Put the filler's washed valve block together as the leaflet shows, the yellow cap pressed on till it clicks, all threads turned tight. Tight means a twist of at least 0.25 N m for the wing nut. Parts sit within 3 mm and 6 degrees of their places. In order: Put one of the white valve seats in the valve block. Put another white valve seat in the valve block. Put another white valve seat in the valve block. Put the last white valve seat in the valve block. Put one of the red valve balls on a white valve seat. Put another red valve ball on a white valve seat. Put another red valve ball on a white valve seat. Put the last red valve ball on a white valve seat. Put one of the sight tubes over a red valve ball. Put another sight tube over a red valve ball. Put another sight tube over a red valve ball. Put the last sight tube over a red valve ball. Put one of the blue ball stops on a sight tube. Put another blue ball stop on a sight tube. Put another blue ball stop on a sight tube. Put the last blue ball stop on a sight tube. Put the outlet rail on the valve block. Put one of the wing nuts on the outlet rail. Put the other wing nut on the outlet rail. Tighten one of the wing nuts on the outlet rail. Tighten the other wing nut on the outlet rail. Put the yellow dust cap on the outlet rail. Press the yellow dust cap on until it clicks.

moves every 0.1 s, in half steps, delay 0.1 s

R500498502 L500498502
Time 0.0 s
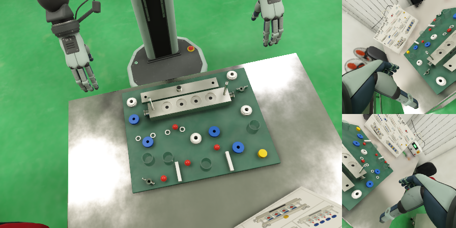C565 R432633347500600500524500403081t513490603i518589604m503590605r489590602e374576413 L550635375500600501477500597081t513510603i518411604m503411605r489410602e570576461

B504501499
B514505496
B527510493
B538513490
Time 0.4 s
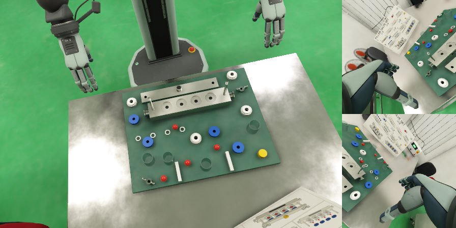C565 R433632345500600500524500403081t513490603i518589604m503590605r489590602e375576411 L550634372501600500478500598081t513510603i518411604m503411605r489410602e572576458

B543514489
L502502498 B543514489
B538513490
B528510493
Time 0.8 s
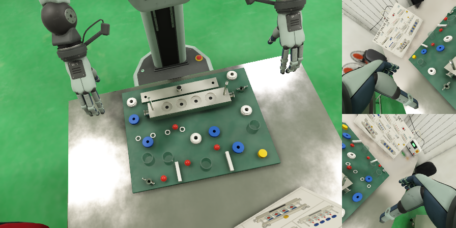C565 R439634327500600501520501402081t513490603i518589604m503590605r489590602e383576397 L558636350500600501481499598081t513510603i518411604m503411605r489410602e581576438

B514505496
R495496509
hold
hold
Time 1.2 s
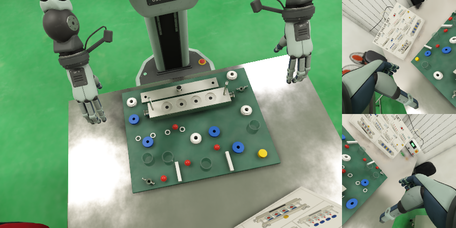C565 R441633324500600500519500402081t513490603i518589604m503590605r489590602e385576392 L560635346500600501482500598081t513510603i518411604m503411605r489410602e585576431

hold
hold
hold
hold
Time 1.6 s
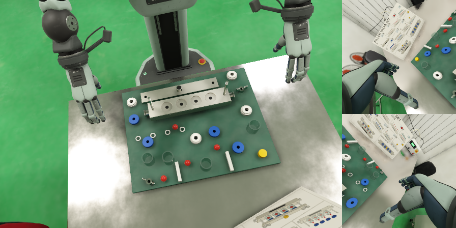C565 R440633324500600501519501402081t513490603i518589604m503590605r489590602e386576392 L559635345500600501482499598081t513510603i518411604m503411605r489410602e584576430

hold
hold
hold
hold
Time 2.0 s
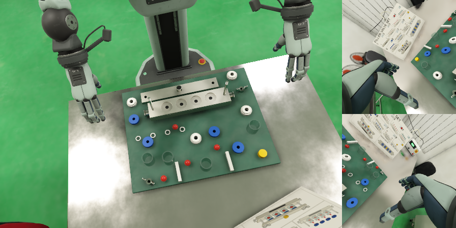C565 R440633324500600500519500402081t513490603i518589604m503590605r489590602e386576392 L559635346500600501482500598081t513510603i518411604m503411605r489410602e584576430

Li501500500r500509501
Lm501500500r500536496
Li502500500m502500500r502554473
Lr502544457
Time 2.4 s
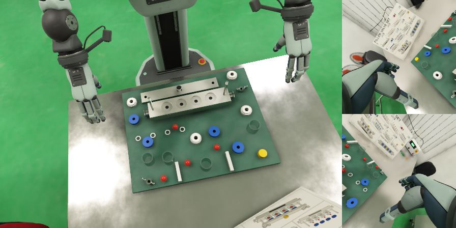C565 R440633324500600500519500402081t513490603i518589604m503590605r489590602e386576392 L559635346500600501482499598081t513510603i519411604m504411605r489434602e584576430

Lr502520462
hold
Lr500501494
Lr500499496
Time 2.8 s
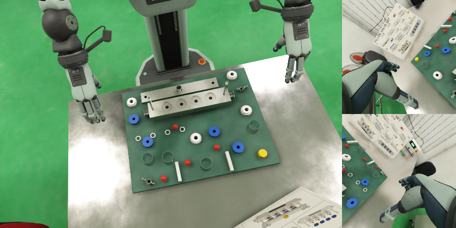C565 R440633324500600500519500402081t513490603i518589604m503590605r489590602e386576392 L559635346500600501482499598081t513511603i520411604m505411605r491467559e584576430

Lr500499497
Ri501500500r500491501
Rm501500500r500464495
Ri502500500m502500500r502446473
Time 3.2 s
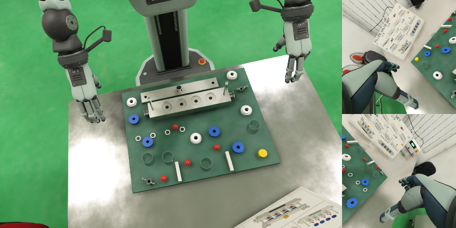C565 R440633324500600500519500402081t513490603i518589604m503590605r489584603e386576392 L559635346500600501482499598081t513511603i520411604m505411605r491466556e584576430

Rr502457456
Rr502481461
Rr501497479
hold
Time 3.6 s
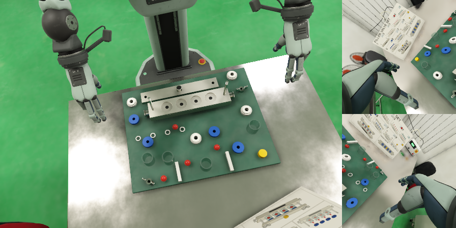C565 R440633324500600500519500402081t513490603i520589604m505590605r491534560e386576392 L559635346500600501482499598081t513511603i520411604m505411605r491466556e584576430

Ri500499501r500500497 Li500501501
R508500501500498500500t500503501i500494501m500496500 L495500509500504500500t500496501i500506501m500504500
R520500499500496500500t500507501i500490501m500493500 L486504516500508500500t500493501i500510501m500507500
R536504497500494500500t500510501i500489500m500490500 L477514527500514500500t500490501i500511500m500510500
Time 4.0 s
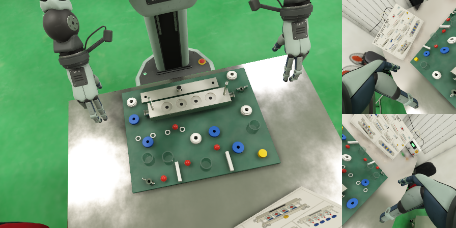C565 R442633324500600501520501402081t513491604i520584606m505587605r492534556e386576392 L558635347500600501484499599081t513508604i520416606m505413605r491466556e585576431

R552512495500490500500t500511500m500489500 L471526536500518500500t500490500m500511500
R564524494500488500500t500511500i500494499m500489500 L463542543500524500500t500489500i500506499m500511500
R575532490498486500500t500510500m500489500 L458558548500528500500t500490500m500510500
R583542489498484500500t500505500i500495500m500495500 L456570550500530500500t500495500i500505500m500505500
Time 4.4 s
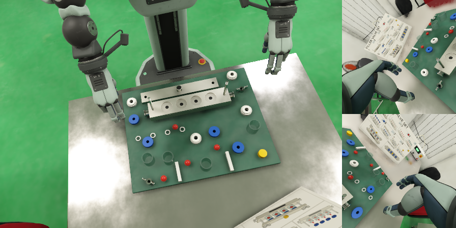C565 R454637322500600501528501404057t513504604i520574605m505574605r492534555e393574387 L551643355501600500500500600057t513496604i520426605m505426605r491466556e588579434

R585550489500484498500i500499500m500499500 L456576550500532502500i500501500m500501500
R583554489500484498500t500513499i500493500m500495499r500500499 L458578548500532502500t500487499i500507500m500505499r500500498
R581556489498484500500t500501500i500498500m500498500r500500501 L462578545498530500500t500499500i500502500m500502500r500500499
R579558489498484500500t500506500i500496500m500496500r501500500e561534456 L467574539500526500500t500494500i500504500m500504500
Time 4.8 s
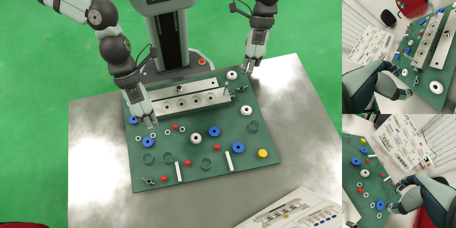C565 R473649319500600501539501408043t513513604i520568605m505568605r492534555e406577378 L542660365501600500524500597043t513487604i520432605m505432605r491466555e594587435

R577562490500484498500t500496500i500501500m500501500r500500501 L472564532500522500500t500504500i500499500m500499500r500500501
R573564490500484498500m500501500 L477554525500518500500m500499500
R567562491498484500500 L482546519500514502500
R560556494498486500500 L489536511500508502500
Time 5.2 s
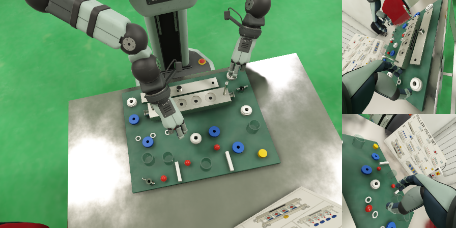C565 R490663317500600501550501414045t513511604i520568605m505568605r492534556e420584369 L537674371500600500539500592045t513489604i520432605m505432605r491466555e597594432

R550552495498490498500 L495526507500504500500e507526489
R538544495500492498500 L497514504e505516493
R528538496500492500500
R516530498
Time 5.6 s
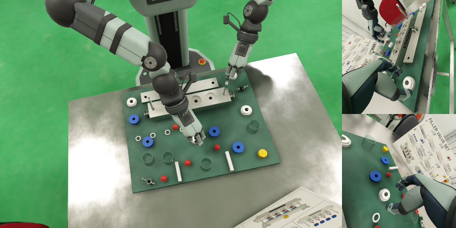C565 R501674315500600500557500418046t513510604i520568605m505568605r492534556e430592365 L536679372500600500541500591046t513490604i520432605m505431605r491466556e598599430

R506522501
R500514502
hold
hold
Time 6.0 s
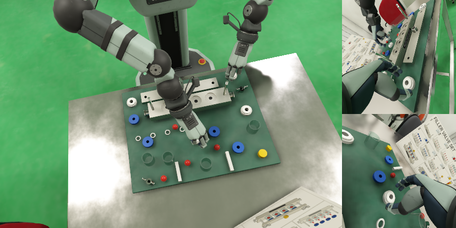C565 R503679315500600500558500419046t513510604i520568605m505568605r492534556e433596363 L536679373500600500541500591046t513490604i520432605m505431605r491466556e598599430

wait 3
R496496503
L496498501
R496498503
L498498502
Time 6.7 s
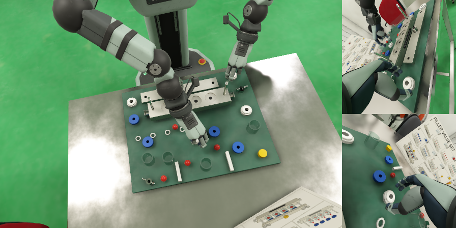C565 R502678315500600500558500419046t513510604i520568605m505568605r492534556e433595363 L536679372500600500541500591046t513490604i520432605m505431605r491466556e598598430

hold
R498500500 L498498502
R498508500
R498518500
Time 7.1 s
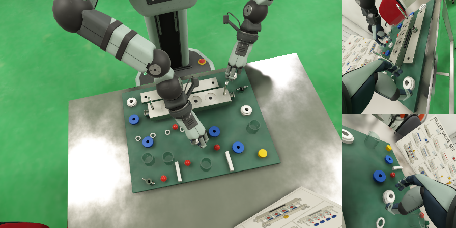C565 R502679315500600500558500419046t513510604i520568605m505568605r492534556e433596363 L536679373500600500541500591046t513490604i520432605m505431605r491466556e598598430

R500520500
R500516500
R498512502
R498506502
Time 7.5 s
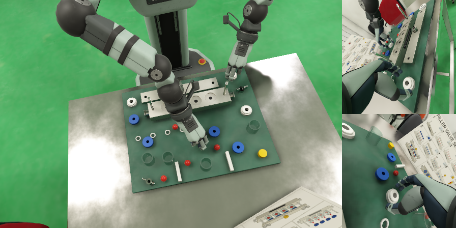C565 R502683315500600500558500419046t513510604i520568605m505568605r492534556e434598362 L536679372500600500541500591046t513490604i520432605m505431605r491466556e598598430

R498502502
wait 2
Rt500501500
Rt500504500i500496500m500496500
Rt500505500i500495500m500495500
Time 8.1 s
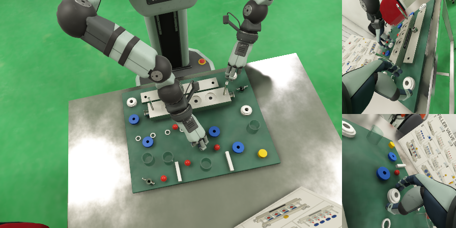C565 R502684315500600500558500419045t513511604i520568605m505568605r492534556e434599362 L536678372500600500541500591046t513490604i520432605m505431605r491466556e598598430

Rt500505500i500495500m500495500
Rt500504500i500495500m500495500
Rt500504500i500495500m500495500
Rt500504500i500495500m500495500
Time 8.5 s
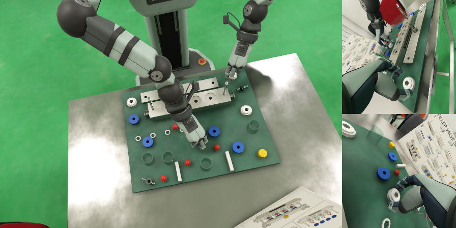C565 R502684315500600500558500419034t513516604i520562605m505562605r492534556e434599362 L536678372500600500541500591046t513490604i520432605m505431605r491466556e598598430

Rt500499500i500499500m501500500
Rt500504499i500499499m500499499r500500499
Rt500506499i500498499r500500497
Rt500507499m500497499
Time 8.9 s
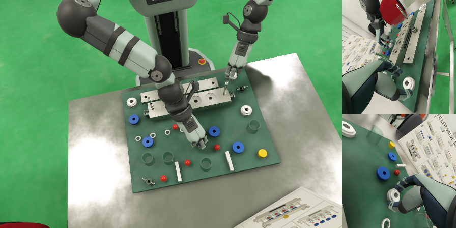C565 R502684315500600500558500419032t513516604i520560605m505561605r492534555e434599362 L536678372500600500541500591046t513490604i520432605m505431605r491466556e598598430

R498492502i500497500
R497480504r500500498
R494466513r500500498
R490460528r500500498
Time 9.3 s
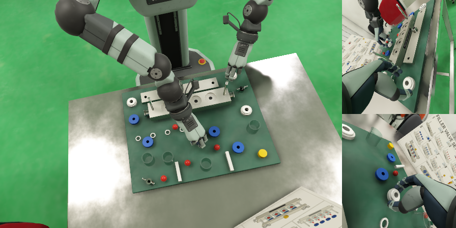C565 R502681316500600500558500419031t513517604i520560605m506561605r492534552e434597363 L536679372500600500541500591046t513490604i520432605m505431605r491466556e598598430

R482456545e467468512
R474456560
R473460568t501505500r500501499
R473468572
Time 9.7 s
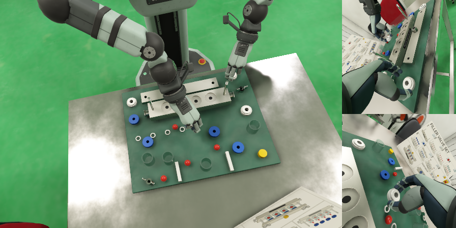C565 R498672326500600500558500419031t513517604i520560605m506561605r492534551e427590366 L536678372500600500541500591046t513490604i520432605m505431605r491466556e598598430

R475482570
R476494562
R480506549
R487518536
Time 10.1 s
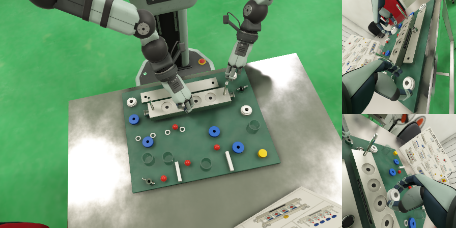C565 R493669340500600500558500419031t513517605i520560605m506560605r492535550e421583370 L536678373500600500541500591046t513490604i520432605m505431605r491466556e598599430

R493522521
R495520509
R498514502
hold
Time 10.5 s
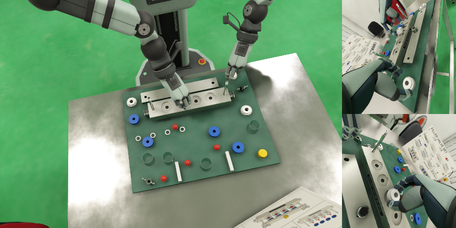C565 R491673344499600500558500419031t513517605i520560605m506560605r492535550e421584369 L536679372500600500541500591046t513490604i520432605m505431605r491466556e598598430

hold
L498500502
R498500500 L500508500
R498504500 L500516500
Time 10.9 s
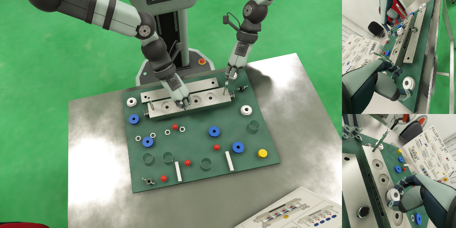C565 R491674344500600500558500419031t513517605i520560605m506560605r492535550e422584369 L536679372500600500541500591046t513490604i520432605m505431605r491466556e598599430

R498508500 L500520500
R498508500 L500518502
R498506502e495514493 L498512502
R496506503e495514493 L498508500
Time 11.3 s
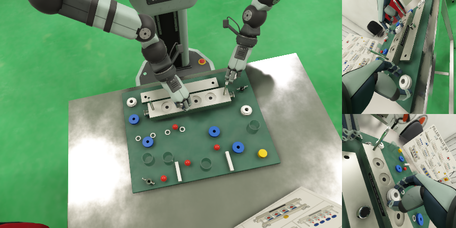C565 R491675344499600500558500419031t513517605i520560605m506560605r492535550e422585368 L536683372500600500541500591046t513490604i520432605m505431605r491466556e598601428

Re497506496
hold
L498498502
hold
Rt501504499m500499500 Lt500498500i500502500m500501500
Rt500501500i500499500 Lt500495500i500505500m500505500
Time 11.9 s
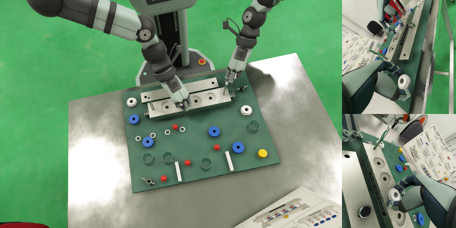C565 R491676344500600500558500419031t513517605i520560605m506560605r492535550e421586368 L536684372500600500541500591046t513490604i520432605m505431605r491466556e598602428

Rt500499500i500501500m500501500 Lt500495500
Lt500495500i500505500m500505500
Rt500499500i500501500m500501500 Lt500496500i500505500m500505500
Rt500498500i500501500m500501500 Lt500496500i500505500m500505500
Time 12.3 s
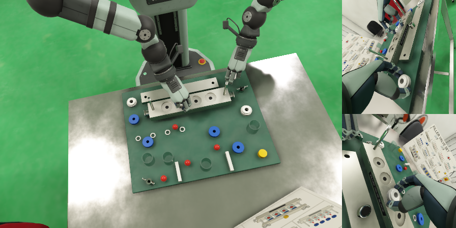C565 R491676344500600500558500419033t513516605i520561605m506562605r492535550e421586368 L536684372500600500541500591036t513485604i520437605m505436605r491466556e598602428

Rt500496500i500504500m500503500 Lt500496500i500505500m500505500
Rt500492500i500508500m500507500r500500502 Lt499500500i500501500m500501500
Rt499492500i500509500m500506500r500499503 Lt500495499i500502499m500501499r500500499
Rt499493499i499507499r500499504 Lt500494499m500502499r500500497
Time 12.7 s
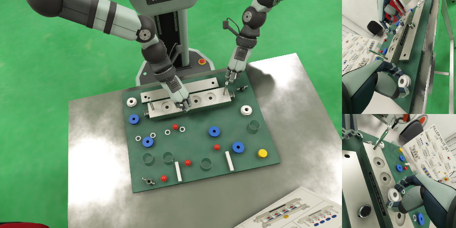C565 R491676344500600500558500419039t513513605i520565605m506565605r492535550e421586368 L536684372500600500541500591032t513484605i520440606m505440606r491466556e598602428

Rt499499500i499505500 Lt501493499i500503499m500503499
Rt500502500r500500502
R500498502i500498500 L498496502r500500498
R498486502i501496500r500500501 L498486502r500500498
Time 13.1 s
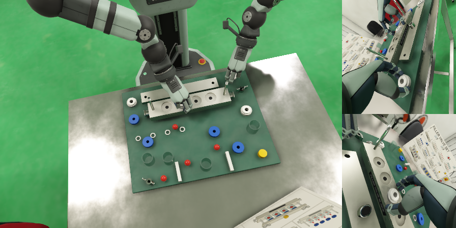C565 R491676344500600500558500419050t513508605i519572605m506568605r492534554e421587368 L536684372500600500541500591031t513483604i520440605m505439605r491466553e598602428

R498468502 L498472500r500500498
R494452503500500498500 L496454499500498500500
R488438504 L491440495500496500500
R474426505 L478430487500496500500r500499499
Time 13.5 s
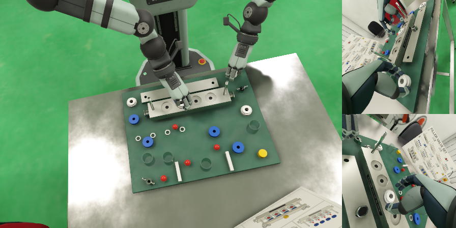C565 R491670344500600500558500419046t513510605i520569605m506569605r492534555e420583370 L536678372500600500541500591031t513483604i520440605m505439605r491466551e598598430

R459420508 L466426474500494500500
R437430510 L450434460500492498500
R419446515 L435448450500492498500
R405472515e400512540 L426470443500490500500
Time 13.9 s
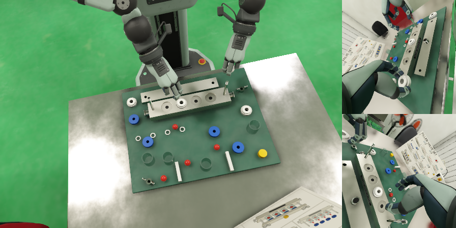C565 R482654345500600499558499419046t513510605i520569605m506569605r492534555e407575379 L529663366500600500536500593031t513483604i520440605m505439605r491465550e589584425

R399496515e398532536 L423490440500490500500
R405522517 L428508441498492500500
R413542516 L435522448498492500500e430506427
R427558514502500502500 L448532459498492500500
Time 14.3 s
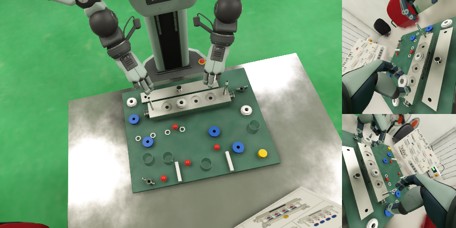C565 R461653348501600499558499419046t513510605i520569605m506569605r492534555e385581387 L513660353501600500530500595031t513483604i520440605m505439605r491465550e570576409

R443568512 L462538469498494500500
R463568509 L477540481
R477564507 L489538491500498502500
R489556506 L498530498
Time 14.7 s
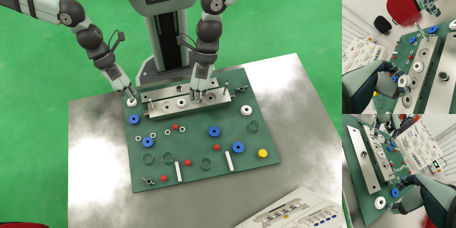C565 R448667350500600500558500419046t513510605i520569605m506569605r492534555e373593390 L503669345501600500526500597031t513483604i520440605m505439605r491465550e559580398

R496544503 L500520500
R498532502 L502510502
R500522502
R500510502
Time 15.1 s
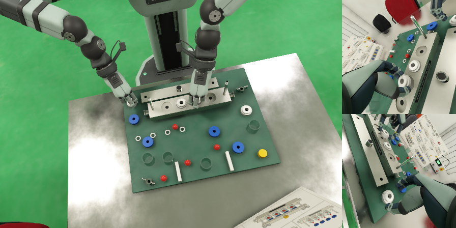C565 R446677351500600501558500419046t513510605i520569605m506569605r492534555e372599388 L502674345500600500525500597031t513483604i520440605m505439605r491465550e558583395

hold
hold
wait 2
R502498502
R506498501 L504500503
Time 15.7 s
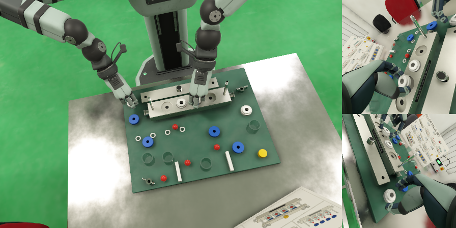C565 R446679351500600500558500419046t513510605i520569605m506569605r492534555e372600388 L503674345500600500525500597031t513483604i520440605m505439605r491465550e558583395

hold
hold
hold
R502506502 L498500502497500496500
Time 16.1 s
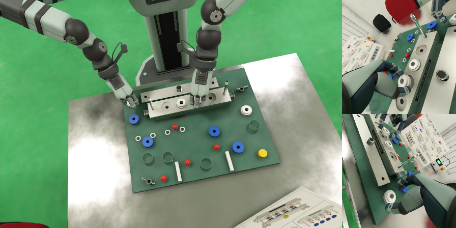C565 R447679351500600500558500419046t513510605i520569605m506569605r492534555e372599387 L503674345500600500525500597031t513483604i520440605m505439605r491465550e559583395

R502514500 L497502504495500495500
R502518500 L497506504
R502514502 L498508502
R500510502e499514496 L500508502
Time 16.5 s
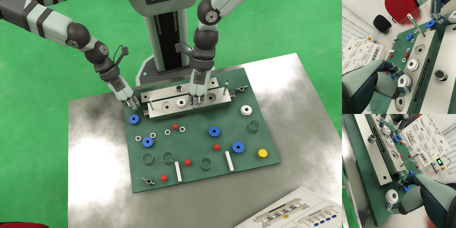C565 R447682350500600501558500419046t513510605i520569605m506569605r492534555e373601386 L502675345502600498525501597031t513483604i520440605m505439605r491465550e557583394

R500508502 L502508502
hold
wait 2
Rt500503500i500496500m500497500 Lt500497500i500501500m500502500
Rt500505500i500495500m500495500 Lt499500500i500501500m500501500
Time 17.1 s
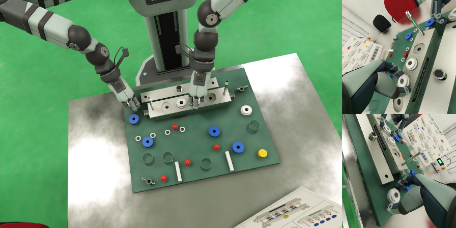C565 R447683350500600500558500419046t513510605i520569605m506569605r492534555e372603386 L502677345502600498525501597031t513483604i520440605m505439605r491465550e556584393

Ri500495500 Lt500501500i500499500m500499500
Rt500504500i500495500m500495500
Rt500504500i500495500m500495500 Lt500501500i500498500m500498500
Rt500504500i500495500m500495500 Lt500502500
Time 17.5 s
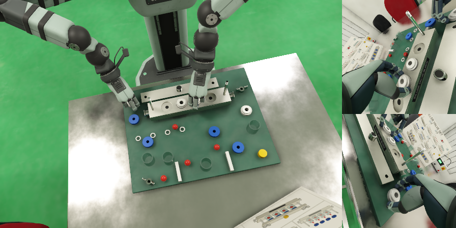C565 R447683350500600500558500419036t513514605i520563605m506563605r492534555e372603386 L502677345502600498525501597033t513484605i520439605m505438605r491465550e556584393

Rt500504500i500495500m500495500 Lt500506500i500495500m500495500
Rt500503500i499499500m500499500 Lt500508500i500494500m500494500r500501503
Rt500506499i499498499m500499499r500500498 Lt500507500i500494500r500501504
Rt500507499 Lt500503500r500501504
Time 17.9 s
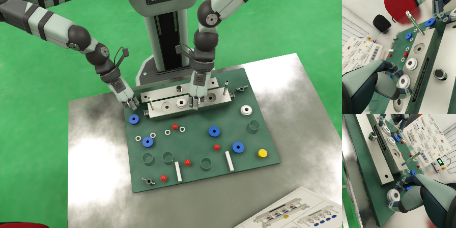C565 R447683350500600500558500419032t513515605i520559606m506560606r492534555e372603386 L502677345502600498525501597042t513489605i520435605m505434605r491465550e556584393

Rt500508498i500496499m499496499r500500497 Lt500499500r500500503
hold
R502492502 L500492502
R502480502t501507499m500496499r500500498 L500480502
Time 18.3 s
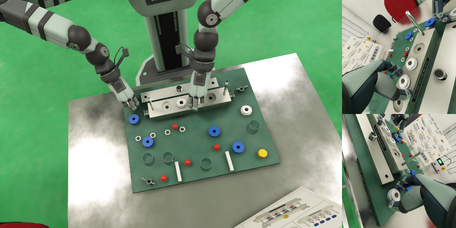C565 R447683350500600500558500419031t512517604i520560605m505560605r492534552e372603386 L502677345502600498525501597047t513491605i520432605m505432605r491466555e556584393

R502464502 L503472492500502500500
R504452503 L508472473500506500500
R510440501 L520474457500510502500
R518426498r500501499 L541476446500512502500
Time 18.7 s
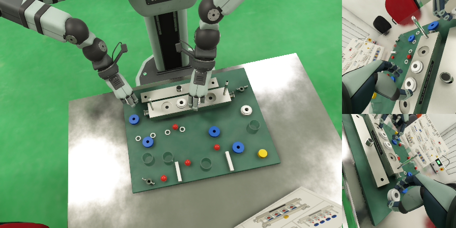C565 R447676350500600500558500419031t513516604i520559605m505560605r492534551e372599388 L503672342502600498527501596046t513490605i520432605m505432605r491466555e558582395

R531420494 L561482445500514500500
R545420490 L577490455500516500500
R559428486 L587498468500518502500e559528520
R572440482 L592508482500518502500e562532524
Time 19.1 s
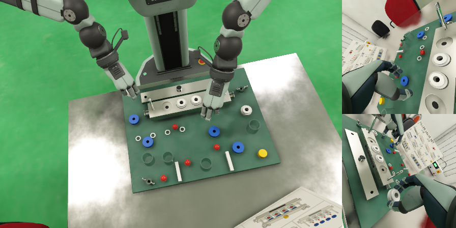C565 R453660349500600500558500419031t513516604i520559605m505560605r492535550e378587389 L515668330502600499537501593046t513490605i520432605m505432605r491466555e567585399

R582464479 L591516498502516502500e556528527
R586492476498500498500 L580520513502516500500
R576522480e576500451 L566520524500514500500
R555548487 L552522529500512500500
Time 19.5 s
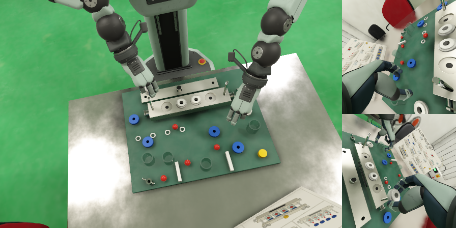C565 R471652344500600500558500419031t513516604i520559605m505560605r492535550e396577383 L535671329501600500549500587046t513490605i520432605m505432605r491466555e579590405

R531560492 L537520533500510500500
R512562496 L523518533500508500500
R500554502 L511516525
R496544503 L504516514
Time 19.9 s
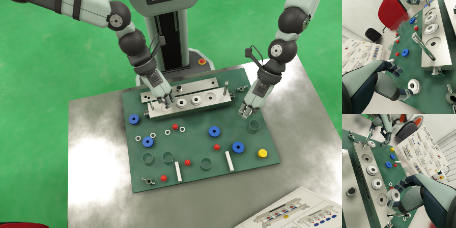C565 R479665341500600500558500419031t513517604i520559605m505560605r492535550e406582374 L544676336500600500556500583046t513490605i520432605m505432605r491466555e587594411

R498534502 L499512504
R498526500
R498514502
R498504502
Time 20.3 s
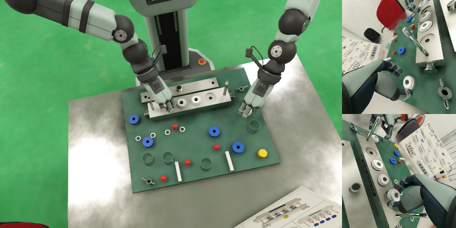C565 R479673341501600500558500419031t513517604i520559605m505560605r492535550e407586371 L544679337500600500556500583046t513490605i520432605m505432605r491466555e587595412

hold
hold
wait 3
R496500503 L496498501
hold
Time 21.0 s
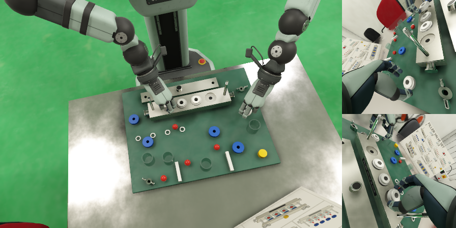C565 R479674342501600500558500419031t513516604i520559605m505560605r492535550e407586370 L544679337500600500556500583046t513490605i520432605m505432605r491466555e587595412

hold
R498498502500500502500
hold
R500498502498500500500 L500504502
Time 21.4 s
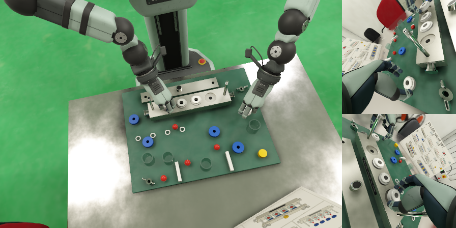C565 R479674342500600500558500419031t513516604i520559605m505560605r492535550e407586370 L544679337500600500556500583046t513490605i520432605m505432605r491466555e587595411

R502500502494500501500 L498514502
R502504502 L498520502
R500508502 L499520504
R498508502498500500500 L498514502
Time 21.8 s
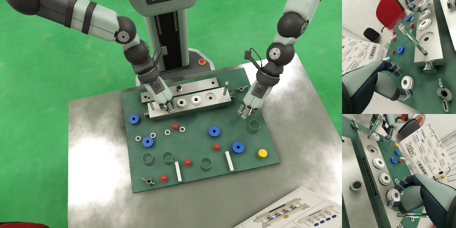C565 R479674342499600498558498419031t513516604i520559605m505560605r492535550e409586370 L544681337500600500556500583046t513490605i520432605m505432605r491466555e587596410

R498506502 L498510502
R498504502 L500506502
hold
hold
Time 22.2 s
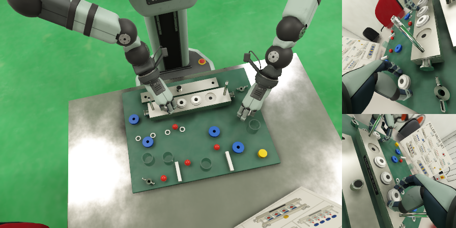C565 R479676342499600497558498419031t513516604i520559605m505560605r492535550e409587369 L544684337500600500556500583046t513490605i520432605m505432605r491466555e587597410

hold
Rt500503500i499498500m500498500 Lt500496500i500504500m500504500
Rt499500500i500499500m500499500 Lt500495500i500505500m500505500
Rt500499500i500501500m500501500 Lt500495500i500505500m500505500
Lt500495500i500505500m500505500
Rt500499500i500501500m500501500 Lt500496500i500505500m500505500
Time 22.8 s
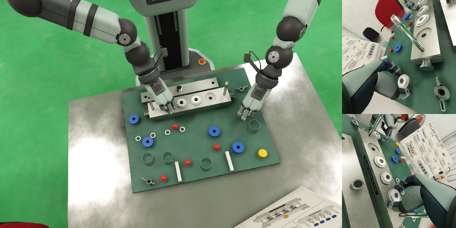C565 R479676342499600497558498419032t512515604i520560605m505560606r492535550e409587369 L544684337500600500556500583038t513486605i520436605m505436605r491466555e587597410

Rt500498500i500502500m500502500 Lt500496500i500505500m500505500
Rt500494500i500505500m500505500 Lt500501500i500505500m500501500
Rt500492500i500507500m500507500r500499503 Lt500498500i499500500m500501500
Rt500492500r500499504 Lt500493499i499501500m500503499r500500499
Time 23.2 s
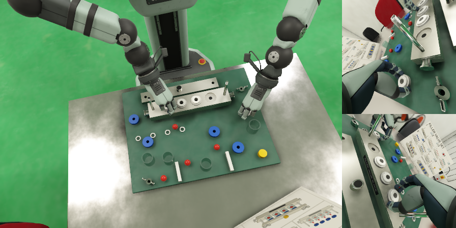C565 R479676342499600497558498419037t512514604i520563605m505563606r492535550e409587369 L544684337500600500556500583032t513484605i521441605m505440606r491466555e587597410

Rt500497500r500499504 Lr500500498
Rt500501500r500500503 Lt500492499i500503500m500504499
Lr500500498
R498492502t500502500 L498494500i500503499r500500498
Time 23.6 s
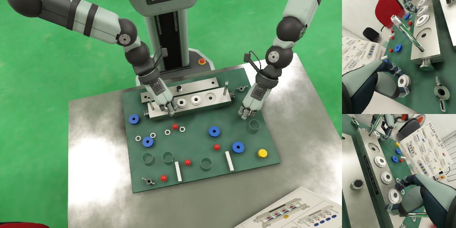C565 R479676342499600497558498419048t512508604i520568605m505569606r492534554e409587369 L544684337500600500556500583031t513483605i520440606m505440606r491466553e587597410

R498478502r500500501 L496484497r500500498
R503466492 L488474487500496500500
R508464471502502500500e501494504 L476472475500492500500r500499498
R517470445e511504494 L461466467500488500500
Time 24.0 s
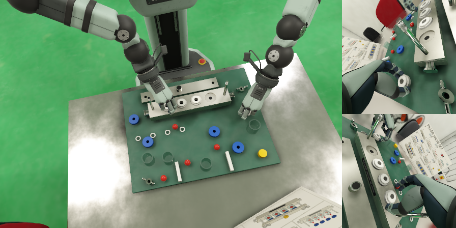C565 R479672341499600497558498419046t513509604i520568605m505569606r492534555e409585371 L543681336500600500555500583030t513483605i520441605m505440606r491466551e586596409

R522480424502504500500e526510486 L445460469500484500500
R527488412500506500500e540516481 L429458483500482500500
R530496407500504500500 L420460505500482500500
R532504409500504498500 L421468527498482500500
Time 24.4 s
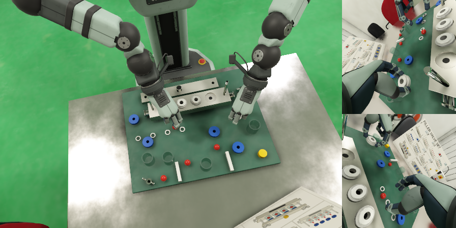C565 R485667325499600498556499417046t513510604i520568605m505569606r492534556e414586369 L531674329500600500545500589030t513483605i520441605m505440606r491465550e578591403

R531510411500506498500 L431480543498482500500e468476490
R526514420 L449494555500482500500e477484495
R523518430500504500500 L469504559500484500500
R519522445 L485512554500488500500
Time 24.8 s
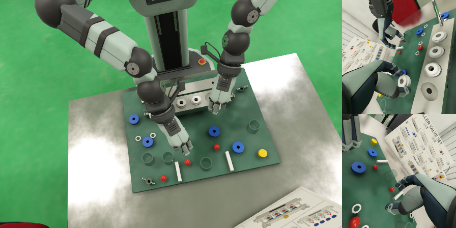C565 R491670305500600500553500415046t513510604i520568605m505569606r492534556e426593364 L517669338500600500533500595030t513483605i520441605m505440606r491465550e571585401

R513526462 L496514545500490500500
R507526477498502498500 L502516530
R503520490 L500516514502498500500
R500514498 L499512504
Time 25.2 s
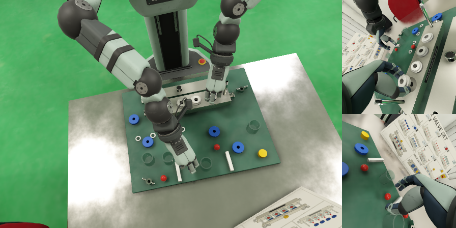C565 R495675296500600500552500414046t513510604i520568605m505569606r492534556e434601362 L515672347500600499525501597030t513483605i520441605m505440606r491465550e570583402

R498506502500500500500
L500500502
hold
hold
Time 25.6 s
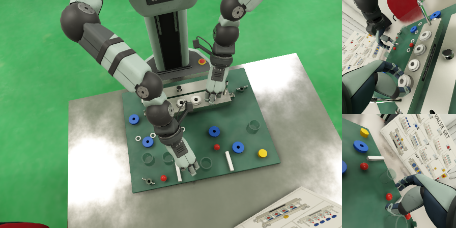C565 R495677295500600500551500414046t513510604i520568605m505569606r492534556e435602361 L515674347500600500525500597030t513483605i520441605m505440606r491465550e569584401

R500508502t500504500i500496500m500496500 L496500503497500496500
R500518502t500505500i500495500m500495500 L494502503495500495500
R500522502t500505500i500495500m500494500 L494506503
R498520502t500504500i500495500m500495500 L498508502500500498500
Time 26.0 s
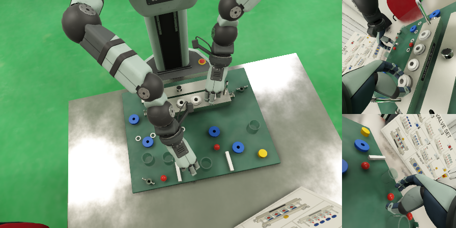C565 R495680295500600500551500414041t513512604i520565605m505566606r492534556e435603361 L515675347502600499525501597030t513483605i520441605m505440606r491465550e568584401

R498514502t500504500 L500508502500500498500
R500508502i499498500 L500506502
R500504502t500505499i499497499m500497499r500500498
Rt500501500i499500500m500500499r500500499 L498500502
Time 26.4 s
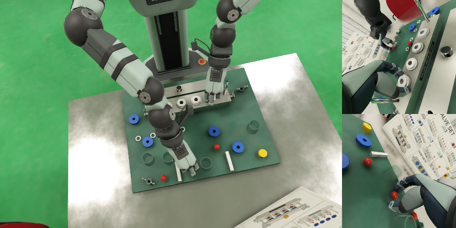C565 R495683295500600500551500414032t513517604i520560605m505561606r492534556e436605360 L515676347503600498525501597030t513483605i520441605m505440606r491465550e567584399

R498498502i500501500r500500501 Lt502493499
Rm500501500r500500501
hold
L498498502
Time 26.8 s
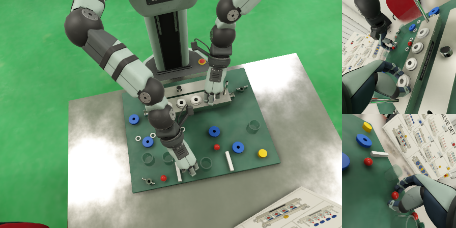C565 R495684295500600500551500414030t513518604i520561605m505561605r492534556e436605360 L515676348503600498525501597030t513483605i520441605m505440606r491465550e567584399

hold
hold
L498500502
hold
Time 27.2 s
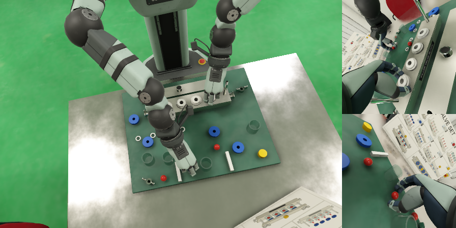C565 R495683295500600500551500414031t513518604i520561605m505561605r492534555e436605360 L515676348503600498525501597030t514483605i520441605m505440606r491465550e567584399

hold
Rt500504500i500497500m500497500 Lt500497500i500501500m500502500
Rt500505500i500496500m500496500 Lt500501500i500501500m500501500
Rt500505500i500496500m500496500 Li500499500m500499500
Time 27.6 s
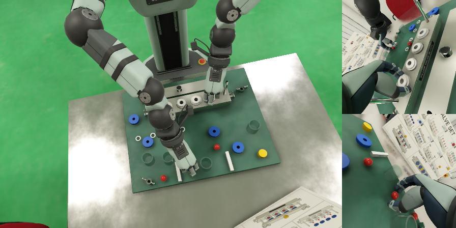C565 R495683295500600500551500414029t513518604i520560605m505560605r492534555e436605360 L514676348503600498525501597031t514483605i520440605m505440606r491465550e567584399

Rt500504500i500496500m500496500 Lt500501500
Rt500504500i500496500m500496500 Lt500501500i500499500m500499500
Rt500504500i500496500m500496500 Lt500502500i500498500m500499500
Rt500504500i500495500m500496500 Lt500506500i500495500m500495500
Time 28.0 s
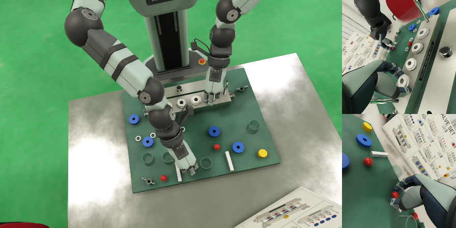C565 R495683295500600500551500414018t513524604i520555605m505555605r492534555e436605360 L514676348503600498525501597033t514484605i520439605m505439606r491465550e567584399

Rt499500500i500495500m500498500 Lt500509500i500493500m500493500r500501503
Rt500501500i500499500m501500500 Lt499509499m500494499r500501504
Rt500506498i500499499m500499499r500500499 L498500502t499503499r500501504
Rt501508498m500498499r500500497 Lt499499500r500500503
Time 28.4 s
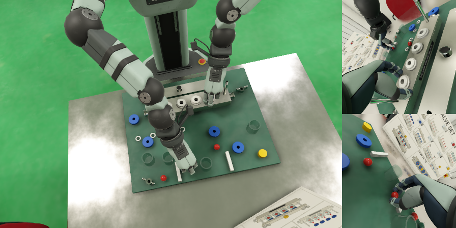C565 R495683295500600500551500414015t512524605i520551606m505553605r492534555e436605360 L515677348503600498525501597047t513492605i520433605m505433606r491466552e567584399

Rt501507498i500498499 Lt500497500r500500502
R498492502t501505499m500497499 L500492502
R499480506r500500498 L500480502t500499500i499499500
R498468518 L502464498
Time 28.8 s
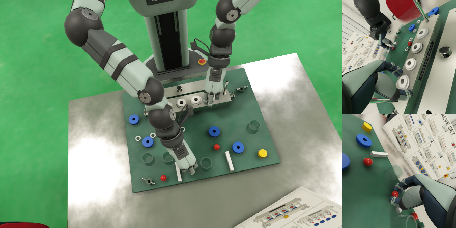C565 R495683295500600500551500414014t513527604i520552605m505553605r492534553e436605360 L515676348503600498525501597046t513490604i520432605m505431605r491466555e567584399

R497462539500498500500 L505450491500498502500
R494458557i499497499r500501499 L510442481500494502500
R492460576500496500500r500501499e459458513 L518438469500494502500e509484519
R492462588502494500500r500501499e458460516 L523440463500494502500i501500500e510490515
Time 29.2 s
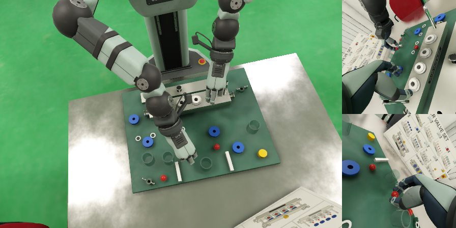C565 R495675303500600500552500415014t513526604i520552605m506553605r492534551e431597363 L516667345502600499523501597047t513490604i519431605m505431605r491466555e568579404

R493466596t500506499m500497499e462460519 L523448461502494502500e503494510
R495472598500496500500e470464520 L519462463502494502500
R495478596500494500500e476468519 L518474467500494502500
R494486588e484474516 L515482474
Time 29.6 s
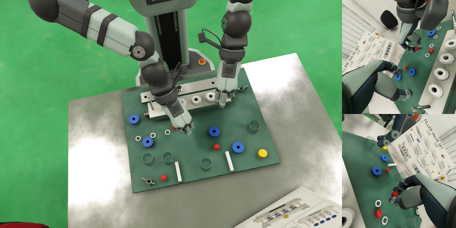C565 R493668323500600499555499417014t513526605i520552605m506553605r492535550e422588367 L521656336501600500519500598047t513490604i520431605m505431605r491466555e569577407

R494494577502496500500e491482511 L511490480500498500500
R496504563e497490506 L507496489
R498514549500498500500e504500499
R498520533500498502500 L500500500
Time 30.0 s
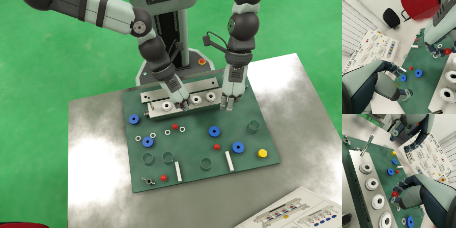C565 R492667340500600500557500418014t513526605i520552605m506553605r492535550e419583370 L523653332500600500517500599047t513490604i520431605m505431605r491466555e569577406

R498520514
R499516504
hold
hold
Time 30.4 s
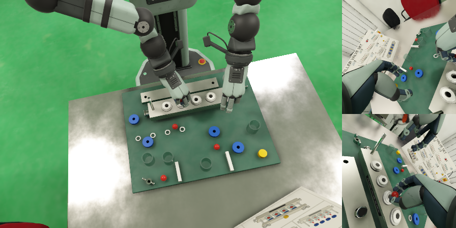C565 R491671344500600500558500419014t513526605i520552605m506553605r492535550e420584369 L524653331500600500517500599047t513490604i520431605m505431605r491466555e569578406

hold
R498500502
R498504500
R498506500
R498508502
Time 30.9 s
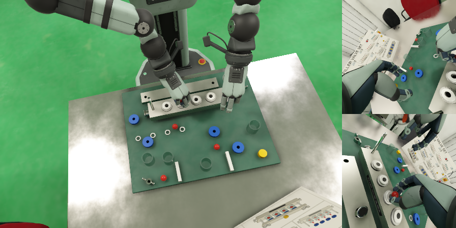C565 R491672344500600500558500419014t513526605i520552605m506553605r492535550e420585369 L524653331500600500517500599047t513490604i520431605m505431605r491466555e569578406

R498508502
R498508502
hold
hold
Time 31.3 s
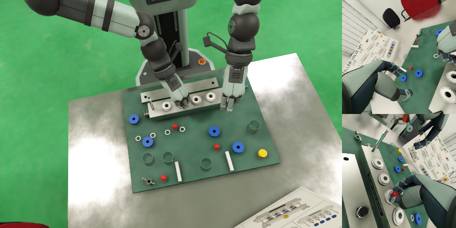C565 R491673344500600500558500419014t513526605i520552605m506553605r492535550e420586368 L524653331500600500517500599047t513490604i520431605m505431605r491466555e569578406

hold
Rt501503499i500499500m500498500 Lt500496500i500504500m500503500
Rt500501500i500499500m500499500 Lt500495500i500505500m500505500
Rt500499500i500501500m500501500 Lt500495500i500505500
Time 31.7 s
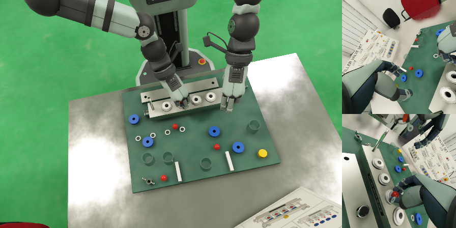C565 R491674344500600500558500419014t513526605i520552605m506553605r492535550e420586368 L524653331500600500517500599045t513490604i520432605m505432605r491466555e569578406

Lt500496500i500505500m500505500
Rt500499500i500502500m500502500 Lt500496500i500505500m500505500
Rt500499500m500502500 Lt500496500
Rt500495500i500505500m500505500 Lt500499500i500501500m500501500
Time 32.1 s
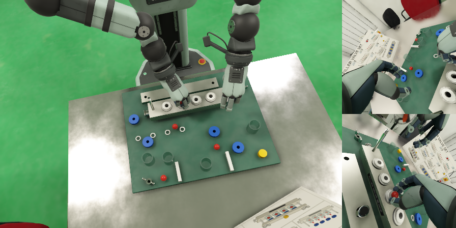C565 R491674344500600500558500419017t513525605i520553605m506554605r492535550e420586368 L524653331500600500517500599033t513484604i520439605m505438605r491466555e569578406

Rt500493500i500507500m500506500r500499503 Lt500495499i499503499m500502499r500500499
Ri500505500r500499504 Lt500499500i499500500m500501500r500500501
Rr500499504 Lt500498500i500502500m500501500r501500500
Rt500499499 Lt499501501i500499501m500500501r500500501
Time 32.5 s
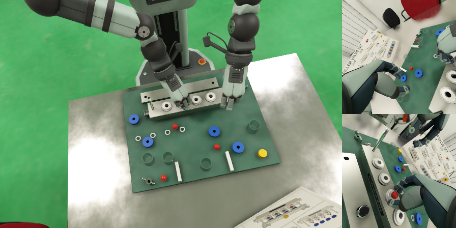C565 R491674344500600500558500419029t513519605i520560605m506560605r492534553e420586368 L524653331500600500517500599027t513480604i520442605m505441604r491466555e569578406

Li500499500
R500492502r500500501 Li500499500
R500478502
R497468492
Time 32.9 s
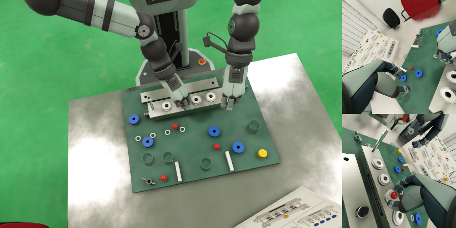C565 R491672344500600500558500419030t513518604i520560605m506561605r492534555e420586368 L524653331500600500517500599028t512481605i520441605m505441605r491466556e569578406

R491462477
R486466453 L498498502
R480478428
R476490412 L492500501
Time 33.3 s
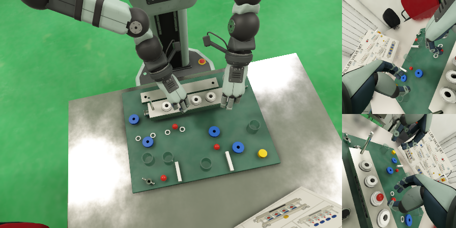C565 R489665336500600500558500419030t513518604i520560605m506561605r492534555e417583370 L524653332500600500517500599028t512481605i520441605m505441605r491466556e569577406

R473498407 L482500498
R473502405e496534482 L469502496
R473504405 L457508494
R475508406 L444514491
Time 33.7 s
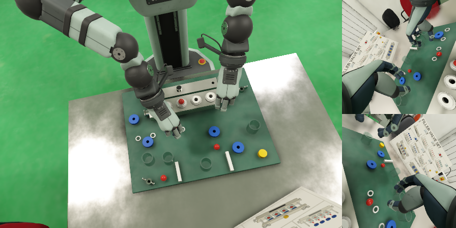C565 R484665315500600501558501419030t513518604i520560605m506561605r492534555e414588368 L519654331500600500517500599028t512481605i520441605m505441605r491466556e566577404

R478508410 L432522489
R480506422 L426530488
R481504432 L422538488
R484500444 L424542490
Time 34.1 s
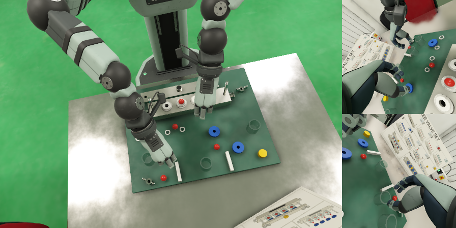C565 R479667295500600501558501419030t513518604i520560605m506561605r492534555e419594364 L503660328500600500517500599028t512481605i520441605m505441605r491466556e554579397

R488500455 L430542491
R491500465 L442542492
R495498476498500500500 L453542492e458538471
R498498488 L465538495e469536476
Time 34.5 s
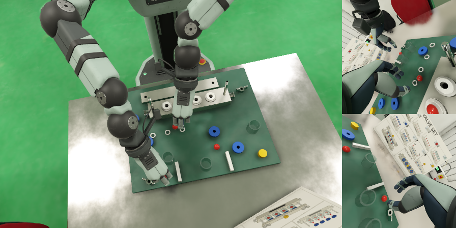C565 R477668285500600501558500419030t513518604i520560605m506561605r492534555e424599362 L489670325500600500517500599028t512481605i520441605m505441605r491466556e541584389

L475534497
L486528500
L496522503
R500498502 L502512502
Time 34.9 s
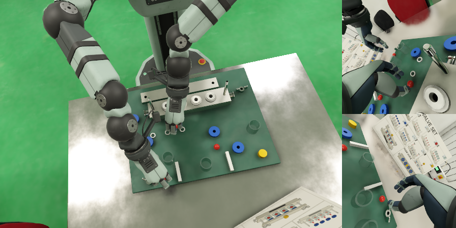C565 R477668284500600500558500419030t513518604i520560605m506561605r492534555e425600361 L484677324500600500517500599028t512481605i520441605m505441605r491466556e535590385

hold
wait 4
R503498504 L503498504
hold
hold
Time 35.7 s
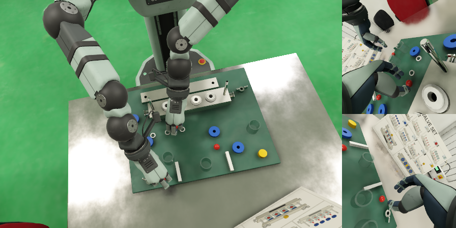C565 R477668284500600500558500419030t513518604i520560605m506561605r492534555e426600361 L484678324500600500517500599028t512481605i520441605m505441605r491466556e535591385

hold
L500508502
L498518502
L498522500
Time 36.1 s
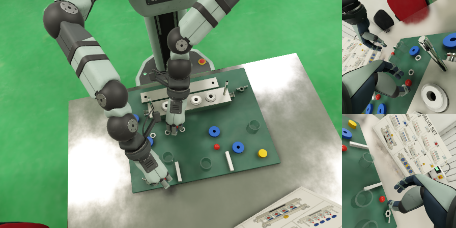C565 R477668284500600500558500419030t513518604i520560605m506561605r492534555e426600361 L484680325500600500517500599028t512481605i520441605m505441605r491466556e535592384

L500520500
L500516502
L501510504
hold
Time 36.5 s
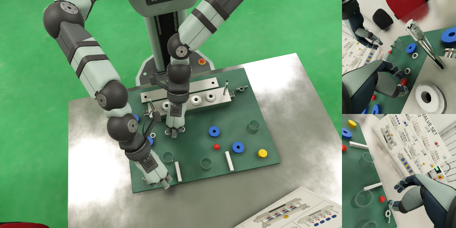C565 R477668284500600500558500419030t513518604i520560605m506561605r492534555e426600361 L484684324500600500517500599028t512481605i520441605m505441605r491466556e534594383

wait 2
Lt500495500i500503500m500504500
Lt500493500i500505500m500505500
Li500505500m500505500
Lt500494500i500505500m500506500
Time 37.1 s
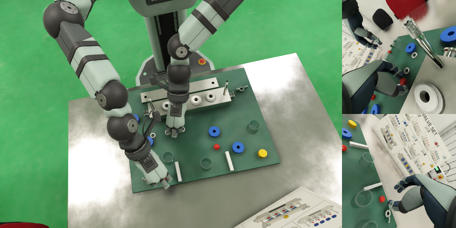C565 R477668284500600500558500419030t513518604i520560605m506561605r492534555e426600361 L484684324500600500517500599022t512478605i520443605m505444606r491466556e534595383

Lt500494500i500505500m500506500
Lt500498500i500505500m500501500
Lt500496499i500501500m500502499
Lt501491497i500502499m500504498r500500498
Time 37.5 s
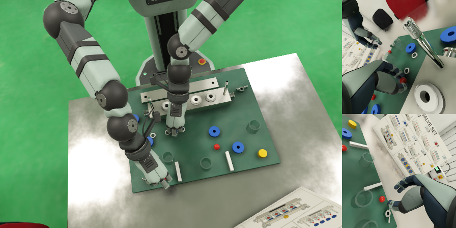C565 R477668284500600500558500419030t513518604i520560605m506561605r492534555e426600361 L484684324500600500517500599014t512474606i520448606m505447606r491466556e534595383

L502494502t501492498
L503482504t500494498r500500497
L507468509
L517458518500502500500r500500498
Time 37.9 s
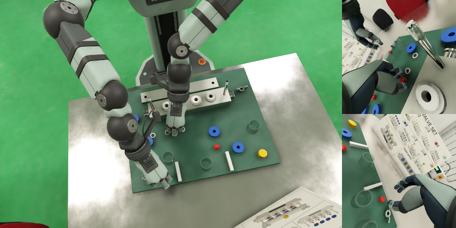C565 R477668284500600500558500419030t513518604i520560605m506561605r492534555e426600361 L484683324500600500517500599013t513473605i520448606m506447606r491466554e534594383

L526454531500504500500i499502499r500499498
L538452543500504500500
L545454550500506500500
L548460554500506500500e563470534
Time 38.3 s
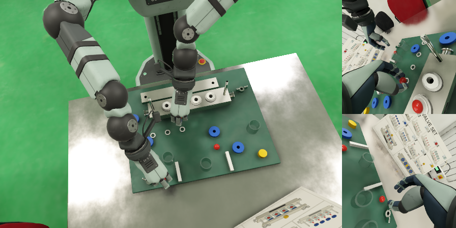C565 R477668284500600500558500419030t513518604i520560605m506561605r492534555e426600361 L489673330500600500519500598014t513474605i520448605m506448606r491465551e542585388

L545472552500506500500t501493498
L541486547i500503499r500500499
L533500538502504500500
L524514527
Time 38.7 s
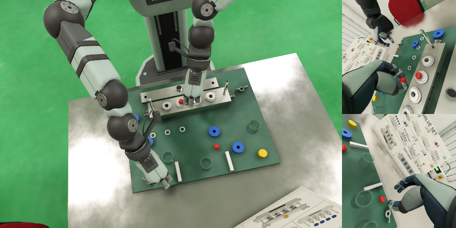C565 R477668284500600500558500419030t513518604i520560605m506561605r492534555e426600361 L499667341500600499523501597013t513473605i520447605m506448606r491465551e554579396

L512522517500502500500
L505520507
L501514504
hold
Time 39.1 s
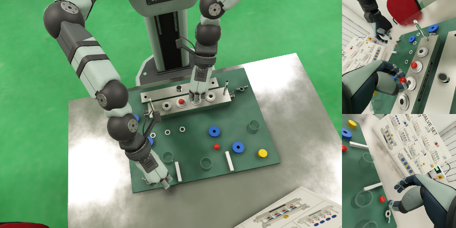C565 R477668284500600500558500419030t513518604i520560605m506561605r492534555e426600361 L503671345500600500525500597013t513473605i520448605m506448606r491465550e558581397

hold
hold
R499510504 L501500504
R499524504 L501504504
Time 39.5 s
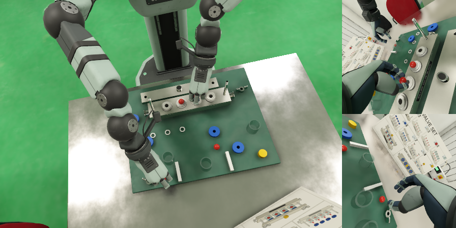C565 R477668284500600500558500419030t513518604i520560605m506561605r492534555e426600361 L503672345500600500525500597013t513473605i520448605m506448606r491465550e558581396

R498534502 L501508504
R498536502 L500508502
R500528502 L500508502
R500520502 L500506502
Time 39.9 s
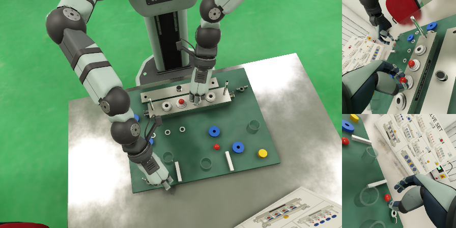C565 R477675284500600500558500419030t513518604i520560605m506561605r492534555e425603360 L503673345500600500525500597013t513473605i520448605m506448606r491465550e558582396

R500510502
hold
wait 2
Lt500496499i499501500m500502499
Lt499500500i500501500m500501500
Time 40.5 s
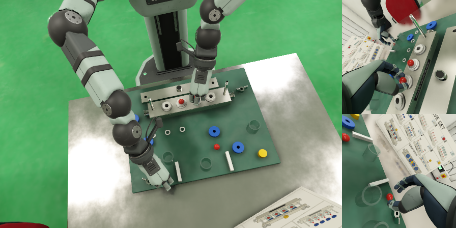C565 R477678284500600500558500419030t513518604i520560605m506561605r492534555e426605360 L503674346500600500525500597013t513473605i520448605m506448606r491465550e558582395

Lt500501500i500499500m500499500
L500500502m500499500
Lt500501500i500498500m500499500
Lm500498500
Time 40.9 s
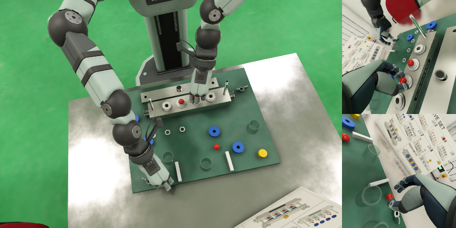C565 R477678284500600500558500419030t513518604i520560605m506561605r492534555e426605360 L503674346500600500525500597016t513475605i520447605m506446606r491465550e558582395

Lt500505500i500495500m500495500
Lt500507500i500493500m500493500r500501503
Li500495500m500495499r500501504
Lr500501504
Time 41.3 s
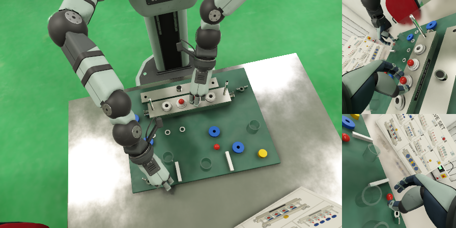C565 R477678284500600500558500419030t513518604i520560605m506561605r492534555e426605360 L503674346500600500525500597027t513480605i520441605m506441606r491466552e558582395

hold
hold
R500504502 L500492502r500500501
R500514502 L500480502
R500520502 L503468496500502500500
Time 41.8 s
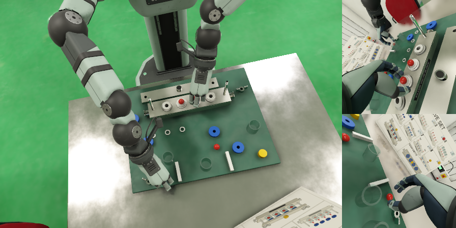C565 R477678284500600500558500419030t513518604i520560605m506561605r492534555e426606360 L503674346500600500525500597030t512482605i520440605m506439605r491466555e558582395

R500518502 L508462483500506500500
R500516502 L517466459500510500500
R500512502 L524478438500516500500
R500506502 L530492423500520500500e520534485
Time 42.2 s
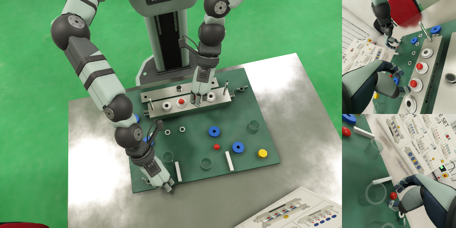C565 R477682284500600500558500419030t513518604i520560605m506561605r492534555e426608359 L505667341500600500529500596030t512482605i520440605m506439605r491466555e560580398

L533504415500522500500
L533514417500522500500
L530518423500520500500
L523522432498518500500
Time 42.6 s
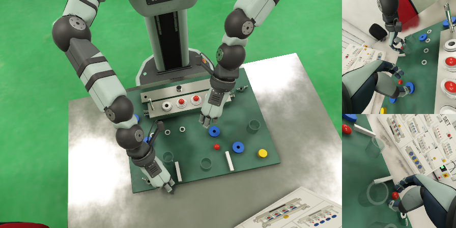C565 R477683284500600500558500419030t513518604i520560605m506561605r492534555e426609359 L512667322500600500544500590030t512482605i520440605m506439605r491466555e563587394

L519526443498514500500
L517528457500512500500
L512528470500510500500
L508524483
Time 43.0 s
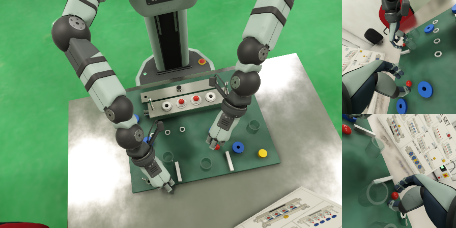C565 R477683284500600500558500419030t513518604i520560605m506561605r492534555e426609359 L516673309500600501554500584030t512482605i520440605m506439605r491466555e559596388

L503520494498502500500
L500514502
hold
hold
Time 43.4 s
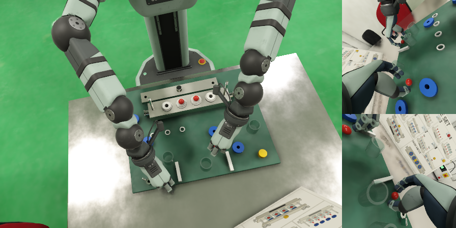C565 R477683284500600500558500419030t513518604i520560605m506561605r492534555e426608359 L517678307500600500557500582030t512482605i520440605m506439605r491466555e558600386

hold
Rt500503500i500497500m500497500
Rt500504500i500496500m500495500
Ri500495500
Rt499503500i500495500m500495500
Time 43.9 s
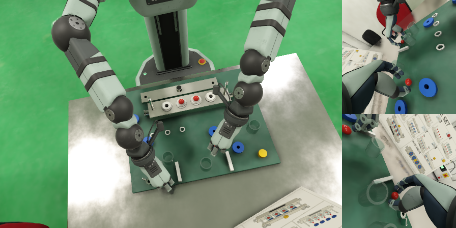C565 R477683284500600500558500419024t513520604i520557605m506557605r492534555e426608359 L517678307500600500557500582030t512482605i520440605m506439605r491466555e558600386

Rt499503500i500495500m500495500
Rt500503500i500495500m500495500
Rt500503500i500495500m500495500
Rt500504500i500495500
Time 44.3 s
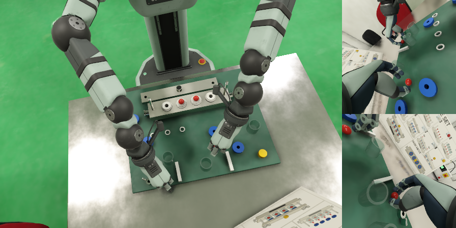C565 R477683284500600500558500419016t513523604i520551605m506552605r492534555e426609359 L517678307500600500557500582030t512482605i520440605m506439605r491466555e558600386

Rt500499500i500495500m499500500
Rt500502500i499499500m499498499
Rt501506498i499498498m500496498r500500498
Rt501506499i499500499m500497499
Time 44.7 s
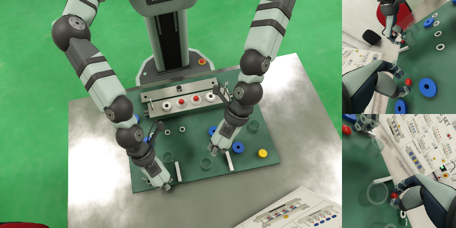C565 R477683284500600500558500419015t512523605i520549606m505551605r492534555e426608359 L517678307500600500557500582030t512482605i520440605m506439605r491466555e558600386

R499492504t501506499i500498499m500497499r500500497
R501478504t500505499
R499460510r500501498
R499448520e485472508 L500498502
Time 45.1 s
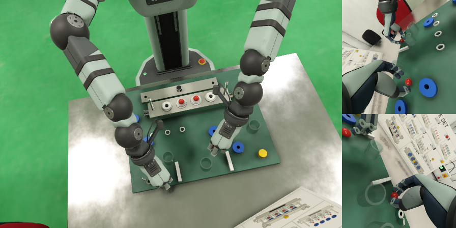C565 R477680284500600500558500419013t513524604i520549605m505550605r492534552e426607359 L517678307500600500557500582030t512482605i520440605m506439605r491466555e558600386

R499440538e471462512
R503442564
R503448584t500506499r500500499
R503462596502500500500
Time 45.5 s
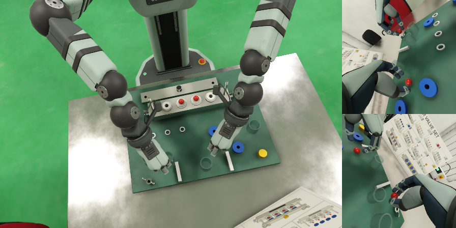C565 R477668295500600499558499419013t513524604i520549605m505550605r492535551e419597363 L517678306500600500557500582030t512482605i520440605m506439605r491466555e558600386

R506474602t500507499m500496499
R506486606r500500499
R504494606i499497499
R506500602t500506498
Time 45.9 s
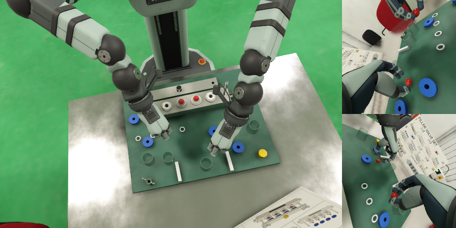C565 R478663317500600500558500419013t513524605i520549605m505550606r492535550e409588369 L517678307500600500557500582030t512482605i520440605m506439605r491466555e558600386

R504508592e485492510
R505514580
R503518564
R503522550
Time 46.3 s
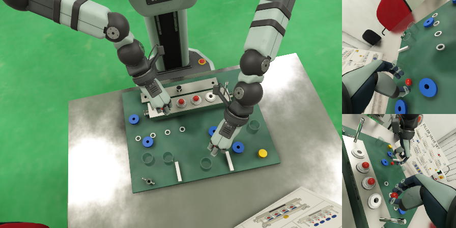C565 R479665336500600500558500419013t513524604i520549605m505550606r492535550e405584372 L517678307500600500557500582030t512482605i520440605m506439605r491466555e558600386

R503524534
R502522516
R501514504
R498506502
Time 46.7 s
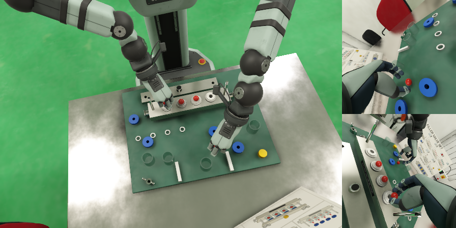C565 R479670342500600500558500419013t513524604i520549605m505550606r492535550e407585372 L517678307500600500557500582030t512482605i520440605m506439605r491466555e558600386

hold
R500500502
hold
R502500500 L498504502t500499500i499501500m500501500
R504500499 L496514503
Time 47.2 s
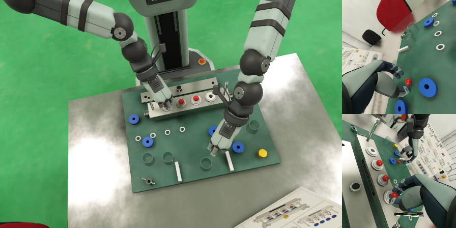C565 R479671342500600500558500419013t513524604i520549605m505550606r492535550e407585371 L517678307500600500557500582030t512482605i520440605m506439605r491466555e558600386

R504504499 L496522503i500501500
R502508500 L498522500
R500508500 L500516502
R500506502 L500512502
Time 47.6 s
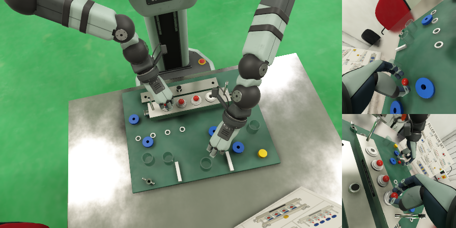C565 R479672341500600500558500419013t513524604i520549605m505550606r492535550e408586371 L517682306500600500557500582029t513481605i520441605m506440605r491466555e558602385

R500504502 L500508502
R500502502
hold
Ri500498500
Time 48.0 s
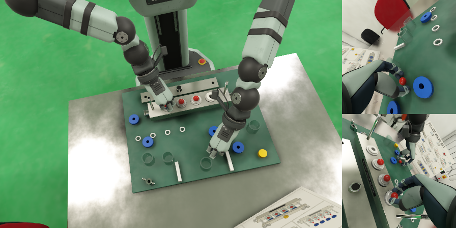C565 R480673341500600500558500419013t513524604i520549605m505550606r492535550e408587370 L517684306500600500557500582029t513481605i520441605m506440605r491466555e557603385

hold
Rt500503499i500499500m500498499 Lt500495500i500503500m500503500
Rt500499500i500500499m500499500 Lt500494500i500505500m500504500
Rm500501500 Lt500494500m500505500
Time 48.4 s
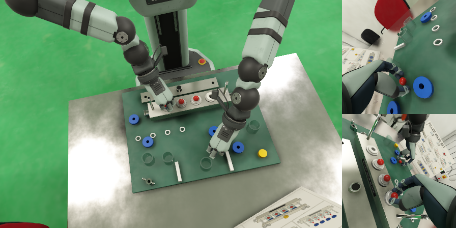C565 R480673341500600500558500419013t513524604i520549606m505550606r492535550e408587370 L517684306500600500557500582027t513480605i520441605m506441605r491466555e557603385

Ri500501500 Lt500495500i500505500m500505500
Rt500499500i500502500m500502500 Lt500495500i500505500m500505500
Rm500502500 Lt500495500i500505500m500505500
Rt500495500i500505500m500505500 Lt500499499m500499500
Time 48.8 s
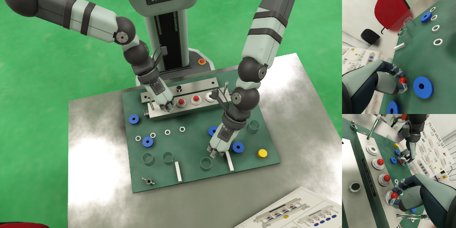C565 R480673341500600500558500419016t513522604i520550605m505551606r492535550e408587370 L517684306500600500557500582015t513474605i520447605m506446605r491466555e557603385

Rt500493500i500511500m500510499r500499503 Lt500494498i499502499m500502499
Rt500491500i500512500m500511499r500499504 Lt501492498r500500498
Rt500495500r500499504 Lt501493498m499503499
Rt500498500r500500503 Lr500500497
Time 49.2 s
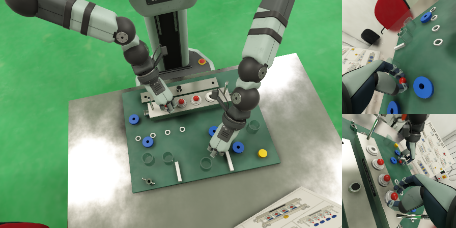C565 R480673341500600500558500419032t513516605i520559605m505561605r492534552e408587370 L517684306500600500557500582014t512474605i520448605m506447605r491466555e557603385

Rt500501500 Lt500495499
R500492502 L501492504i500503499m500503499r500499498
R500480502 L501480506500498500500
R499468496 L500470516500496500500
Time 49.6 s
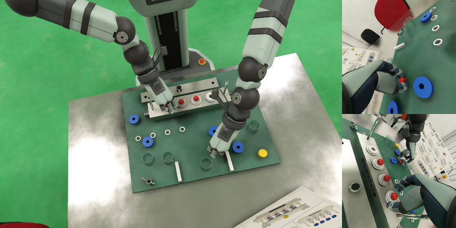C565 R480673341500600500558500419037t513514604i520563605m505564605r492534555e408586370 L517684306500600500557500582014t513473605i520448605m505447605r491466552e558603385

R500460482 L498464531500492500500
R501462460 L498460547500488500500e527468525
R501470435 L498458563500486500500
R501482419 L500460575500482500500m500503499r500500499
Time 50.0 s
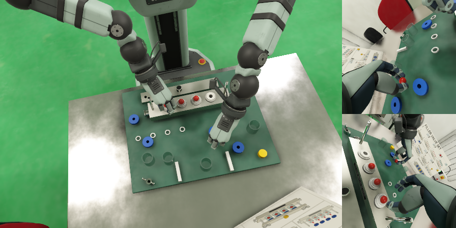C565 R480665336500600500558500419037t513515604i520563605m505564605r492534555e407583372 L517676313500600500552500586014t513473605i520448605m505447605r491465551e562596389

R502492409e517524480 L497464585500480500500t501493498
R502498409e523530475 L496470589500480500500
R501506413 L495478583502480500500r500500499
R500512423 L496486577502482500500t500494498i499503499
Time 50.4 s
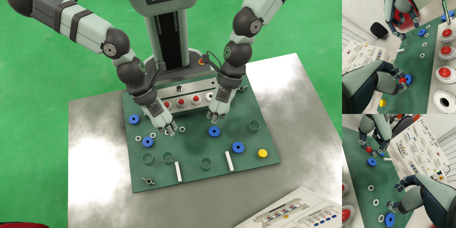C565 R480663317500600501558501419037t513515604i520563605m505564605r492534555e410588369 L516669330500600499539501592013t513473605i520448605m505447605r491465550e569586399

R499518436 L497496567500486500500
R501520449 L497506555500488500500
R501524464 L497516541502490500500
R499524480 L497520527502494500500
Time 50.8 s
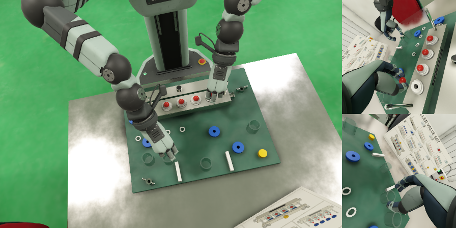C565 R481667302500600501558501419037t513515604i520563605m505564605r492534555e417593365 L516668345500600499527501596013t513473604i520448605m505447605r491465550e570581404

R499522494 L498520512
R500514500 L499512504
L500504502
hold
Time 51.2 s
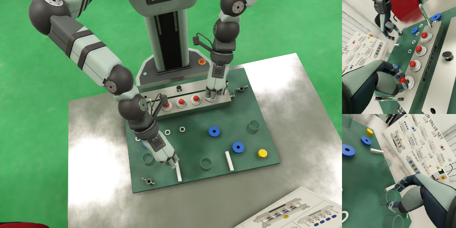C565 R481672298500600501558500419037t513515604i520563605m505564605r492534555e419597363 L515672348500600500524500597013t513473604i520448605m505447605r491465550e570582403

hold
R498498502
hold
hold
R498498500 L498500500
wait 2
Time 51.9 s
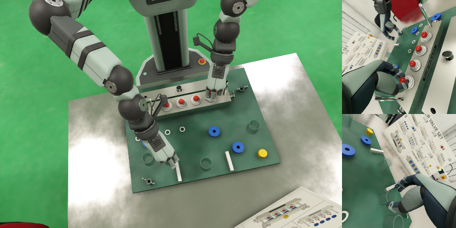C565 R481672298500600500558500419037t513515604i520563605m505564605r492534555e419597363 L515672348500600500525500597013t513473604i520448605m505447605r491465550e570582402

hold
R500508502t500496500i499504500m500503500 L496500503m500504499
R500518502i499505500m500504500 L494504503
R500522502t500496500 L496506503
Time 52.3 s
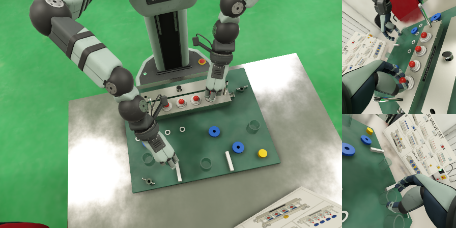C565 R481673298500600500558500419040t513513605i520565605m506566605r492534555e419597363 L515672348500600500525500597013t513473604i520448605m505447605r491465550e569582402

R500518502 L500508502
R500514502 L500506502
R500510502 L500504502
L498502502
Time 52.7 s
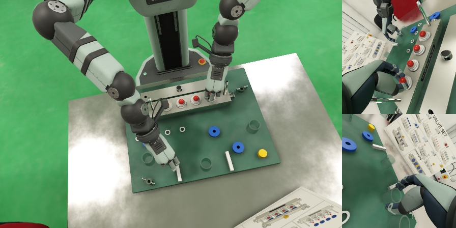C565 R481678298500600500558500419045t512510605i519568605m506568605r492534555e419599362 L515674348500600500525500597013t513473604i520448605m505447606r491465550e569583401

hold
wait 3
R498498502t500503500i500498500m500499500 Lt500495499i500502500m500503499
Rt500506500i500495500m500495500 Lt500498500i500501500m500501500
Lt500501500i500499500m500499500
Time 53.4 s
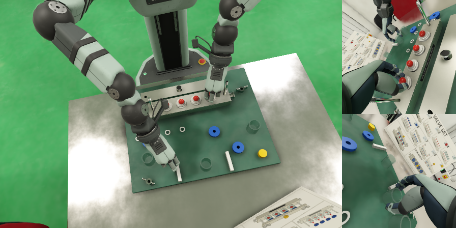C565 R481678298500600500558500419045t512511605i519568605m506568605r492534555e419600362 L514674348500600500525500597013t512473604i520448605m505447606r491465550e569583401

Rt500505500i500496500m500495500
Rt500504500i500496500m500495500 Lt500501500i500499500m500499500
Rt500504500i500496500m500495500 Lt500501500i500499500m500499500
Rt500499500i500496500m500501500 Lt500503500i500497500m500497500
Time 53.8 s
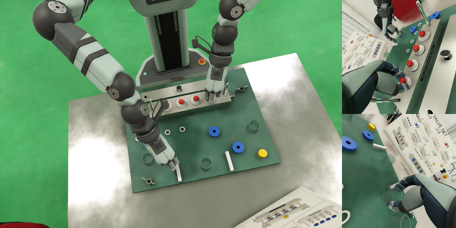C565 R481678298500600500558500419033t513516605i519562605m505562605r492534555e419600362 L514674348500600500525500597016t512475605i520447605m505446606r491465550e569583401

Rt500501500i500501500m500499500 Lt500507500i500493500m500494500r500500502
Rt500506499i500499500m500498499 Lt500509500i500490500m500491500r500501504
Rt501508499m500496500r500500498 Lt500508500r500501504
Rt500506499m500497500 Lr500501503
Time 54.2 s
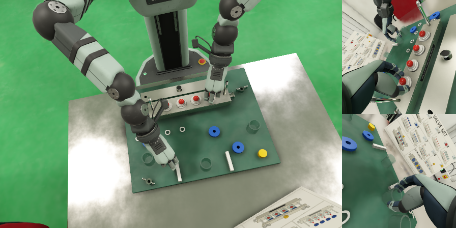C565 R481678298500600500558500419033t513516605i520561605m506562605r492534555e419600362 L514674348500600500525500597028t512481605i520440605m505440606r491466552e569583401

Ri500497499m500496499r500500497 Lr500500502
hold
Rr500500498
R501496504t501506499i500498500r500501498 L500498502
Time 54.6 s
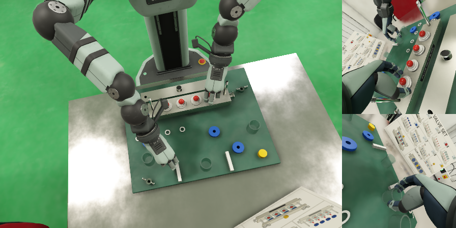C565 R481678298500600500558500419031t513517605i520561605m506561605r492534552e419600362 L514674348500600500525500597037t512485605i520436605m505436606r491466555e569583401

R501486506 L500486502
R501474510t501507499 L498474500
R503464526t500507499r500501499 L492468487
R508460543 L490468469e489498495
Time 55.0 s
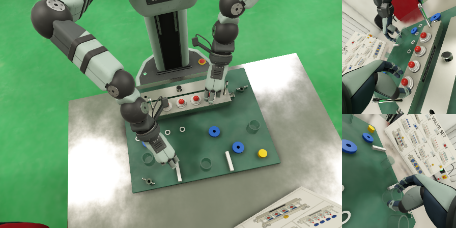C565 R481675299500600500558500419031t513517605i520561605m506561605r492535550e419598363 L514672348500600500525500597037t512486605i520436605m505436606r491466555e569582402

R512456561 L497470446
R518456576r500500499e482466519 L509474430
R522458586 L528480424
R522464592500500500500t500507499i499497500 L547488425
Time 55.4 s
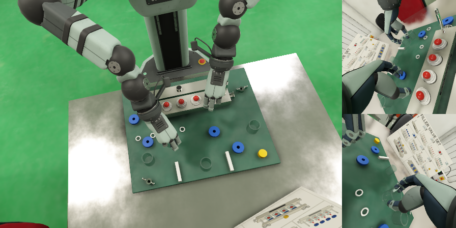C565 R484666312500600500558500419031t513517605i520561605m506561605r492536549e415590367 L514665336500600500525500597037t512486605i520436605m505436606r491466555e566582401

R524468592 L564494433
R522476586 L573502446
R520484578 L578510461
R517494568 L576514478
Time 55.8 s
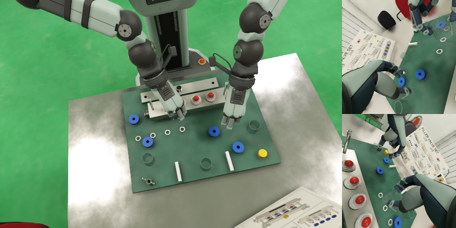C565 R488659331500600499558499419031t513517605i520561605m506561605r492535549e414582371 L527664321500600501525499597037t512486605i520436605m505436606r491466555e568586399

R513506555 L568518493
R509516539 L555520507
R503520524 L542518515
R499518508 L531516518e526518513
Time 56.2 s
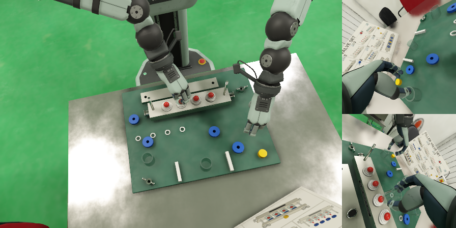C565 R491660343500600500558500419031t513517605i519561606m506561605r492535549e417579373 L542668319500600500525500597037t512486605i520436605m505436606r491466555e575589401

R498510502 L516516512
L503516506
L498508502
hold
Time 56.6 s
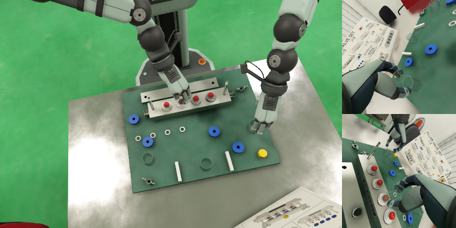C565 R491663344500600500558500419031t513517605i519561606m506561605r492535549e418580372 L547672321500600500525500597037t512486605i520436605m505436606r491466555e579592403

hold
R498506500497500496500 L496508501t500503500i500497500m500498500
R498512500497500494500 L496520501t500504500i500495500m500496500
R498516500 L498524502i500496500
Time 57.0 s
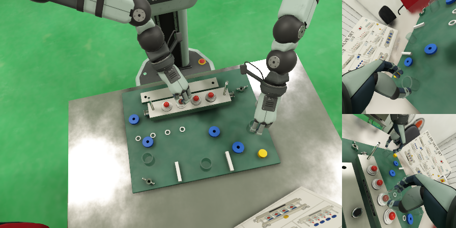C565 R491663344501600499558499419031t513517605i519561606m506561605r492535549e418580372 L546673321500600500525500597038t512486605i520435605m505435606r491466555e579593403

R498518500 L498520502
R498514502e500516488 L498514502
R498512502 L500508502
R498510502 L500504502
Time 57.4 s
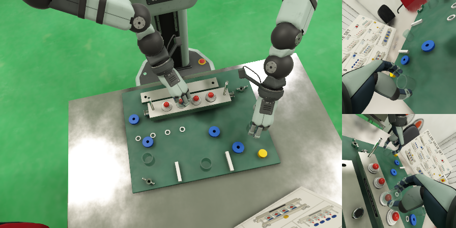C565 R491667344502600499558498419031t513517605i519561606m506561605r492535549e417583370 L546678321500600500525500597045t512489605i520432605m505432606r491466555e579595401

R498506502
R498502502
hold
hold
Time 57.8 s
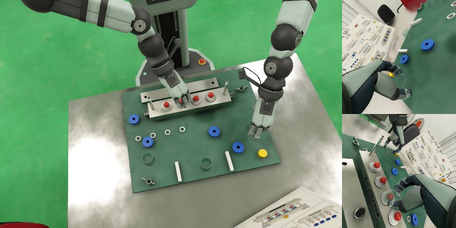C565 R491669344502600499558498419031t513517605i519561606m506561605r492535549e418584369 L546679321500600500525500597045t512489605i520432605m505432606r491466555e579595401

Rt500504500i500498500m500498500 Lt501495500i500504500m500504499
Rt500499500i500499500m500499500 Lt501494500i500505500m500506499
Ri500501500m500501500 Li500505500
Rt500499500 Lt500495500i500505500m500505500
Ri500502500m500502500 Lt500495500i500505500m500504500
Rt500499500i500502500 Lt500500499i500505500m500502500
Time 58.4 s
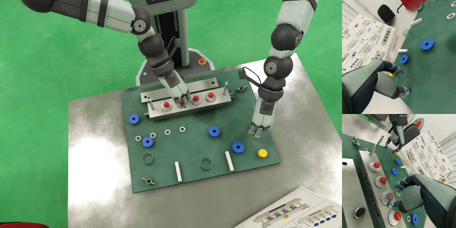C565 R491669344502600499558498419034t513516605i520562606m506562605r492535549e418584369 L546679321500600500525500597034t513484605i520437605m505438605r491466555e579595401

Rt500495500i500505500m500505500 Lt500498499i500501500m500501500
Rt500494500i500506500m500506500r500499503 Lt500493499i499501500m500502500
Rr500499504 Lr500500498
Rt500498500r500499505 Lm500502499
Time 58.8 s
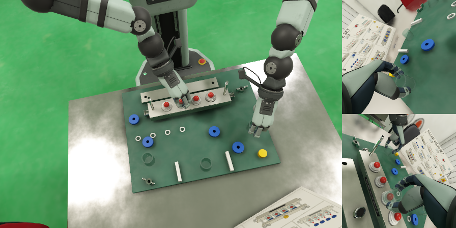C565 R491669344502600499558498419042t512512605i520566606m506567605r492535549e418584369 L546679321500600500525500597032t513483604i520439606m505439605r491466555e579595401

Rr500499504 Lt500495499i500503499m500503499r500500498
Lr500500498
R500492502 L496494501r500500498
R498480502 L494484499
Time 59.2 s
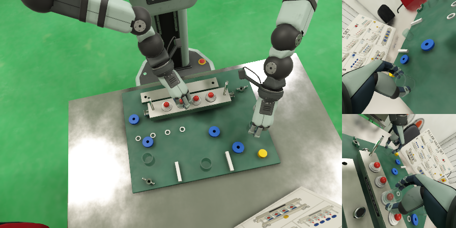C565 R491669344502600499558498419046t512510605i520568606m506569605r492534555e418584369 L546679321500600500525500597031t513483605i520439605m505438605r491466553e579595401

R493470495 L483474494
R486462484 L468470486i499502500r500499499
R475466463 L450468487
R462476443 L437462496
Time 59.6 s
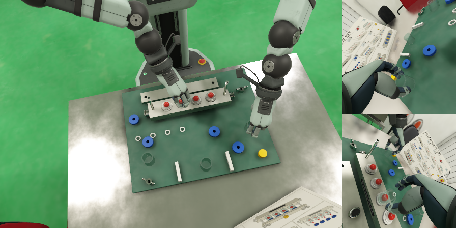C565 R490663342502600499558498419046t512510605i520568606m506569605r492534555e415581371 L543674319500600500525500597031t513483604i520439605m505439605r491466551e576593400

R454488429500500502500 L427458512
R451496424 L423456526
R451504420 L425458542e476470505
R451510418500500500500 L433464555
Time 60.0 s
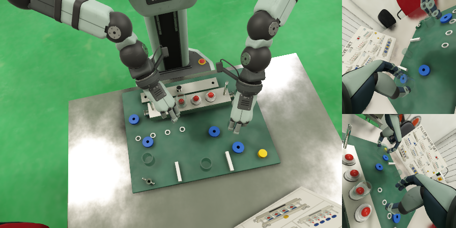C565 R481660327501600499558498419046t512510605i520568606m506569605r492534555e407584372 L527666321500600500525500597031t513483604i520439605m505439605r491465550e568586399

R453514422500500502500 L442472566
R456516429 L455482571t501494499
R464520438e498532484 L473492570t501493499i500503499m500504499r500500499
R469522448e504534481 L488502564500500500500t501494499m500503499
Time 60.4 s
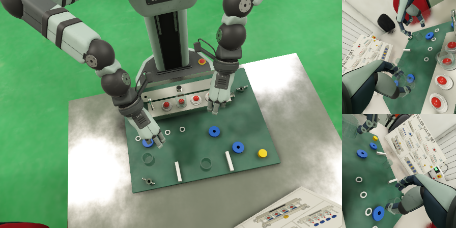C565 R471663309501600500559499419046t512510605i520568606m506569605r492534555e405589370 L515660334500600500525500597031t513483604i520439605m505439605r491465550e566579402

R476522459 L501508554t500495499
R482524470500500502500 L508512543i500502500
R489524481 L510514529
R495520495 L506516513
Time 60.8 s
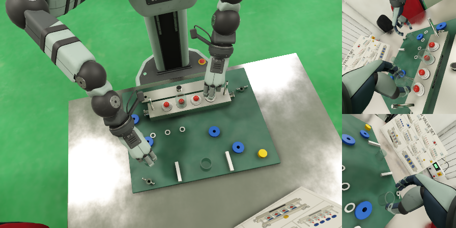C565 R465669299500600500559500419046t512510605i520568606m506569605r492534555e405595367 L514661346500600500525500597031t513483604i520439605m505439605r491465550e568577406

R500512500 L501512504
hold
L500500502
hold
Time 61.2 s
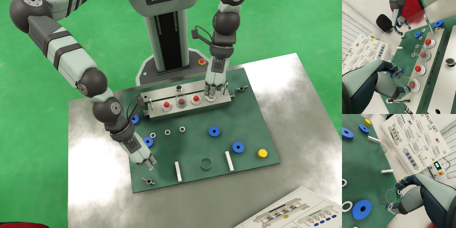C565 R465672298500600500559500419046t512510605i520568606m506569605r492534555e406597366 L514664347500600500525500597031t513483604i520439605m505439605r491465550e569578406

hold
hold
R500510502 L500506502498500502500
R502520502 L501512504496500503500
R502522502 L503516504496500503500
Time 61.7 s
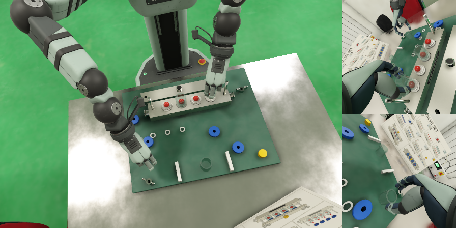C565 R465674298500600500558500419046t512510605i520568606m506569605r492534555e406597365 L515665347499600499525501597031t513483604i520439605m505439605r491465550e570579406

R500518502 L500516502
R498514502 L500514502
R498510502 L500512502
L500510502
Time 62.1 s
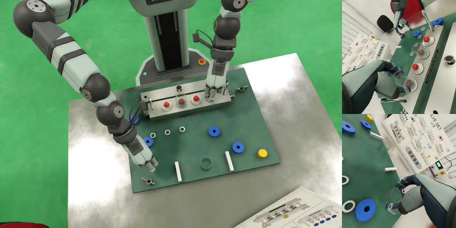C565 R465678298500600500558500419046t512510605i520568606m506569605r492534555e407599365 L515668347498600498525502597031t513483604i520439605m505439605r491465550e570581404

L500506502
L500502502
hold
hold
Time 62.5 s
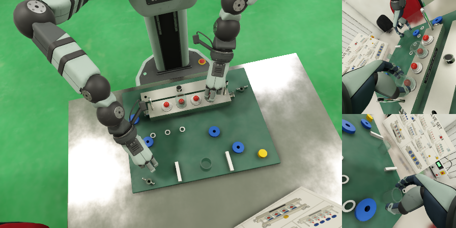C565 R465678298500600500558500419046t512510605i520568606m506569605r492534555e407600364 L515670348498600498525502597031t513483604i520439605m505439605r491465550e570582404

Rt500504500i500497500m500496500 Lt500497500i500501500m500501500
Rt500505500i500495500m500495500 Lt500501500i500501500m500501500
Rm500495500 Li500499500m500499500
Rt500505500i500495500m500494500 Lt500501500
Rt500505500i500494500m500495500 Li500498500m500498500
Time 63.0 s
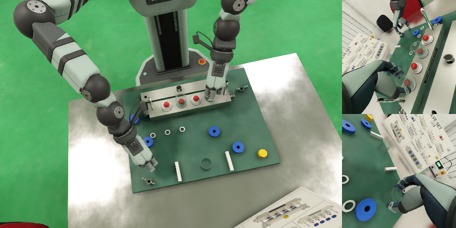C565 R465678298500600500558500419037t512514605i520564606m506564605r492534555e407600364 L515670348498600498525502597034t513484604i520438605m505438605r491465550e570582404

Ri500494500m500494500 Lt500501500i500498500
Rt500500499m500499500 Lt500505500i500495500m500495500
Rt500505499i500498499m500498499 Li500494500m500495500r500501503
Rt501510498i500497499m500497498r500500498 Lt500504500r500501504
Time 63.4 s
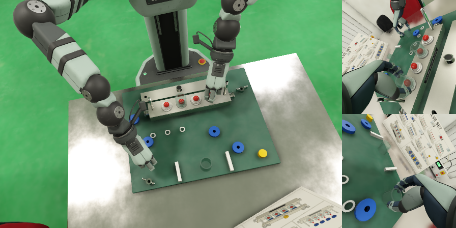C565 R465678298500600500558500419033t512515605i520560606m506560606r492534555e407600364 L515670348498600498525502597040t513487604i520435605m505434605r491465550e570582404

Lm500498500r500501504
Rr500500497 Lr500500503
Rt501508499i499496499 Lt500501500
R501492504r500500498 L500492502
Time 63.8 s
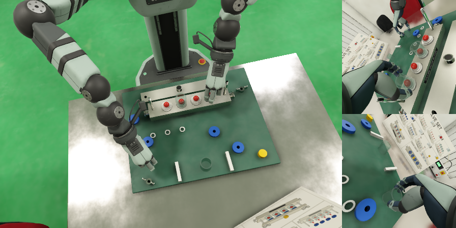C565 R465678298500600500558500419031t513517604i520560606m506560605r492534552e407600364 L515670348498600498525502597045t513489604i520431605m505432605r492466554e570582404

R501478506r500500498 L500480502r500500501e503498506
R504466518 L499468494e501494506
R511458535 L497462478
R517454552r500501498 L494466454
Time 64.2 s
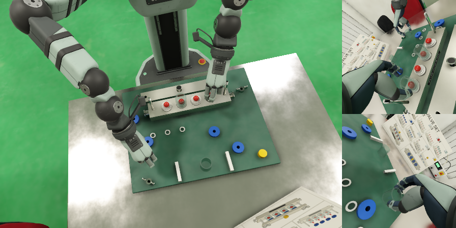C565 R466673300500600500558500419031t513517604i520560605m506560605r492534550e406597366 L515665346498600498525502597046t513490604i520431605m505432605r492466555e571581405

R521452566 L491478431500500498500
R524450577e483466524 L486488413
R528452587 L486496407502500500500
R530458591 L487502405
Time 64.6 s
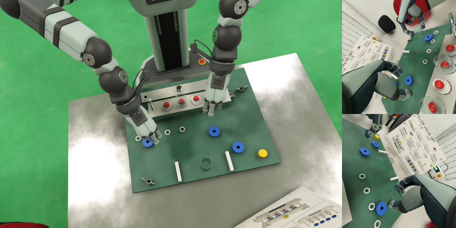C565 R471662316500600499558500419031t513517604i520560605m506560605r492535549e402589371 L512661329499600499525502597046t513490604i520431605m505432605r492466555e565581400

R530466589 L487506405
R529478583502500500500 L490512407500500498500
R526492575 L488516411
R520510558 L489518421
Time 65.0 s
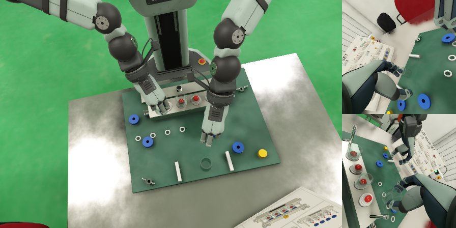C565 R477656334500600500558500419031t513517604i520560605m506560605r492535549e402581376 L510663308500600500525500597046t513490604i520431605m505432605r492466555e552587390

R513524539500500500500 L491520435
R509530521 L495522448
R503526510 L497524462
R501516504 L497524476
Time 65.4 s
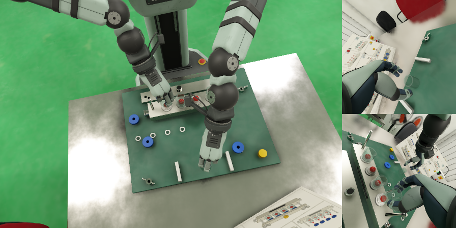C565 R479662341500600500558500419031t513517604i520560605m506560605r492535549e405580375 L508669294500600500525500597046t513490604i520431605m505432605r492466555e540598382

L499520492
L500512500
hold
hold
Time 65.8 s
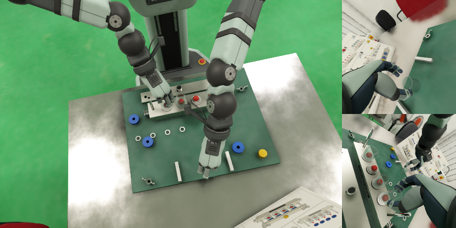C565 R479663341500600500558500419031t513517604i520560605m506560605r492535549e405581374 L507673292500600500525500597046t513490604i520431605m505432605r492466555e537603380

hold
L503498504
hold
R502500502t499508499m500497500r500501499
hold
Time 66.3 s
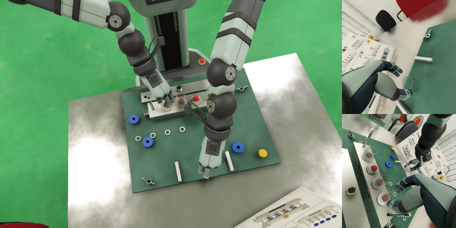C565 R479663341500600500558500419031t513517604i520560605m506560605r492535548e405581374 L507673292500600500525500597046t513490604i520431605m505432605r492466555e537603380

hold
R502498502
hold
L500500502
R500506502498500502500t502507499m499496499e503510492 L500510502
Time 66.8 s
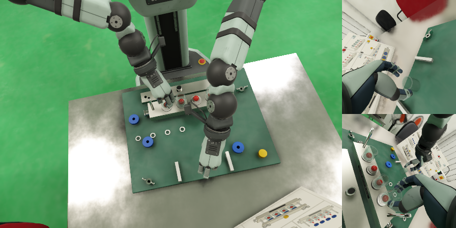C565 R479663341500600500558500419031t512517605i520560605m506561606r492536548e406581374 L507673292500600500525500597046t513490604i520431605m505432605r492466555e537603380

R501512504496500503500 L499520504
R501516504 L501522504
R500516502498500502500 L501520504
R500514502 L501514504
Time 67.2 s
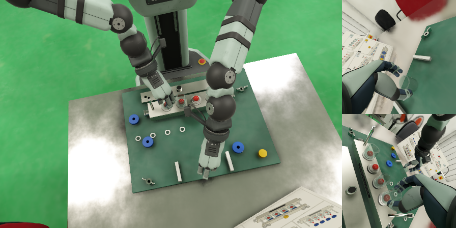C565 R479666341499600498558499419031t513517605i520560605m505560605r492536548e406583373 L507676292500600500525500597046t513490604i520431605m505432605r492466555e537605380

R502510502 L500508502
R500508502
R500506502
Rt499508498m501497499
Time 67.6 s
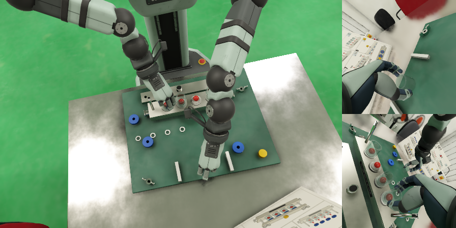C565 R479668341498600498558500419031t513517605i520560605m505560605r492536548e408584372 L507679292500600500525500597046t513490604i520431605m505432605r492466555e537606379

hold
hold
hold
hold
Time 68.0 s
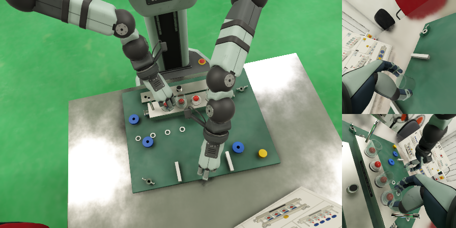C565 R479669341498600498558500419031t512517604i520560605m506560605r492536548e408584372 L507679292500600500525500597046t513490604i520431605m505432605r492466555e537606379

L503498504
hold
L503498504
Rt501507499
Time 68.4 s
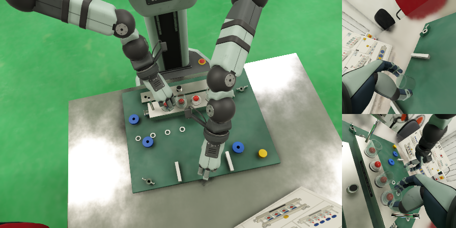C565 R479669341498600498558500419031t512517604i520560605m506560605r492536548e408584372 L507679292500600500525500597046t513490604i520431605m505432605r492466555e537606379

hold
Rt501506499i500497499 Lt500498500i500502500m500502500
Rt500502500i500499500m500499500 Lt500495500i500505500m500505500
Rt499500500i500501500m500501500 Lt500495500m500505500
Rt500499500 Lt500495500i500505500m500505500
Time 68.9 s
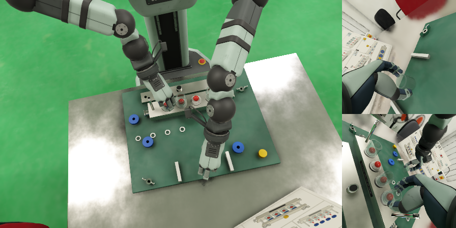C565 R479669341498600498558500419031t512517604i520560605m506560605r492536548e408584372 L507679292500600500525500597042t513488604i520433605m505433605r492466555e538606379

Ri500501500m500501500 Lt500496500i500505500m500505500
Rt500499500i500501500m500501500 Lt500496500i500506500m500505500
Rt500497500i500503500m500503500 Lt500496500i500506500m500505500
Rt500494500i500507500m500507500r500499502 Lt500499500i499501500m500501500
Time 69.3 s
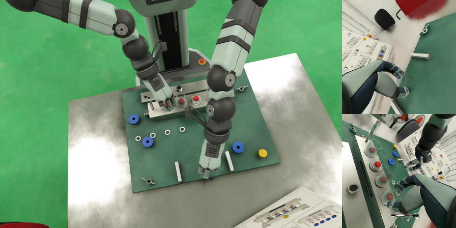C565 R479669341498600498558500419034t512515604i520562605m506562606r492536548e408584372 L507679292500600500525500597032t513484605i520439606m505439606r492466555e538606379

Rr500499504 L501500504t500494499i499502499m500502499r500500499
Rt501497500r500498505 Lt501492498i499503499m500503498r500500497
Rr500499505
R500500502r500500504 Lt501492499i500505499m500505499
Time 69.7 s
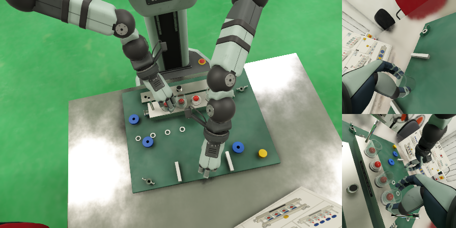C565 R479669341498600498558500419046t512510604i520568605m506568606r492534551e408584372 L507679292500600500525500597031t513483604i520440605m505440605r492466554e538606379

R500498502 L501496504t500492499r500500498
R500486502 L501486506r500500498
R497472504 L501474510
R481468509500506500500 L499464524m500504499r500500498
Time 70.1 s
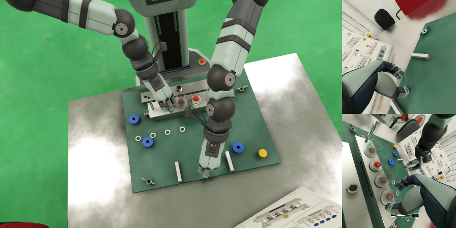C565 R479668341498600498558500419047t513510604i520569605m506569606r492534555e408584372 L507678293500600500525500597030t513483604i520441605m505440605r492466551e538605380

R459470510500512500500 L497462541e528464514
R437478494502518498500 L496460559e539456521
R424492476502522498500 L496460573r500499499e544448528
R427510451500526500500 L493462584e543446533
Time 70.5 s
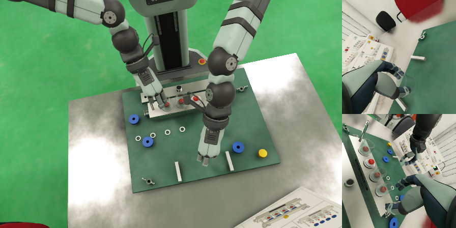C565 R471662341499600499551500414047t513510604i520569605m506569606r492534555e400581377 L507670301500600499525501597030t513483604i520441605m505440605r492466550e545596384

R443526433500526500500 L492466590502500500500e539452535
R466536424500524500500 L494470592
R486540425500522500500 L494472592
R505538435500520500500 L494478590
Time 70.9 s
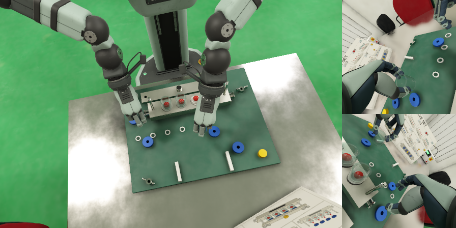C565 R458667327500600500534500406047t513510604i520569605m506569606r492534555e395586376 L505662319500600499525500597030t513483604i520441605m505440605r492465549e554585392

R519532447498518500500 L491484584
R525526460498514500500 L494492573
R527520472498510498500 L494500563
R516518486 L495510551
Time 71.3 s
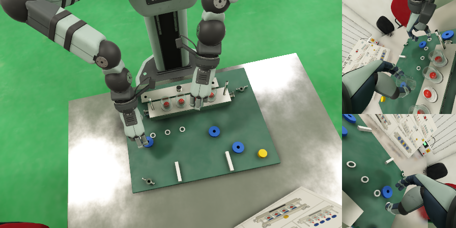C565 R461675315500600500521500402047t513510604i520569605m506569606r492534555e405591369 L503659337500600500525500597030t513483604i520441605m505440605r492465549e558577399

R506516497500502500500e509518489 L497516535
R500510502 L498518518
L499518508
L501510504
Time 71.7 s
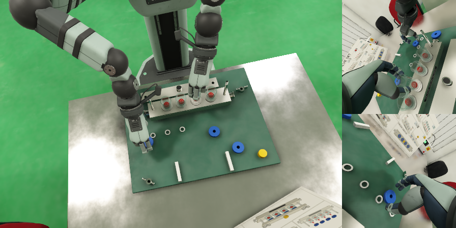C565 R463678313500600500518500402047t513510604i520569605m506569606r492534555e408594366 L503662345500600500525500597030t513483604i520441605m505440605r492465549e559577400

L500502502
hold
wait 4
L500498500
hold
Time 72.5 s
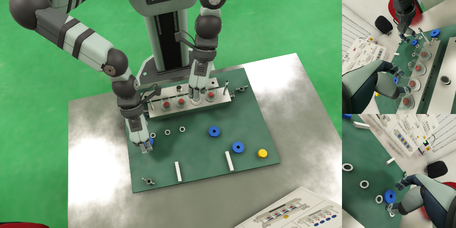C565 R463678313500600500518500402047t513510604i520569605m506569606r492534555e408594366 L503664345500600500525500597030t513483604i520441605m505440605r492465549e559577400

hold
hold
R502506502 L498506502e503512492
R502514500 L498514500
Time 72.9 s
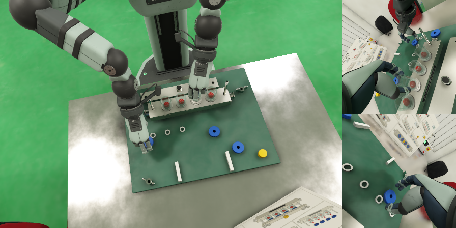C565 R463678313500600500518500402047t513510604i520569605m506569606r492534555e408594366 L502664345500600500525500597030t513483604i520441605m505440605r492465549e559577400

R502518500 L500518500
R500516502 L500516502
R498510502 L501514504
R498506502 L500512502
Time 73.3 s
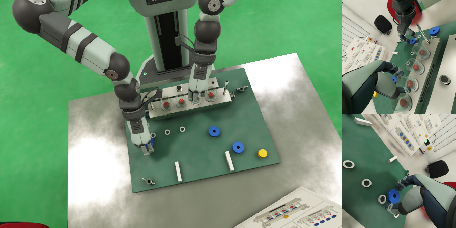C565 R464682312500600500519500402047t513510604i520569605m506569606r492534555e409596365 L502667345500600500525500597030t513483604i520441605m505440605r492465549e559580398

L500508502
R500500502 L500506502
hold
hold
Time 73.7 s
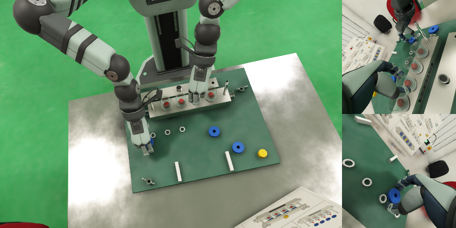C565 R464683312500600500518500402047t513510604i520569605m506569606r492534555e409596365 L502670345500600500525500597030t513483604i520441605m505440605r492465549e559581397

hold
Rt500504500i500496500m499496500 Lt501496500i499502500m500502500
Rt500505500i500495500m499494500 Lt501500500i500501500m500501500
Rt500505500i500495500 Lt500501500i500499500m500499500
Rt500504500i500495500m500494500
Rt500504500i500495500m500494500 Lt500501500i500499500m500498500
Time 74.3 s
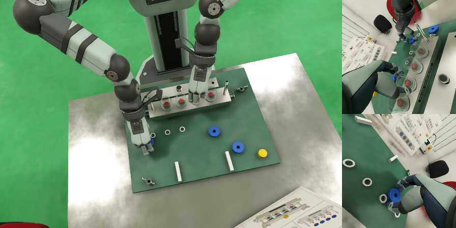C565 R464683313500600500518500402038t513514604i520564605m505564606r492534555e409596365 L502669345500600500525500597032t513485605i520440605m505440606r492465549e559581396

Rt500504500i500495500m500494500 Li500498500
Rt500499500i500495500m500499499 Lt500505500i500495500m500495500
Ri500495500 Lt500506500i500492500m500493500r500501503
Rt500505500i500499500m500497499 Lt500504500r500501505
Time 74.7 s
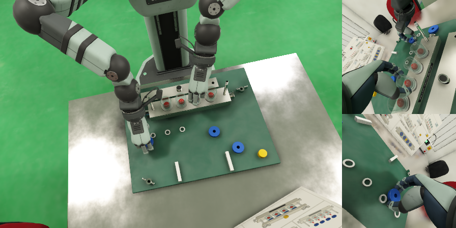C565 R464683312500600500518500402032t513515605i520559606m505560606r492534555e409596365 L502669345500600500525500597037t513486605i521438605m505437606r492465549e559581396

Rt501509499i499499499m500495499r500500498
Rt500507499i499500499m500497499 Lr500500503
Ri500498499m500497499r500500498 Lr500500502
Rt500506499i500498500m500496499r500500498 L500492502
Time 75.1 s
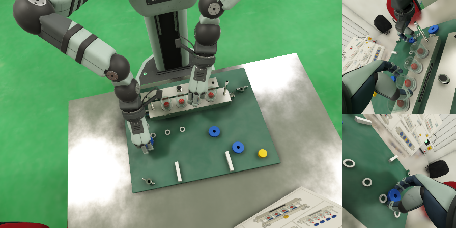C565 R464683313500600500518500402031t513516605i520559605m505559605r492534554e409596365 L502669345500600500525500597047t513490605i521431605m505431606r492466554e559581396

Rr500500498 L500480502i499500500
R500492502r500500498 L505470495
R503480504r500501498 L514464484498498500500
R510468513500496500500 L528472468500496500500
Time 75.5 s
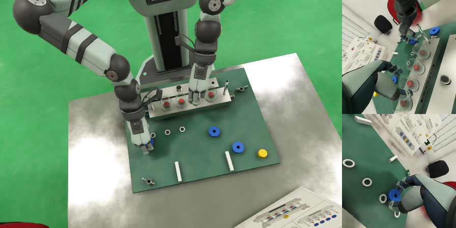C565 R464683312500600500518500402031t513516604i520559605m505559605r492534551e409596365 L503666344500600500525500597047t513491605i520431605m505431606r492466555e559579398

R519458524500490500500 L542484450500494500500
R531452534500484500500 L552498437500492500500
R540448545500480500500 L557510430500490500500
R550446556500478500500 L557518430500490500500
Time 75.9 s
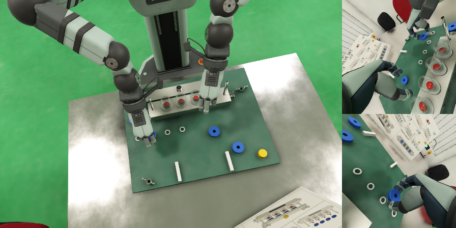C565 R467674317500600500525500403031t513516604i520559605m505559605r492535550e408591368 L511662334500600500520500598047t513491605i520431605m505431606r492466555e562580399

R555448561500478500500 L557522430498490500500e507540477
R557452563500476500500 L554526432498492500500
R557458563500476500500 L550528439500492500500
R552468558500478500500e519484506 L543528448498492500500
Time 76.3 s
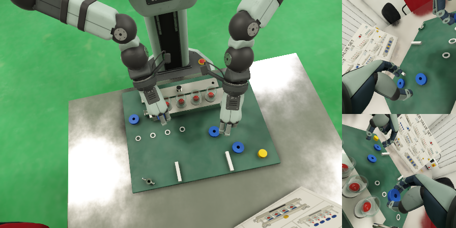C565 R479663330500600500542500409030t513516604i520559605m505559605r492535550e411583372 L524668318500600500513500599047t513491605i520431605m505431606r492466555e563588394

R545480552502480500500 L535528457498494500500
R538494543502484500500 L526528466500496498500
R531506534500488500500 L519528475500496498500
R519514524500492500500 L512526484498498500500
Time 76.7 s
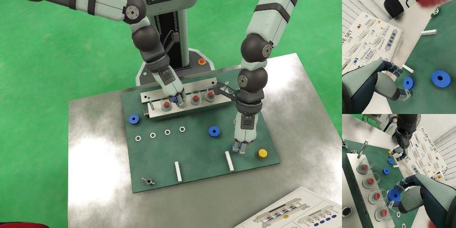C565 R489659341500600500555500417030t513516604i520559605m505559605r492535550e415579373 L532674307500600501509499600047t513491605i520431605m505431606r492466555e561595390

R508518511 L505520495
R501514504 L500512502
L498504502
hold
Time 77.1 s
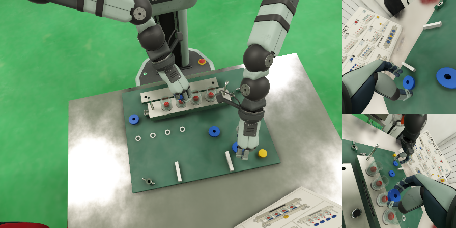C565 R492662344500600500558500419030t513516604i520559605m505559605r492535550e418580372 L534679305500600500508500600047t513491605i520431605m505431606r492466555e561598388

hold
R498502500496500499500 L498506502
R498504500494500497500 L496514503
R498506500 L496518503
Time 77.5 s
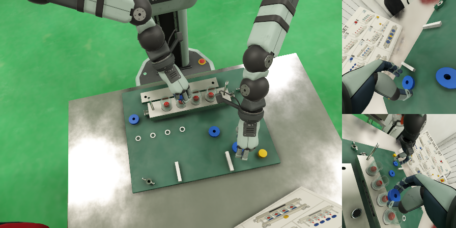C565 R492663344500600499558499419030t513516604i520559605m505559605r492535550e418580372 L533680305500600500508500600047t513491605i520431605m505431606r492466555e561599388

R500508500 L498516502
R500508502 L500510502
R500508502 L500506502
hold
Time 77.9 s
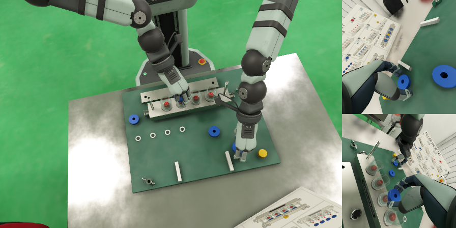C565 R492664343501600498558497419030t513516604i520559605m505559605r492535550e418581371 L533683305500600500508500600047t513491605i520431605m505431606r492466555e561601387

hold
hold
Rt500503500i500499500m500498500 Lt500496500i500503500m500504500
Rt500499500i500499500m500499500 Lt500495500i500505500m500506500
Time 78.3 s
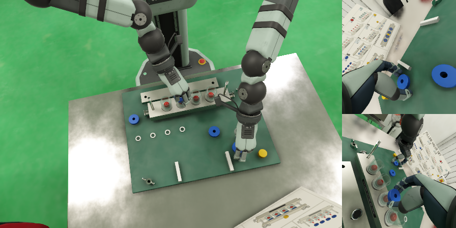C565 R492665343501600497558497419031t513516604i520559605m505559605r492535550e418582371 L533684305500600500508500600047t513490605i520431605m505431606r492466555e561601387

Ri500501500m500501500 Lt500495500
Lt500495500i500505500m500506500
Rt500499500i500502500m500502500 Lt500496500i500505500m500506500
Ri500502500 Lt500496500i500505500m500506500
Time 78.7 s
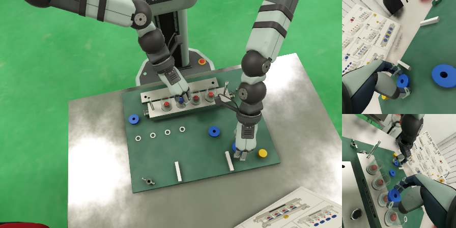C565 R492665343501600498558497419033t513514605i520560606m505560606r492535550e418582371 L533684305500600500508500600034t513485605i520437605m505439606r492466555e561601387

Rt500495500i500505500m500505500 Lt499500500i500505500m500501500
Rt500494500i500508500m500508500r500499503 Li500505500m500500499
Rt500496500r500499504 L500500502t500498500i500501500m500503499
Rt500499500r500499504 Lt501492499i500501500m500505499
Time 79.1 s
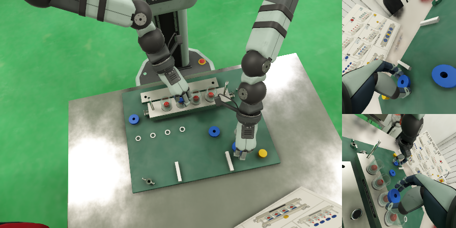C565 R492665343501600497558497419044t513510605i520566606m505567606r492534552e418582371 L533684305500600500508500600032t512486605i520442606m505440606r492466555e561601387

Lt501489498i500502499m500506499r500500497
Rt500501500r500500502 Lt501490498m500505499
R498492502 L498492502i500504499m500506498
R498480502 L497480506r500500498
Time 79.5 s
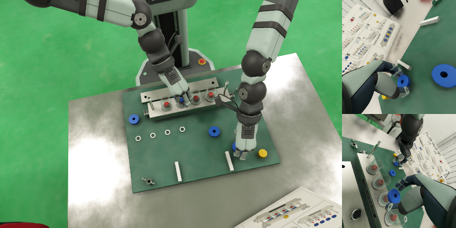C565 R492665343501600498558497419047t513510605i520568606m505569606r492534555e418582371 L533684305500600500508500600030t513484605i520442605m506441606r492466553e561601387

R490470499 L494466517500502500500r500500498
R473466496 L488456532500504500500
R451468492 L480450547500506500500r500499498
R430476487502500502500 L472446562500508500500e525460533
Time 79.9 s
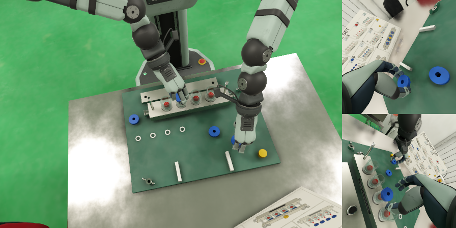C565 R488659342501600497558497419046t513510605i520568606m505569606r492534556e414579373 L531677310500600500510500600030t513484605i520442605m506441606r492466551e562596390

R417486483 L466444575500508500500e525460537
R411496480 L464448581500508500500
R407506480e412538522 L463454584502510500500r500499499
R407518480502500502500e418546521 L465460583502510500500
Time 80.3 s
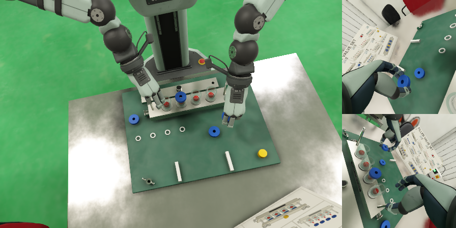C565 R469657338501600498558498419046t513510605i520568606m505569606r492534556e397581378 L524665326500600499516501599030t513484605i520442605m506441606r492465549e568586398

R417532481 L466470577500508500500
R431544485 L471480568500508500500
R452552490 L477492557502508500500
R475556495 L482506545
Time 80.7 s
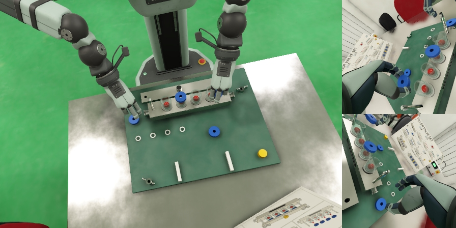C565 R452665334500600499558499419046t513510605i520568606m505569606r492534556e381591383 L517659342500600499523501597030t513484605i520442605m506441606r492464548e570579406

R492552499502500502500 L488516530500502500500
R498546500 L496520515500502500500
R502534502 L501516506
R502524502
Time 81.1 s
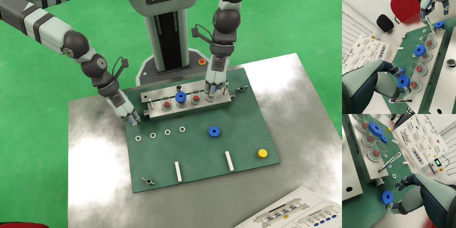C565 R450676333500600501558501419046t513510605i520568606m505569606r492534556e379597381 L515663347500600500525500597030t513484605i520442605m506441606r492464548e570578406

R500512502
hold
R501500504
hold
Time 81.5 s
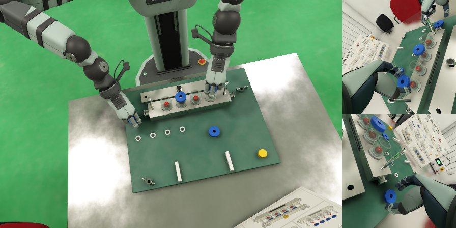C565 R450678333500600500558500419046t513510605i520568606m505569606r492534556e379599380 L515663347500600500525500597030t513484605i520442605m506441606r492464548e570578406

hold
R502506500 L500500500498500500500
R504514499 L498504500
R502516502 L498508502498500498500
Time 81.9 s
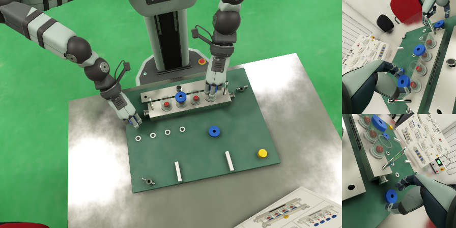C565 R451680333500600500558500419046t513510605i520568606m505569606r492534556e380599380 L515663347500600499525501597030t513484605i520442605m506441606r492464548e570579406

R500514502 L500510502t502491499i499503499
R500510502 L500508502
R502506502 L500508502
hold
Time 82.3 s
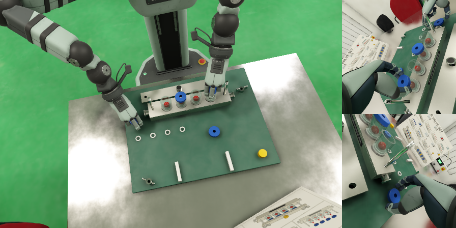C565 R451683333500600500558500419046t513510605i520568606m505569606r492534556e380601379 L514665347501600498525501597030t514484605i520442605m506442605r492464548e569579405

R500500502
hold
Lt499491499
Rt500502500i500498500m500498500 Lt499493499i500503500m500504499
Rt500505500i500495500m500495500 Lt500498500i500501500m500501500
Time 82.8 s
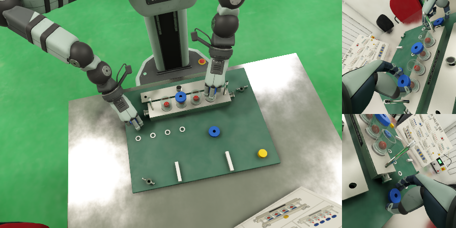C565 R451683333500600500558500419046t513510605i520568606m505569606r492534556e380601379 L514666347501600498525501597030t514484605i520442605m506442605r492464548e569580404

Rm500495500 Lt501500500i500499500m500499500
Rt500505500i500495500m500494500 Lt501501500
Rt500504500i500494500m500494500 Li500499500m500499500
Rt500504500i500494500m500494500 Lt500501500i500499500m500499500
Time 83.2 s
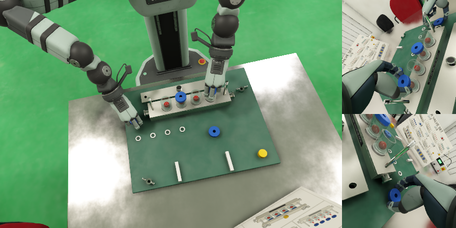C565 R451683333500600500558500419035t513515605i520563606m505563606r492534556e380601379 L514666347501600498525501597033t515486605i520441605m506440606r492464548e569580404

Rt500504500i500494500m500497500 Lt500503500i500497500m500497500
Rt500501500i500498500 Lt499506500i500493500m500492500r500501502
Rt500505499i499497499m500497499r500500499 Li500492500m500492500r500501504
Rt500509498i499496498m500495498r500500497 Lt498502499r500501505
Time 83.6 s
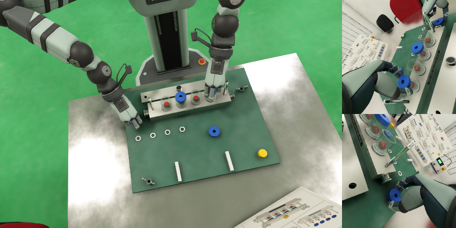C565 R451683333500600500558500419032t513515605i520559606m505560606r492534556e380601379 L514666347501600498525501597042t514489605i520436605m506435606r492465549e569580404

Rm500496498 Lr500501504
Rt501509498i500496499m500495498 Lt499499500r500501503
Rt501509499m500495499r500500498 L500496502
R502488498r500500498 L500486502
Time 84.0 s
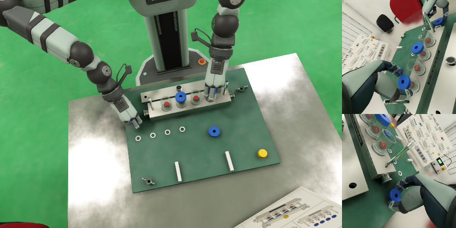C565 R451683333500600500558500419030t513517604i520558605m505559605r492534553e380601379 L514666347501600498525501597046t513490604i520432605m506431606r492466554e569580404

R507476491r500500498 L502474498r500500501
R517468478 L504468481
R528464468r500500498 L503472461500500502500
R544456466498500500500e540480479 L504490437
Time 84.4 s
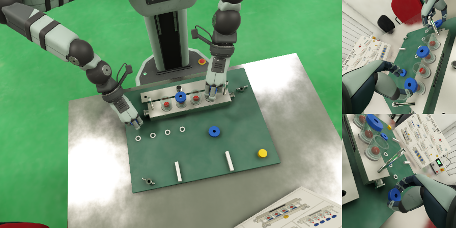C565 R453678329500600500558500419030t513516605i521558605m505559606r492534551e382598378 L515660344501600498524501597046t513490605i520432605m506431606r492466555e569578406

R557444470 L506512421
R567438485r500501499 L506530421502500500500e478540453
R575436504 L505542431
R574444526 L505548447
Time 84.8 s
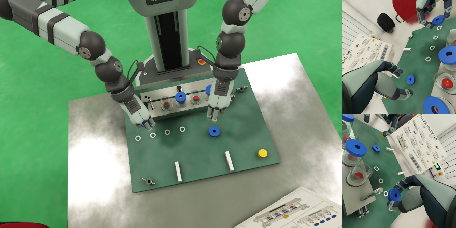C565 R466666324500600500558500419030t513516605i521558605m505559606r492535549e393592374 L515664327500600500525500597046t513490605i520432605m506431606r492466556e565583399

R566456544 L503550463
R548476554 L501546478
R530492559 L501540490
R513504553500498498500 L499530496
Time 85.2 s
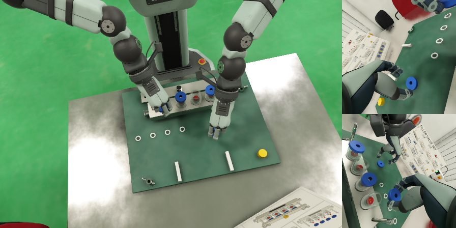C565 R478659334500600500558500419030t513516605i521558605m505559606r492535549e403583374 L516675319500600500525500597046t513490605i520432605m506431606r492466556e561591392

R504510542 L498520500
R499516526 L498510502
R499516510 L500502502500500500500
R500510502
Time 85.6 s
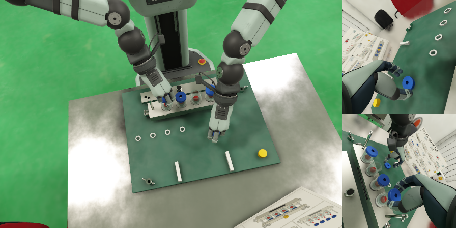C565 R479662341500600499559499419030t513516605i521558605m505559606r492535549e404582374 L516679319500600500525500597046t513490605i520432605m506431606r492466556e561594390

hold
hold
hold
R501500504501500504500 L501506504
R501504504499500506500 L499516504
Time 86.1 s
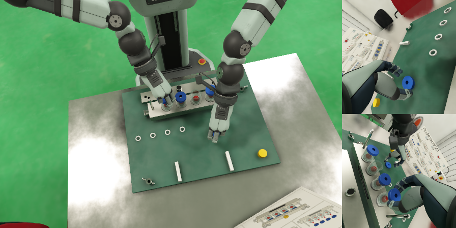C565 R479663341500600500559499419030t513516605i521558605m505559606r492535549e405583374 L516679319500600500525500597046t513490605i520432605m506431606r492466556e561594390

R502508502 L498518502
R500510502 L500516500
R498508502 L500510502
R499506504 L498506502
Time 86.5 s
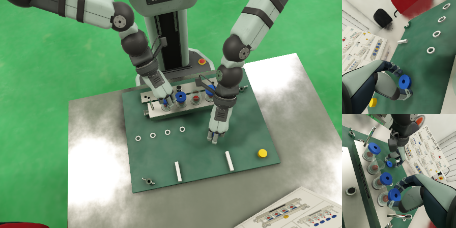C565 R480664341498600499559501419030t513516605i521558605m505559606r492535549e407583373 L516683319500600500525500597046t513490605i520432605m506431606r492466556e560596389

R501504504 L500502502
hold
hold
hold
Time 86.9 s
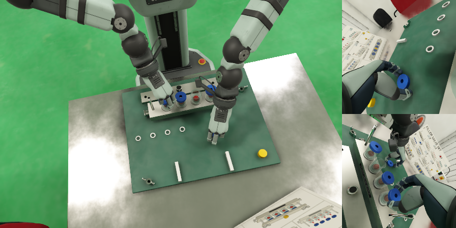C565 R480665342498600499559501419030t513516605i521558605m505559606r492535549e407583372 L516684319500600500525500597046t513490605i520432605m506431606r492466556e560596389

Rt500504499i499498500m500498499 Lt500497500i500504500m500504500
Rt499500500i500499500m500499500 Lt500495500i500505500m500506500
Rt500499500i500501500m500501500 Li500505500
Lt500495500i500505500m500506500
Rt500499500i500502500m500501500 Lt500495500i500505500m500506500
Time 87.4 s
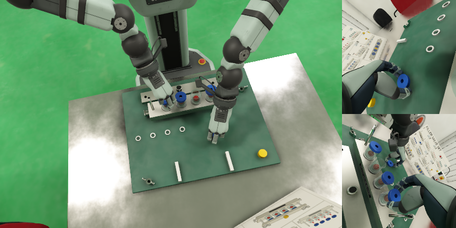C565 R480665341498600499559501419032t512515605i521559605m505560606r492535549e407583372 L516684319500600500525500597038t513486605i520436605m506436606r492466556e560596389

Rm500502500 Li500505500m500506500
Rt500495500i500505500m500505500 Lt500500499i500505500m500502499
Rt500494500i500508500m500508500r500499503 Lt500495499i500501500m499503499
Rt500496500r500499505 Lt500490498i499502499m499504498r500500498
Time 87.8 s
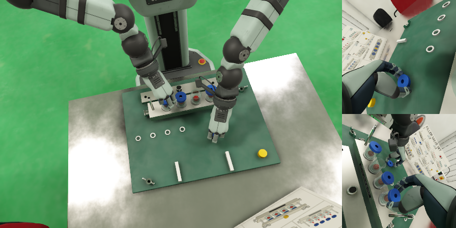C565 R480665341498600499559501419036t512513605i521561605m505563606r492535549e407583372 L516684319500600500525500597032t513485605i520441606m506441606r492466556e560596389

Lt500491499i499500499m500503499
Ri499502500r500500504 Li499502499m500504499r500500497
Li500503500
R500492502t500501500 L498492502r500500498
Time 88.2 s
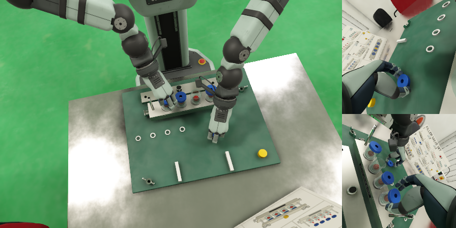C565 R480665341498600499559501419047t512509605i520568605m505569606r492534554e407583373 L516684319500600500525500597031t513483604i520440605m505440606r492466553e560596389

R500482502 L499480504r500500498
R498468502500504500500e497490508 L496466513
R495454505500508500500e496482515 L491454523r500499498
R485442508500512500500e489474524 L483446537t500492499i499504499
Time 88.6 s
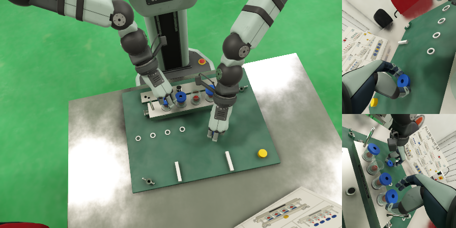C565 R479662341498600499558501418046t512510605i520569605m505569606r492534555e407582374 L515680320500600500525500597030t513483605i520440606m505440606r492466551e561594390

R470438514500518498500 L476438548r500499498
R450452519500524498500 L471436556e504460528
R431480525500528498500 L468442563
R425512526500528498500 L468452563
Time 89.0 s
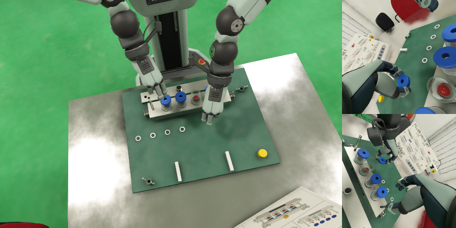C565 R473650344498600499546500411046t512510605i520569605m505569606r492534555e401576381 L511667329500600500525500597030t513483605i520441605m505441606r492465549e562585396

R434536521500526500500 L469464557
R454548516502522500500 L474484548
R469552512502518500500 L481502539
R481548507500514500500 L489514526
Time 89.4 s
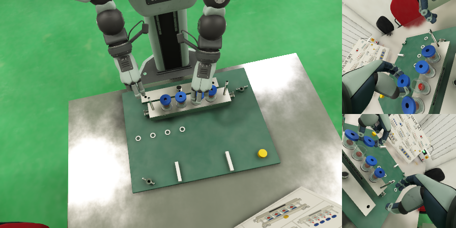C565 R459656348500600500528500404046t512510605i520569605m505569606r492534555e395577384 L504660342500600500525500597030t513483605i520441605m505441606r492465549e560577401

R489540506498510500500 L495518511
R495532505498506500500 L501514504
R498522502500504500500
R500512502500504500500 L500500502
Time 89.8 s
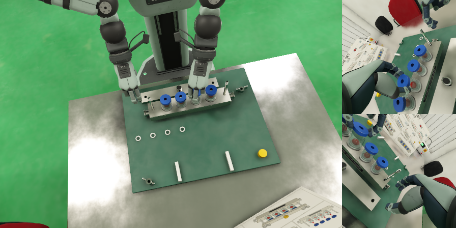C565 R456666349500600500520500402046t512510605i520569605m505569606r492534555e397580380 L502663345500600500525500597030t513483605i520441605m505441606r492465549e559578400

hold
R500500502
hold
hold
L501502504498500502500
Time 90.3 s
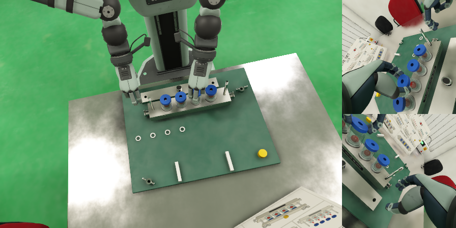C565 R455668349500600500518500402046t512510605i520569605m505569606r492534555e398580379 L502663345500600500525500597030t513483605i520441605m505441606r492465549e559578400

L501504504496500503500
L501508504498500502500
L500510502
L500508502
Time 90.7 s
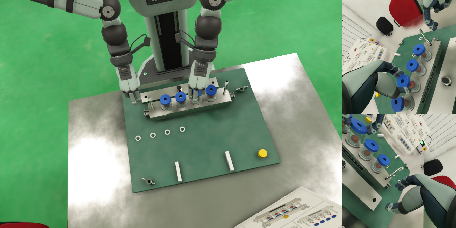C565 R455668349500600500518500402046t512510605i520569605m505569606r492534555e398580379 L502664345499600499525502597030t513483605i520441605m505441606r492465549e560578399

L500506502
hold
hold
hold
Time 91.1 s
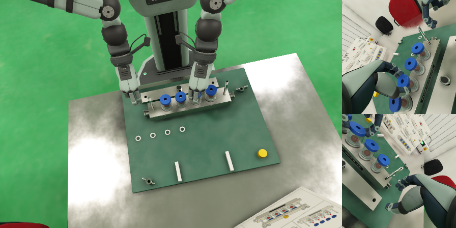C565 R455668349500600500518500402046t512510605i520569605m505569606r492534555e398580379 L502666345499600499525501597030t513483605i520441605m505441606r492465549e560579399

Rt500496500i500504500m500503500 Lt500496499i500502499m500502499
Rt500493500i500507500m500506500 Lt501500500i500501500m500501500
Rt500492500i500507500m500507500 Lt500501500i500499500m500499500
hold
Lt500501500i500498500m500498500
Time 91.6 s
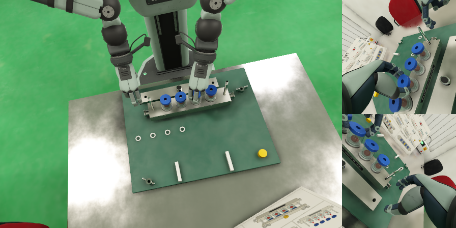C565 R455668349500600500518500402058t512505605i520575605m505574606r492534555e398580379 L502666345499600499525501597032t513485605i520440605m505440606r492465549e560579399

hold
Lt500505500i500495500m500495500
Lt500506500i500493500m500492500r500501503
Lt500504500r500501505
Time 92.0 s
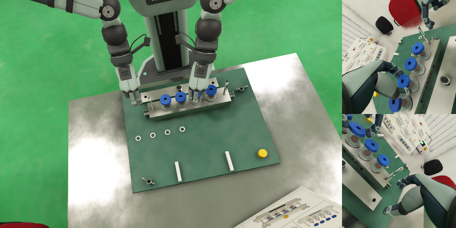C565 R455668349500600500518500402062t512502605i520576605m505577606r492534555e398580379 L502666345499600499525501597036t513486605i520437605m505437606r492465549e560579399

Lm500497499
Lr500500504
hold
R500492502 L500492502
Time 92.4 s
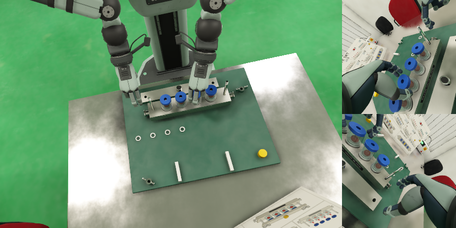C565 R455668349500600500518500402062t512502605i520576605m505577606r492534555e398580379 L502666345499600499525501597046t513490605i520432605m505432605r492466554e560579399

R500478502e491498505 L502478502
R505462505 L515468506
R511450509 L534464514
R530450516 L559466520e558498543
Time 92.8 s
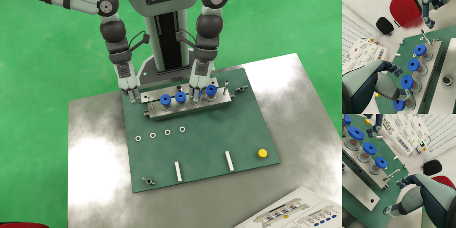C565 R456663349500600500518500402062t512502605i520576605m505577606r492534555e397579380 L503662345499600499525502597046t513490605i520432605m505432605r492466555e561577401

R561460530 L582470525
R584478539 L596478527
R593494544 L601486529502500498500
R591510544 L599492529
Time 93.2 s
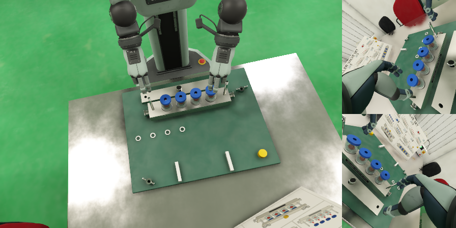C565 R467655355500600500518500402062t512502605i520576605m505577606r492534555e410569383 L520656350499600498525502597046t513490605i520432605m505432605r492466555e576578414

R582522543e608498494 L595498528
R565534536e593512490 L586504527
R543546522 L574510522
R522552513 L559516516
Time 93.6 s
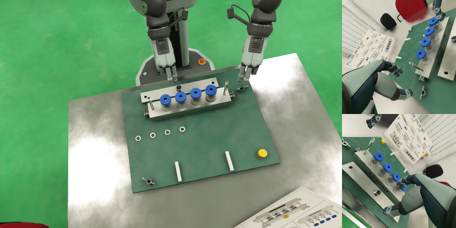C565 R485660363499600500518500402062t512502605i520576605m505577606r492534555e434568383 L541655356499600499525501597046t513490605i520432605m505432605r492466555e591585430

R507548505 L542522513
R498538500 L525522509502500498500
R496528501 L511520505
R496516501 L500514502500500500500
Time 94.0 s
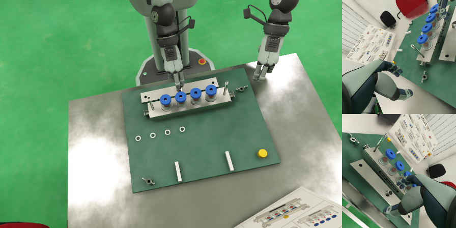C565 R488670365500600500518500402062t512502605i520576605m505577606r492534555e444573380 L552660359500600500525500597046t513490605i520432605m505432605r492466555e597592436

L498506502
L498500502
hold
hold
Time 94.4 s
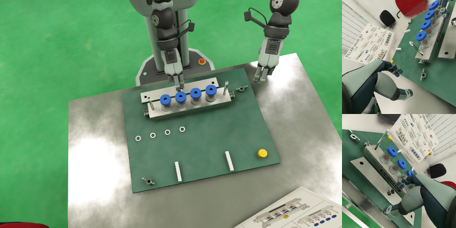C565 R488672365500600500518500402062t512502605i520576605m505577606r492534555e445574379 L552662359500600500525500597046t513490605i520432605m505432605r492466555e598594436

R498500502
hold
L496498501
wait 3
R496512501500498498500
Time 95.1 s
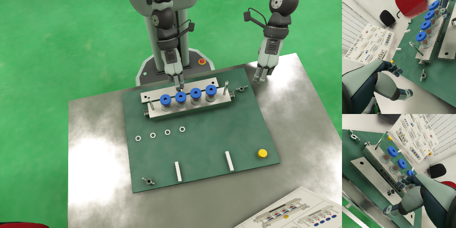C565 R488672365500600500518500402062t512502605i520576605m505577606r492534555e445574379 L552662359500600500525500597046t513490605i520432605m505432605r492466555e598593436

R496526499500496498500
R496530499500496500500
R498526500
R498518502
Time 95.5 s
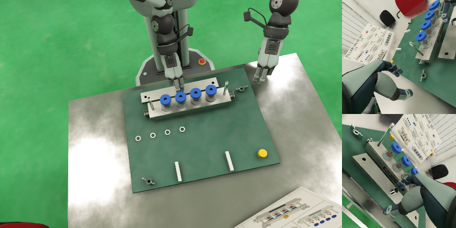C565 R488678364500600500520500402062t512502605i520576605m505577606r492534555e447577377 L552662359500600500525500597046t513490605i520432605m505432605r492466555e598593436

R498512502
R497506506
R495502511
R494498517
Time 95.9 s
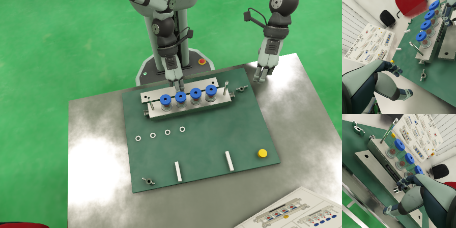C565 R488680365500600500520500402062t512502605i520576605m505577606r492534555e449579376 L552662359500600500525500597046t513490605i520432605m505432605r492466555e598593436

R495498523
R494500529m500499499
R494500531m500496499
R495498525i500494501m501494500
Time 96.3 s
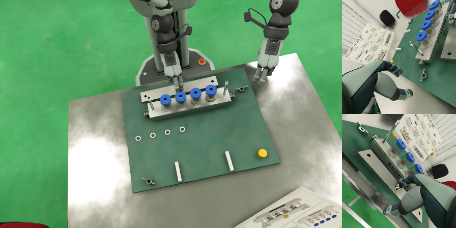C565 R487680369500600500520500402067t512502605i520581605m505581605r492534555e452578378 L552662358500600500525500597046t513490605i520432605m505432605r492466555e598593436

R494498519i500493501m501493500
R497498508i499493501m501493500e499504494
R500496498i499493500m500493499 Le501506496
R502496484i499493500m500493499
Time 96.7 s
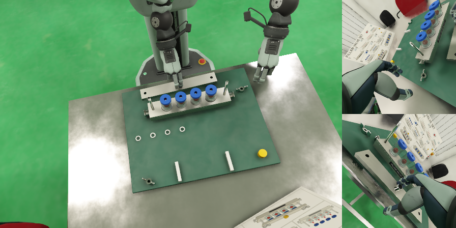C565 R486680371500600500520500402064t512502605i521578605m505578605r492534555e453578379 L552662359500600500525500597046t513490605i520432605m505432605r492466555e598593436

R503498475i499495500
R503498475i499499500m500499500
R501500480i500503500m500503501
R498500488i500504500m500504501
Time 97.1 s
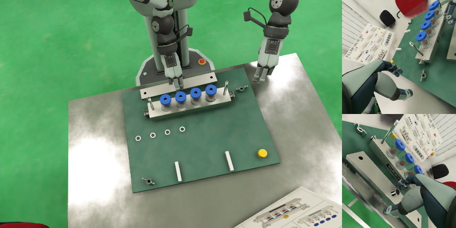C565 R487680366500600500520500402059t512502605i519573605m505573605r492534555e450579377 L552662359500600500525500597046t513490605i520432605m505432605r492466555e598594436

hold
hold
hold
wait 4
R500506498500498500500t500502500i500497500m500497500
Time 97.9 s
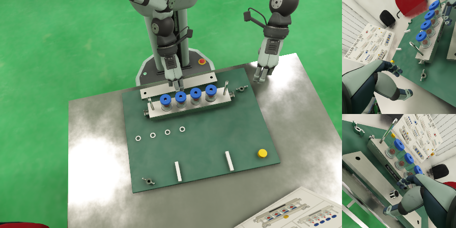C565 R487680365500600500520500402062t512502605i520576605m505576605r492534555e448579376 L552662359500600500525500597046t513490605i520432605m505432605r492466555e598594436

R499512496500496500500t500503500i500495500m500495500
R500514498500496500500t500503500
R498512500t500503500
R498510502t500501500
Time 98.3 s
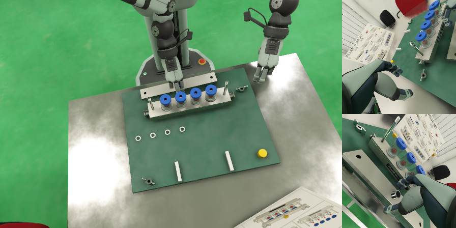C565 R488682364500600500522500403056t512504605i519572605m505572605r492534555e449581375 L552662359500600500525500597046t513490605i520432605m505432605r492466555e598594436

R498506502t500505500i500497500m500497499r500500499
R498502500t500501500i501500500m500500499r500500501
Rt500502500i500499500m500499500r500500501
Rt500499500i500502500m500502501
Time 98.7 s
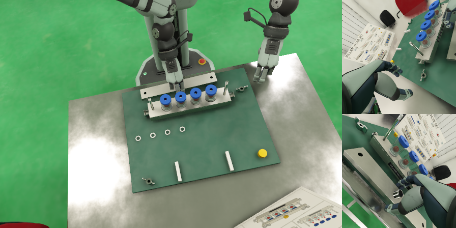C565 R488684364500600500523500403050t512507605i520570605m505570605r492534555e450582374 L552662359500600500525500597046t513490605i520432605m505432605r492466555e598594436

Ri500501500
Rt500500499i500498500m500498500
Rt500504500i500495500m500495500
Rm500495500
Rt500505500i500495500m500495500
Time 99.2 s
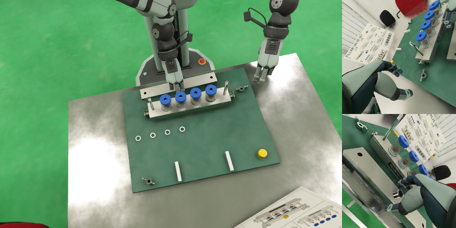C565 R488684364500600500522500403047t513509605i520568605m505568605r492534556e449582374 L552662359500600500525500597046t513490605i520432605m505432605r492466555e598594436

Rt500504500i500495500m500495500
Rt500504500i500495500m500495500
Rt500504500i500495500m500495500
Rt500500499i500499500m500499500
Rt501511498i499494499m500494498r500500499
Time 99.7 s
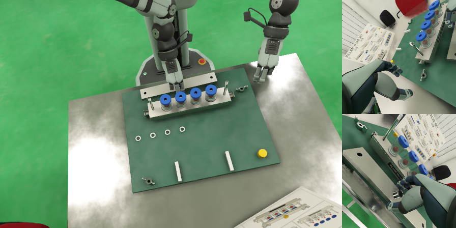C565 R488684364500600500522500403038t513513604i520563606m505563606r492534556e449582374 L552662359500600500525500597046t513490605i520432605m505432605r492466555e598594436

Rt502523495i499489498m500489496r500500497
R498498502t503531491i499484496m499485494
R498486502
R498470502t502531490i498483495m499483494r500500498
R498446502r500500498
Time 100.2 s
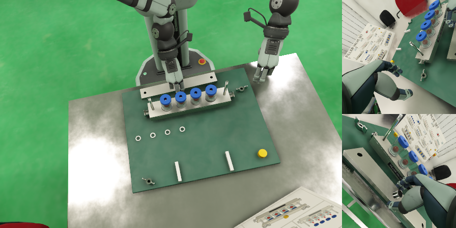C565 R488683364500600501522501403034t513515604i520562605m505562605r492534553e449582374 L552662358500600500525500597046t513490605i520432605m505432605r492466555e598594436

R500428500r500500498
R506408485e444458522
R514402470500502500500i499484496m500485495r500500498e442464518
R518408455e454472518
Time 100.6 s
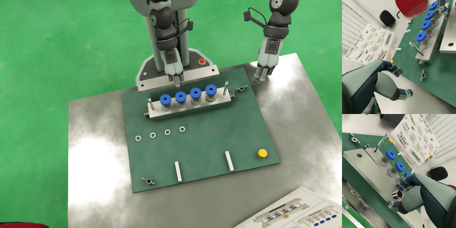C565 R489667362500600500522500403034t513515605i519561605m505561605r492534551e441573378 L552662359500600500525500597046t513490605i520432605m505432605r492466555e598594436

R522418451500502498500e470482516
R520430451500502498500r500501498e483490510
R518446453500502500500e497496504
R517470459500502500500e508504497
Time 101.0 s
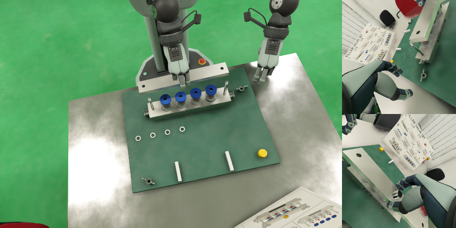C565 R494652351500600500521500402034t512515605i520561605m505562606r492535548e433569382 L552662359500600500525500597046t513490605i520432605m505432605r492466555e598594436

R514490468e513510492
R506504481r499501499e511512492
R501508496498500498500e509510493
R498502502e505506495
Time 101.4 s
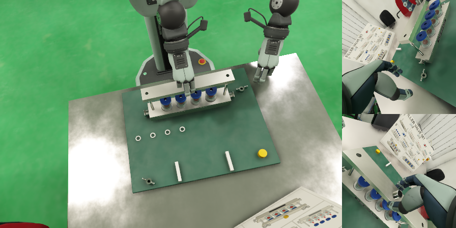C565 R497652345499600501520501402034t512515604i520562605m505562606r491536547e435570380 L552662358500600500525500597046t513490605i520432605m505432605r492466555e598594436

Re504502497
hold
hold
R498498502500502500500
R498504502500504500500
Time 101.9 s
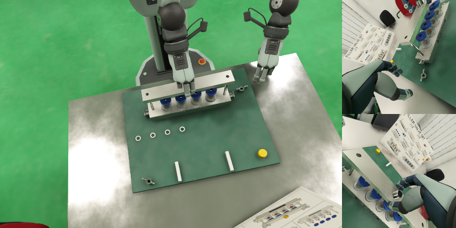C565 R497653345500600500520500402034t512515605i520562605m505562606r491536547e435571380 L552662359500600500525500597046t513490605i520432605m505432605r492466555e598594436

R498502502
R498496502
R498494502
R498496502
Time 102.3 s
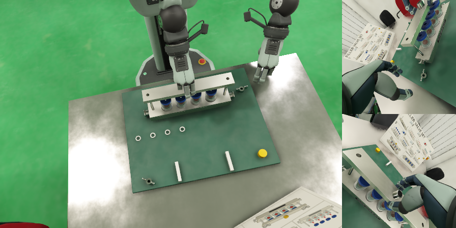C565 R497655345500600500518500402034t512515605i520562605m505562606r491536547e437572379 L552662359500600500525500597046t513490605i520432605m505432605r492466555e598594436

R498498502
R498498502
R496500503
R496500503
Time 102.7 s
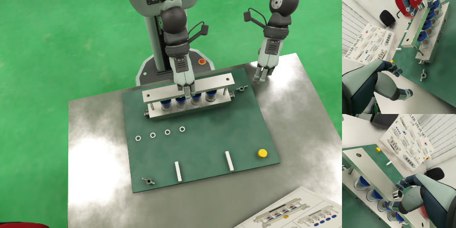C565 R497656345500600500518500402034t512515605i520562605m505562606r491536547e437572379 L552662359500600500525500597046t513490605i520432605m505432605r492466555e598594436

hold
hold
Rt504531490m499484494
hold
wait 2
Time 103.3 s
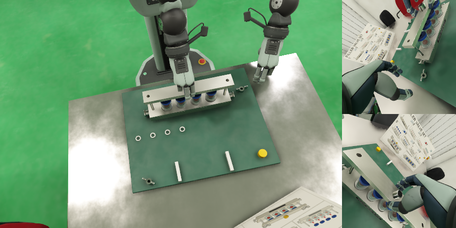C565 R497657345500600500518500402034t513515605i520561605m505562606r491536547e437573379 L552662359500600500525500597046t513490605i520432605m505432605r492466555e598594436

R498500502
R498506500
R498506502
R497500506
R497496504
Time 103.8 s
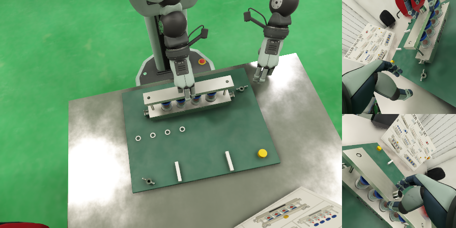C565 R497659345500600500518500402034t513515605i520561605m505562606r491536547e438574378 L552662359500600500525500597046t513490605i520432605m505432605r492466555e598594436

R498496500
R498500500
R498502502
R497502504
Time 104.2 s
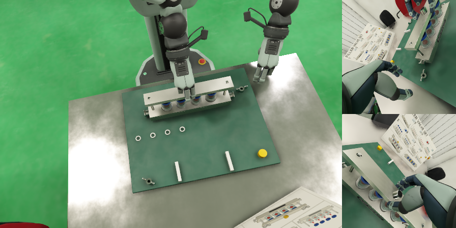C565 R497660345500600500518500402034t513515605i520561605m505562606r491536547e439574377 L552662359500600500525500597046t513490605i520432605m505432605r492466555e598594436

R499502504
R498500502
R498498502
hold
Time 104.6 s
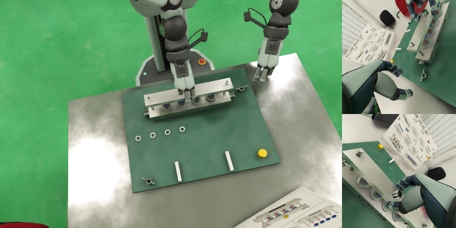C565 R497662345500600500518500402034t513515605i520561605m505562606r491536547e439575377 L552662359500600500525500597046t513490605i520432605m505432605r492466555e598594436

hold
R498500502t502524494i498487497m500488496 Lt500498500i500502500m500501500
Rt501509499i499496499m500496499 Lt500495500i500505500m500505500
Rt500499500i500501500m500501500
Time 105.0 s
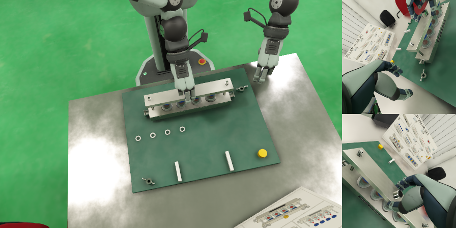C565 R497662345500600500518500402035t512515605i519562605m505562606r491536547e439575376 L552662359500600500525500597045t513490605i520433605m505432605r492466555e598594436

Lt500495500i500504500m500504500
Ri501501500m500501500 Lm500501500
Rt501500500i500501500 Lt500499500m500501500
Rt500498500i500503500m500503500 Lt500498500i500501500m500501500
Rt500494500i500506500m500506500r500499502 Lt499500500i500500499
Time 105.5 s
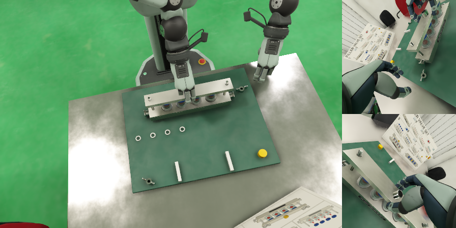C565 R497662345500600500518500402039t513512605i520564605m505564606r491536547e439575376 L552662359500600500525500597035t513484605i520437605m505437605r492466555e598594436

Rt500493500i500507500m500508500r500499504 Li500499500
Rt500496500i500504500m500505500r500499504 Li500499500
Rt500499500r501499505
Rt500501500r501499504
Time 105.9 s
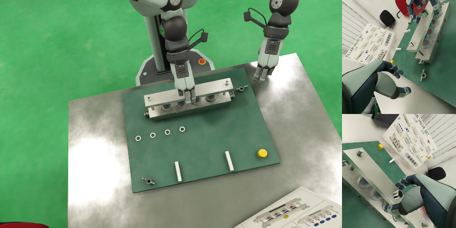C565 R497662345500600500518500402052t512507605i520570605m505571606r491535551e439575377 L552662359500600500525500597035t512484605i520437605m505438605r492466555e598594436

R496496503m500499500r500499504
R496484503 L494498501500496500500
R496470499r500500501 L490500499500492500500
R490462485500502500500 L484504500500488500500
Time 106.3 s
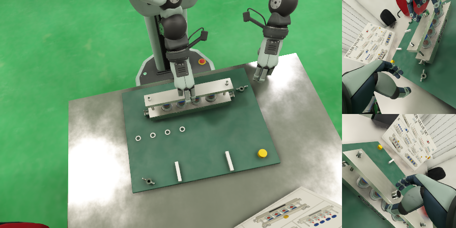C565 R497660345500600500518500402051t512507605i520570605m505571606r491534555e439575377 L552662358500600500523500597035t512484605i520437605m505438605r492466555e598594436

R479460466500506500500 L480506499500482500500
R466474440500510498500 L475512497500478498500
R457492419500512498500 L473520497500474498500
R452508410500514500500 L473526497500474500500
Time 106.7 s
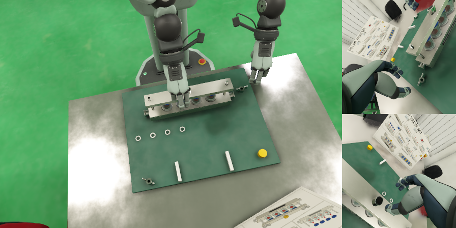C565 R492654335500600500513500401051t512508605i520570605m505570606r492534555e434573378 L547665358500600500508500600035t512484605i520437605m505438605r492466555e594589430

R450516410500514500500 L477530497500474500500
R452520412498514500500 L484532498500476500500
R452524412498514500500 L488530500500480500500
R454530411500514500500 L492526501498484500500
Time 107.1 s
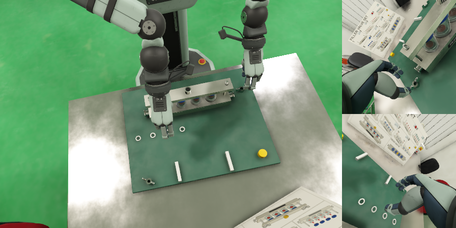C565 R482658314500600500502500400050t512508605i520570605m505570606r492534555e430578373 L543672357500600500489500599035t512484605i520437605m505438605r492466555e586585418

R454532413500514500500 L494522503498488500500
R455534419498514500500 L496518503500494500500
R458534425498512500500 L498516502
R465534432498510500500
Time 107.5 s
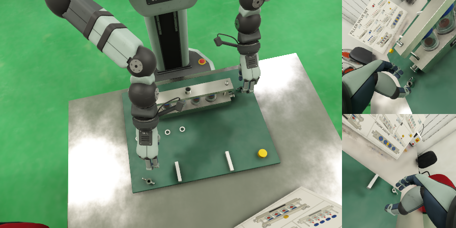C565 R472666295500600501491501400050t512508605i520570605m505570606r492534555e432588367 L542677357500600500482500598035t512484605i520437605m505438605r492466555e582586412

R470532443498510500500
R476530457498508500500 L500498502
R482528470498506500500
R490524485 L498498502500498500500
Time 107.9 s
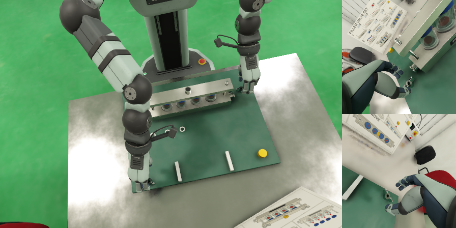C565 R466673283500600501485500401050t512508605i520570605m505570606r492534555e436598363 L542678357500600500482500598035t512484605i520437605m505438605r492466555e582586411

R496518497
R498510500
hold
hold
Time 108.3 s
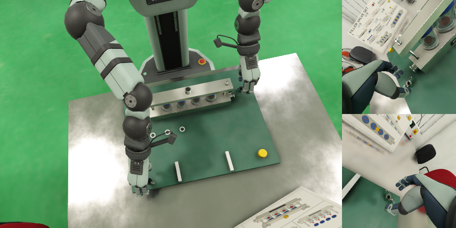C565 R465677281500600500484500401050t512508605i520570605m505570606r492534555e437602361 L542678357500600500481500598035t512484605i520437605m505438605r492466555e582586411

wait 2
R503510504t500501500i500499500m500498500 L498510502
R505520505t500504500i500495500m500495500 L498522502
R503524504m500494500 L500526502
R498522502t500504500i500495500m500494499 L500522502
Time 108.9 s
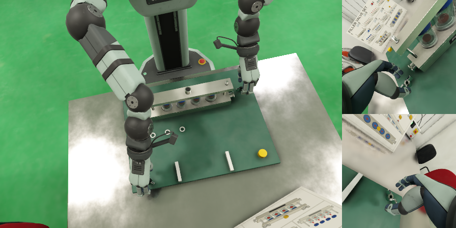C565 R466679282500600500484500401048t512509605i520569605m505569606r492534555e438603361 L542680357500600500481500598035t512484605i520437605m505438605r492466555e581587410

R498516502t500504500i500496500 L498516502
R499510504t500504500 L498510502
Rt500501500i500499500 Le503512496
Rt501508499i500495499m500496499r500500499
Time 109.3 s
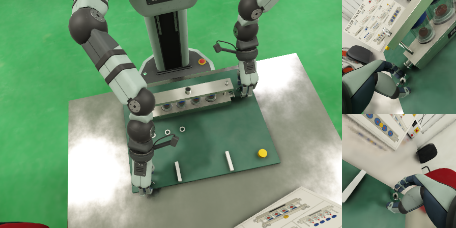C565 R466683282500600500484500401037t513513605i520563606m505563605r492534555e438606361 L542684357500600500481500598035t512484605i520437605m505438605r492466555e582590408

Rt500501500i500499500m501500500r500500501
Rt500501500r500500501 L498498500
Rt499500500i500499500m500500501 Lt500497499i500501500m500501500
Rt500505500i500495500m500496500 Lt500494499i500505500m500504500
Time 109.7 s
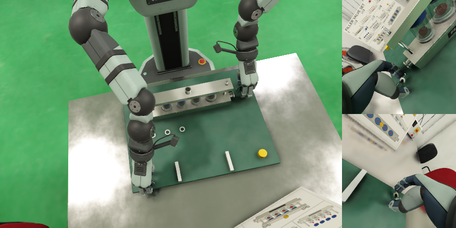C565 R466683282500600500484500401033t513517605i520561605m506562605r492534556e438606361 L542684357500600500481500598035t512484605i520437605m505438605r492466555e582591408

Rt500505500 Lt500495500m500504500
Rt500505500i500495500m500495500 Lt500496500i500505500m500504500
Rt500504500i500495500m500495500 Lt500497500i500504500m500504500
Rt500504500i500495500 Lt500496500i500504500m500504500
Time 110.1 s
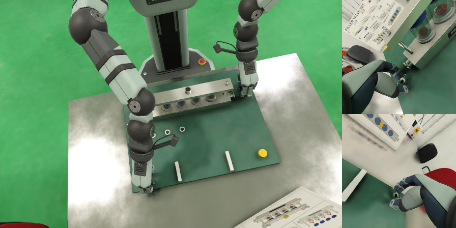C565 R466683282500600500484500401024t513521604i520556605m506558605r492534556e438606361 L542684357500600500481500598025t512479604i520442605m505442605r492466555e582591408

Rt500504500i500495500m500495500 Li500504500m500504500
Rt500504500i500495500m500495500 Lt500497500i500505500m500504500
Rt500505500i500495500m499500500 Lt500496500i500505500m500504500
Rt499500500i500494500m500501500 Lt500496500i500505500m500504500
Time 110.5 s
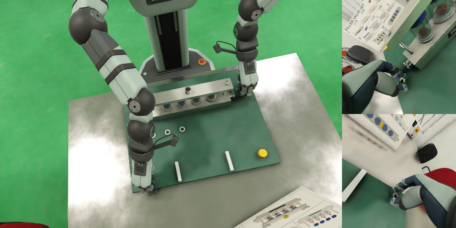C565 R466683282500600500484500401015t513525605i520551606m506553606r492534556e438606361 L542684357500600500481500598017t512476604i520447605m505446605r492466555e582591408

Rt500504499i499498499m500497499r500500499 Lt500499500i500501500m501500500
Rt501508497i499497498m500494498r500500498 Lt501495498i499502499m500502499r500500499
R498498502t501507498i499500499m500496499r500500497 L498496502t501493498i499503499r500500497
R499486504 L498486502t501492498i499504499m500504499
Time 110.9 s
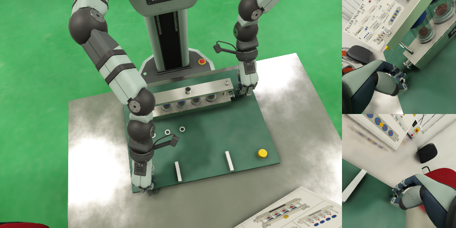C565 R466683282500600500484500401012t513526605i520548605m505553605r492534555e438606361 L542684357500600500481500598014t512475605i520449606m506448605r492466555e582591408

R498472512500498498500t500505499r500500498e486484502 L498472502
R498460529500494498500r500500498e471466506 L498456502500502500500r500500498
R498452545500490500500e461452511 L498448502500504500500r500500498
R499446565500486500500 L498452502500514498500
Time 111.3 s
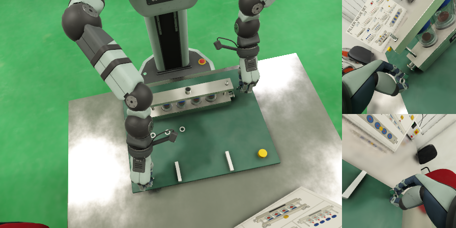C565 R466678284500600500486500401012t513526604i520549605m505553606r492534552e434601361 L542679357500600500482500598013t513474604i520449606m506448605r492466552e582587411

R500444577500482500500r500501499 L496464503500526500500r500500498
R501444585502480500500 L496468501500532500500
R502444591502480500500t500506498i500498499m500496498r500501499 L494468499500536500500
R500446593500480500500r500501498 L492468497500536500500m499504498r500499499
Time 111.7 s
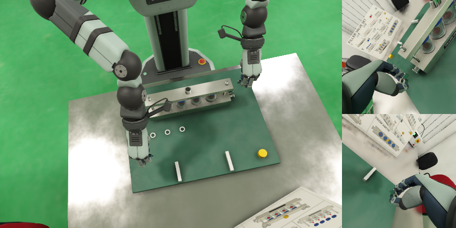C565 R467666300500600500499500400012t513527604i520549605m505553606r492535551e422586367 L542670357500600500499500600013t513474604i520449606m506448605r492466550e587586419

R500450593502480500500t500507498i500497499m500495498 L490470497500534500500
R502454591502480500500 L490472497500534500500
R502460589502482500500r500500499e459472538 L488474498500536500500
R501470583502484500500 L487474496500536500500
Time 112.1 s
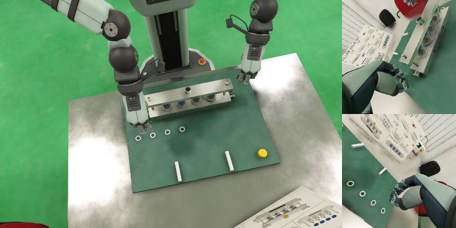C565 R467655320500600499515499401011t513527604i520548605m506553605r492536549e411575377 L540664356500600500525500597013t513474604i520449606m505449605r492465549e592588426

R502480572502484500500 L487474496500534500500
R502492558502486500500t501506499i499499500m499496499 L485476494500534500500
R500504546500490500500t501504499r500500501 L485478494500534500500
R499514526i500499500 L485480496500534500500
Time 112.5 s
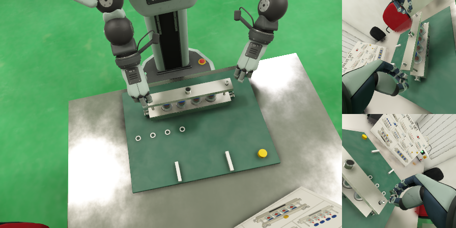C565 R467651336501600500526500404011t513527604i520548605m506553605r492536548e404572383 L537658355500600500551500586013t513474604i520449606m505449605r492465549e592588427

R499518510 L485480496500536500500
R498512502502500500500t500505499m500497499 L485480494500536500500
L483480494500534500500e491500481
L481482496500534500500
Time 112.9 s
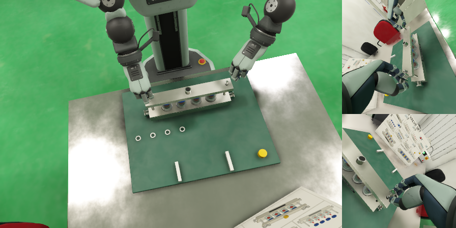C565 R467654339500600500528500404012t513526604i520548605m505552606r492536549e404572383 L534654353500600500572500570013t513474604i520449606m505449605r492465549e591587425

L481484496500534500500t499493498m500503499r500499499
L483486494500534500500
L483490494500534500500
L483494494500532500500
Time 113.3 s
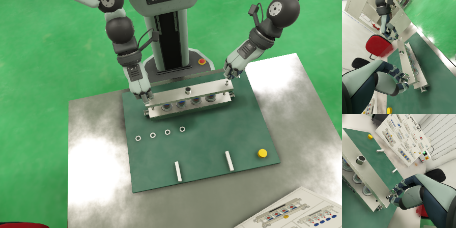C565 R467654339501600500528500404012t513526605i520548605m505553606r492536549e404572383 L531651352500600500588500548013t512474604i520449606m505449605r492464548e588586421

L483496494500530500500
L485502496500528500500
L488506498500524500500
L492508499500518500500
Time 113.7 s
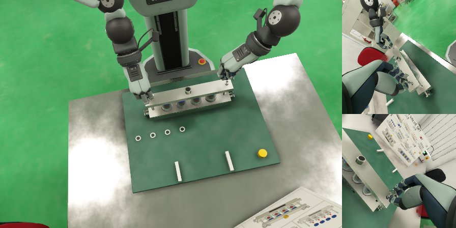C565 R467654339501600500528500404012t513526605i520548605m505553606r492536549e404572383 L527650350500600500596500526013t512474604i520449606m505448605r492464548e584585415

Rt499505498r500499501 L496510499498514500500
L498514500500508500500
L500516502
L500510502500500500500
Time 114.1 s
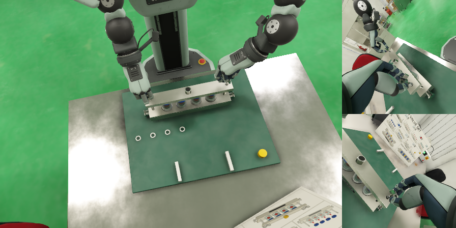C565 R467654339501600500528500404012t513526604i520548605m505553606r492535550e404572383 L526653349500600500599500515013t512474604i520449606m505448605r492464548e581585412

hold
L498498502
hold
hold
R503500504 L501500504
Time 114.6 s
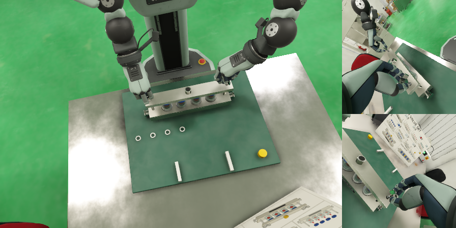C565 R467654339501600500528500404012t513526604i520548605m505553606r492535550e404572383 L526655350500600500599500515013t512474604i520449606m505448605r492464548e582586412

R504502503 L503502504
R504502503 L503502504
L500504502
R498502502 L498504502
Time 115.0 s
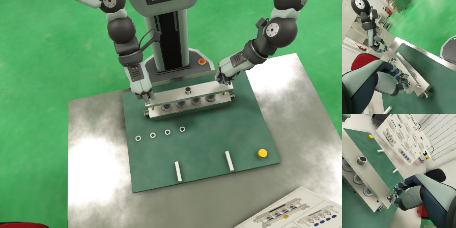C565 R468654340501600500528500404012t513526604i520548605m505553606r492535550e405572383 L527655350500600500599500515013t512474604i520449606m505448605r492464548e582586412

R498504502 L498504502
R498504502 L498504502
R498504502 L500504502
R500506502t500504499m500496498
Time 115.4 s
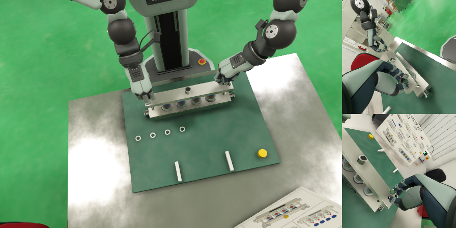C565 R468655340501600500528500404012t513526604i520548605m505553606r492535550e405572382 L527657350500600500599500515013t512474604i520449606m505448605r492464548e582586412

R500506502 L498500502
hold
hold
R498498502
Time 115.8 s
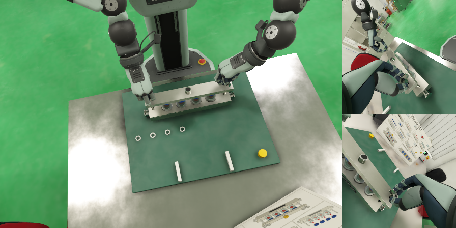C565 R468656340501600500528500404012t513526604i520548605m505552605r492535550e406573382 L527657350500600500599500515013t512474604i520449606m505448605r492464548e582586411

hold
hold
L500500502
R500500502 L500504502
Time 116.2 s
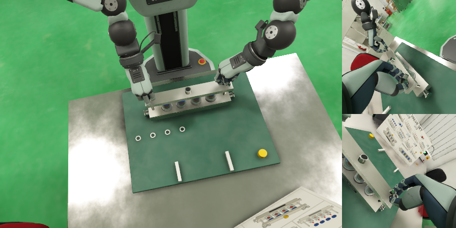C565 R468656340501600500528500404012t513526604i520548605m505553605r492535550e405573382 L527657350500600500599500515013t512474604i520449606m505448605r492464548e582586411

R500502502 L498506500
R498504500 L498506500t501494499i500505499
hold
R498500502
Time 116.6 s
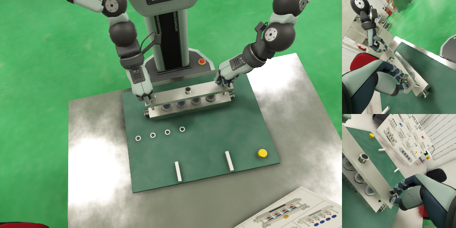C565 R468657340501600500528500404012t513526604i520548605m505552605r492535550e406573381 L527658350500600500599500515013t512474604i520450606m505449605r492464548e582587411

Rt499505499
Ri499499499
hold
hold
L501500504
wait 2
Rt499504499m500498499 Lt501495499i499503499m500503499
Rt500501500i500499500m500499500 Lt500498500i500501500m500501500
Rt500499500i500501500m500501500 Lt500501500i500499500m500499500
hold
Rt500499500i500501500m500501500 Lt500501500i500499500m500499500
Rt500499500i500501500m500501500 Lt500501500i500499500m500499500
Rt500497500i500504500m500503500 Lt500503500i500497500m500497500
Rt500493500i500510500m500506500r500500502 Lt500506500i500492500m500493500r500501502
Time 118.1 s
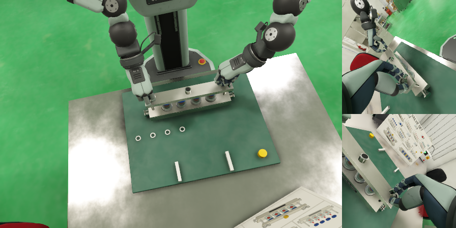C565 R468657340501600500528500404015t513524604i520550605m505554605r492535550e406573381 L527658350500600500599500515016t512475605i521448606m505446606r492464548e582587411

Rt500490500i500513500m500509500r500499503 Lt501509500i499490500m500491500r500501504
Rm500508500r500499504 Lt501509500i499490500m500491500r500502505
Ri500506500 Lt501505500m500495500r500501505
Rr500500502
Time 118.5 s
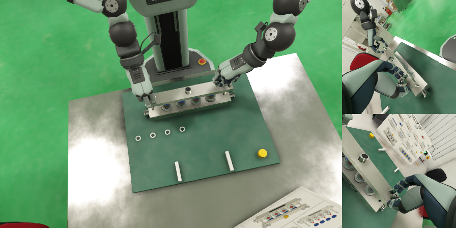C565 R468657340501600500528500404034t513516604i520562605m505562605r492534553e406573381 L527659350500600500599500515033t512484605i520438606m505437606r492465551e582587411

Lr500500502
Rr500500501
Lr500500501
hold
R500498500 L498498502
R499494496 L492490503
R501490492500498502500 L488484502
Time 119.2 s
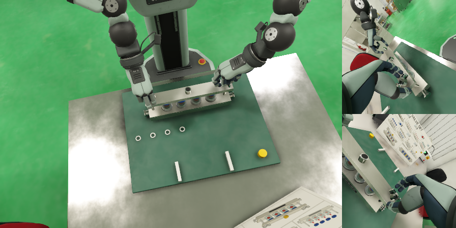C565 R468657339501600500528500404038t513514604i520564605m505564605r492534555e406573381 L527658350500600500599500515038t513486605i520435606m505435606r492466555e582587411

R509492495500494500500 L491488493500496500500
R520496497498490500500 L494494483500490500500
R522498495498488500500 L493498477500486500500
R519500491500488500500 L491500479500486500500
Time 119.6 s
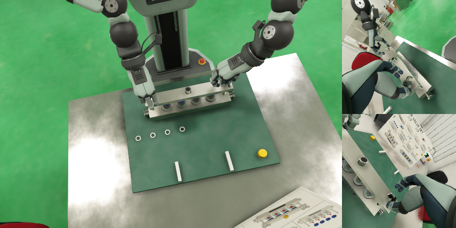C565 R470656338500600500532500405038t513514604i520564605m505564605r492534555e407573381 L525656348500600500598500519038t513486605i520435606m505435606r492466555e581586410

R514500486500488500500 L486500484500486500500
R512500484500488500500 L482498488498486500500
R506498483500488500500 L479498493498488500500
R501500480500488500500t500504500 L475500497500488500500t499497499i500500499
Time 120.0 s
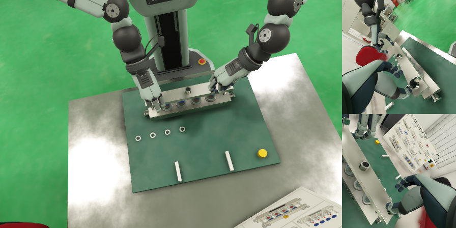C565 R474656335500600500541500409041t513511605i520564605m505564605r492534555e408574379 L522656344500600500596500530041t513489605i520435606m505435606r492466555e580587408

R495500478500488498500t500506500e482520488 L476500503500486500500t499495499
R487498481500488498500t499507500 L477500509500486500500t500493499e502504500
R482498486498488500500t498508499 L480498513500488500500t502492499e506504503
R479500491498488500500t497507499 L484498518500488500500t504491500
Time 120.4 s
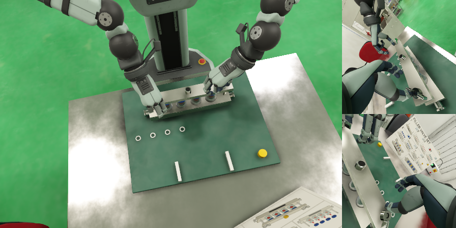C565 R474656331500600500550500413041t515511605i520564605m505564605r492534555e404578378 L518657344500600500592500539043t509491604i520435605m505435606r492466555e579587408

R478500499500488500500t496505499 L491498523500488500500t506492500
R474500505500488500500t495502500 L495498525500486500500t506494500
R475500511500488500500t495500500 L503500524500486498500t507497500
R480502517500488500500t495497500 L509502523500486498500t506501501
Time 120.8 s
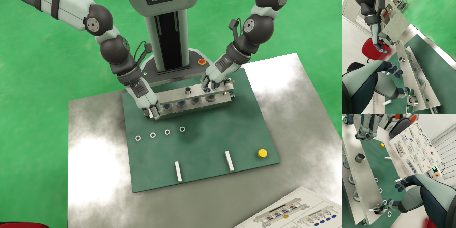C565 R470656330500600500557499418033t515519604i520564605m505564605r492534555e399579379 L516656347500600500588500548033t510481604i520435605m505435606r492466555e581586410

R485502520500488500500t496495500 L517502518500486500500t505503501
R489502524500488500500t497493501 L522500515500486500500t503506501
R494502527502488502500t498492501 L523500509500486500500t502507501
R500502530502488502500t499491501 L525500503500488500500t501508501
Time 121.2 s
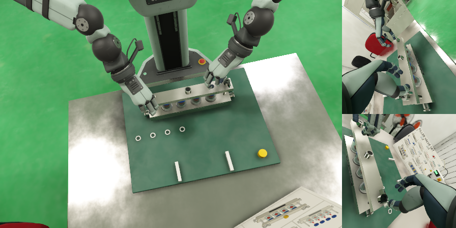C565 R467656333501600499564499424032t511520604i520564605m505564605r492534555e393581381 L520656350500600500582500557031t515479604i520435605m505435606r492466555e584586414

R508500527500488500500t501491501 L526500495500488500500t499509501
R513500524500488500500 L523500489500486500500t498509500
R519500520500488500500t504495500 L518500485500486500500t496508500
R522500515500488500500t505497500 L516500482500486500500t495506500
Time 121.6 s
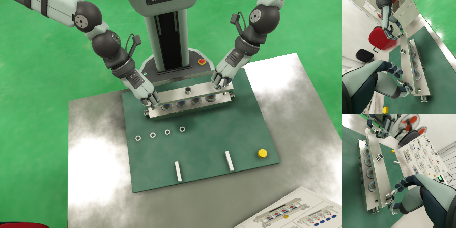C565 R468656338500600500571500430039t508513605i520564605m505564605r492534555e392581382 L524657349500600500576500565038t517485605i520435605m505435606r492466555e586587417

R524498511500488500500t506498500 L511500478500488500500t495504500
R525498505500488500500t506500500 L505498477498488500500t494501500
R524498497500488500500t506502500 L497498478498488500500t494499500
R521498491500488500500t505504500 L491498479500486500500t494497500
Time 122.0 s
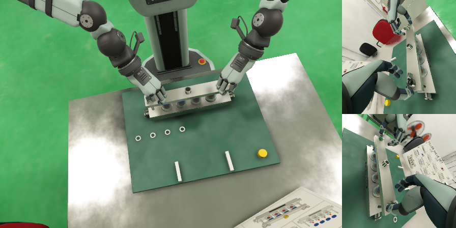C565 R473656340500600500578500437044t511508604i520564605m505564605r492534555e395580381 L527657345500600500569500572044t515491605i520435605m505435606r492466555e585587415

R519500487500488498500t504506500 L487498481500486500500t495495499
R512500484500488498500t503508500 L484498486498488500500t496493499
R506498481500488500500t502509500 L481500492498488500500t498492499
R500498482498488500500t500509500 L478500499500488500500t499492499
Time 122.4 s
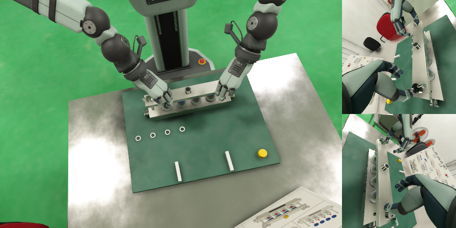C565 R477656338500600500583500445044t515508605i520564605m505564605r492534555e397581378 L524657341500600500561500579044t510492604i520435605m505435606r492466555e582585412

R494500483498488500500t498509499 L476498505500488500500t501491500
R488500483500488500500t497508499 L479498511498488500500t503491500e493500493
R482500486500488500500t495506499 L482498515500486500500t505492500
R479500491500490500500t494504500 L485498520500486502500t507494500
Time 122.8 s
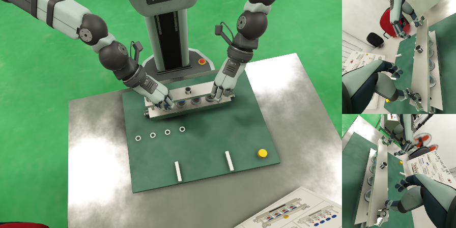C565 R477656334500600500588500453036t518516604i520564605m505564605r492534555e397583377 L521657341501600499553500585039t506487604i520435605m505435606r492466555e579584410

R475500497500490500500t493501500 L489498524500488500500t508496500
R472500504500488500500t494498500 L497500527500488500500t508500501
R473500510500488500500t494495500 L503502526500486500500t507503501
R478500515500488500500t495493500 L509502525502486500500t506506501
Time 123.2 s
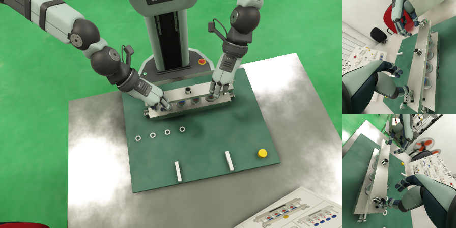C565 R473656333500600500592500461030t514522604i520564605m505564605r492534555e394584378 L519656344500600499545501590030t511478603i520435605m505435606r492466555e579583411

R483502522500488502500t497491501e480510505 L517502522502488500500t504508501
R485502526500488502500t499490501e482510504 L520502515500488500500t502509501
R492502527500488500500t501490501e489504506 L523500509500486500500t500509501
R498500529500488500500t502492501e495500505 L525500505500486500500t498509501
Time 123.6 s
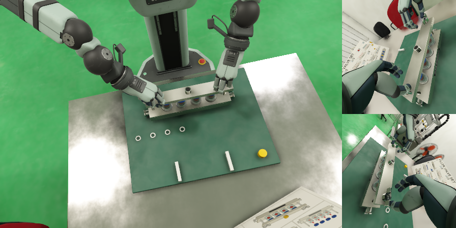C565 R469656336500600500595500470034t508518604i520564605m505564605r492534555e390585380 L522657348500600500535500594033t518481604i520435605m505435606r492466555e580582414

R506500527500488500500t504494501 L526498499500486500500t496508500
R513498524500488500500t505496501 L525498493500488500500t495506500
R519498520500488500500t506498500 L520500485500488500500t494504500
R522500517500488500500t506501500 L516500482500486500500t493502500
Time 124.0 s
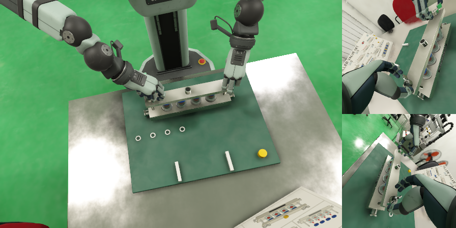C565 R470656342500600500598500479043t508509605i520564605m505564605r492534555e389585381 L528657347500600500525500597041t518489605i520435605m505435606r492466555e581582415

R524500511500488500500t506503500 L511498480498486500500t493499500
R523498505500488500500t505505500 L505498479498488500500t493497500
R522498497500488500500t504506500 L499500480500488500500t495495499
R521500491500488500500t503508500 L493500481500488500500t496493499
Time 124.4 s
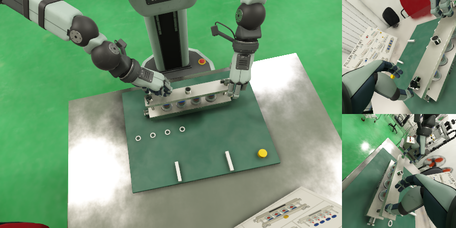C565 R475656344500600500599500488045t513507605i520564605m505564605r492534555e393584379 L530657343500600500515500599045t513493605i520435605m505435606r492466555e579581413

R517498488500488500500t502509500 L488498485500488500500t498492499
R510498487500490500500t500509499 L485498490498488500500t500491499
Rt498509499 L487498496498492500500t502491500
R499498496 L494498499t504491500
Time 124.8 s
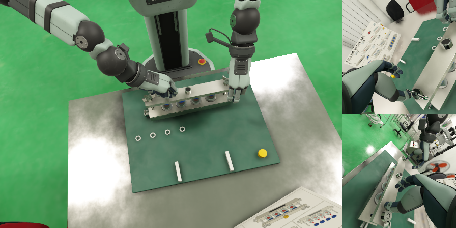C565 R478656341500600500600500497040t517512605i520564605m505564605r492534555e397584376 L528657339500600500506500600043t507490604i520435605m505435606r492466555e574580409

Rt496506499 Lt505492500
Rt495504499 Lt505493500
R500500500t495503500 Lt505495500
Rt495502500 Lt505496500
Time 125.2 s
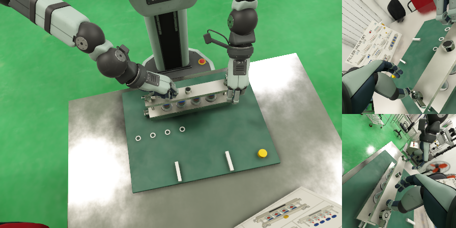C565 R478656341500600500600500497035t516517604i520564605m505564605r492534555e398584376 L528657339500600500504500600037t509484604i520435605m505435606r492466555e573579408

R500498502500498500500t496501500 Lt505497500
Rt496500500 Lt505498500
Lt505499500
Rt496499500
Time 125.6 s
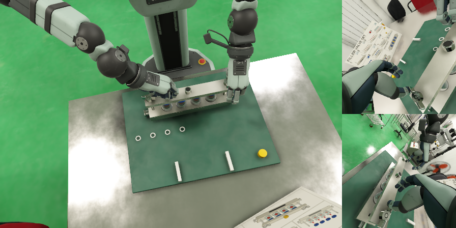C565 R478656341500600500600500498035t513517604i520564605m505564605r492534555e398584376 L528657339500600500504500600035t512483604i520435605m505435606r492466555e573580408

R498500500 Lt504500500
Rt497499500
Rt497498500 Lt503501500
L496498503
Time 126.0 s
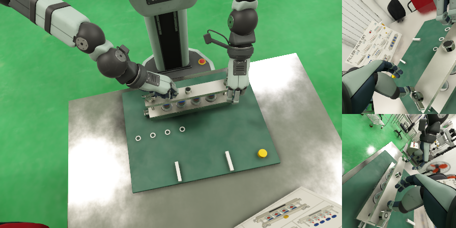C565 R478656341500600500600500498036t512516605i520564605m505564605r492534555e398584376 L528657339500600500505500600036t513483604i520435605m505435606r492466555e573580408

Lt502502500
Rt497497500
R497498496500498500500 L492498501500496500500t502502500
R498498486500492500500 L484498500500490500500t502502500
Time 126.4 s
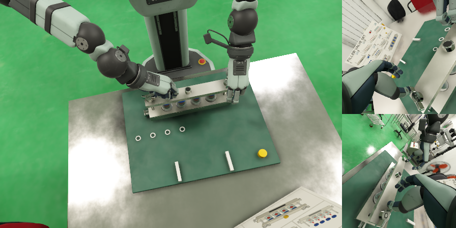C565 R478656341500600500600500498036t512516605i520564605m505564605r492534555e398584376 L528657339500600500505500600036t513484604i520435605m505435606r492466555e573579408

R494498483498488500500t498496499 L480498505500488500500t502502500
R488498483498488500500 L479498509500488500500t503502501
R484498486500488500500 L482498515500486500500
R479500491500488500500t496496500 L485500520500486500500
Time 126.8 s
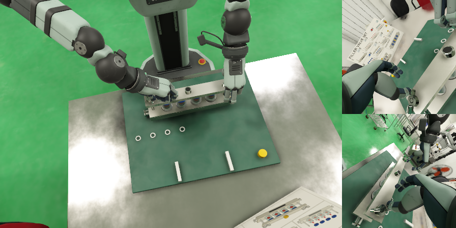C565 R477656338500600499600500505036t514516604i520564605m505564605r492534555e399584375 L525657339500600500497500600037t512485604i520435605m505435606r492466555e569578406

R475500497500488500500 L489500524500486500500t504504500
R474500503500488500500t496494501 L495500525500486498500t503505500
R475502509500486500500t498494501 L503500526500486498500t502506500e494498499
R476502515502486500500t500494501 L509500525500488500500t500506500e502500502
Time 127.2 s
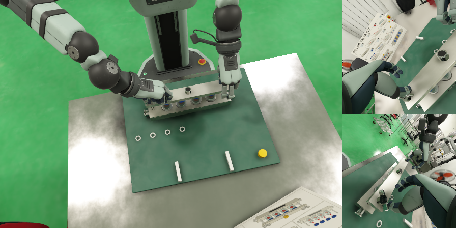C565 R473656336500600499599500514036t510516604i520564605m505564605r492534555e398585375 L523657343500600500486500599036t515483604i520435605m505435606r492466555e565575406

R480500519502488500500t502495501 L515500522500488500500t498506500e503498504
R487498524500488500500t503496500 L520500517500486500500
R492498527500488502500t504498500 L524500513500486500500t496504500
R497498527500488502500t505499500 L525500509500488500500
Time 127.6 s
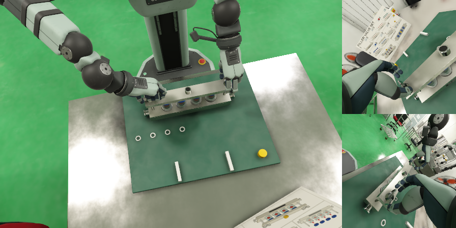C565 R469656340501600500597499524041t508511605i520564605m505564605r492534555e396584377 L526657347500600500476500597039t517487604i520435605m505435606r492466555e565574407

R504500528500488500500t506501500 L527500503500488500500t495503500
R510500527500488500500t506503500 L526498497500488500500t494501500
R515498522500490500500t505504500 L523498493500486500500t494500500
R519498518500488500500t503506500 L520498487500486500500t494498500
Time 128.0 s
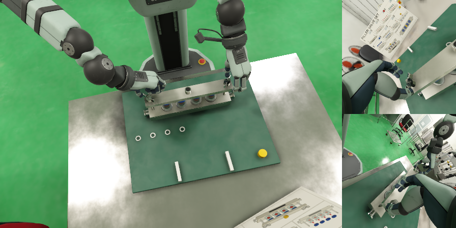C565 R469656345500600500594500533044t513508604i520564605m505564605r492534555e396583378 L531657347500600500467500594043t515491605i520435605m505435606r492466555e566574408

R522498511500488500500t500506500 L514500482500488500500t495496500
R523500505500488500500t498504500 L510500481500488500500t496494500
R520500499500488500500t498501500 L504500481500488500500t498493499
R520500497500488500500t498500500 L496498482500488500500t500492499
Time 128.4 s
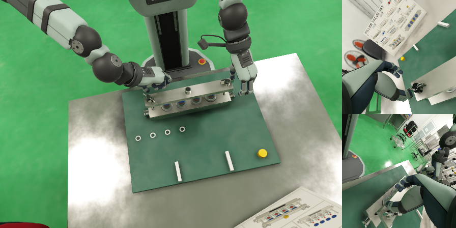C565 R473656347500600500591500541038t515514604i520564605m505564605r492534555e400582376 L534657344500600500457500590044t510492605i520435605m505435606r492466555e564575406

R515498492500488500500 L490498483498486500500t501491499
R510498487500488500500 L486498486498486500500t503492500
R506500485500488500500 L483498492500488500500t504493500
R500500484498488500500 L479498497500488500500t506494500
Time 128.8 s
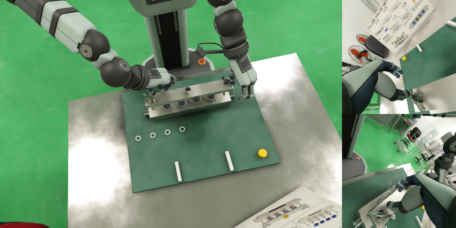C565 R477656345500600500587500550037t513514604i520564605m505564605r492534555e406582374 L532657340500600500448500586039t507486604i520435605m505435606r492466555e559575402

R496498482498488500500 L476498503500486500500t506496500e458492489
R490498483500490500500 L475500509498486500500t507499500e457488494
R484498486500490500500t498498500 L478500515498488500500e463488497
R480500489500488500500t497496500 L482500519500488500500t506504501e468488500
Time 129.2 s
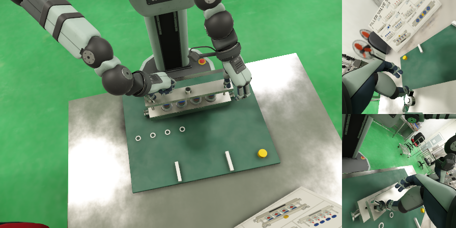C565 R476656342500600500582500557034t515518604i520564605m505564605r492534555e410583372 L529657340500600500440500580032t510479603i520435605m505435606r492466555e551573400

R477500493500488500500t497494500 L489500522500488500500t504506501e472488504
R471500498500488500500t497492500 L493500525500486500500t503508501e476490505
R473500506500488500500t498491501 L498500529500486500500t501509501e481490507
R473500512500490500500t500491501 L504500530502488500500t499510501e487488508
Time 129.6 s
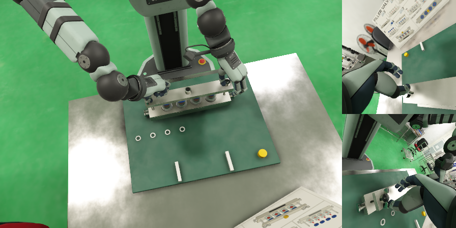C565 R472656340500600500576500565034t511518604i520564605m505564605r492534555e410582372 L527657344500600499432501574031t516479604i520435605m505435606r492466555e545570401

R476500517500490500500t502492501 L510500527502488500500t497510501e491490507
R481500523500488500500t504494500 L515502524500488500500t496509501e493492509
R489498526500488500500t505497500 L519500520500488500500t495507500e497494506
R494498527500488502500t506500500 L524500513500488500500t494504500
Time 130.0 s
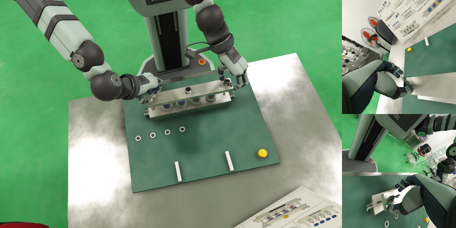C565 R467656342501600500570499571043t509509604i520564605m505564605r492534555e409580374 L529657349500600499425501567040t518487605i520435605m505435606r492466555e543567404

R499500526500488502500t505503501 L525500507500486500500t493501500
R507500525500488500500t503506500 L527500503500486500500t493498500e498500500
R513498522500488500500t501506500 L524500497500488500500t493496500e492498501
R517498518500488500500t499504500 L521500489500488500500t495494499e488500498
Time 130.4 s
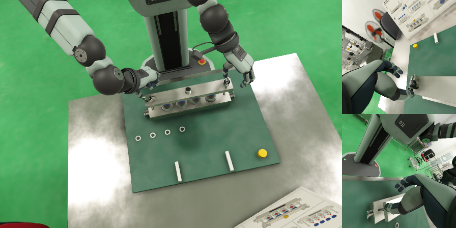C565 R467657348500600500563500577042t515510605i520564605m505564605r492534555e409578375 L533657350500600500419501558046t514494605i520435605m505435606r492466555e543567404

R518498512500488500500t498502500 L516498484500488500500t497492499
R519500508500488500500t498501500 L510498483500488500500t499491499
R520500501498488500500 L504498481500486500500t501491499
R520500497500488500500 L498500482500486500500t503491500
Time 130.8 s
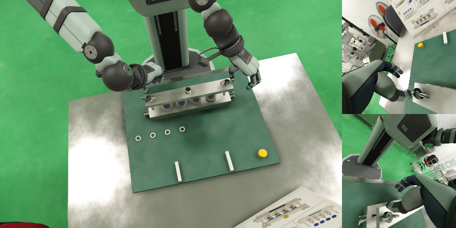C565 R470656350500600500556500583039t513513605i520564605m505564605r492534555e413578375 L537657347500600500414500551043t508491604i520435605m505435606r492466555e540567403

R515498492500488500500 L492498485498488500500t504492500
R512498486500488500500 L486498486498488500500t505493500
R506500485500490500500 L481500492500486500500t506496500
R500500484500488500500 L477500497500486500500t507498500e466508490
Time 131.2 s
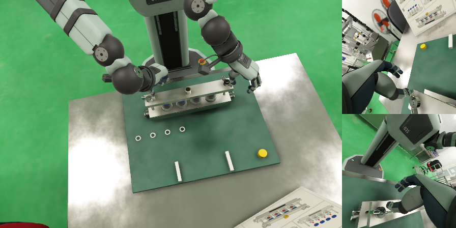C565 R474656348500600500548500588038t513514605i520564605m505564605r492534555e420578373 L535657343501600500409501541035t508483604i520435605m505435606r492466555e536570400

R498498486 L480498501t507501501e469500498
R499496492498496500500t498497500 L490496499500496502500t506503501e480496503
R496490497t497496500 L494490503t504505501e489494508
R491480495t497495500 L493480509t503506501
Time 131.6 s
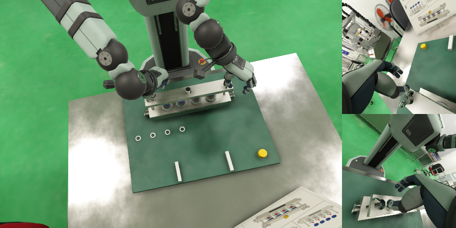C565 R474656346500600500542500591034t514518604i520564605m505564605r492534555e423579372 L532657343500600500406500535031t514479604i520435605m505435606r492466555e531570400

R481480490t497494500 L485482522t501507501
R465488482t498493500 L476490535t499507501
R463496483t500498500 L478498533t497503500
R474500487t501501500 L485500524
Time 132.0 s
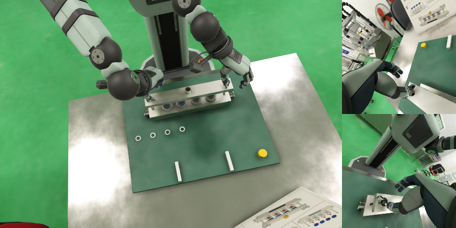C565 R470653343500600500542500591039t511513604i520564605m505564605r492534555e422577374 L529654347500600500406500535038t516486605i520435605m505435606r492466555e529567403

R487500494 L492500515t498499499
R496500499 L497500508
hold
Lt499500500
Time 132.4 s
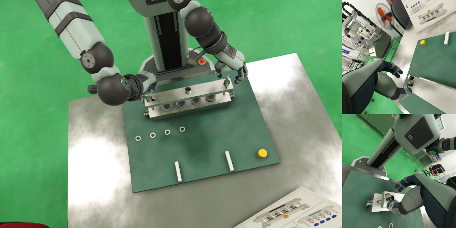C565 R466653341500600500542500591039t512513604i520564605m505564605r492534555e421578374 L527654350500600500406500535038t513486604i520435605m505435606r492466555e529566404

R501498504
hold
Rt501502500i500499500m500498500 L500500502498496500500t500498500i500501500m501503499
Rt501505500i500496500m500495500 L498500502498482500500t500495500i500505500m501506499
R500500502 L498500502500470500500i500504500m500505500e463510493
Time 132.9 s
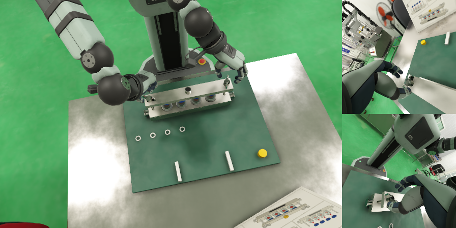C565 R466653341500600500542500591037t512514604i520564605m505563605r492534555e421577374 L527654350500600500405500532036t513485604i520436605m505437605r492466555e529566404

R500506500500496500500t500504500i500496500m500495500 L498506502500478500500t500496500i500504500m500504500
R502512500500492500500t500504500i500496500m500495500 L500508502t500496500i500504500m500504500
R504514501500494500500i500496500 L502512502i500504500
R504514501t500503500i500496500 L502514502t500497500i500504500
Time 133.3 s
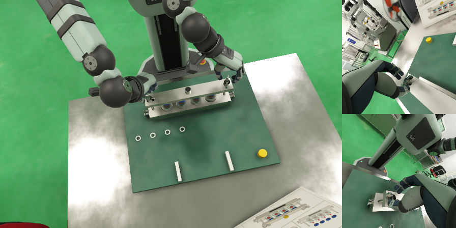C565 R466655340500600500539500592026t513520604i520558605m505557605r492534555e422578373 L526656350500600500402500520025t513480604i520441605m505443605r492466555e524567403

R500510502t500503499i500499500m500498499 L500510502t500495499i500502500m500502500
R498504502500508500500t501516496i499493498m500492497r500500498 L501504504500510500500t501483495i499507498m499508497r500500498
R501502504500544500500t500501500i500499500m501500500r500501500 L503502504500548498500t500501500i500499500m499500500r500501500
R503500504500578500500t500507499i500496500m500497500r500500499e406520503 L504500501500586498500t501493498i500504499m500504499r500500499e560472528
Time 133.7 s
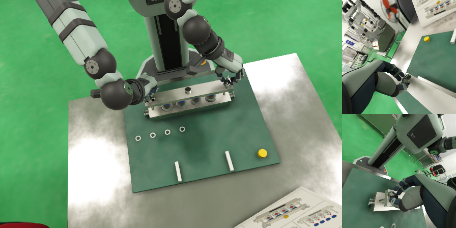C565 R466657340500600500545500589012t513528603i519553604m505552604r492534554e422579372 L526658350500600500404500528010t513470602i519447604m505448604r492466554e524568402

R501500504500592498500t499494502i501503501m500504502r500500501 L504500501502600500500t499508503i501497502m501496502r500500501
R503500504500594500500 L502500502502602500500t498508503i500498501
R504500501500594500500t500494502m500503501 L504500501500604500500t498510503i500498501
R506498501500592498500 L502500500500602502500t499504501m500499500
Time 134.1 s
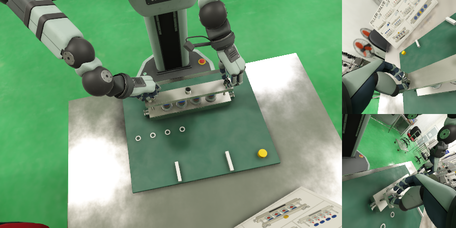C565 R466657341500600500592500540020t512523604i520555605m505556606r492534555e401583375 L527658350501600501449500586019t513477605i520444606m506445605r492466555e540562410

R506498501500592498500t501498500 L500500500500600502500t500500499e635532532
R504498499500590500500m500499499 L500500500500600500500
R502500500500592500500t502501499 L500500500500602500500t500498499
R502498498500594500500e505484507 L498500500500602500500t500499500i501501499
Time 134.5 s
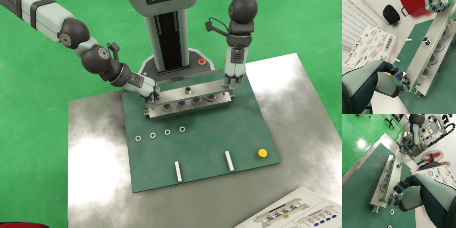C565 R467657341500600500596500471023t512520605i520556605m506557606r492534555e388585381 L527658349500600501522499597021t513478604i519444606m506445605r492466555e567568418

R502498498498594500500t502502500 L496500501498602500500
R502498498498594498500t501505499i499499500m499497499 L496500501500604500500
R502498498498594498500t501512497i499496499m499494498r500500498 L496498503500604500500t499498500
R502498498500590498500t501517495i499493498m499492497 L496498503500600500500i501502500
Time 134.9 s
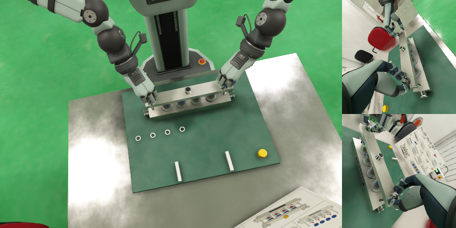C565 R468658340500600500553500415021t513522604i520555605m505556605r492534555e394578382 L527658349500600500584500554022t514478605i520444605m506445605r492466555e579577418

R502496498500578498500t501514496r500500497 L497498504500584500500
R502496498498566498500t501508498i500498499 L497498504500568500500t498497499
R500496498498560500500t501506498m500497499r500500498 L497500506500560500500t496497499
R500496498500554500500t501504499i500502501m500499500r500500498 L497500506500554498500t495496499i501503499
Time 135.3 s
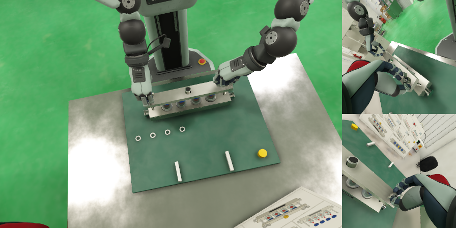C565 R468658339500600500500500400013t512526604i519549603m505553604r492534552e416569382 L526658348500600500600500496022t516479605i520443606m506445605r492466555e573579409

R500498500500534498500t501503499i500503501r500500498 L499500506502534498500t494496499i501504499
Rt502502500i500503501m500500501r500501498 Lt493496499
Rt503502500i500503501 L499498508t492495498
Rt503502500r500501501 Lt491495498i501505499
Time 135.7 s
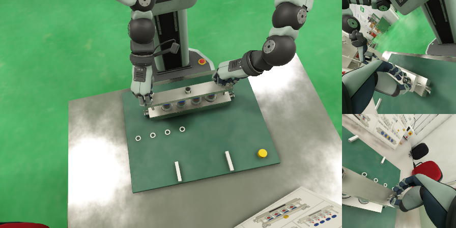C565 R468658339500600499480499402017t510524604i519553604m505554605r492534550e426568382 L526658348500600500597500476023t517479605i519443605m506445605r492466555e568579404

R500498502502506500500t503501500m500500499r500500502e503508494 Lt491494498
R498498502502534500500e540504499 L501498504500500500500
R498498500500564500500t503501500i501501500r500499502e582498511 L501498504500502500500
R500496500500578500500e597498519 L501498504500514500500t493493498
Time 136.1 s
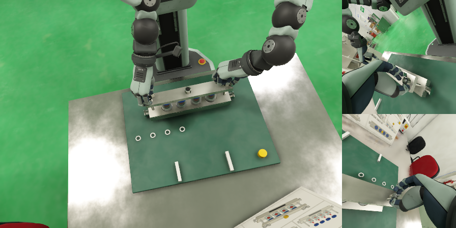C565 R468658339500600500463500407019t510523604i519554605m506555605r492535551e429568382 L526658349500600500597500476022t513479605i520444605m506445605r492466555e568579404

R498496500500578500500t503501500r500500502e594504522 L501498504500530498500
R498496500500570498500e577512516 L499498504500544498500i501505499
R498498502500562498500r500500501e564516510 L497498506502552498500i501506499
R496498503500558500500t504502500 L499498506502558500500t492494498
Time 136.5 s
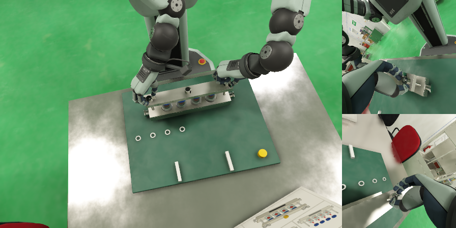C565 R468657338500600500419500441020t510523604i520555605m506556605r492534553e448568387 L526658349500600500588500453022t514478604i520443605m506445605r492466555e564580401

R496496503500552500500t504503500i500499500e544526496 L499498504500556500500t492493498i501507499
R498496502500532500500r500500499 L501498506500534498500
L501498506500512498500t490492498
Lt489492498
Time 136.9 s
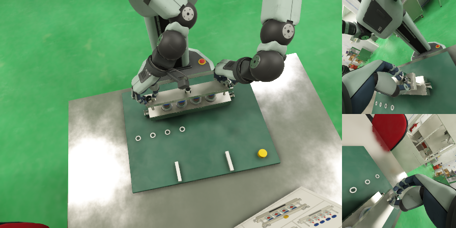C565 R467657338500600500405500468020t510523604i520554605m506556605r492534553e457572387 L526658349500600500571500429022t516479605i519443606m506445605r492466555e555580396

Rt504502499i500501500 Lt488491497i502508498
R498498502t504502500
Rm499499500 Lt487491497
Rr500500501
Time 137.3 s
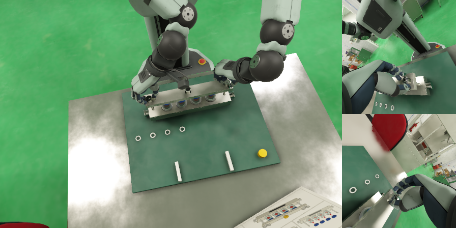C565 R467657338500600500405500468021t510522604i520555605m506556605r492534553e457572387 L526658349500600500570500429022t515478605i520443606m506445605r492466555e555580396

R500498502500484500500t502501500m500499500 L503494506500494500500t486494497i502505498m500497500
R501498504500452500500t500500499m501500500r500500499 L503488504500480500500i502504498m500496500
R501496504498428500500t500499500m500501500r500500499 L501482504500470498500t486495496
R501496506498420500500i500501500m500502500 L501476504500466498500
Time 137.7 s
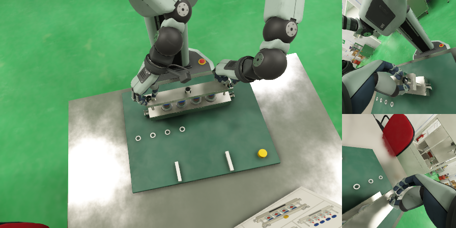C565 R467657338500600500416500446021t510522604i520555605m506556605r492534553e454570388 L526658349500600500578500437023t512478605i521442605m506442605r492466555e557580397

R501498506500420500500t501497500i500503500m500503500r500500501 L499476504500450500500i501504498
R501500504500420500500t502498500i500504500m500502500r500500502 L500488502500426500500t495497498
R500500502500422500500r500500502 L502498500500408500500t507504502i499497501
R498500502500422500500t502499500r500500502 L502500500500402500500t511506503i498495502
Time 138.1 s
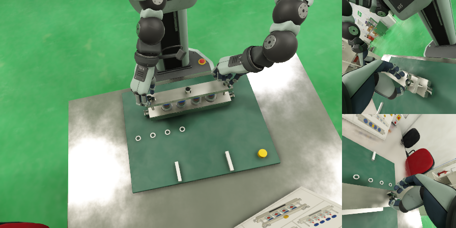C565 R468657339500600500463500407026t511520604i520558605m506559605r492534554e441562392 L526654349500600500598500479018t501474601i522446603m506441605r492466555e566578404

R497500504500440500500 L502500502500402500500
R496498503498472500500t501500500 L501498504500402500500t505503501e539494551
L501498504498402500500i500499500
L503498504498402500500
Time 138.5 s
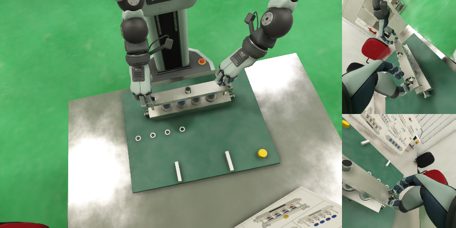C565 R468657339500600499498499400027t512519604i520559605m506559605r492534555e428561392 L527654349501600501585499552026t512480604i520442605m506441605r492466555e577576417

R498500502 L503498504500402500500
L500498502500402500500
L498498502498400500500
L499498504498400500500
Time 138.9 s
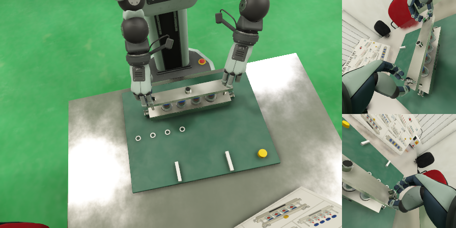C565 R468657339500600499497499400027t513520604i520559605m506559605r492534555e428561392 L528654350500600501527499596027t512480604i520441605m506441605r492466555e573569422

L499498504500402500500
L498498502500402500500e378476462
L498498502498400500500
L499498504498400500500
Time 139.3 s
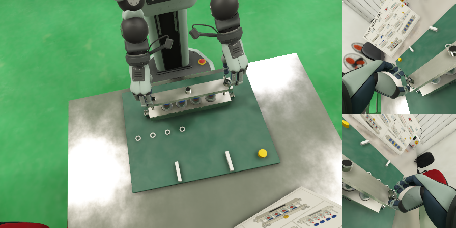C565 R468657339500600499497499400027t513520604i520559605m506559605r492534555e428561392 L528654350500600501454500589027t512480604i520441605m506441605r492466555e549560415

L497498504500400500500
L497500504500400500500
L498500502498400500500
L498500502498402500500
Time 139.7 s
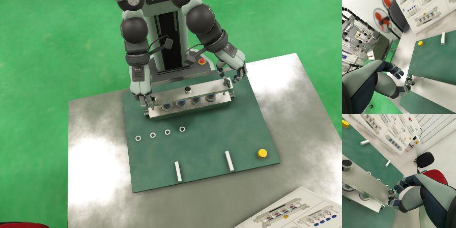C565 R468657339500600499497499400027t513520604i520559605m506559605r492534555e428561392 L527654351500600500405500532027t512480604i520441605m506441605r492466555e528564407

L497502504500424502500e447538469
L499506504500466502500
L501510504500492500500
L503514504
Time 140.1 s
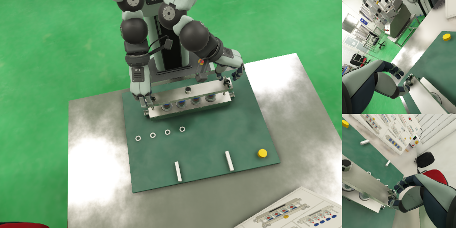C565 R467657339500600499497499400027t513520604i520559605m506559605r492534555e428561392 L526655351500600500401500488027t512480604i520441605m506441605r492466555e518571401

L502512502
L502508502
hold
L500500502
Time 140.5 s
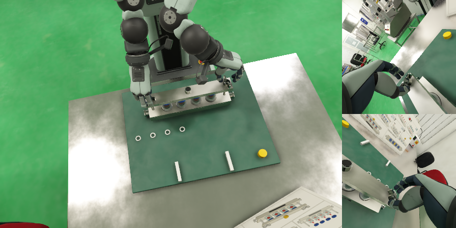C565 R468657339500600499497499400027t513520604i520559605m506559605r492534555e428561392 L527658351500600500401500488027t512480604i520441605m506441605r492466555e518572399

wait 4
R502500502
hold
hold
hold
R500498502t500503500i500498500m499497500 L502498502500542500500t500497500i500503500m500503500
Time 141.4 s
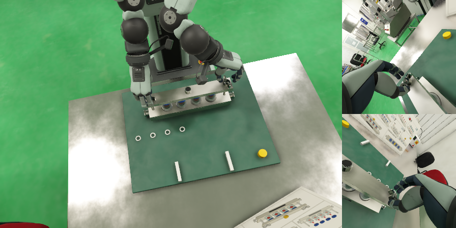C565 R468657339500600499497499400027t513520604i520559605m506559605r492534555e428561392 L527658351500600500401500488027t512480604i520441605m506441605r492466555e518572399

R500498502500504500500t500504499i499499500m499497499 L502500502500582500500t501495499m500502499
R501496504500532500500t501517496i499493499m499491497r500500498e532506496 L503498504500596500500t502482495i499509498m499508497r500500498
R502496502500560500500t500501500i500499500m500499500r500499500 L504498503500596500500t500499500i500501500m500502500r500500501
R502500500500572500500t501505499i500497499m500497499 L504500501500596500500t500493499i499504499m500503500r500500499
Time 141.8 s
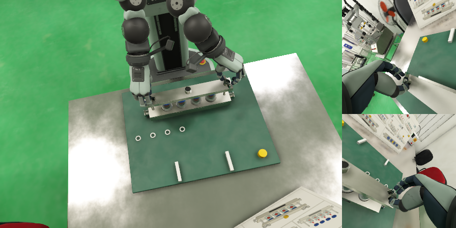C565 R467657339500600500487500401018t513525603i520557605m505555604r492534555e431561392 L527658351500600500407500537017t513474603i520445605m505444604r492466555e525565406

R502500500500572500500t500493502i500501501m501503501r500500501 L506500499500594500500t499488496i499506498m500504499r500500498
R502498498500574500500 L498502500500598500500t497485495i499507498m500505498
R498498500502574500500 L498502500498596500500t494488496i501507498m500503499r500500498
R496500501500568500500m500501501 L496500499498582500500t490492499i502506499m500500501r500500498
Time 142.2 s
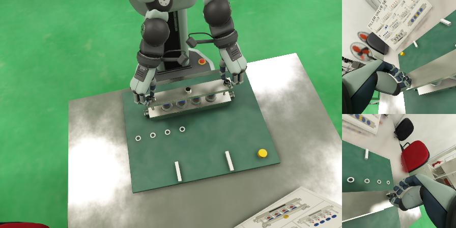C565 R468657339500600500437500422018t513525604i520556605m505554605r492534555e446564391 L528658351500600501454500589014t524473603i517444605m505449603r492466553e542560414

R494500499500560500500 L494500499500568500500t489496500m500498501r500500498e591524516
R492500501500556500500 L492500499500562500500t486498500i503505499m500498501r500500498
R494498501500552500500 L490502499500558500500t485500501i503503500m500498501r500500498
R494498503500532500500t501502500 L490502501502538500500t484502501i504502500m500498501r500499498
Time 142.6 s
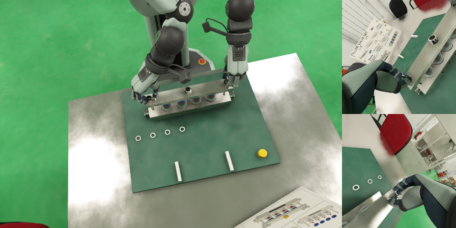C565 R467657339500600500408500461022t512522605i519556605m506556606r492534555e455571388 L529657350500600499505501600011t529470602i516445605m505449604r492466551e562563419

R494500503 Lt484503502m500498501r500499499
Rm499498499 Lt483503502i504501500r500499501
Rt504503500m499498499 Lt483504502i504500500m500498501r500500502
Rt505504499m498498499 L489502506500508502500r500500503
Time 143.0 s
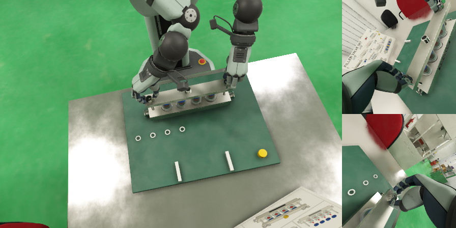C565 R467657338500600500403500475023t510521605i519556605m506557606r492534555e458573387 L529657350501600499519501598012t530471602i515446605m505447605r492465549e566565420

Rt506504499m498497499 L487502506502516502500
Rt506504499 L486502504502528500500t483505502r500501502
L486502504502544500500
Rt506505500 L487502506502558502500t482505502i505499500
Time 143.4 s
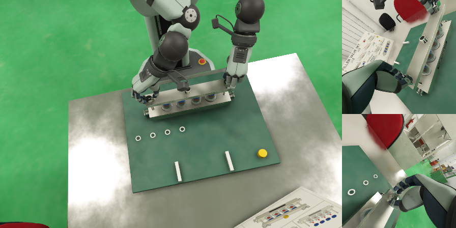C565 R467657338500600500403500474022t510521604i519556605m505557606r492534555e458573387 L529657349501600499527501596013t531471602i515446605m505446605r492465552e568566420

Rt507505500 L487502506502564502500r500500501
Rm499496499 L487502508502560500500
Rt508506499 L485502510502542500500
hold
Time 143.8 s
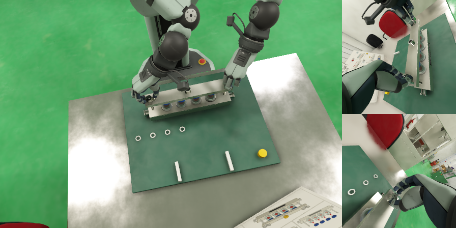C565 R467657338500600500403500474022t510521605i519556605m505557606r492534555e457573387 L529658348501600499561501580012t534470601i515446604m505446605r492466553e575571421

hold
Rt509507498m500496498 L485500512504520499500
L485500512504532499500
L485502512504546501500r500500501
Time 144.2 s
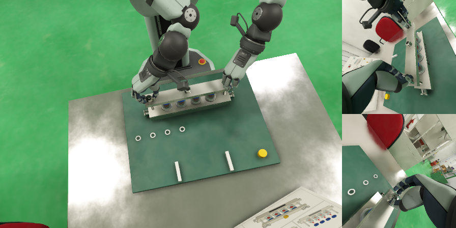C565 R467657338500600500404500474022t511522605i519556605m505557606r492534555e457573387 L529658348501600498567501574011t535470601i514447604m505446605r492466554e575572420

Rt510507499 L485500512504560501500
Rt510508499m499496499 L486500514504568499500
L488500514504566499500
Rm499495499 L488500516506544499500
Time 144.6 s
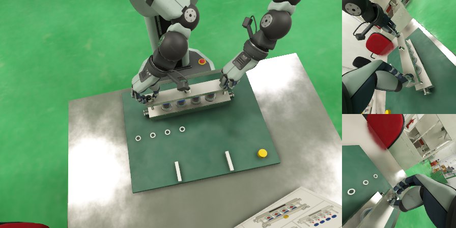C565 R467657338500600500404500474022t511522604i519556605m505556605r492534555e457572387 L528658348500600498588501548010t538469600i514448604m505446605r492466555e576574417

Rt511509498 L490500517506524499500
hold
Rt512510498
hold
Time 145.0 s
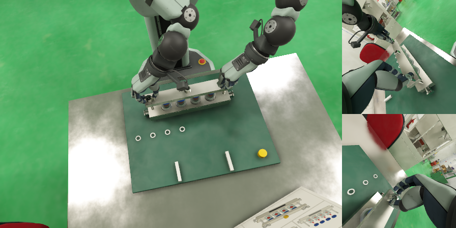C565 R467657339500600500404500474022t511521605i519556605m505556605r492534555e457572387 L528658348499600497594502535008t540468599i514449603m505446605r492466555e575575415

R496498501500500500500t513509498i500501500m499497498 L492500517506506497500
R498492500500488500500t513506498i500503500m499499498 L492500517506474499500e507500509
R498486502500472500500m499500499 L494500517506440499500e511494523
R498482502498466498500m500500499 L494500517506424499500
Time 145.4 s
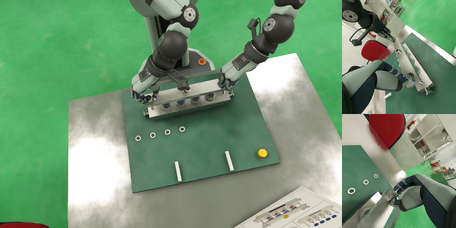C565 R467657339500600501405500469023t512522605i519557606m505557605r492534555e457572388 L528658348500600498589501545010t538469600i515448604m505445605r492466555e576575417

R498482500498462498500t509505498 L494502513504420499500
R498490500500438500500m500501500 L493502509502418502500
R498498502500414500500t494496501m500502501 L497502506500422502500
R499498504500404500500t490494502 L499502504500452500500
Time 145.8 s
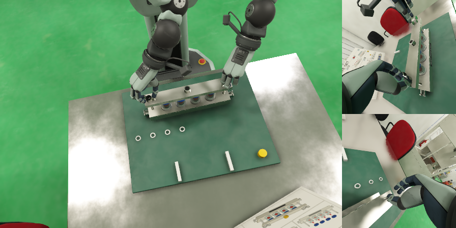C565 R467654339500600500422500438019t523526603i520559606m505557604r492534555e450565391 L528657350500600500546500589016t523474604i518446605m505445605r492466555e573569421

R499498504500402500500t491494502 L498502502500484500500
R501500504500402500500e395488496
R501500506500402500500t498498500
R497500504500402500500
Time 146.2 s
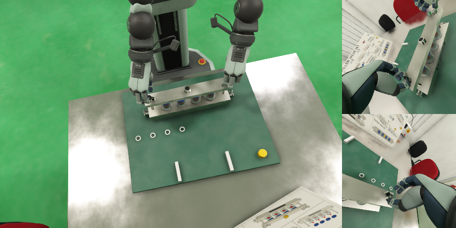C565 R468654340500600500485500401026t514520605i520559606m505559605r492534555e430560394 L528658350499600499525501597017t519475604i519446605m505445605r492466555e568567420

R495500505500402500500
R495500505500402502500
R496500503498400502500e401554483
R496500503498400500500
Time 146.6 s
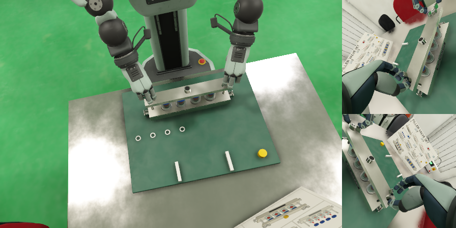C565 R467654341500600501556501417027t513519605i520559606m505559605r492534555e404565391 L528658350500600499525501597017t519475604i519446605m505445605r492466555e568567420

R494500503500402500500
R497498504500400502500
R498500502500400502500
R498500502500402500500
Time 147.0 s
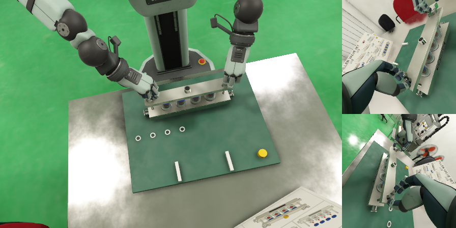C565 R467654341500600500598500479027t513519605i520559606m505559605r492534555e394574387 L528658350500600499525501597017t519475604i519446605m505445605r492466555e568567420

R496500503500402500500
R496498503500400502500
R499498504500400502500
R501498504500402500500 L500500502500500500500
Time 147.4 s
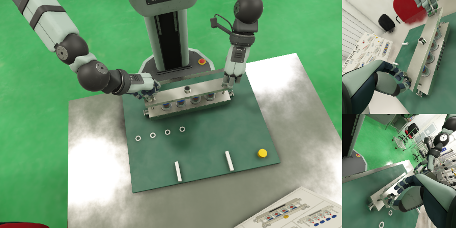C565 R466654341500600500586500552027t513519605i520559606m505559605r492534555e406576378 L528658350500600499525501597017t519475604i519446605m505445605r492466555e568567420

R500500502500408500500
R498504502500444502500
R498508502500480502500
R498512502
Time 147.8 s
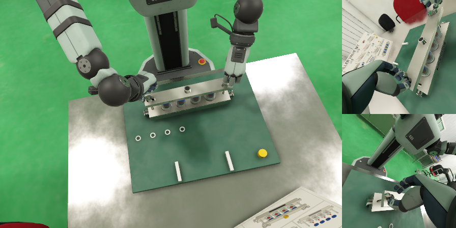C565 R466654341500600500540500592027t513519605i520559606m505559605r492534555e423577374 L528658350500600500525500597017t519475604i519446605m505445605r492466555e568566420

R498514502
R500510502
R500506502
hold
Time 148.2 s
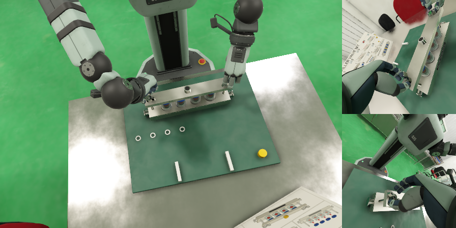C565 R466657341500600500538500592027t513519605i520559606m505559605r492534555e424578373 L528658350500600500525500597018t519475604i519446605m505445605r492466555e568566420

hold
hold
R500498502500542500500t500504500i500497500m501497500
R500500502500582498500t500510498i500495499m500496499
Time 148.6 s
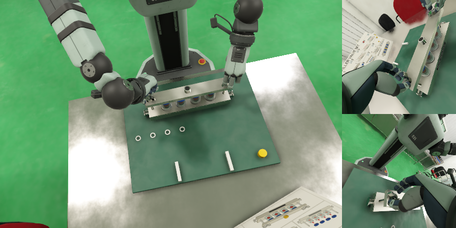C565 R466657341500600500542500591027t513519605i520559606m505559605r492534555e424578373 L528658350500600500525500597018t519475604i519446605m505445605r492466555e568566420

R498500502500596498500t500502500i500498500m500499500
R500500502500596498500t500505499i500497499m500498499e411500526
R504498503500596498500t500498501i500501501m500500501
R504498503500592500500t500498500
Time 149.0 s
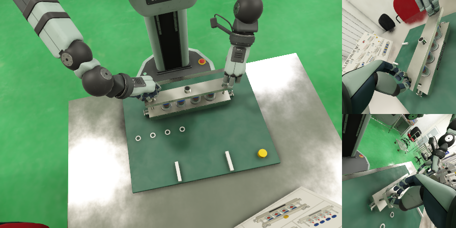C565 R466657341500600500592500540019t512524604i520555605m505556605r492534555e406578377 L528658350500600500525500597018t519476604i519446605m505445605r492466555e568566420

R504498501500578500500t502499500i500501500m500499500
R504500497500566500500t506501500
R501500496498560498500t509501501
R501500496498554498500t510502501m498498500
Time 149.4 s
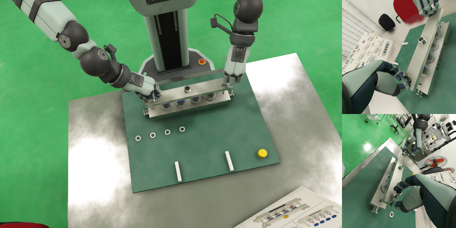C565 R467657341500600501599500485023t506521604i520555605m507557605r492534555e396576384 L528658350500600500525501597018t519475604i519445605m505445605r492466555e568566420

R500500498500534500500t511503500e495498505
R500500498t512503500m498497499
Rt513503500m498497499
R500500498498502500500t513504500
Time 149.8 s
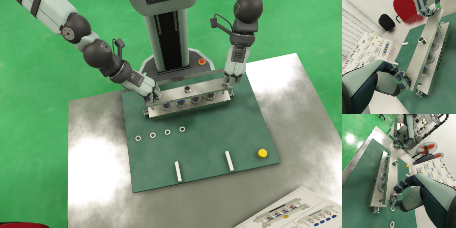C565 R468657341500600500594500466023t508521604i520556605m507557606r492534555e394575385 L528658350500600500525500597018t518476604i519446605m505445605r492466555e568566420

Rt513504500
Rt514505499m497497498
hold
Rt513505499
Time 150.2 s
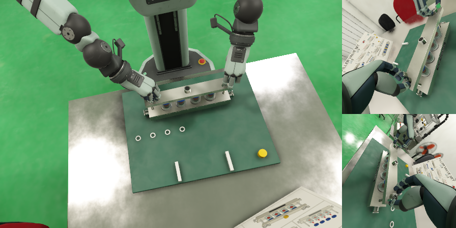C565 R468657341500600500594500465022t511522605i520556605m506557605r492534555e394575385 L528658350500600500525500597018t518476604i519446605m505445605r492466555e568566420

Rm498496499
Rt512505499
R500498500500508500500
R500500500500532500500t512506499
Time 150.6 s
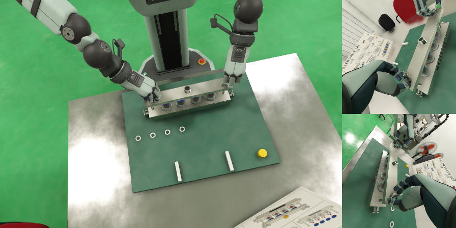C565 R468657341500600500594500465022t513522605i520556605m505556605r492534555e394575385 L528658350500600500525500597018t518476604i519446605m505445605r492466555e568566420

R502500500500554500500
R502498500500562500500
R502498498498562500500t511506498
R502498498498560498500
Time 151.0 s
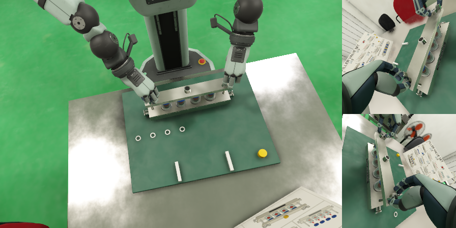C565 R468657341500600500574500433022t513522605i520556605m505556605r492534555e397572387 L528658350500600500525500597018t518476604i519446605m505445605r492466555e568566420

R500498498500560498500t511507498m499496498
R500498498500560500500
R502498498500554500500
R502498500500534498500t510508498
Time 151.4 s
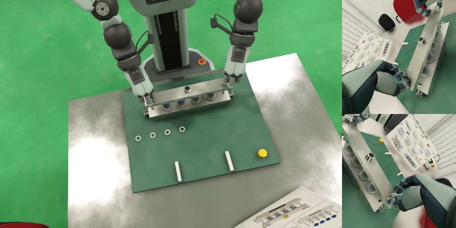C565 R468658340500600500539500408022t513521605i520556605m505556605r492534555e409565389 L528658350500600500525500597018t519476604i519445605m505445605r492466555e568566420

R500498500t511509498
hold
Rt512510498
R500498500500512500500m499495498
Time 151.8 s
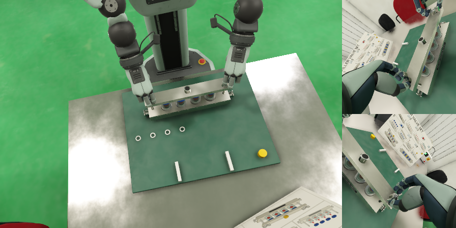C565 R468658340501600500530500405022t512521605i520556605m505556605r492534555e414564389 L528658350500600500525500597018t518476604i519445605m505445605r492466555e568566420

R500498498500546500500
R500496498500576500500t512511497
R500496498500578500500
R500498498500568500500t513511497
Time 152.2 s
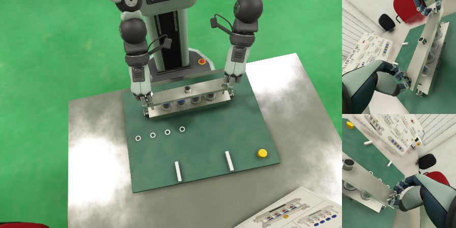C565 R468658340500600500494500400022t511521605i520556605m506557606r492534555e426561390 L528658350500600500525501597018t518476604i519445605m505445605r492466555e568566420

R500498498500562500500t514512497m498494498
R498496498500556500500
R500496500500534500500
R500498500500514500500t515513496
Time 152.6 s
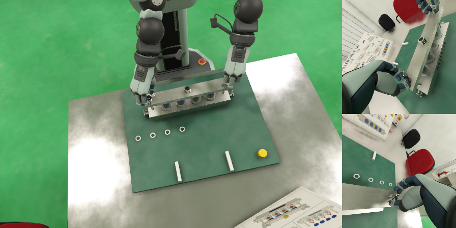C565 R468658339500600500455500411023t510521605i520556605m506557606r492534555e441562391 L528658350500600500525500597018t519476604i519445605m505445605r492466555e568566420

R498498500m498493497
Rt516513496
R498496500502512498500t516514496
R498496498502544498500t517514496
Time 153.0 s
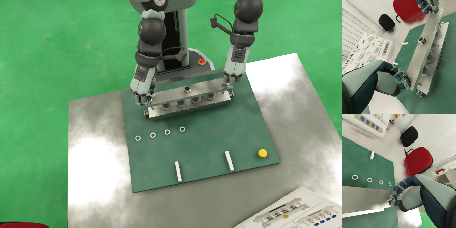C565 R468658339500600499452499412022t510522604i520556605m505557606r492534555e442563391 L528658350500600500525500597018t518476604i519445605m505445605r492466555e568566420

R496496499502572500500m498492497
R496496501500574500500
R496496501500566500500t518515495
R494496501502562498500m498491496
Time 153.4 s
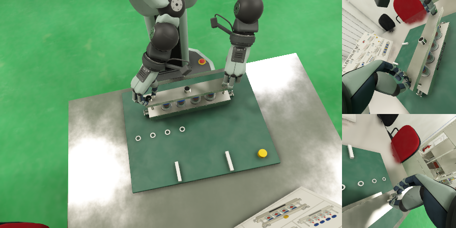C565 R467658339500600499419499442023t509522604i520556605m506558606r492534555e451567389 L528658350500600500525500597018t519476604i519445605m505445605r492466555e568566420

R494496503502556498500t522515495
R493496505502538500500t525515495
R493496505t528515495m496488495
Rt530515495m495488495
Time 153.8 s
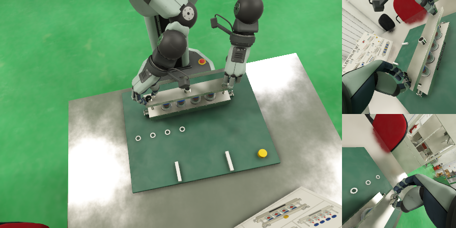C565 R467657338500600499406500467020t502525603i520556605m508559606r492534555e457572387 L528658350500600500525500597018t519476604i519446605m505445605r492466555e568566420

Rt531513496m495487494
R493498505502502500500t532513496m495486494 L498500500500504498500
R495498505502478502500 L498500502500516498500
R495498505502454502500m495485493 L496500503500526500500
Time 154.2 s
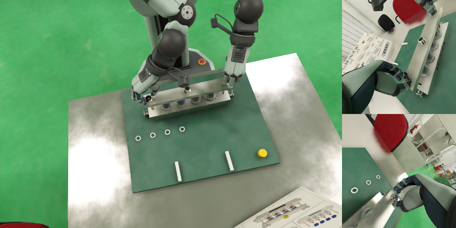C565 R467657338501600498407500463020t503524603i520556605m508559606r492534555e456571387 L528658350500600500527500596018t519476604i519445605m505445605r492466555e568566420

R495498505502444502500 L496500503500530500500
R496498503502448502500m496485492 L494500503500532500500
R496498501502472502500m497485492 L492500503500534500500t492499500i501502500r500500499
R498498500m498485492 L492500503502534500500m500501499
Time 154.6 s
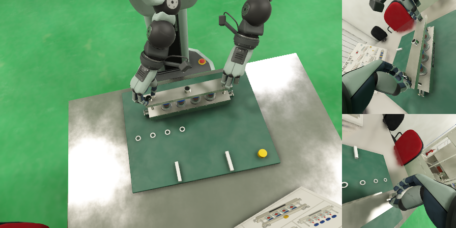C565 R467657339501600499430500429020t512523604i520556605m504557606r492534555e448565390 L528658350500600499547500588018t522475604i518444605m505445605r492466555e572569421

Rt522515494 L491500505502534500500t490498500r500500498
Rt521515494m500485492 L491500505500532500500
L489502508500522502500t488499500
hold
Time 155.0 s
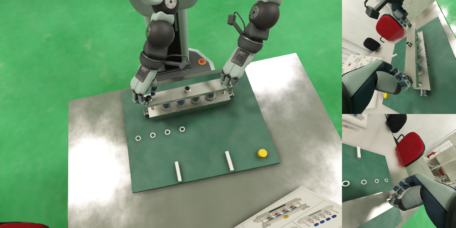C565 R467657339501600500431500428020t512523604i520556605m503557606r492534555e448565390 L528657349501600499564500577017t527475604i516444605m505446605r492466553e575571421

Rt520514494m500484491
Lt486499500
R498496500500500502500t520512495i500502501m499486492 L491500507502504500500t489499500i502501500
R498490502500488502500t519508495i500506500m499490492 L495500507502490500500t488502500i503499500m500497500
R500484502500478500500t519505496i500507500m499493493 L499500504500476500500t488507501i503495500m500493501r500500502
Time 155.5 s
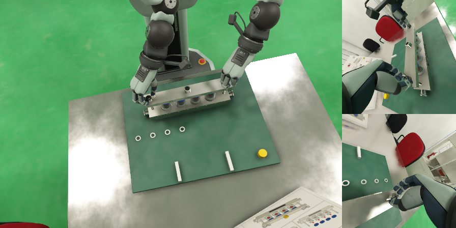C565 R467657339500600500433500426021t513523604i520557606m504557605r492534555e448565391 L528657350500600500563500578017t526475603i516445605m505446604r492466553e575572421

R500480502500474500500t517504497m499494494 L501498504500468500500t488509501i503493500m500491501r500500503
R502476502500472500500t514504497m499495496 L500496502500466502500t488510501i503492500e488492498
R504478503500472500500t510505498m500497498 L500492502500468500500t489510501i503492501
R500486502500472502500t491495502m501508504 L500486500500470500500t488507500i503494501
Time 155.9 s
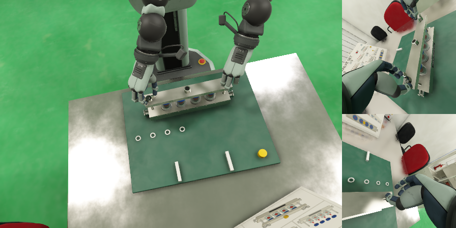C565 R467653339500600499449500414020t529525602i520563605m502552600r492534555e442561393 L528657350500600500541500591031t520482604i519439605m505437605r492466555e573569421

R492492503502476502500t485491503m502510505 L498482500500472500500t489504500
R484494502502482500500t486492502m502509504 L498482502500472500500t497500500i500501500
R476494503500480500500t492495501 L498482502498470500500t502498500
R472490504500474500500m501502501 L500484500500474500500t504497500
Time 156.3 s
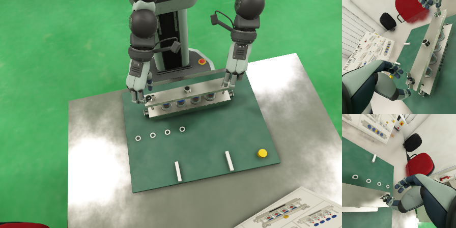C565 R465652339500600500465500406033t515517604i520563605m504562605r492534555e436559395 L528654350500600500520500598039t509487605i521435606m505437605r492466555e567565422

R468484502500468500500t498499500 L505484489
R464480503500466500500 L511484474500502500500
R464476503500464500500 L520494457500512498500
R464472503500462500500 L527506444500516500500
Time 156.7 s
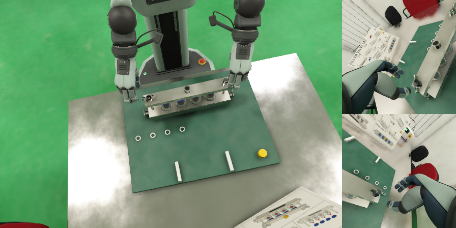C565 R458648339500600500489500401035t513516604i520563605m505563605r492534555e422557398 L530651346500600500514500599036t512485604i520436605m505437605r492466555e564563422

R464472503500464500500e403516515 L531518433500520500500
R464472503500464500500e394534506 L536528425500522500500
R464474503500462500500e391548502 L536534421500522500500
R464474503500462500500e399556501 L536538423498522500500
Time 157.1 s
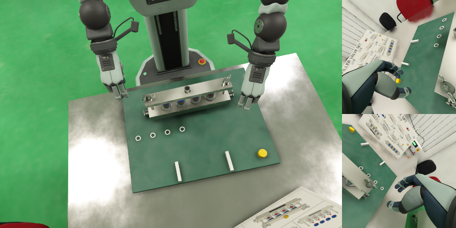C565 R451642340500600500518500402035t513516604i520563605m505563605r492534555e400561401 L537656330500600501529499596036t512485604i520437605m505437605r492466555e568571413

R466476504500464500500e416558503 L534540425498522500500
R466478504500466502500e430556503 L535542429498522500500
R470482504500470502500e446550501 L533544433498520500500
R474488503502476500500e459544497 L530542439498518500500
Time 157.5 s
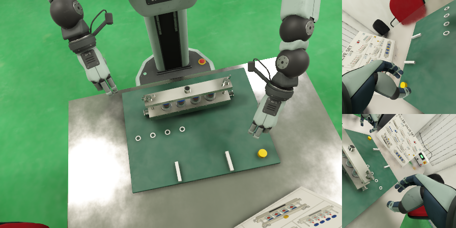C565 R443637340500600499543499410035t513516604i520563605m505563605r492534555e380573403 L545665313500600500545500589036t512485604i520437605m505437605r492466555e568584400

R480494503502480500500e469536498 L526538450498514500500
R484496502500482502500e479528497 L519534459500512500500
R488496504500488502500e485520496 L514532470500510500500
R492496503500492500500e491514495 L511528480498508498500
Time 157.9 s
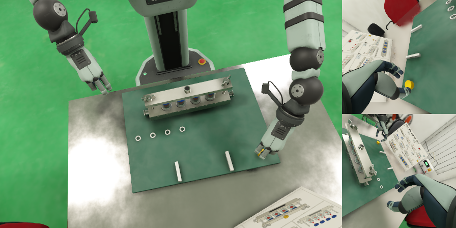C565 R439636340500600500556500417035t513516604i520563605m505563605r492534555e372582403 L550674302500600501555499584036t512485604i520437605m505437605r492466555e565598390

R496498503 L507522491
L502516500
R501498504 L500508502
hold
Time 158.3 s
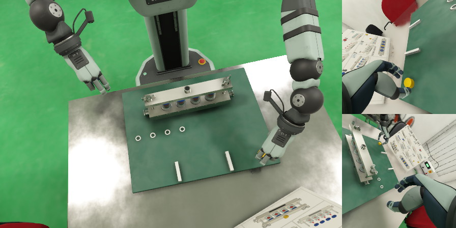C565 R438636340500600500558500419035t513516604i520563605m505563605r492534555e371584403 L551679300501600500557500582036t512485604i520437605m505437605r492466555e564605387

hold
L500500502
L498508502
L499516504
L499518504
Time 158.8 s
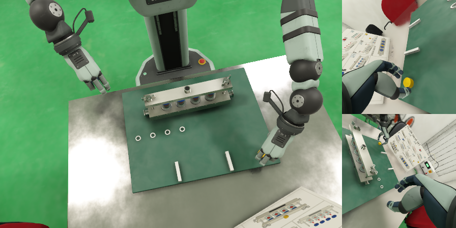C565 R438635340500600500558500419035t513516604i520563605m505563605r492534555e371584403 L551680300501600500557500582036t512485604i520437605m505437605r492466555e564606387

L500516502
L500512502
L500508502
hold
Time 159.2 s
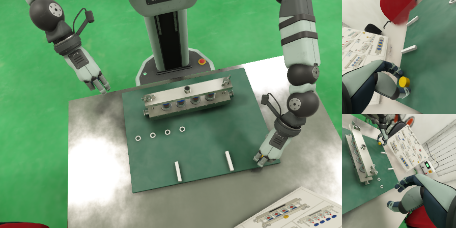C565 R438635340500600500558500419035t513516604i520563605m505563605r492534555e371584403 L551684300501600500557500582036t512485604i520437605m505437605r492466555e563608386

hold
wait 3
L503498504
hold
hold
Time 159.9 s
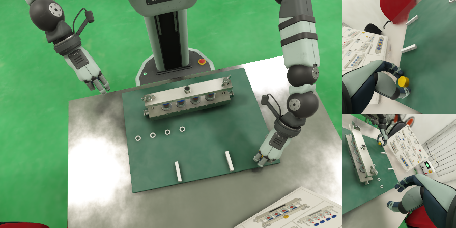C565 R438635340500600500558500419035t513516604i520563605m505563605r492534555e371584403 L551684300501600500557500582036t512485604i520437605m505437605r492466555e564608386

hold
Lt500497500i500504500m500504500
Lt500495500i500505500m500505500
Li500505500m500505500
Lt500496500i500505500m500505500
Lt500496500i500505500m500505500
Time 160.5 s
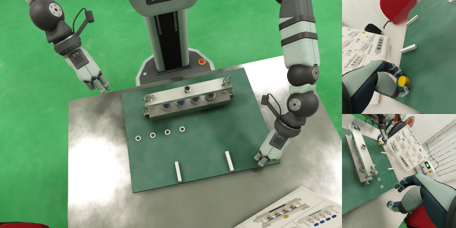C565 R438635340500600500558500419035t513516604i520563605m505563605r492534555e371584403 L551684300501600500557500582026t512481605i520442605m505442605r492466555e564608386

Lt500496500i500506500m500505500
Lt500495500i500506500m500506500
Lt500499500i500502500m500501500
Lt501495499i499502499m500502499r500500499
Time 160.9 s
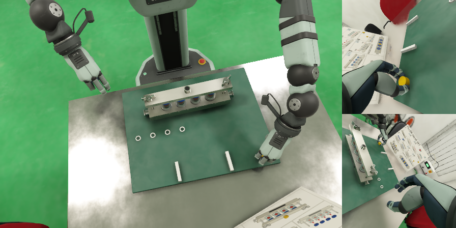C565 R438635340500600500558500419035t513516604i520563605m505563605r492534555e371584403 L551684300501600500557500582020t512479605i521447606m505447606r492466555e564608386

Lt501491498i499503499m500503498r500500497
L499492504i499503499
L497480506t501491498i499505499m500505498
L489470511r500500498
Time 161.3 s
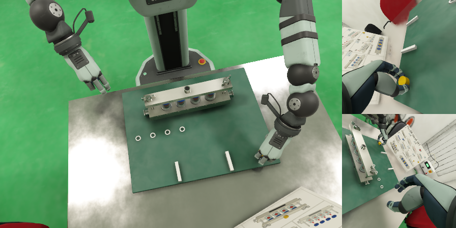C565 R438635340500600500558500419035t513516604i520563605m505563605r492534555e371584403 L551683300501600500557500582019t513478605i520446606m505446605r492466553e564608386

L479466521500498500500t500491498r500500498
L466460533r500500498
L453454541500498502500
L446452548r500499498
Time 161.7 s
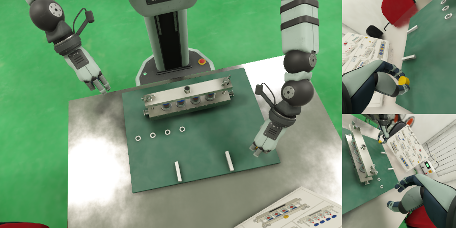C565 R438635340500600500558500419035t513516604i520563605m505563605r492534555e371584403 L545675305500600500556500583018t512478605i520447606m505447605r492466551e564598390

L438452553500498500500
L435454555500496500500e494446531
L433454557e492450531
L433456557502498500500e488452530
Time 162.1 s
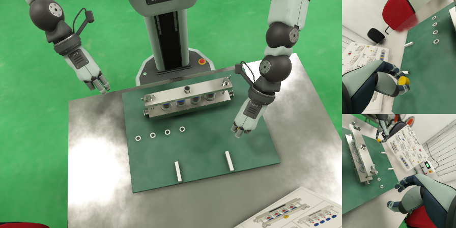C565 R438636340500600500558500419035t513516604i520563605m505563605r492534555e371584403 L531665316500600499554501584018t512478605i520447606m505447605r492465549e564585397

L433458557502496500500
L433460557500496500500
L433464557500498500500
L433468557500498500500
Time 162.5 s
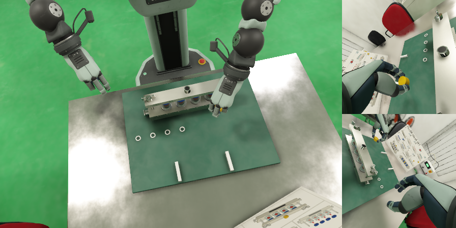C565 R438635340500600500558500419035t513516604i520563605m505563605r492534555e371584403 L516656329500600500552500586018t512478605i520447606m505447605r492465549e560574404

L437472555500498500500
L444478550
L449486543502498500500
L458494536
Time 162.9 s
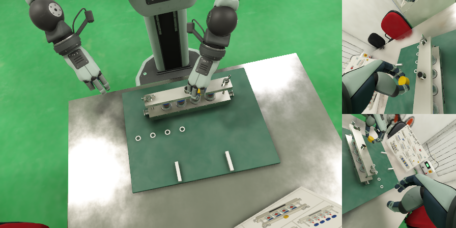C565 R438635340500600500558500419035t513516604i520563605m505563605r492534555e371584403 L502651340500600500550500586018t512478605i520447606m505447605r492465549e554566409

L468506531500498502500
L481512521
L493516509
L500514502
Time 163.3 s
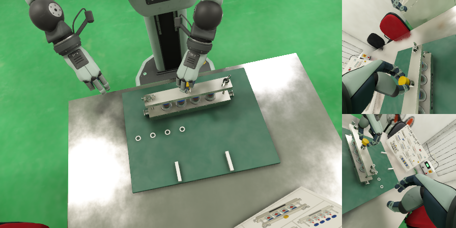C565 R438635340500600500558500419035t513516604i520563605m505563605r492534555e371584403 L496652345500600500549500587018t512478605i520447606m505447605r492465549e550564410

hold
hold
hold
L500500502
L502502502
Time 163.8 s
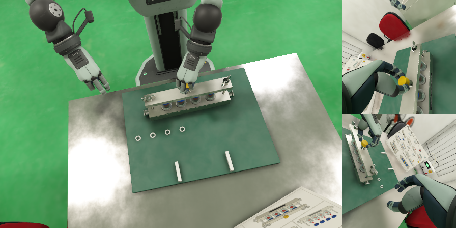C565 R438635340500600500558500419035t513516604i520563605m505563605r492534555e371584403 L496654345500600500549500587018t512478605i520447606m505447605r492465549e550565409

L502504500
L502506502
L500506502
L500504502
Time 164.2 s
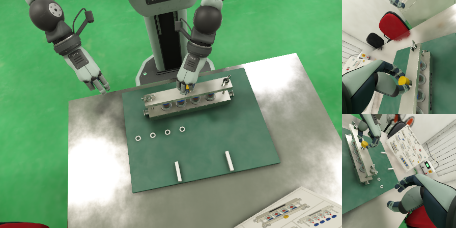C565 R438635340500600500558500419035t513516604i520563605m505563605r492534555e371584403 L496655345500600500549500587018t512478605i520447606m505447605r492465549e550565408

L502504502
L503506504
L501508504
L500508502
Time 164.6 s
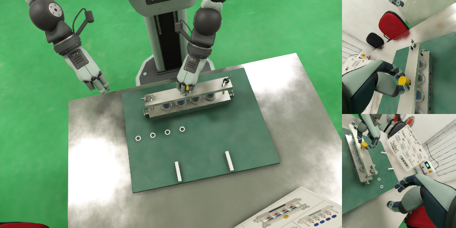C565 R438635340500600500558500419035t513516604i520563605m505563605r492534555e371584403 L496657345500600500549500587018t512478605i520447606m505447605r492465549e550566407

hold
hold
Lm500504499r500499499
hold
Lt500493498i500504499m500503499
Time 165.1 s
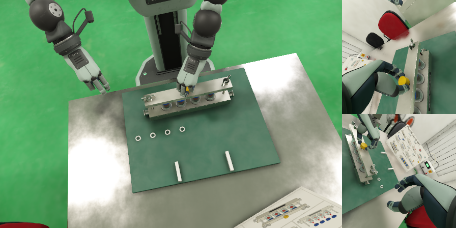C565 R438635340500600500558500419035t513516604i520563605m505563605r492534555e371584403 L496658345500600500549500587018t512478605i520447606m505447605r492465549e549566407

Lt500498500i500501500m500501500r500501500
Lt500501500i500499500m500500499r500501501
Lm500499500
Lt500501500i500499500
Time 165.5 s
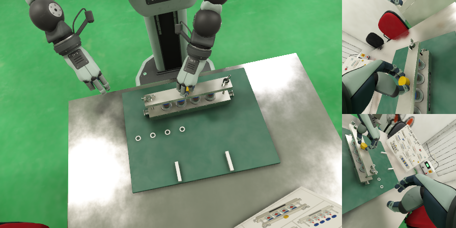C565 R438635340500600500558500419035t513516604i520563605m505563605r492534555e371584403 L496658345500600500549500587020t512479605i520446606m505446606r492465548e549566407

Li500499500m500499500
Lt500503500i500497500m500497500
Lt501506500i500492500m500493500r500500502
Lm500493500r500501504
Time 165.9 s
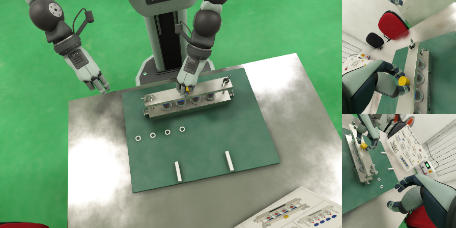C565 R438635340500600500558500419035t513516604i520563605m505563605r492534555e371584403 L496658345500600500549500587023t512480605i520444606m505444606r492465549e549566407

Lt501502499i500495499r500501504
Lr500501504
hold
L502498502r500500502
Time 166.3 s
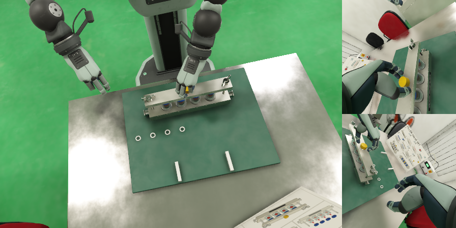C565 R438635340500600500558500419035t513516604i520563605m505563605r492534555e371584403 L496658345500600500549500587034t513484604i520438605m505437606r492466553e549566407

L502492502
L500484502
L498480500
L497482494
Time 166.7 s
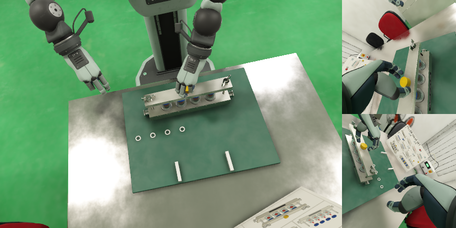C565 R438635340500600500558500419035t513516604i520563605m505563605r492534555e371584403 L496656345500600500549500587034t513484604i520437605m505437606r492466555e549566408

L489490481
L484498474
L489504481
L497508494
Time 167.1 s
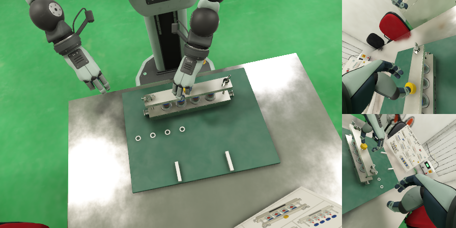C565 R438635340500600500558500419035t513516604i520563605m505563605r492534555e371584403 L493654341500600500549500587034t513484604i520437605m505437606r492466555e547566406

L502508502
L503508504
L503508504t500500501
L503510504
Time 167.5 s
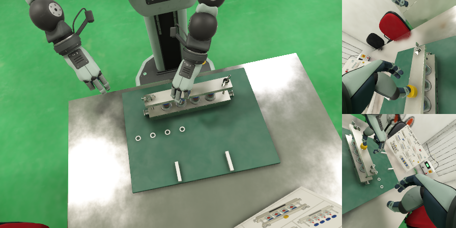C565 R438635340500600500558500419035t513516604i520563605m505563605r492534555e371584403 L493655340500600500549500587034t513484604i520437605m505437606r492466555e546567405

L503512504t499501501
L504514503
hold
L504512503
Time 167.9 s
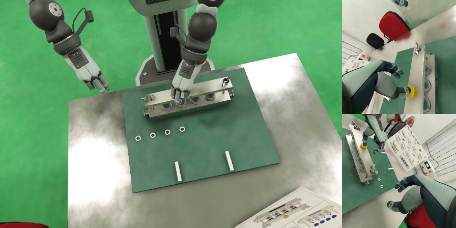C565 R438635340500600500558500419035t513516604i520563605m505563605r492534555e371584403 L492655340500600500549500587034t513484604i520437605m505437606r492466555e546567405

L504506503
L504498503
L503492504
L503488506t500502500
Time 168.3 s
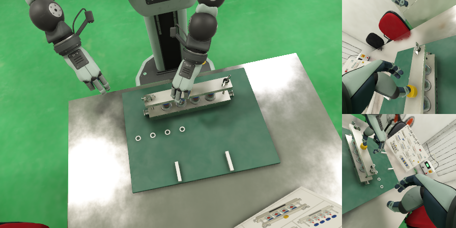C565 R438636340500600500558500419035t513516604i520563605m505563605r492534555e371584403 L493655340500600501549499587033t513483605i520437605m505437606r492466555e546567405

L511488519t500501500
L516492532
L516502528t500499500
L510512515
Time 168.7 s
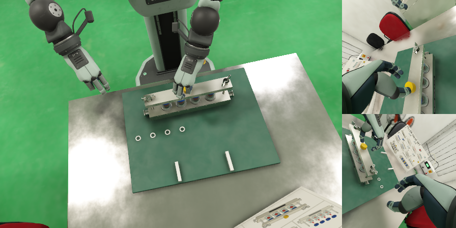C565 R438635340500600500558500419035t513516604i520563605m505563605r492534555e371584403 L494653343500600500549500587035t512485605i520437605m505437606r492466555e548565408

L503520508
L501522504
L500516502
L502508502
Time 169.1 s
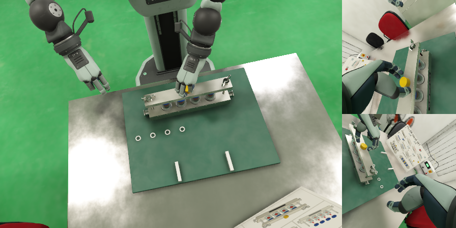C565 R438636340500600500558500419035t513516604i520563605m505563605r492534555e371584403 L496657345500600500549500587034t512484605i520437605m505437606r492466555e549566407

L502504502
hold
hold
hold
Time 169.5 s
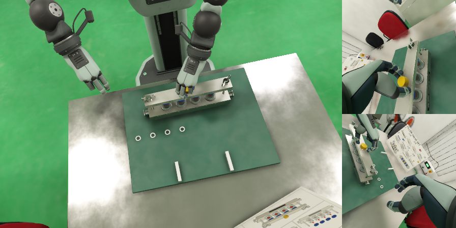C565 R438635340500600500558500419035t513516604i520563605m505563605r492534555e371584403 L496659345500600500549500587034t512484605i520437605m505437606r492466555e549567406

Lt500496500i500503501m500504500
Lt500494500i500504501m500506500
Li500505500m500506500
Lt500495500i500507500m500506500
Lt500495500i500507500m500506500
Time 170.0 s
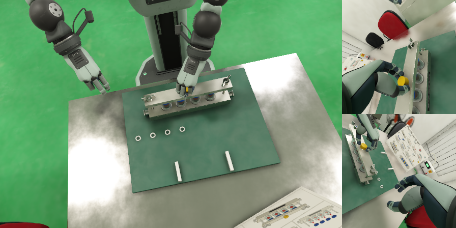C565 R438635340500600500558500419035t513516604i520563605m505563605r492534555e371584403 L496659345500600500549500587024t513479605i520442606m505443606r492466555e549567406

Lt500500499i500506500m500506500
Li500507499m500501499
Lt500494499i499503499m500503498
Lt501489498i499503499m500505498r500500498
Lt501490498
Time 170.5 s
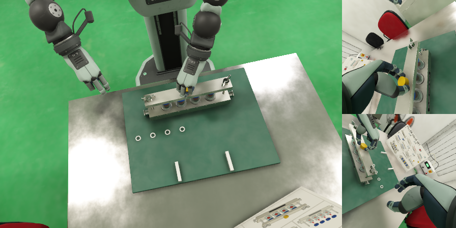C565 R438636340500600500558500419035t513516604i520563605m505563605r492534555e371584403 L496659345500600500549500587019t512478605i520448606m505446606r492466555e549567406

Lt501493499m500504499r500500497
L503496504
L503494504m500505498r500500498
L500494502r500499498
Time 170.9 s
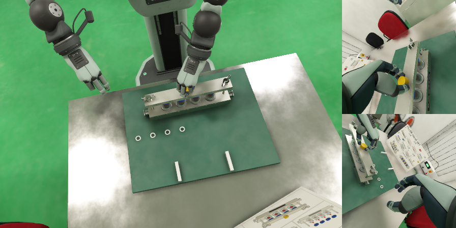C565 R438636340500600500558500419035t513516604i520563605m505563605r492534555e371584403 L496658345500600500549500587019t513477605i520447606m505445606r492466552e549567406

L500494502
Lt500492498i499504499r500499498
Lt500491498m500506498
Li499505499r500499498
hold
Lt500496499i500502499m500503499
Lt501500500i500499500m500500499r500501501
Lt500501500m500499500
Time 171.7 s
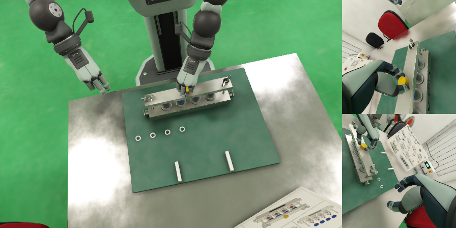C565 R438635340500600500558500419035t513516604i520563605m505563605r492534555e371584403 L496658345500600500549500587019t512477605i520447606m505445606r492464548e549566407

Li500499500
Lt500501500i500499500m500499500
Lt500501500i500498500m500499500
Lt500505500i500495500m500495500
Lt500507499i500491499m500493499r500500503
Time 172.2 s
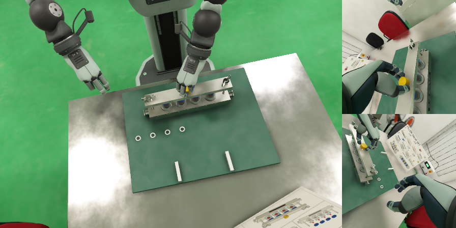C565 R438635340500600500558500419035t513516604i520563605m505563605r492534555e371584403 L496658345500600500549500587023t513480605i520445606m505443606r492465549e549566407

Lt500505499r500501504
Li500496499r500501504
Lt500499500r500501503
Lt500499500r500500502
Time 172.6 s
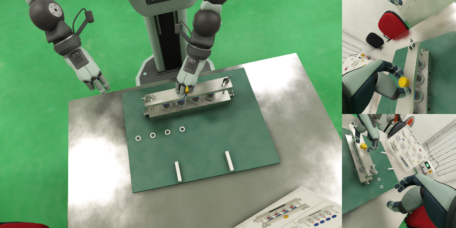C565 R438635340500600500558500419035t513516604i520563605m505563605r492534555e371584403 L496658345500600500549500587036t512485604i520437605m505437605r492466553e549566407

L503492504
L503480504
L511468505500498500500e512492517
L527460508498496500500e524488527
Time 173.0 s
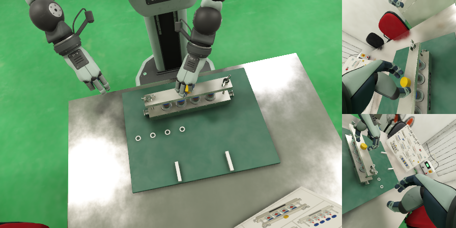C565 R438636340500600500558500419035t513516604i520563605m505563605r492534555e371584403 L496655345500600500549500587035t513484604i520437605m505436605r492466555e549565408

L549458516500494500500e536486540
L567458521500490500500e547488550
L582460523500488500500
L590464526500488500500
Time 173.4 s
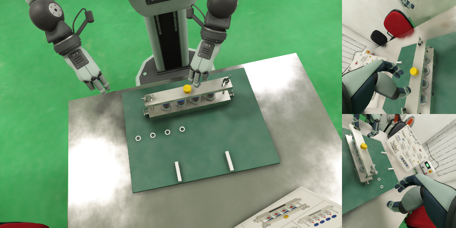C565 R438636340500600500558500419035t513516604i520563605m505563605r492534555e371584403 L508646348500600500544500590035t513484604i520437605m505436605r492466555e557562417

L592468526500490500500
L594472526500488500500
L592476526500488500500e568528555
L586480527502488498500e579546544
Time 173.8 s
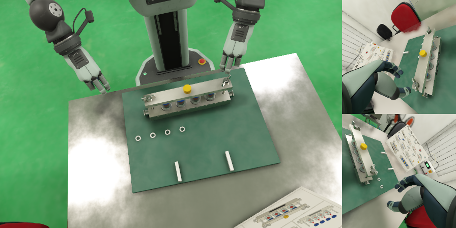C565 R438635340500600500558500419035t513516604i520563605m505563605r492534555e371584403 L528639354500600499535501594035t513484604i520437605m505436605r492466555e570563432

L580484524502490498500e573554535
L571486521500492500500e561552530
L561490516500492500500e547546522
L548494514500494498500e534538516
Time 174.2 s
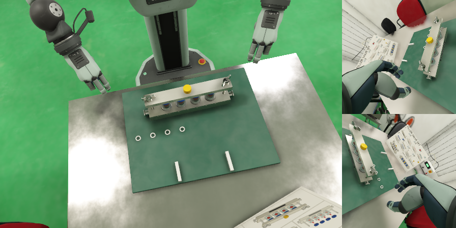C565 R438635340500600500558500419035t513516604i520563605m505563605r492534555e371584403 L545636358499600500529501596035t512484604i520437605m505436605r492466555e586574441

L536498511500494498500e523530509
L525498509e517522506
L515498506500498500500e510514501
hold
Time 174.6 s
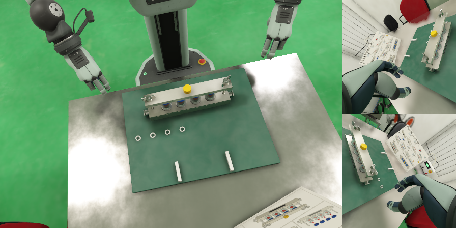C565 R438635340500600500558500419035t513516604i520563605m505563605r492534555e371584403 L553636360500600500525500597035t513484604i520437605m505436605r492466555e592581444

L500498502
hold
hold
hold
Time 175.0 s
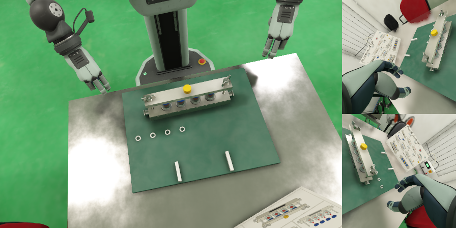C565 R438635340500600500558500419035t513516604i520563605m505563605r492534555e371584403 L553636360500600500525500597035t513484604i520437605m505436605r492466555e593582444

hold
hold
hold
hold
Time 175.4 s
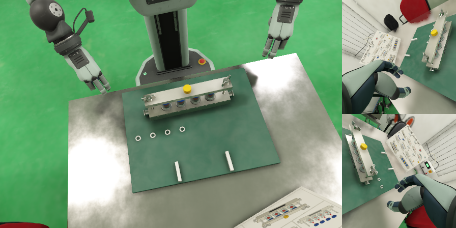C565 R438635340500600500558500419035t513516604i520563605m505563605r492534555e371584403 L553635360500600500525500597035t513484604i520437605m505436605r492466555e593582444

done
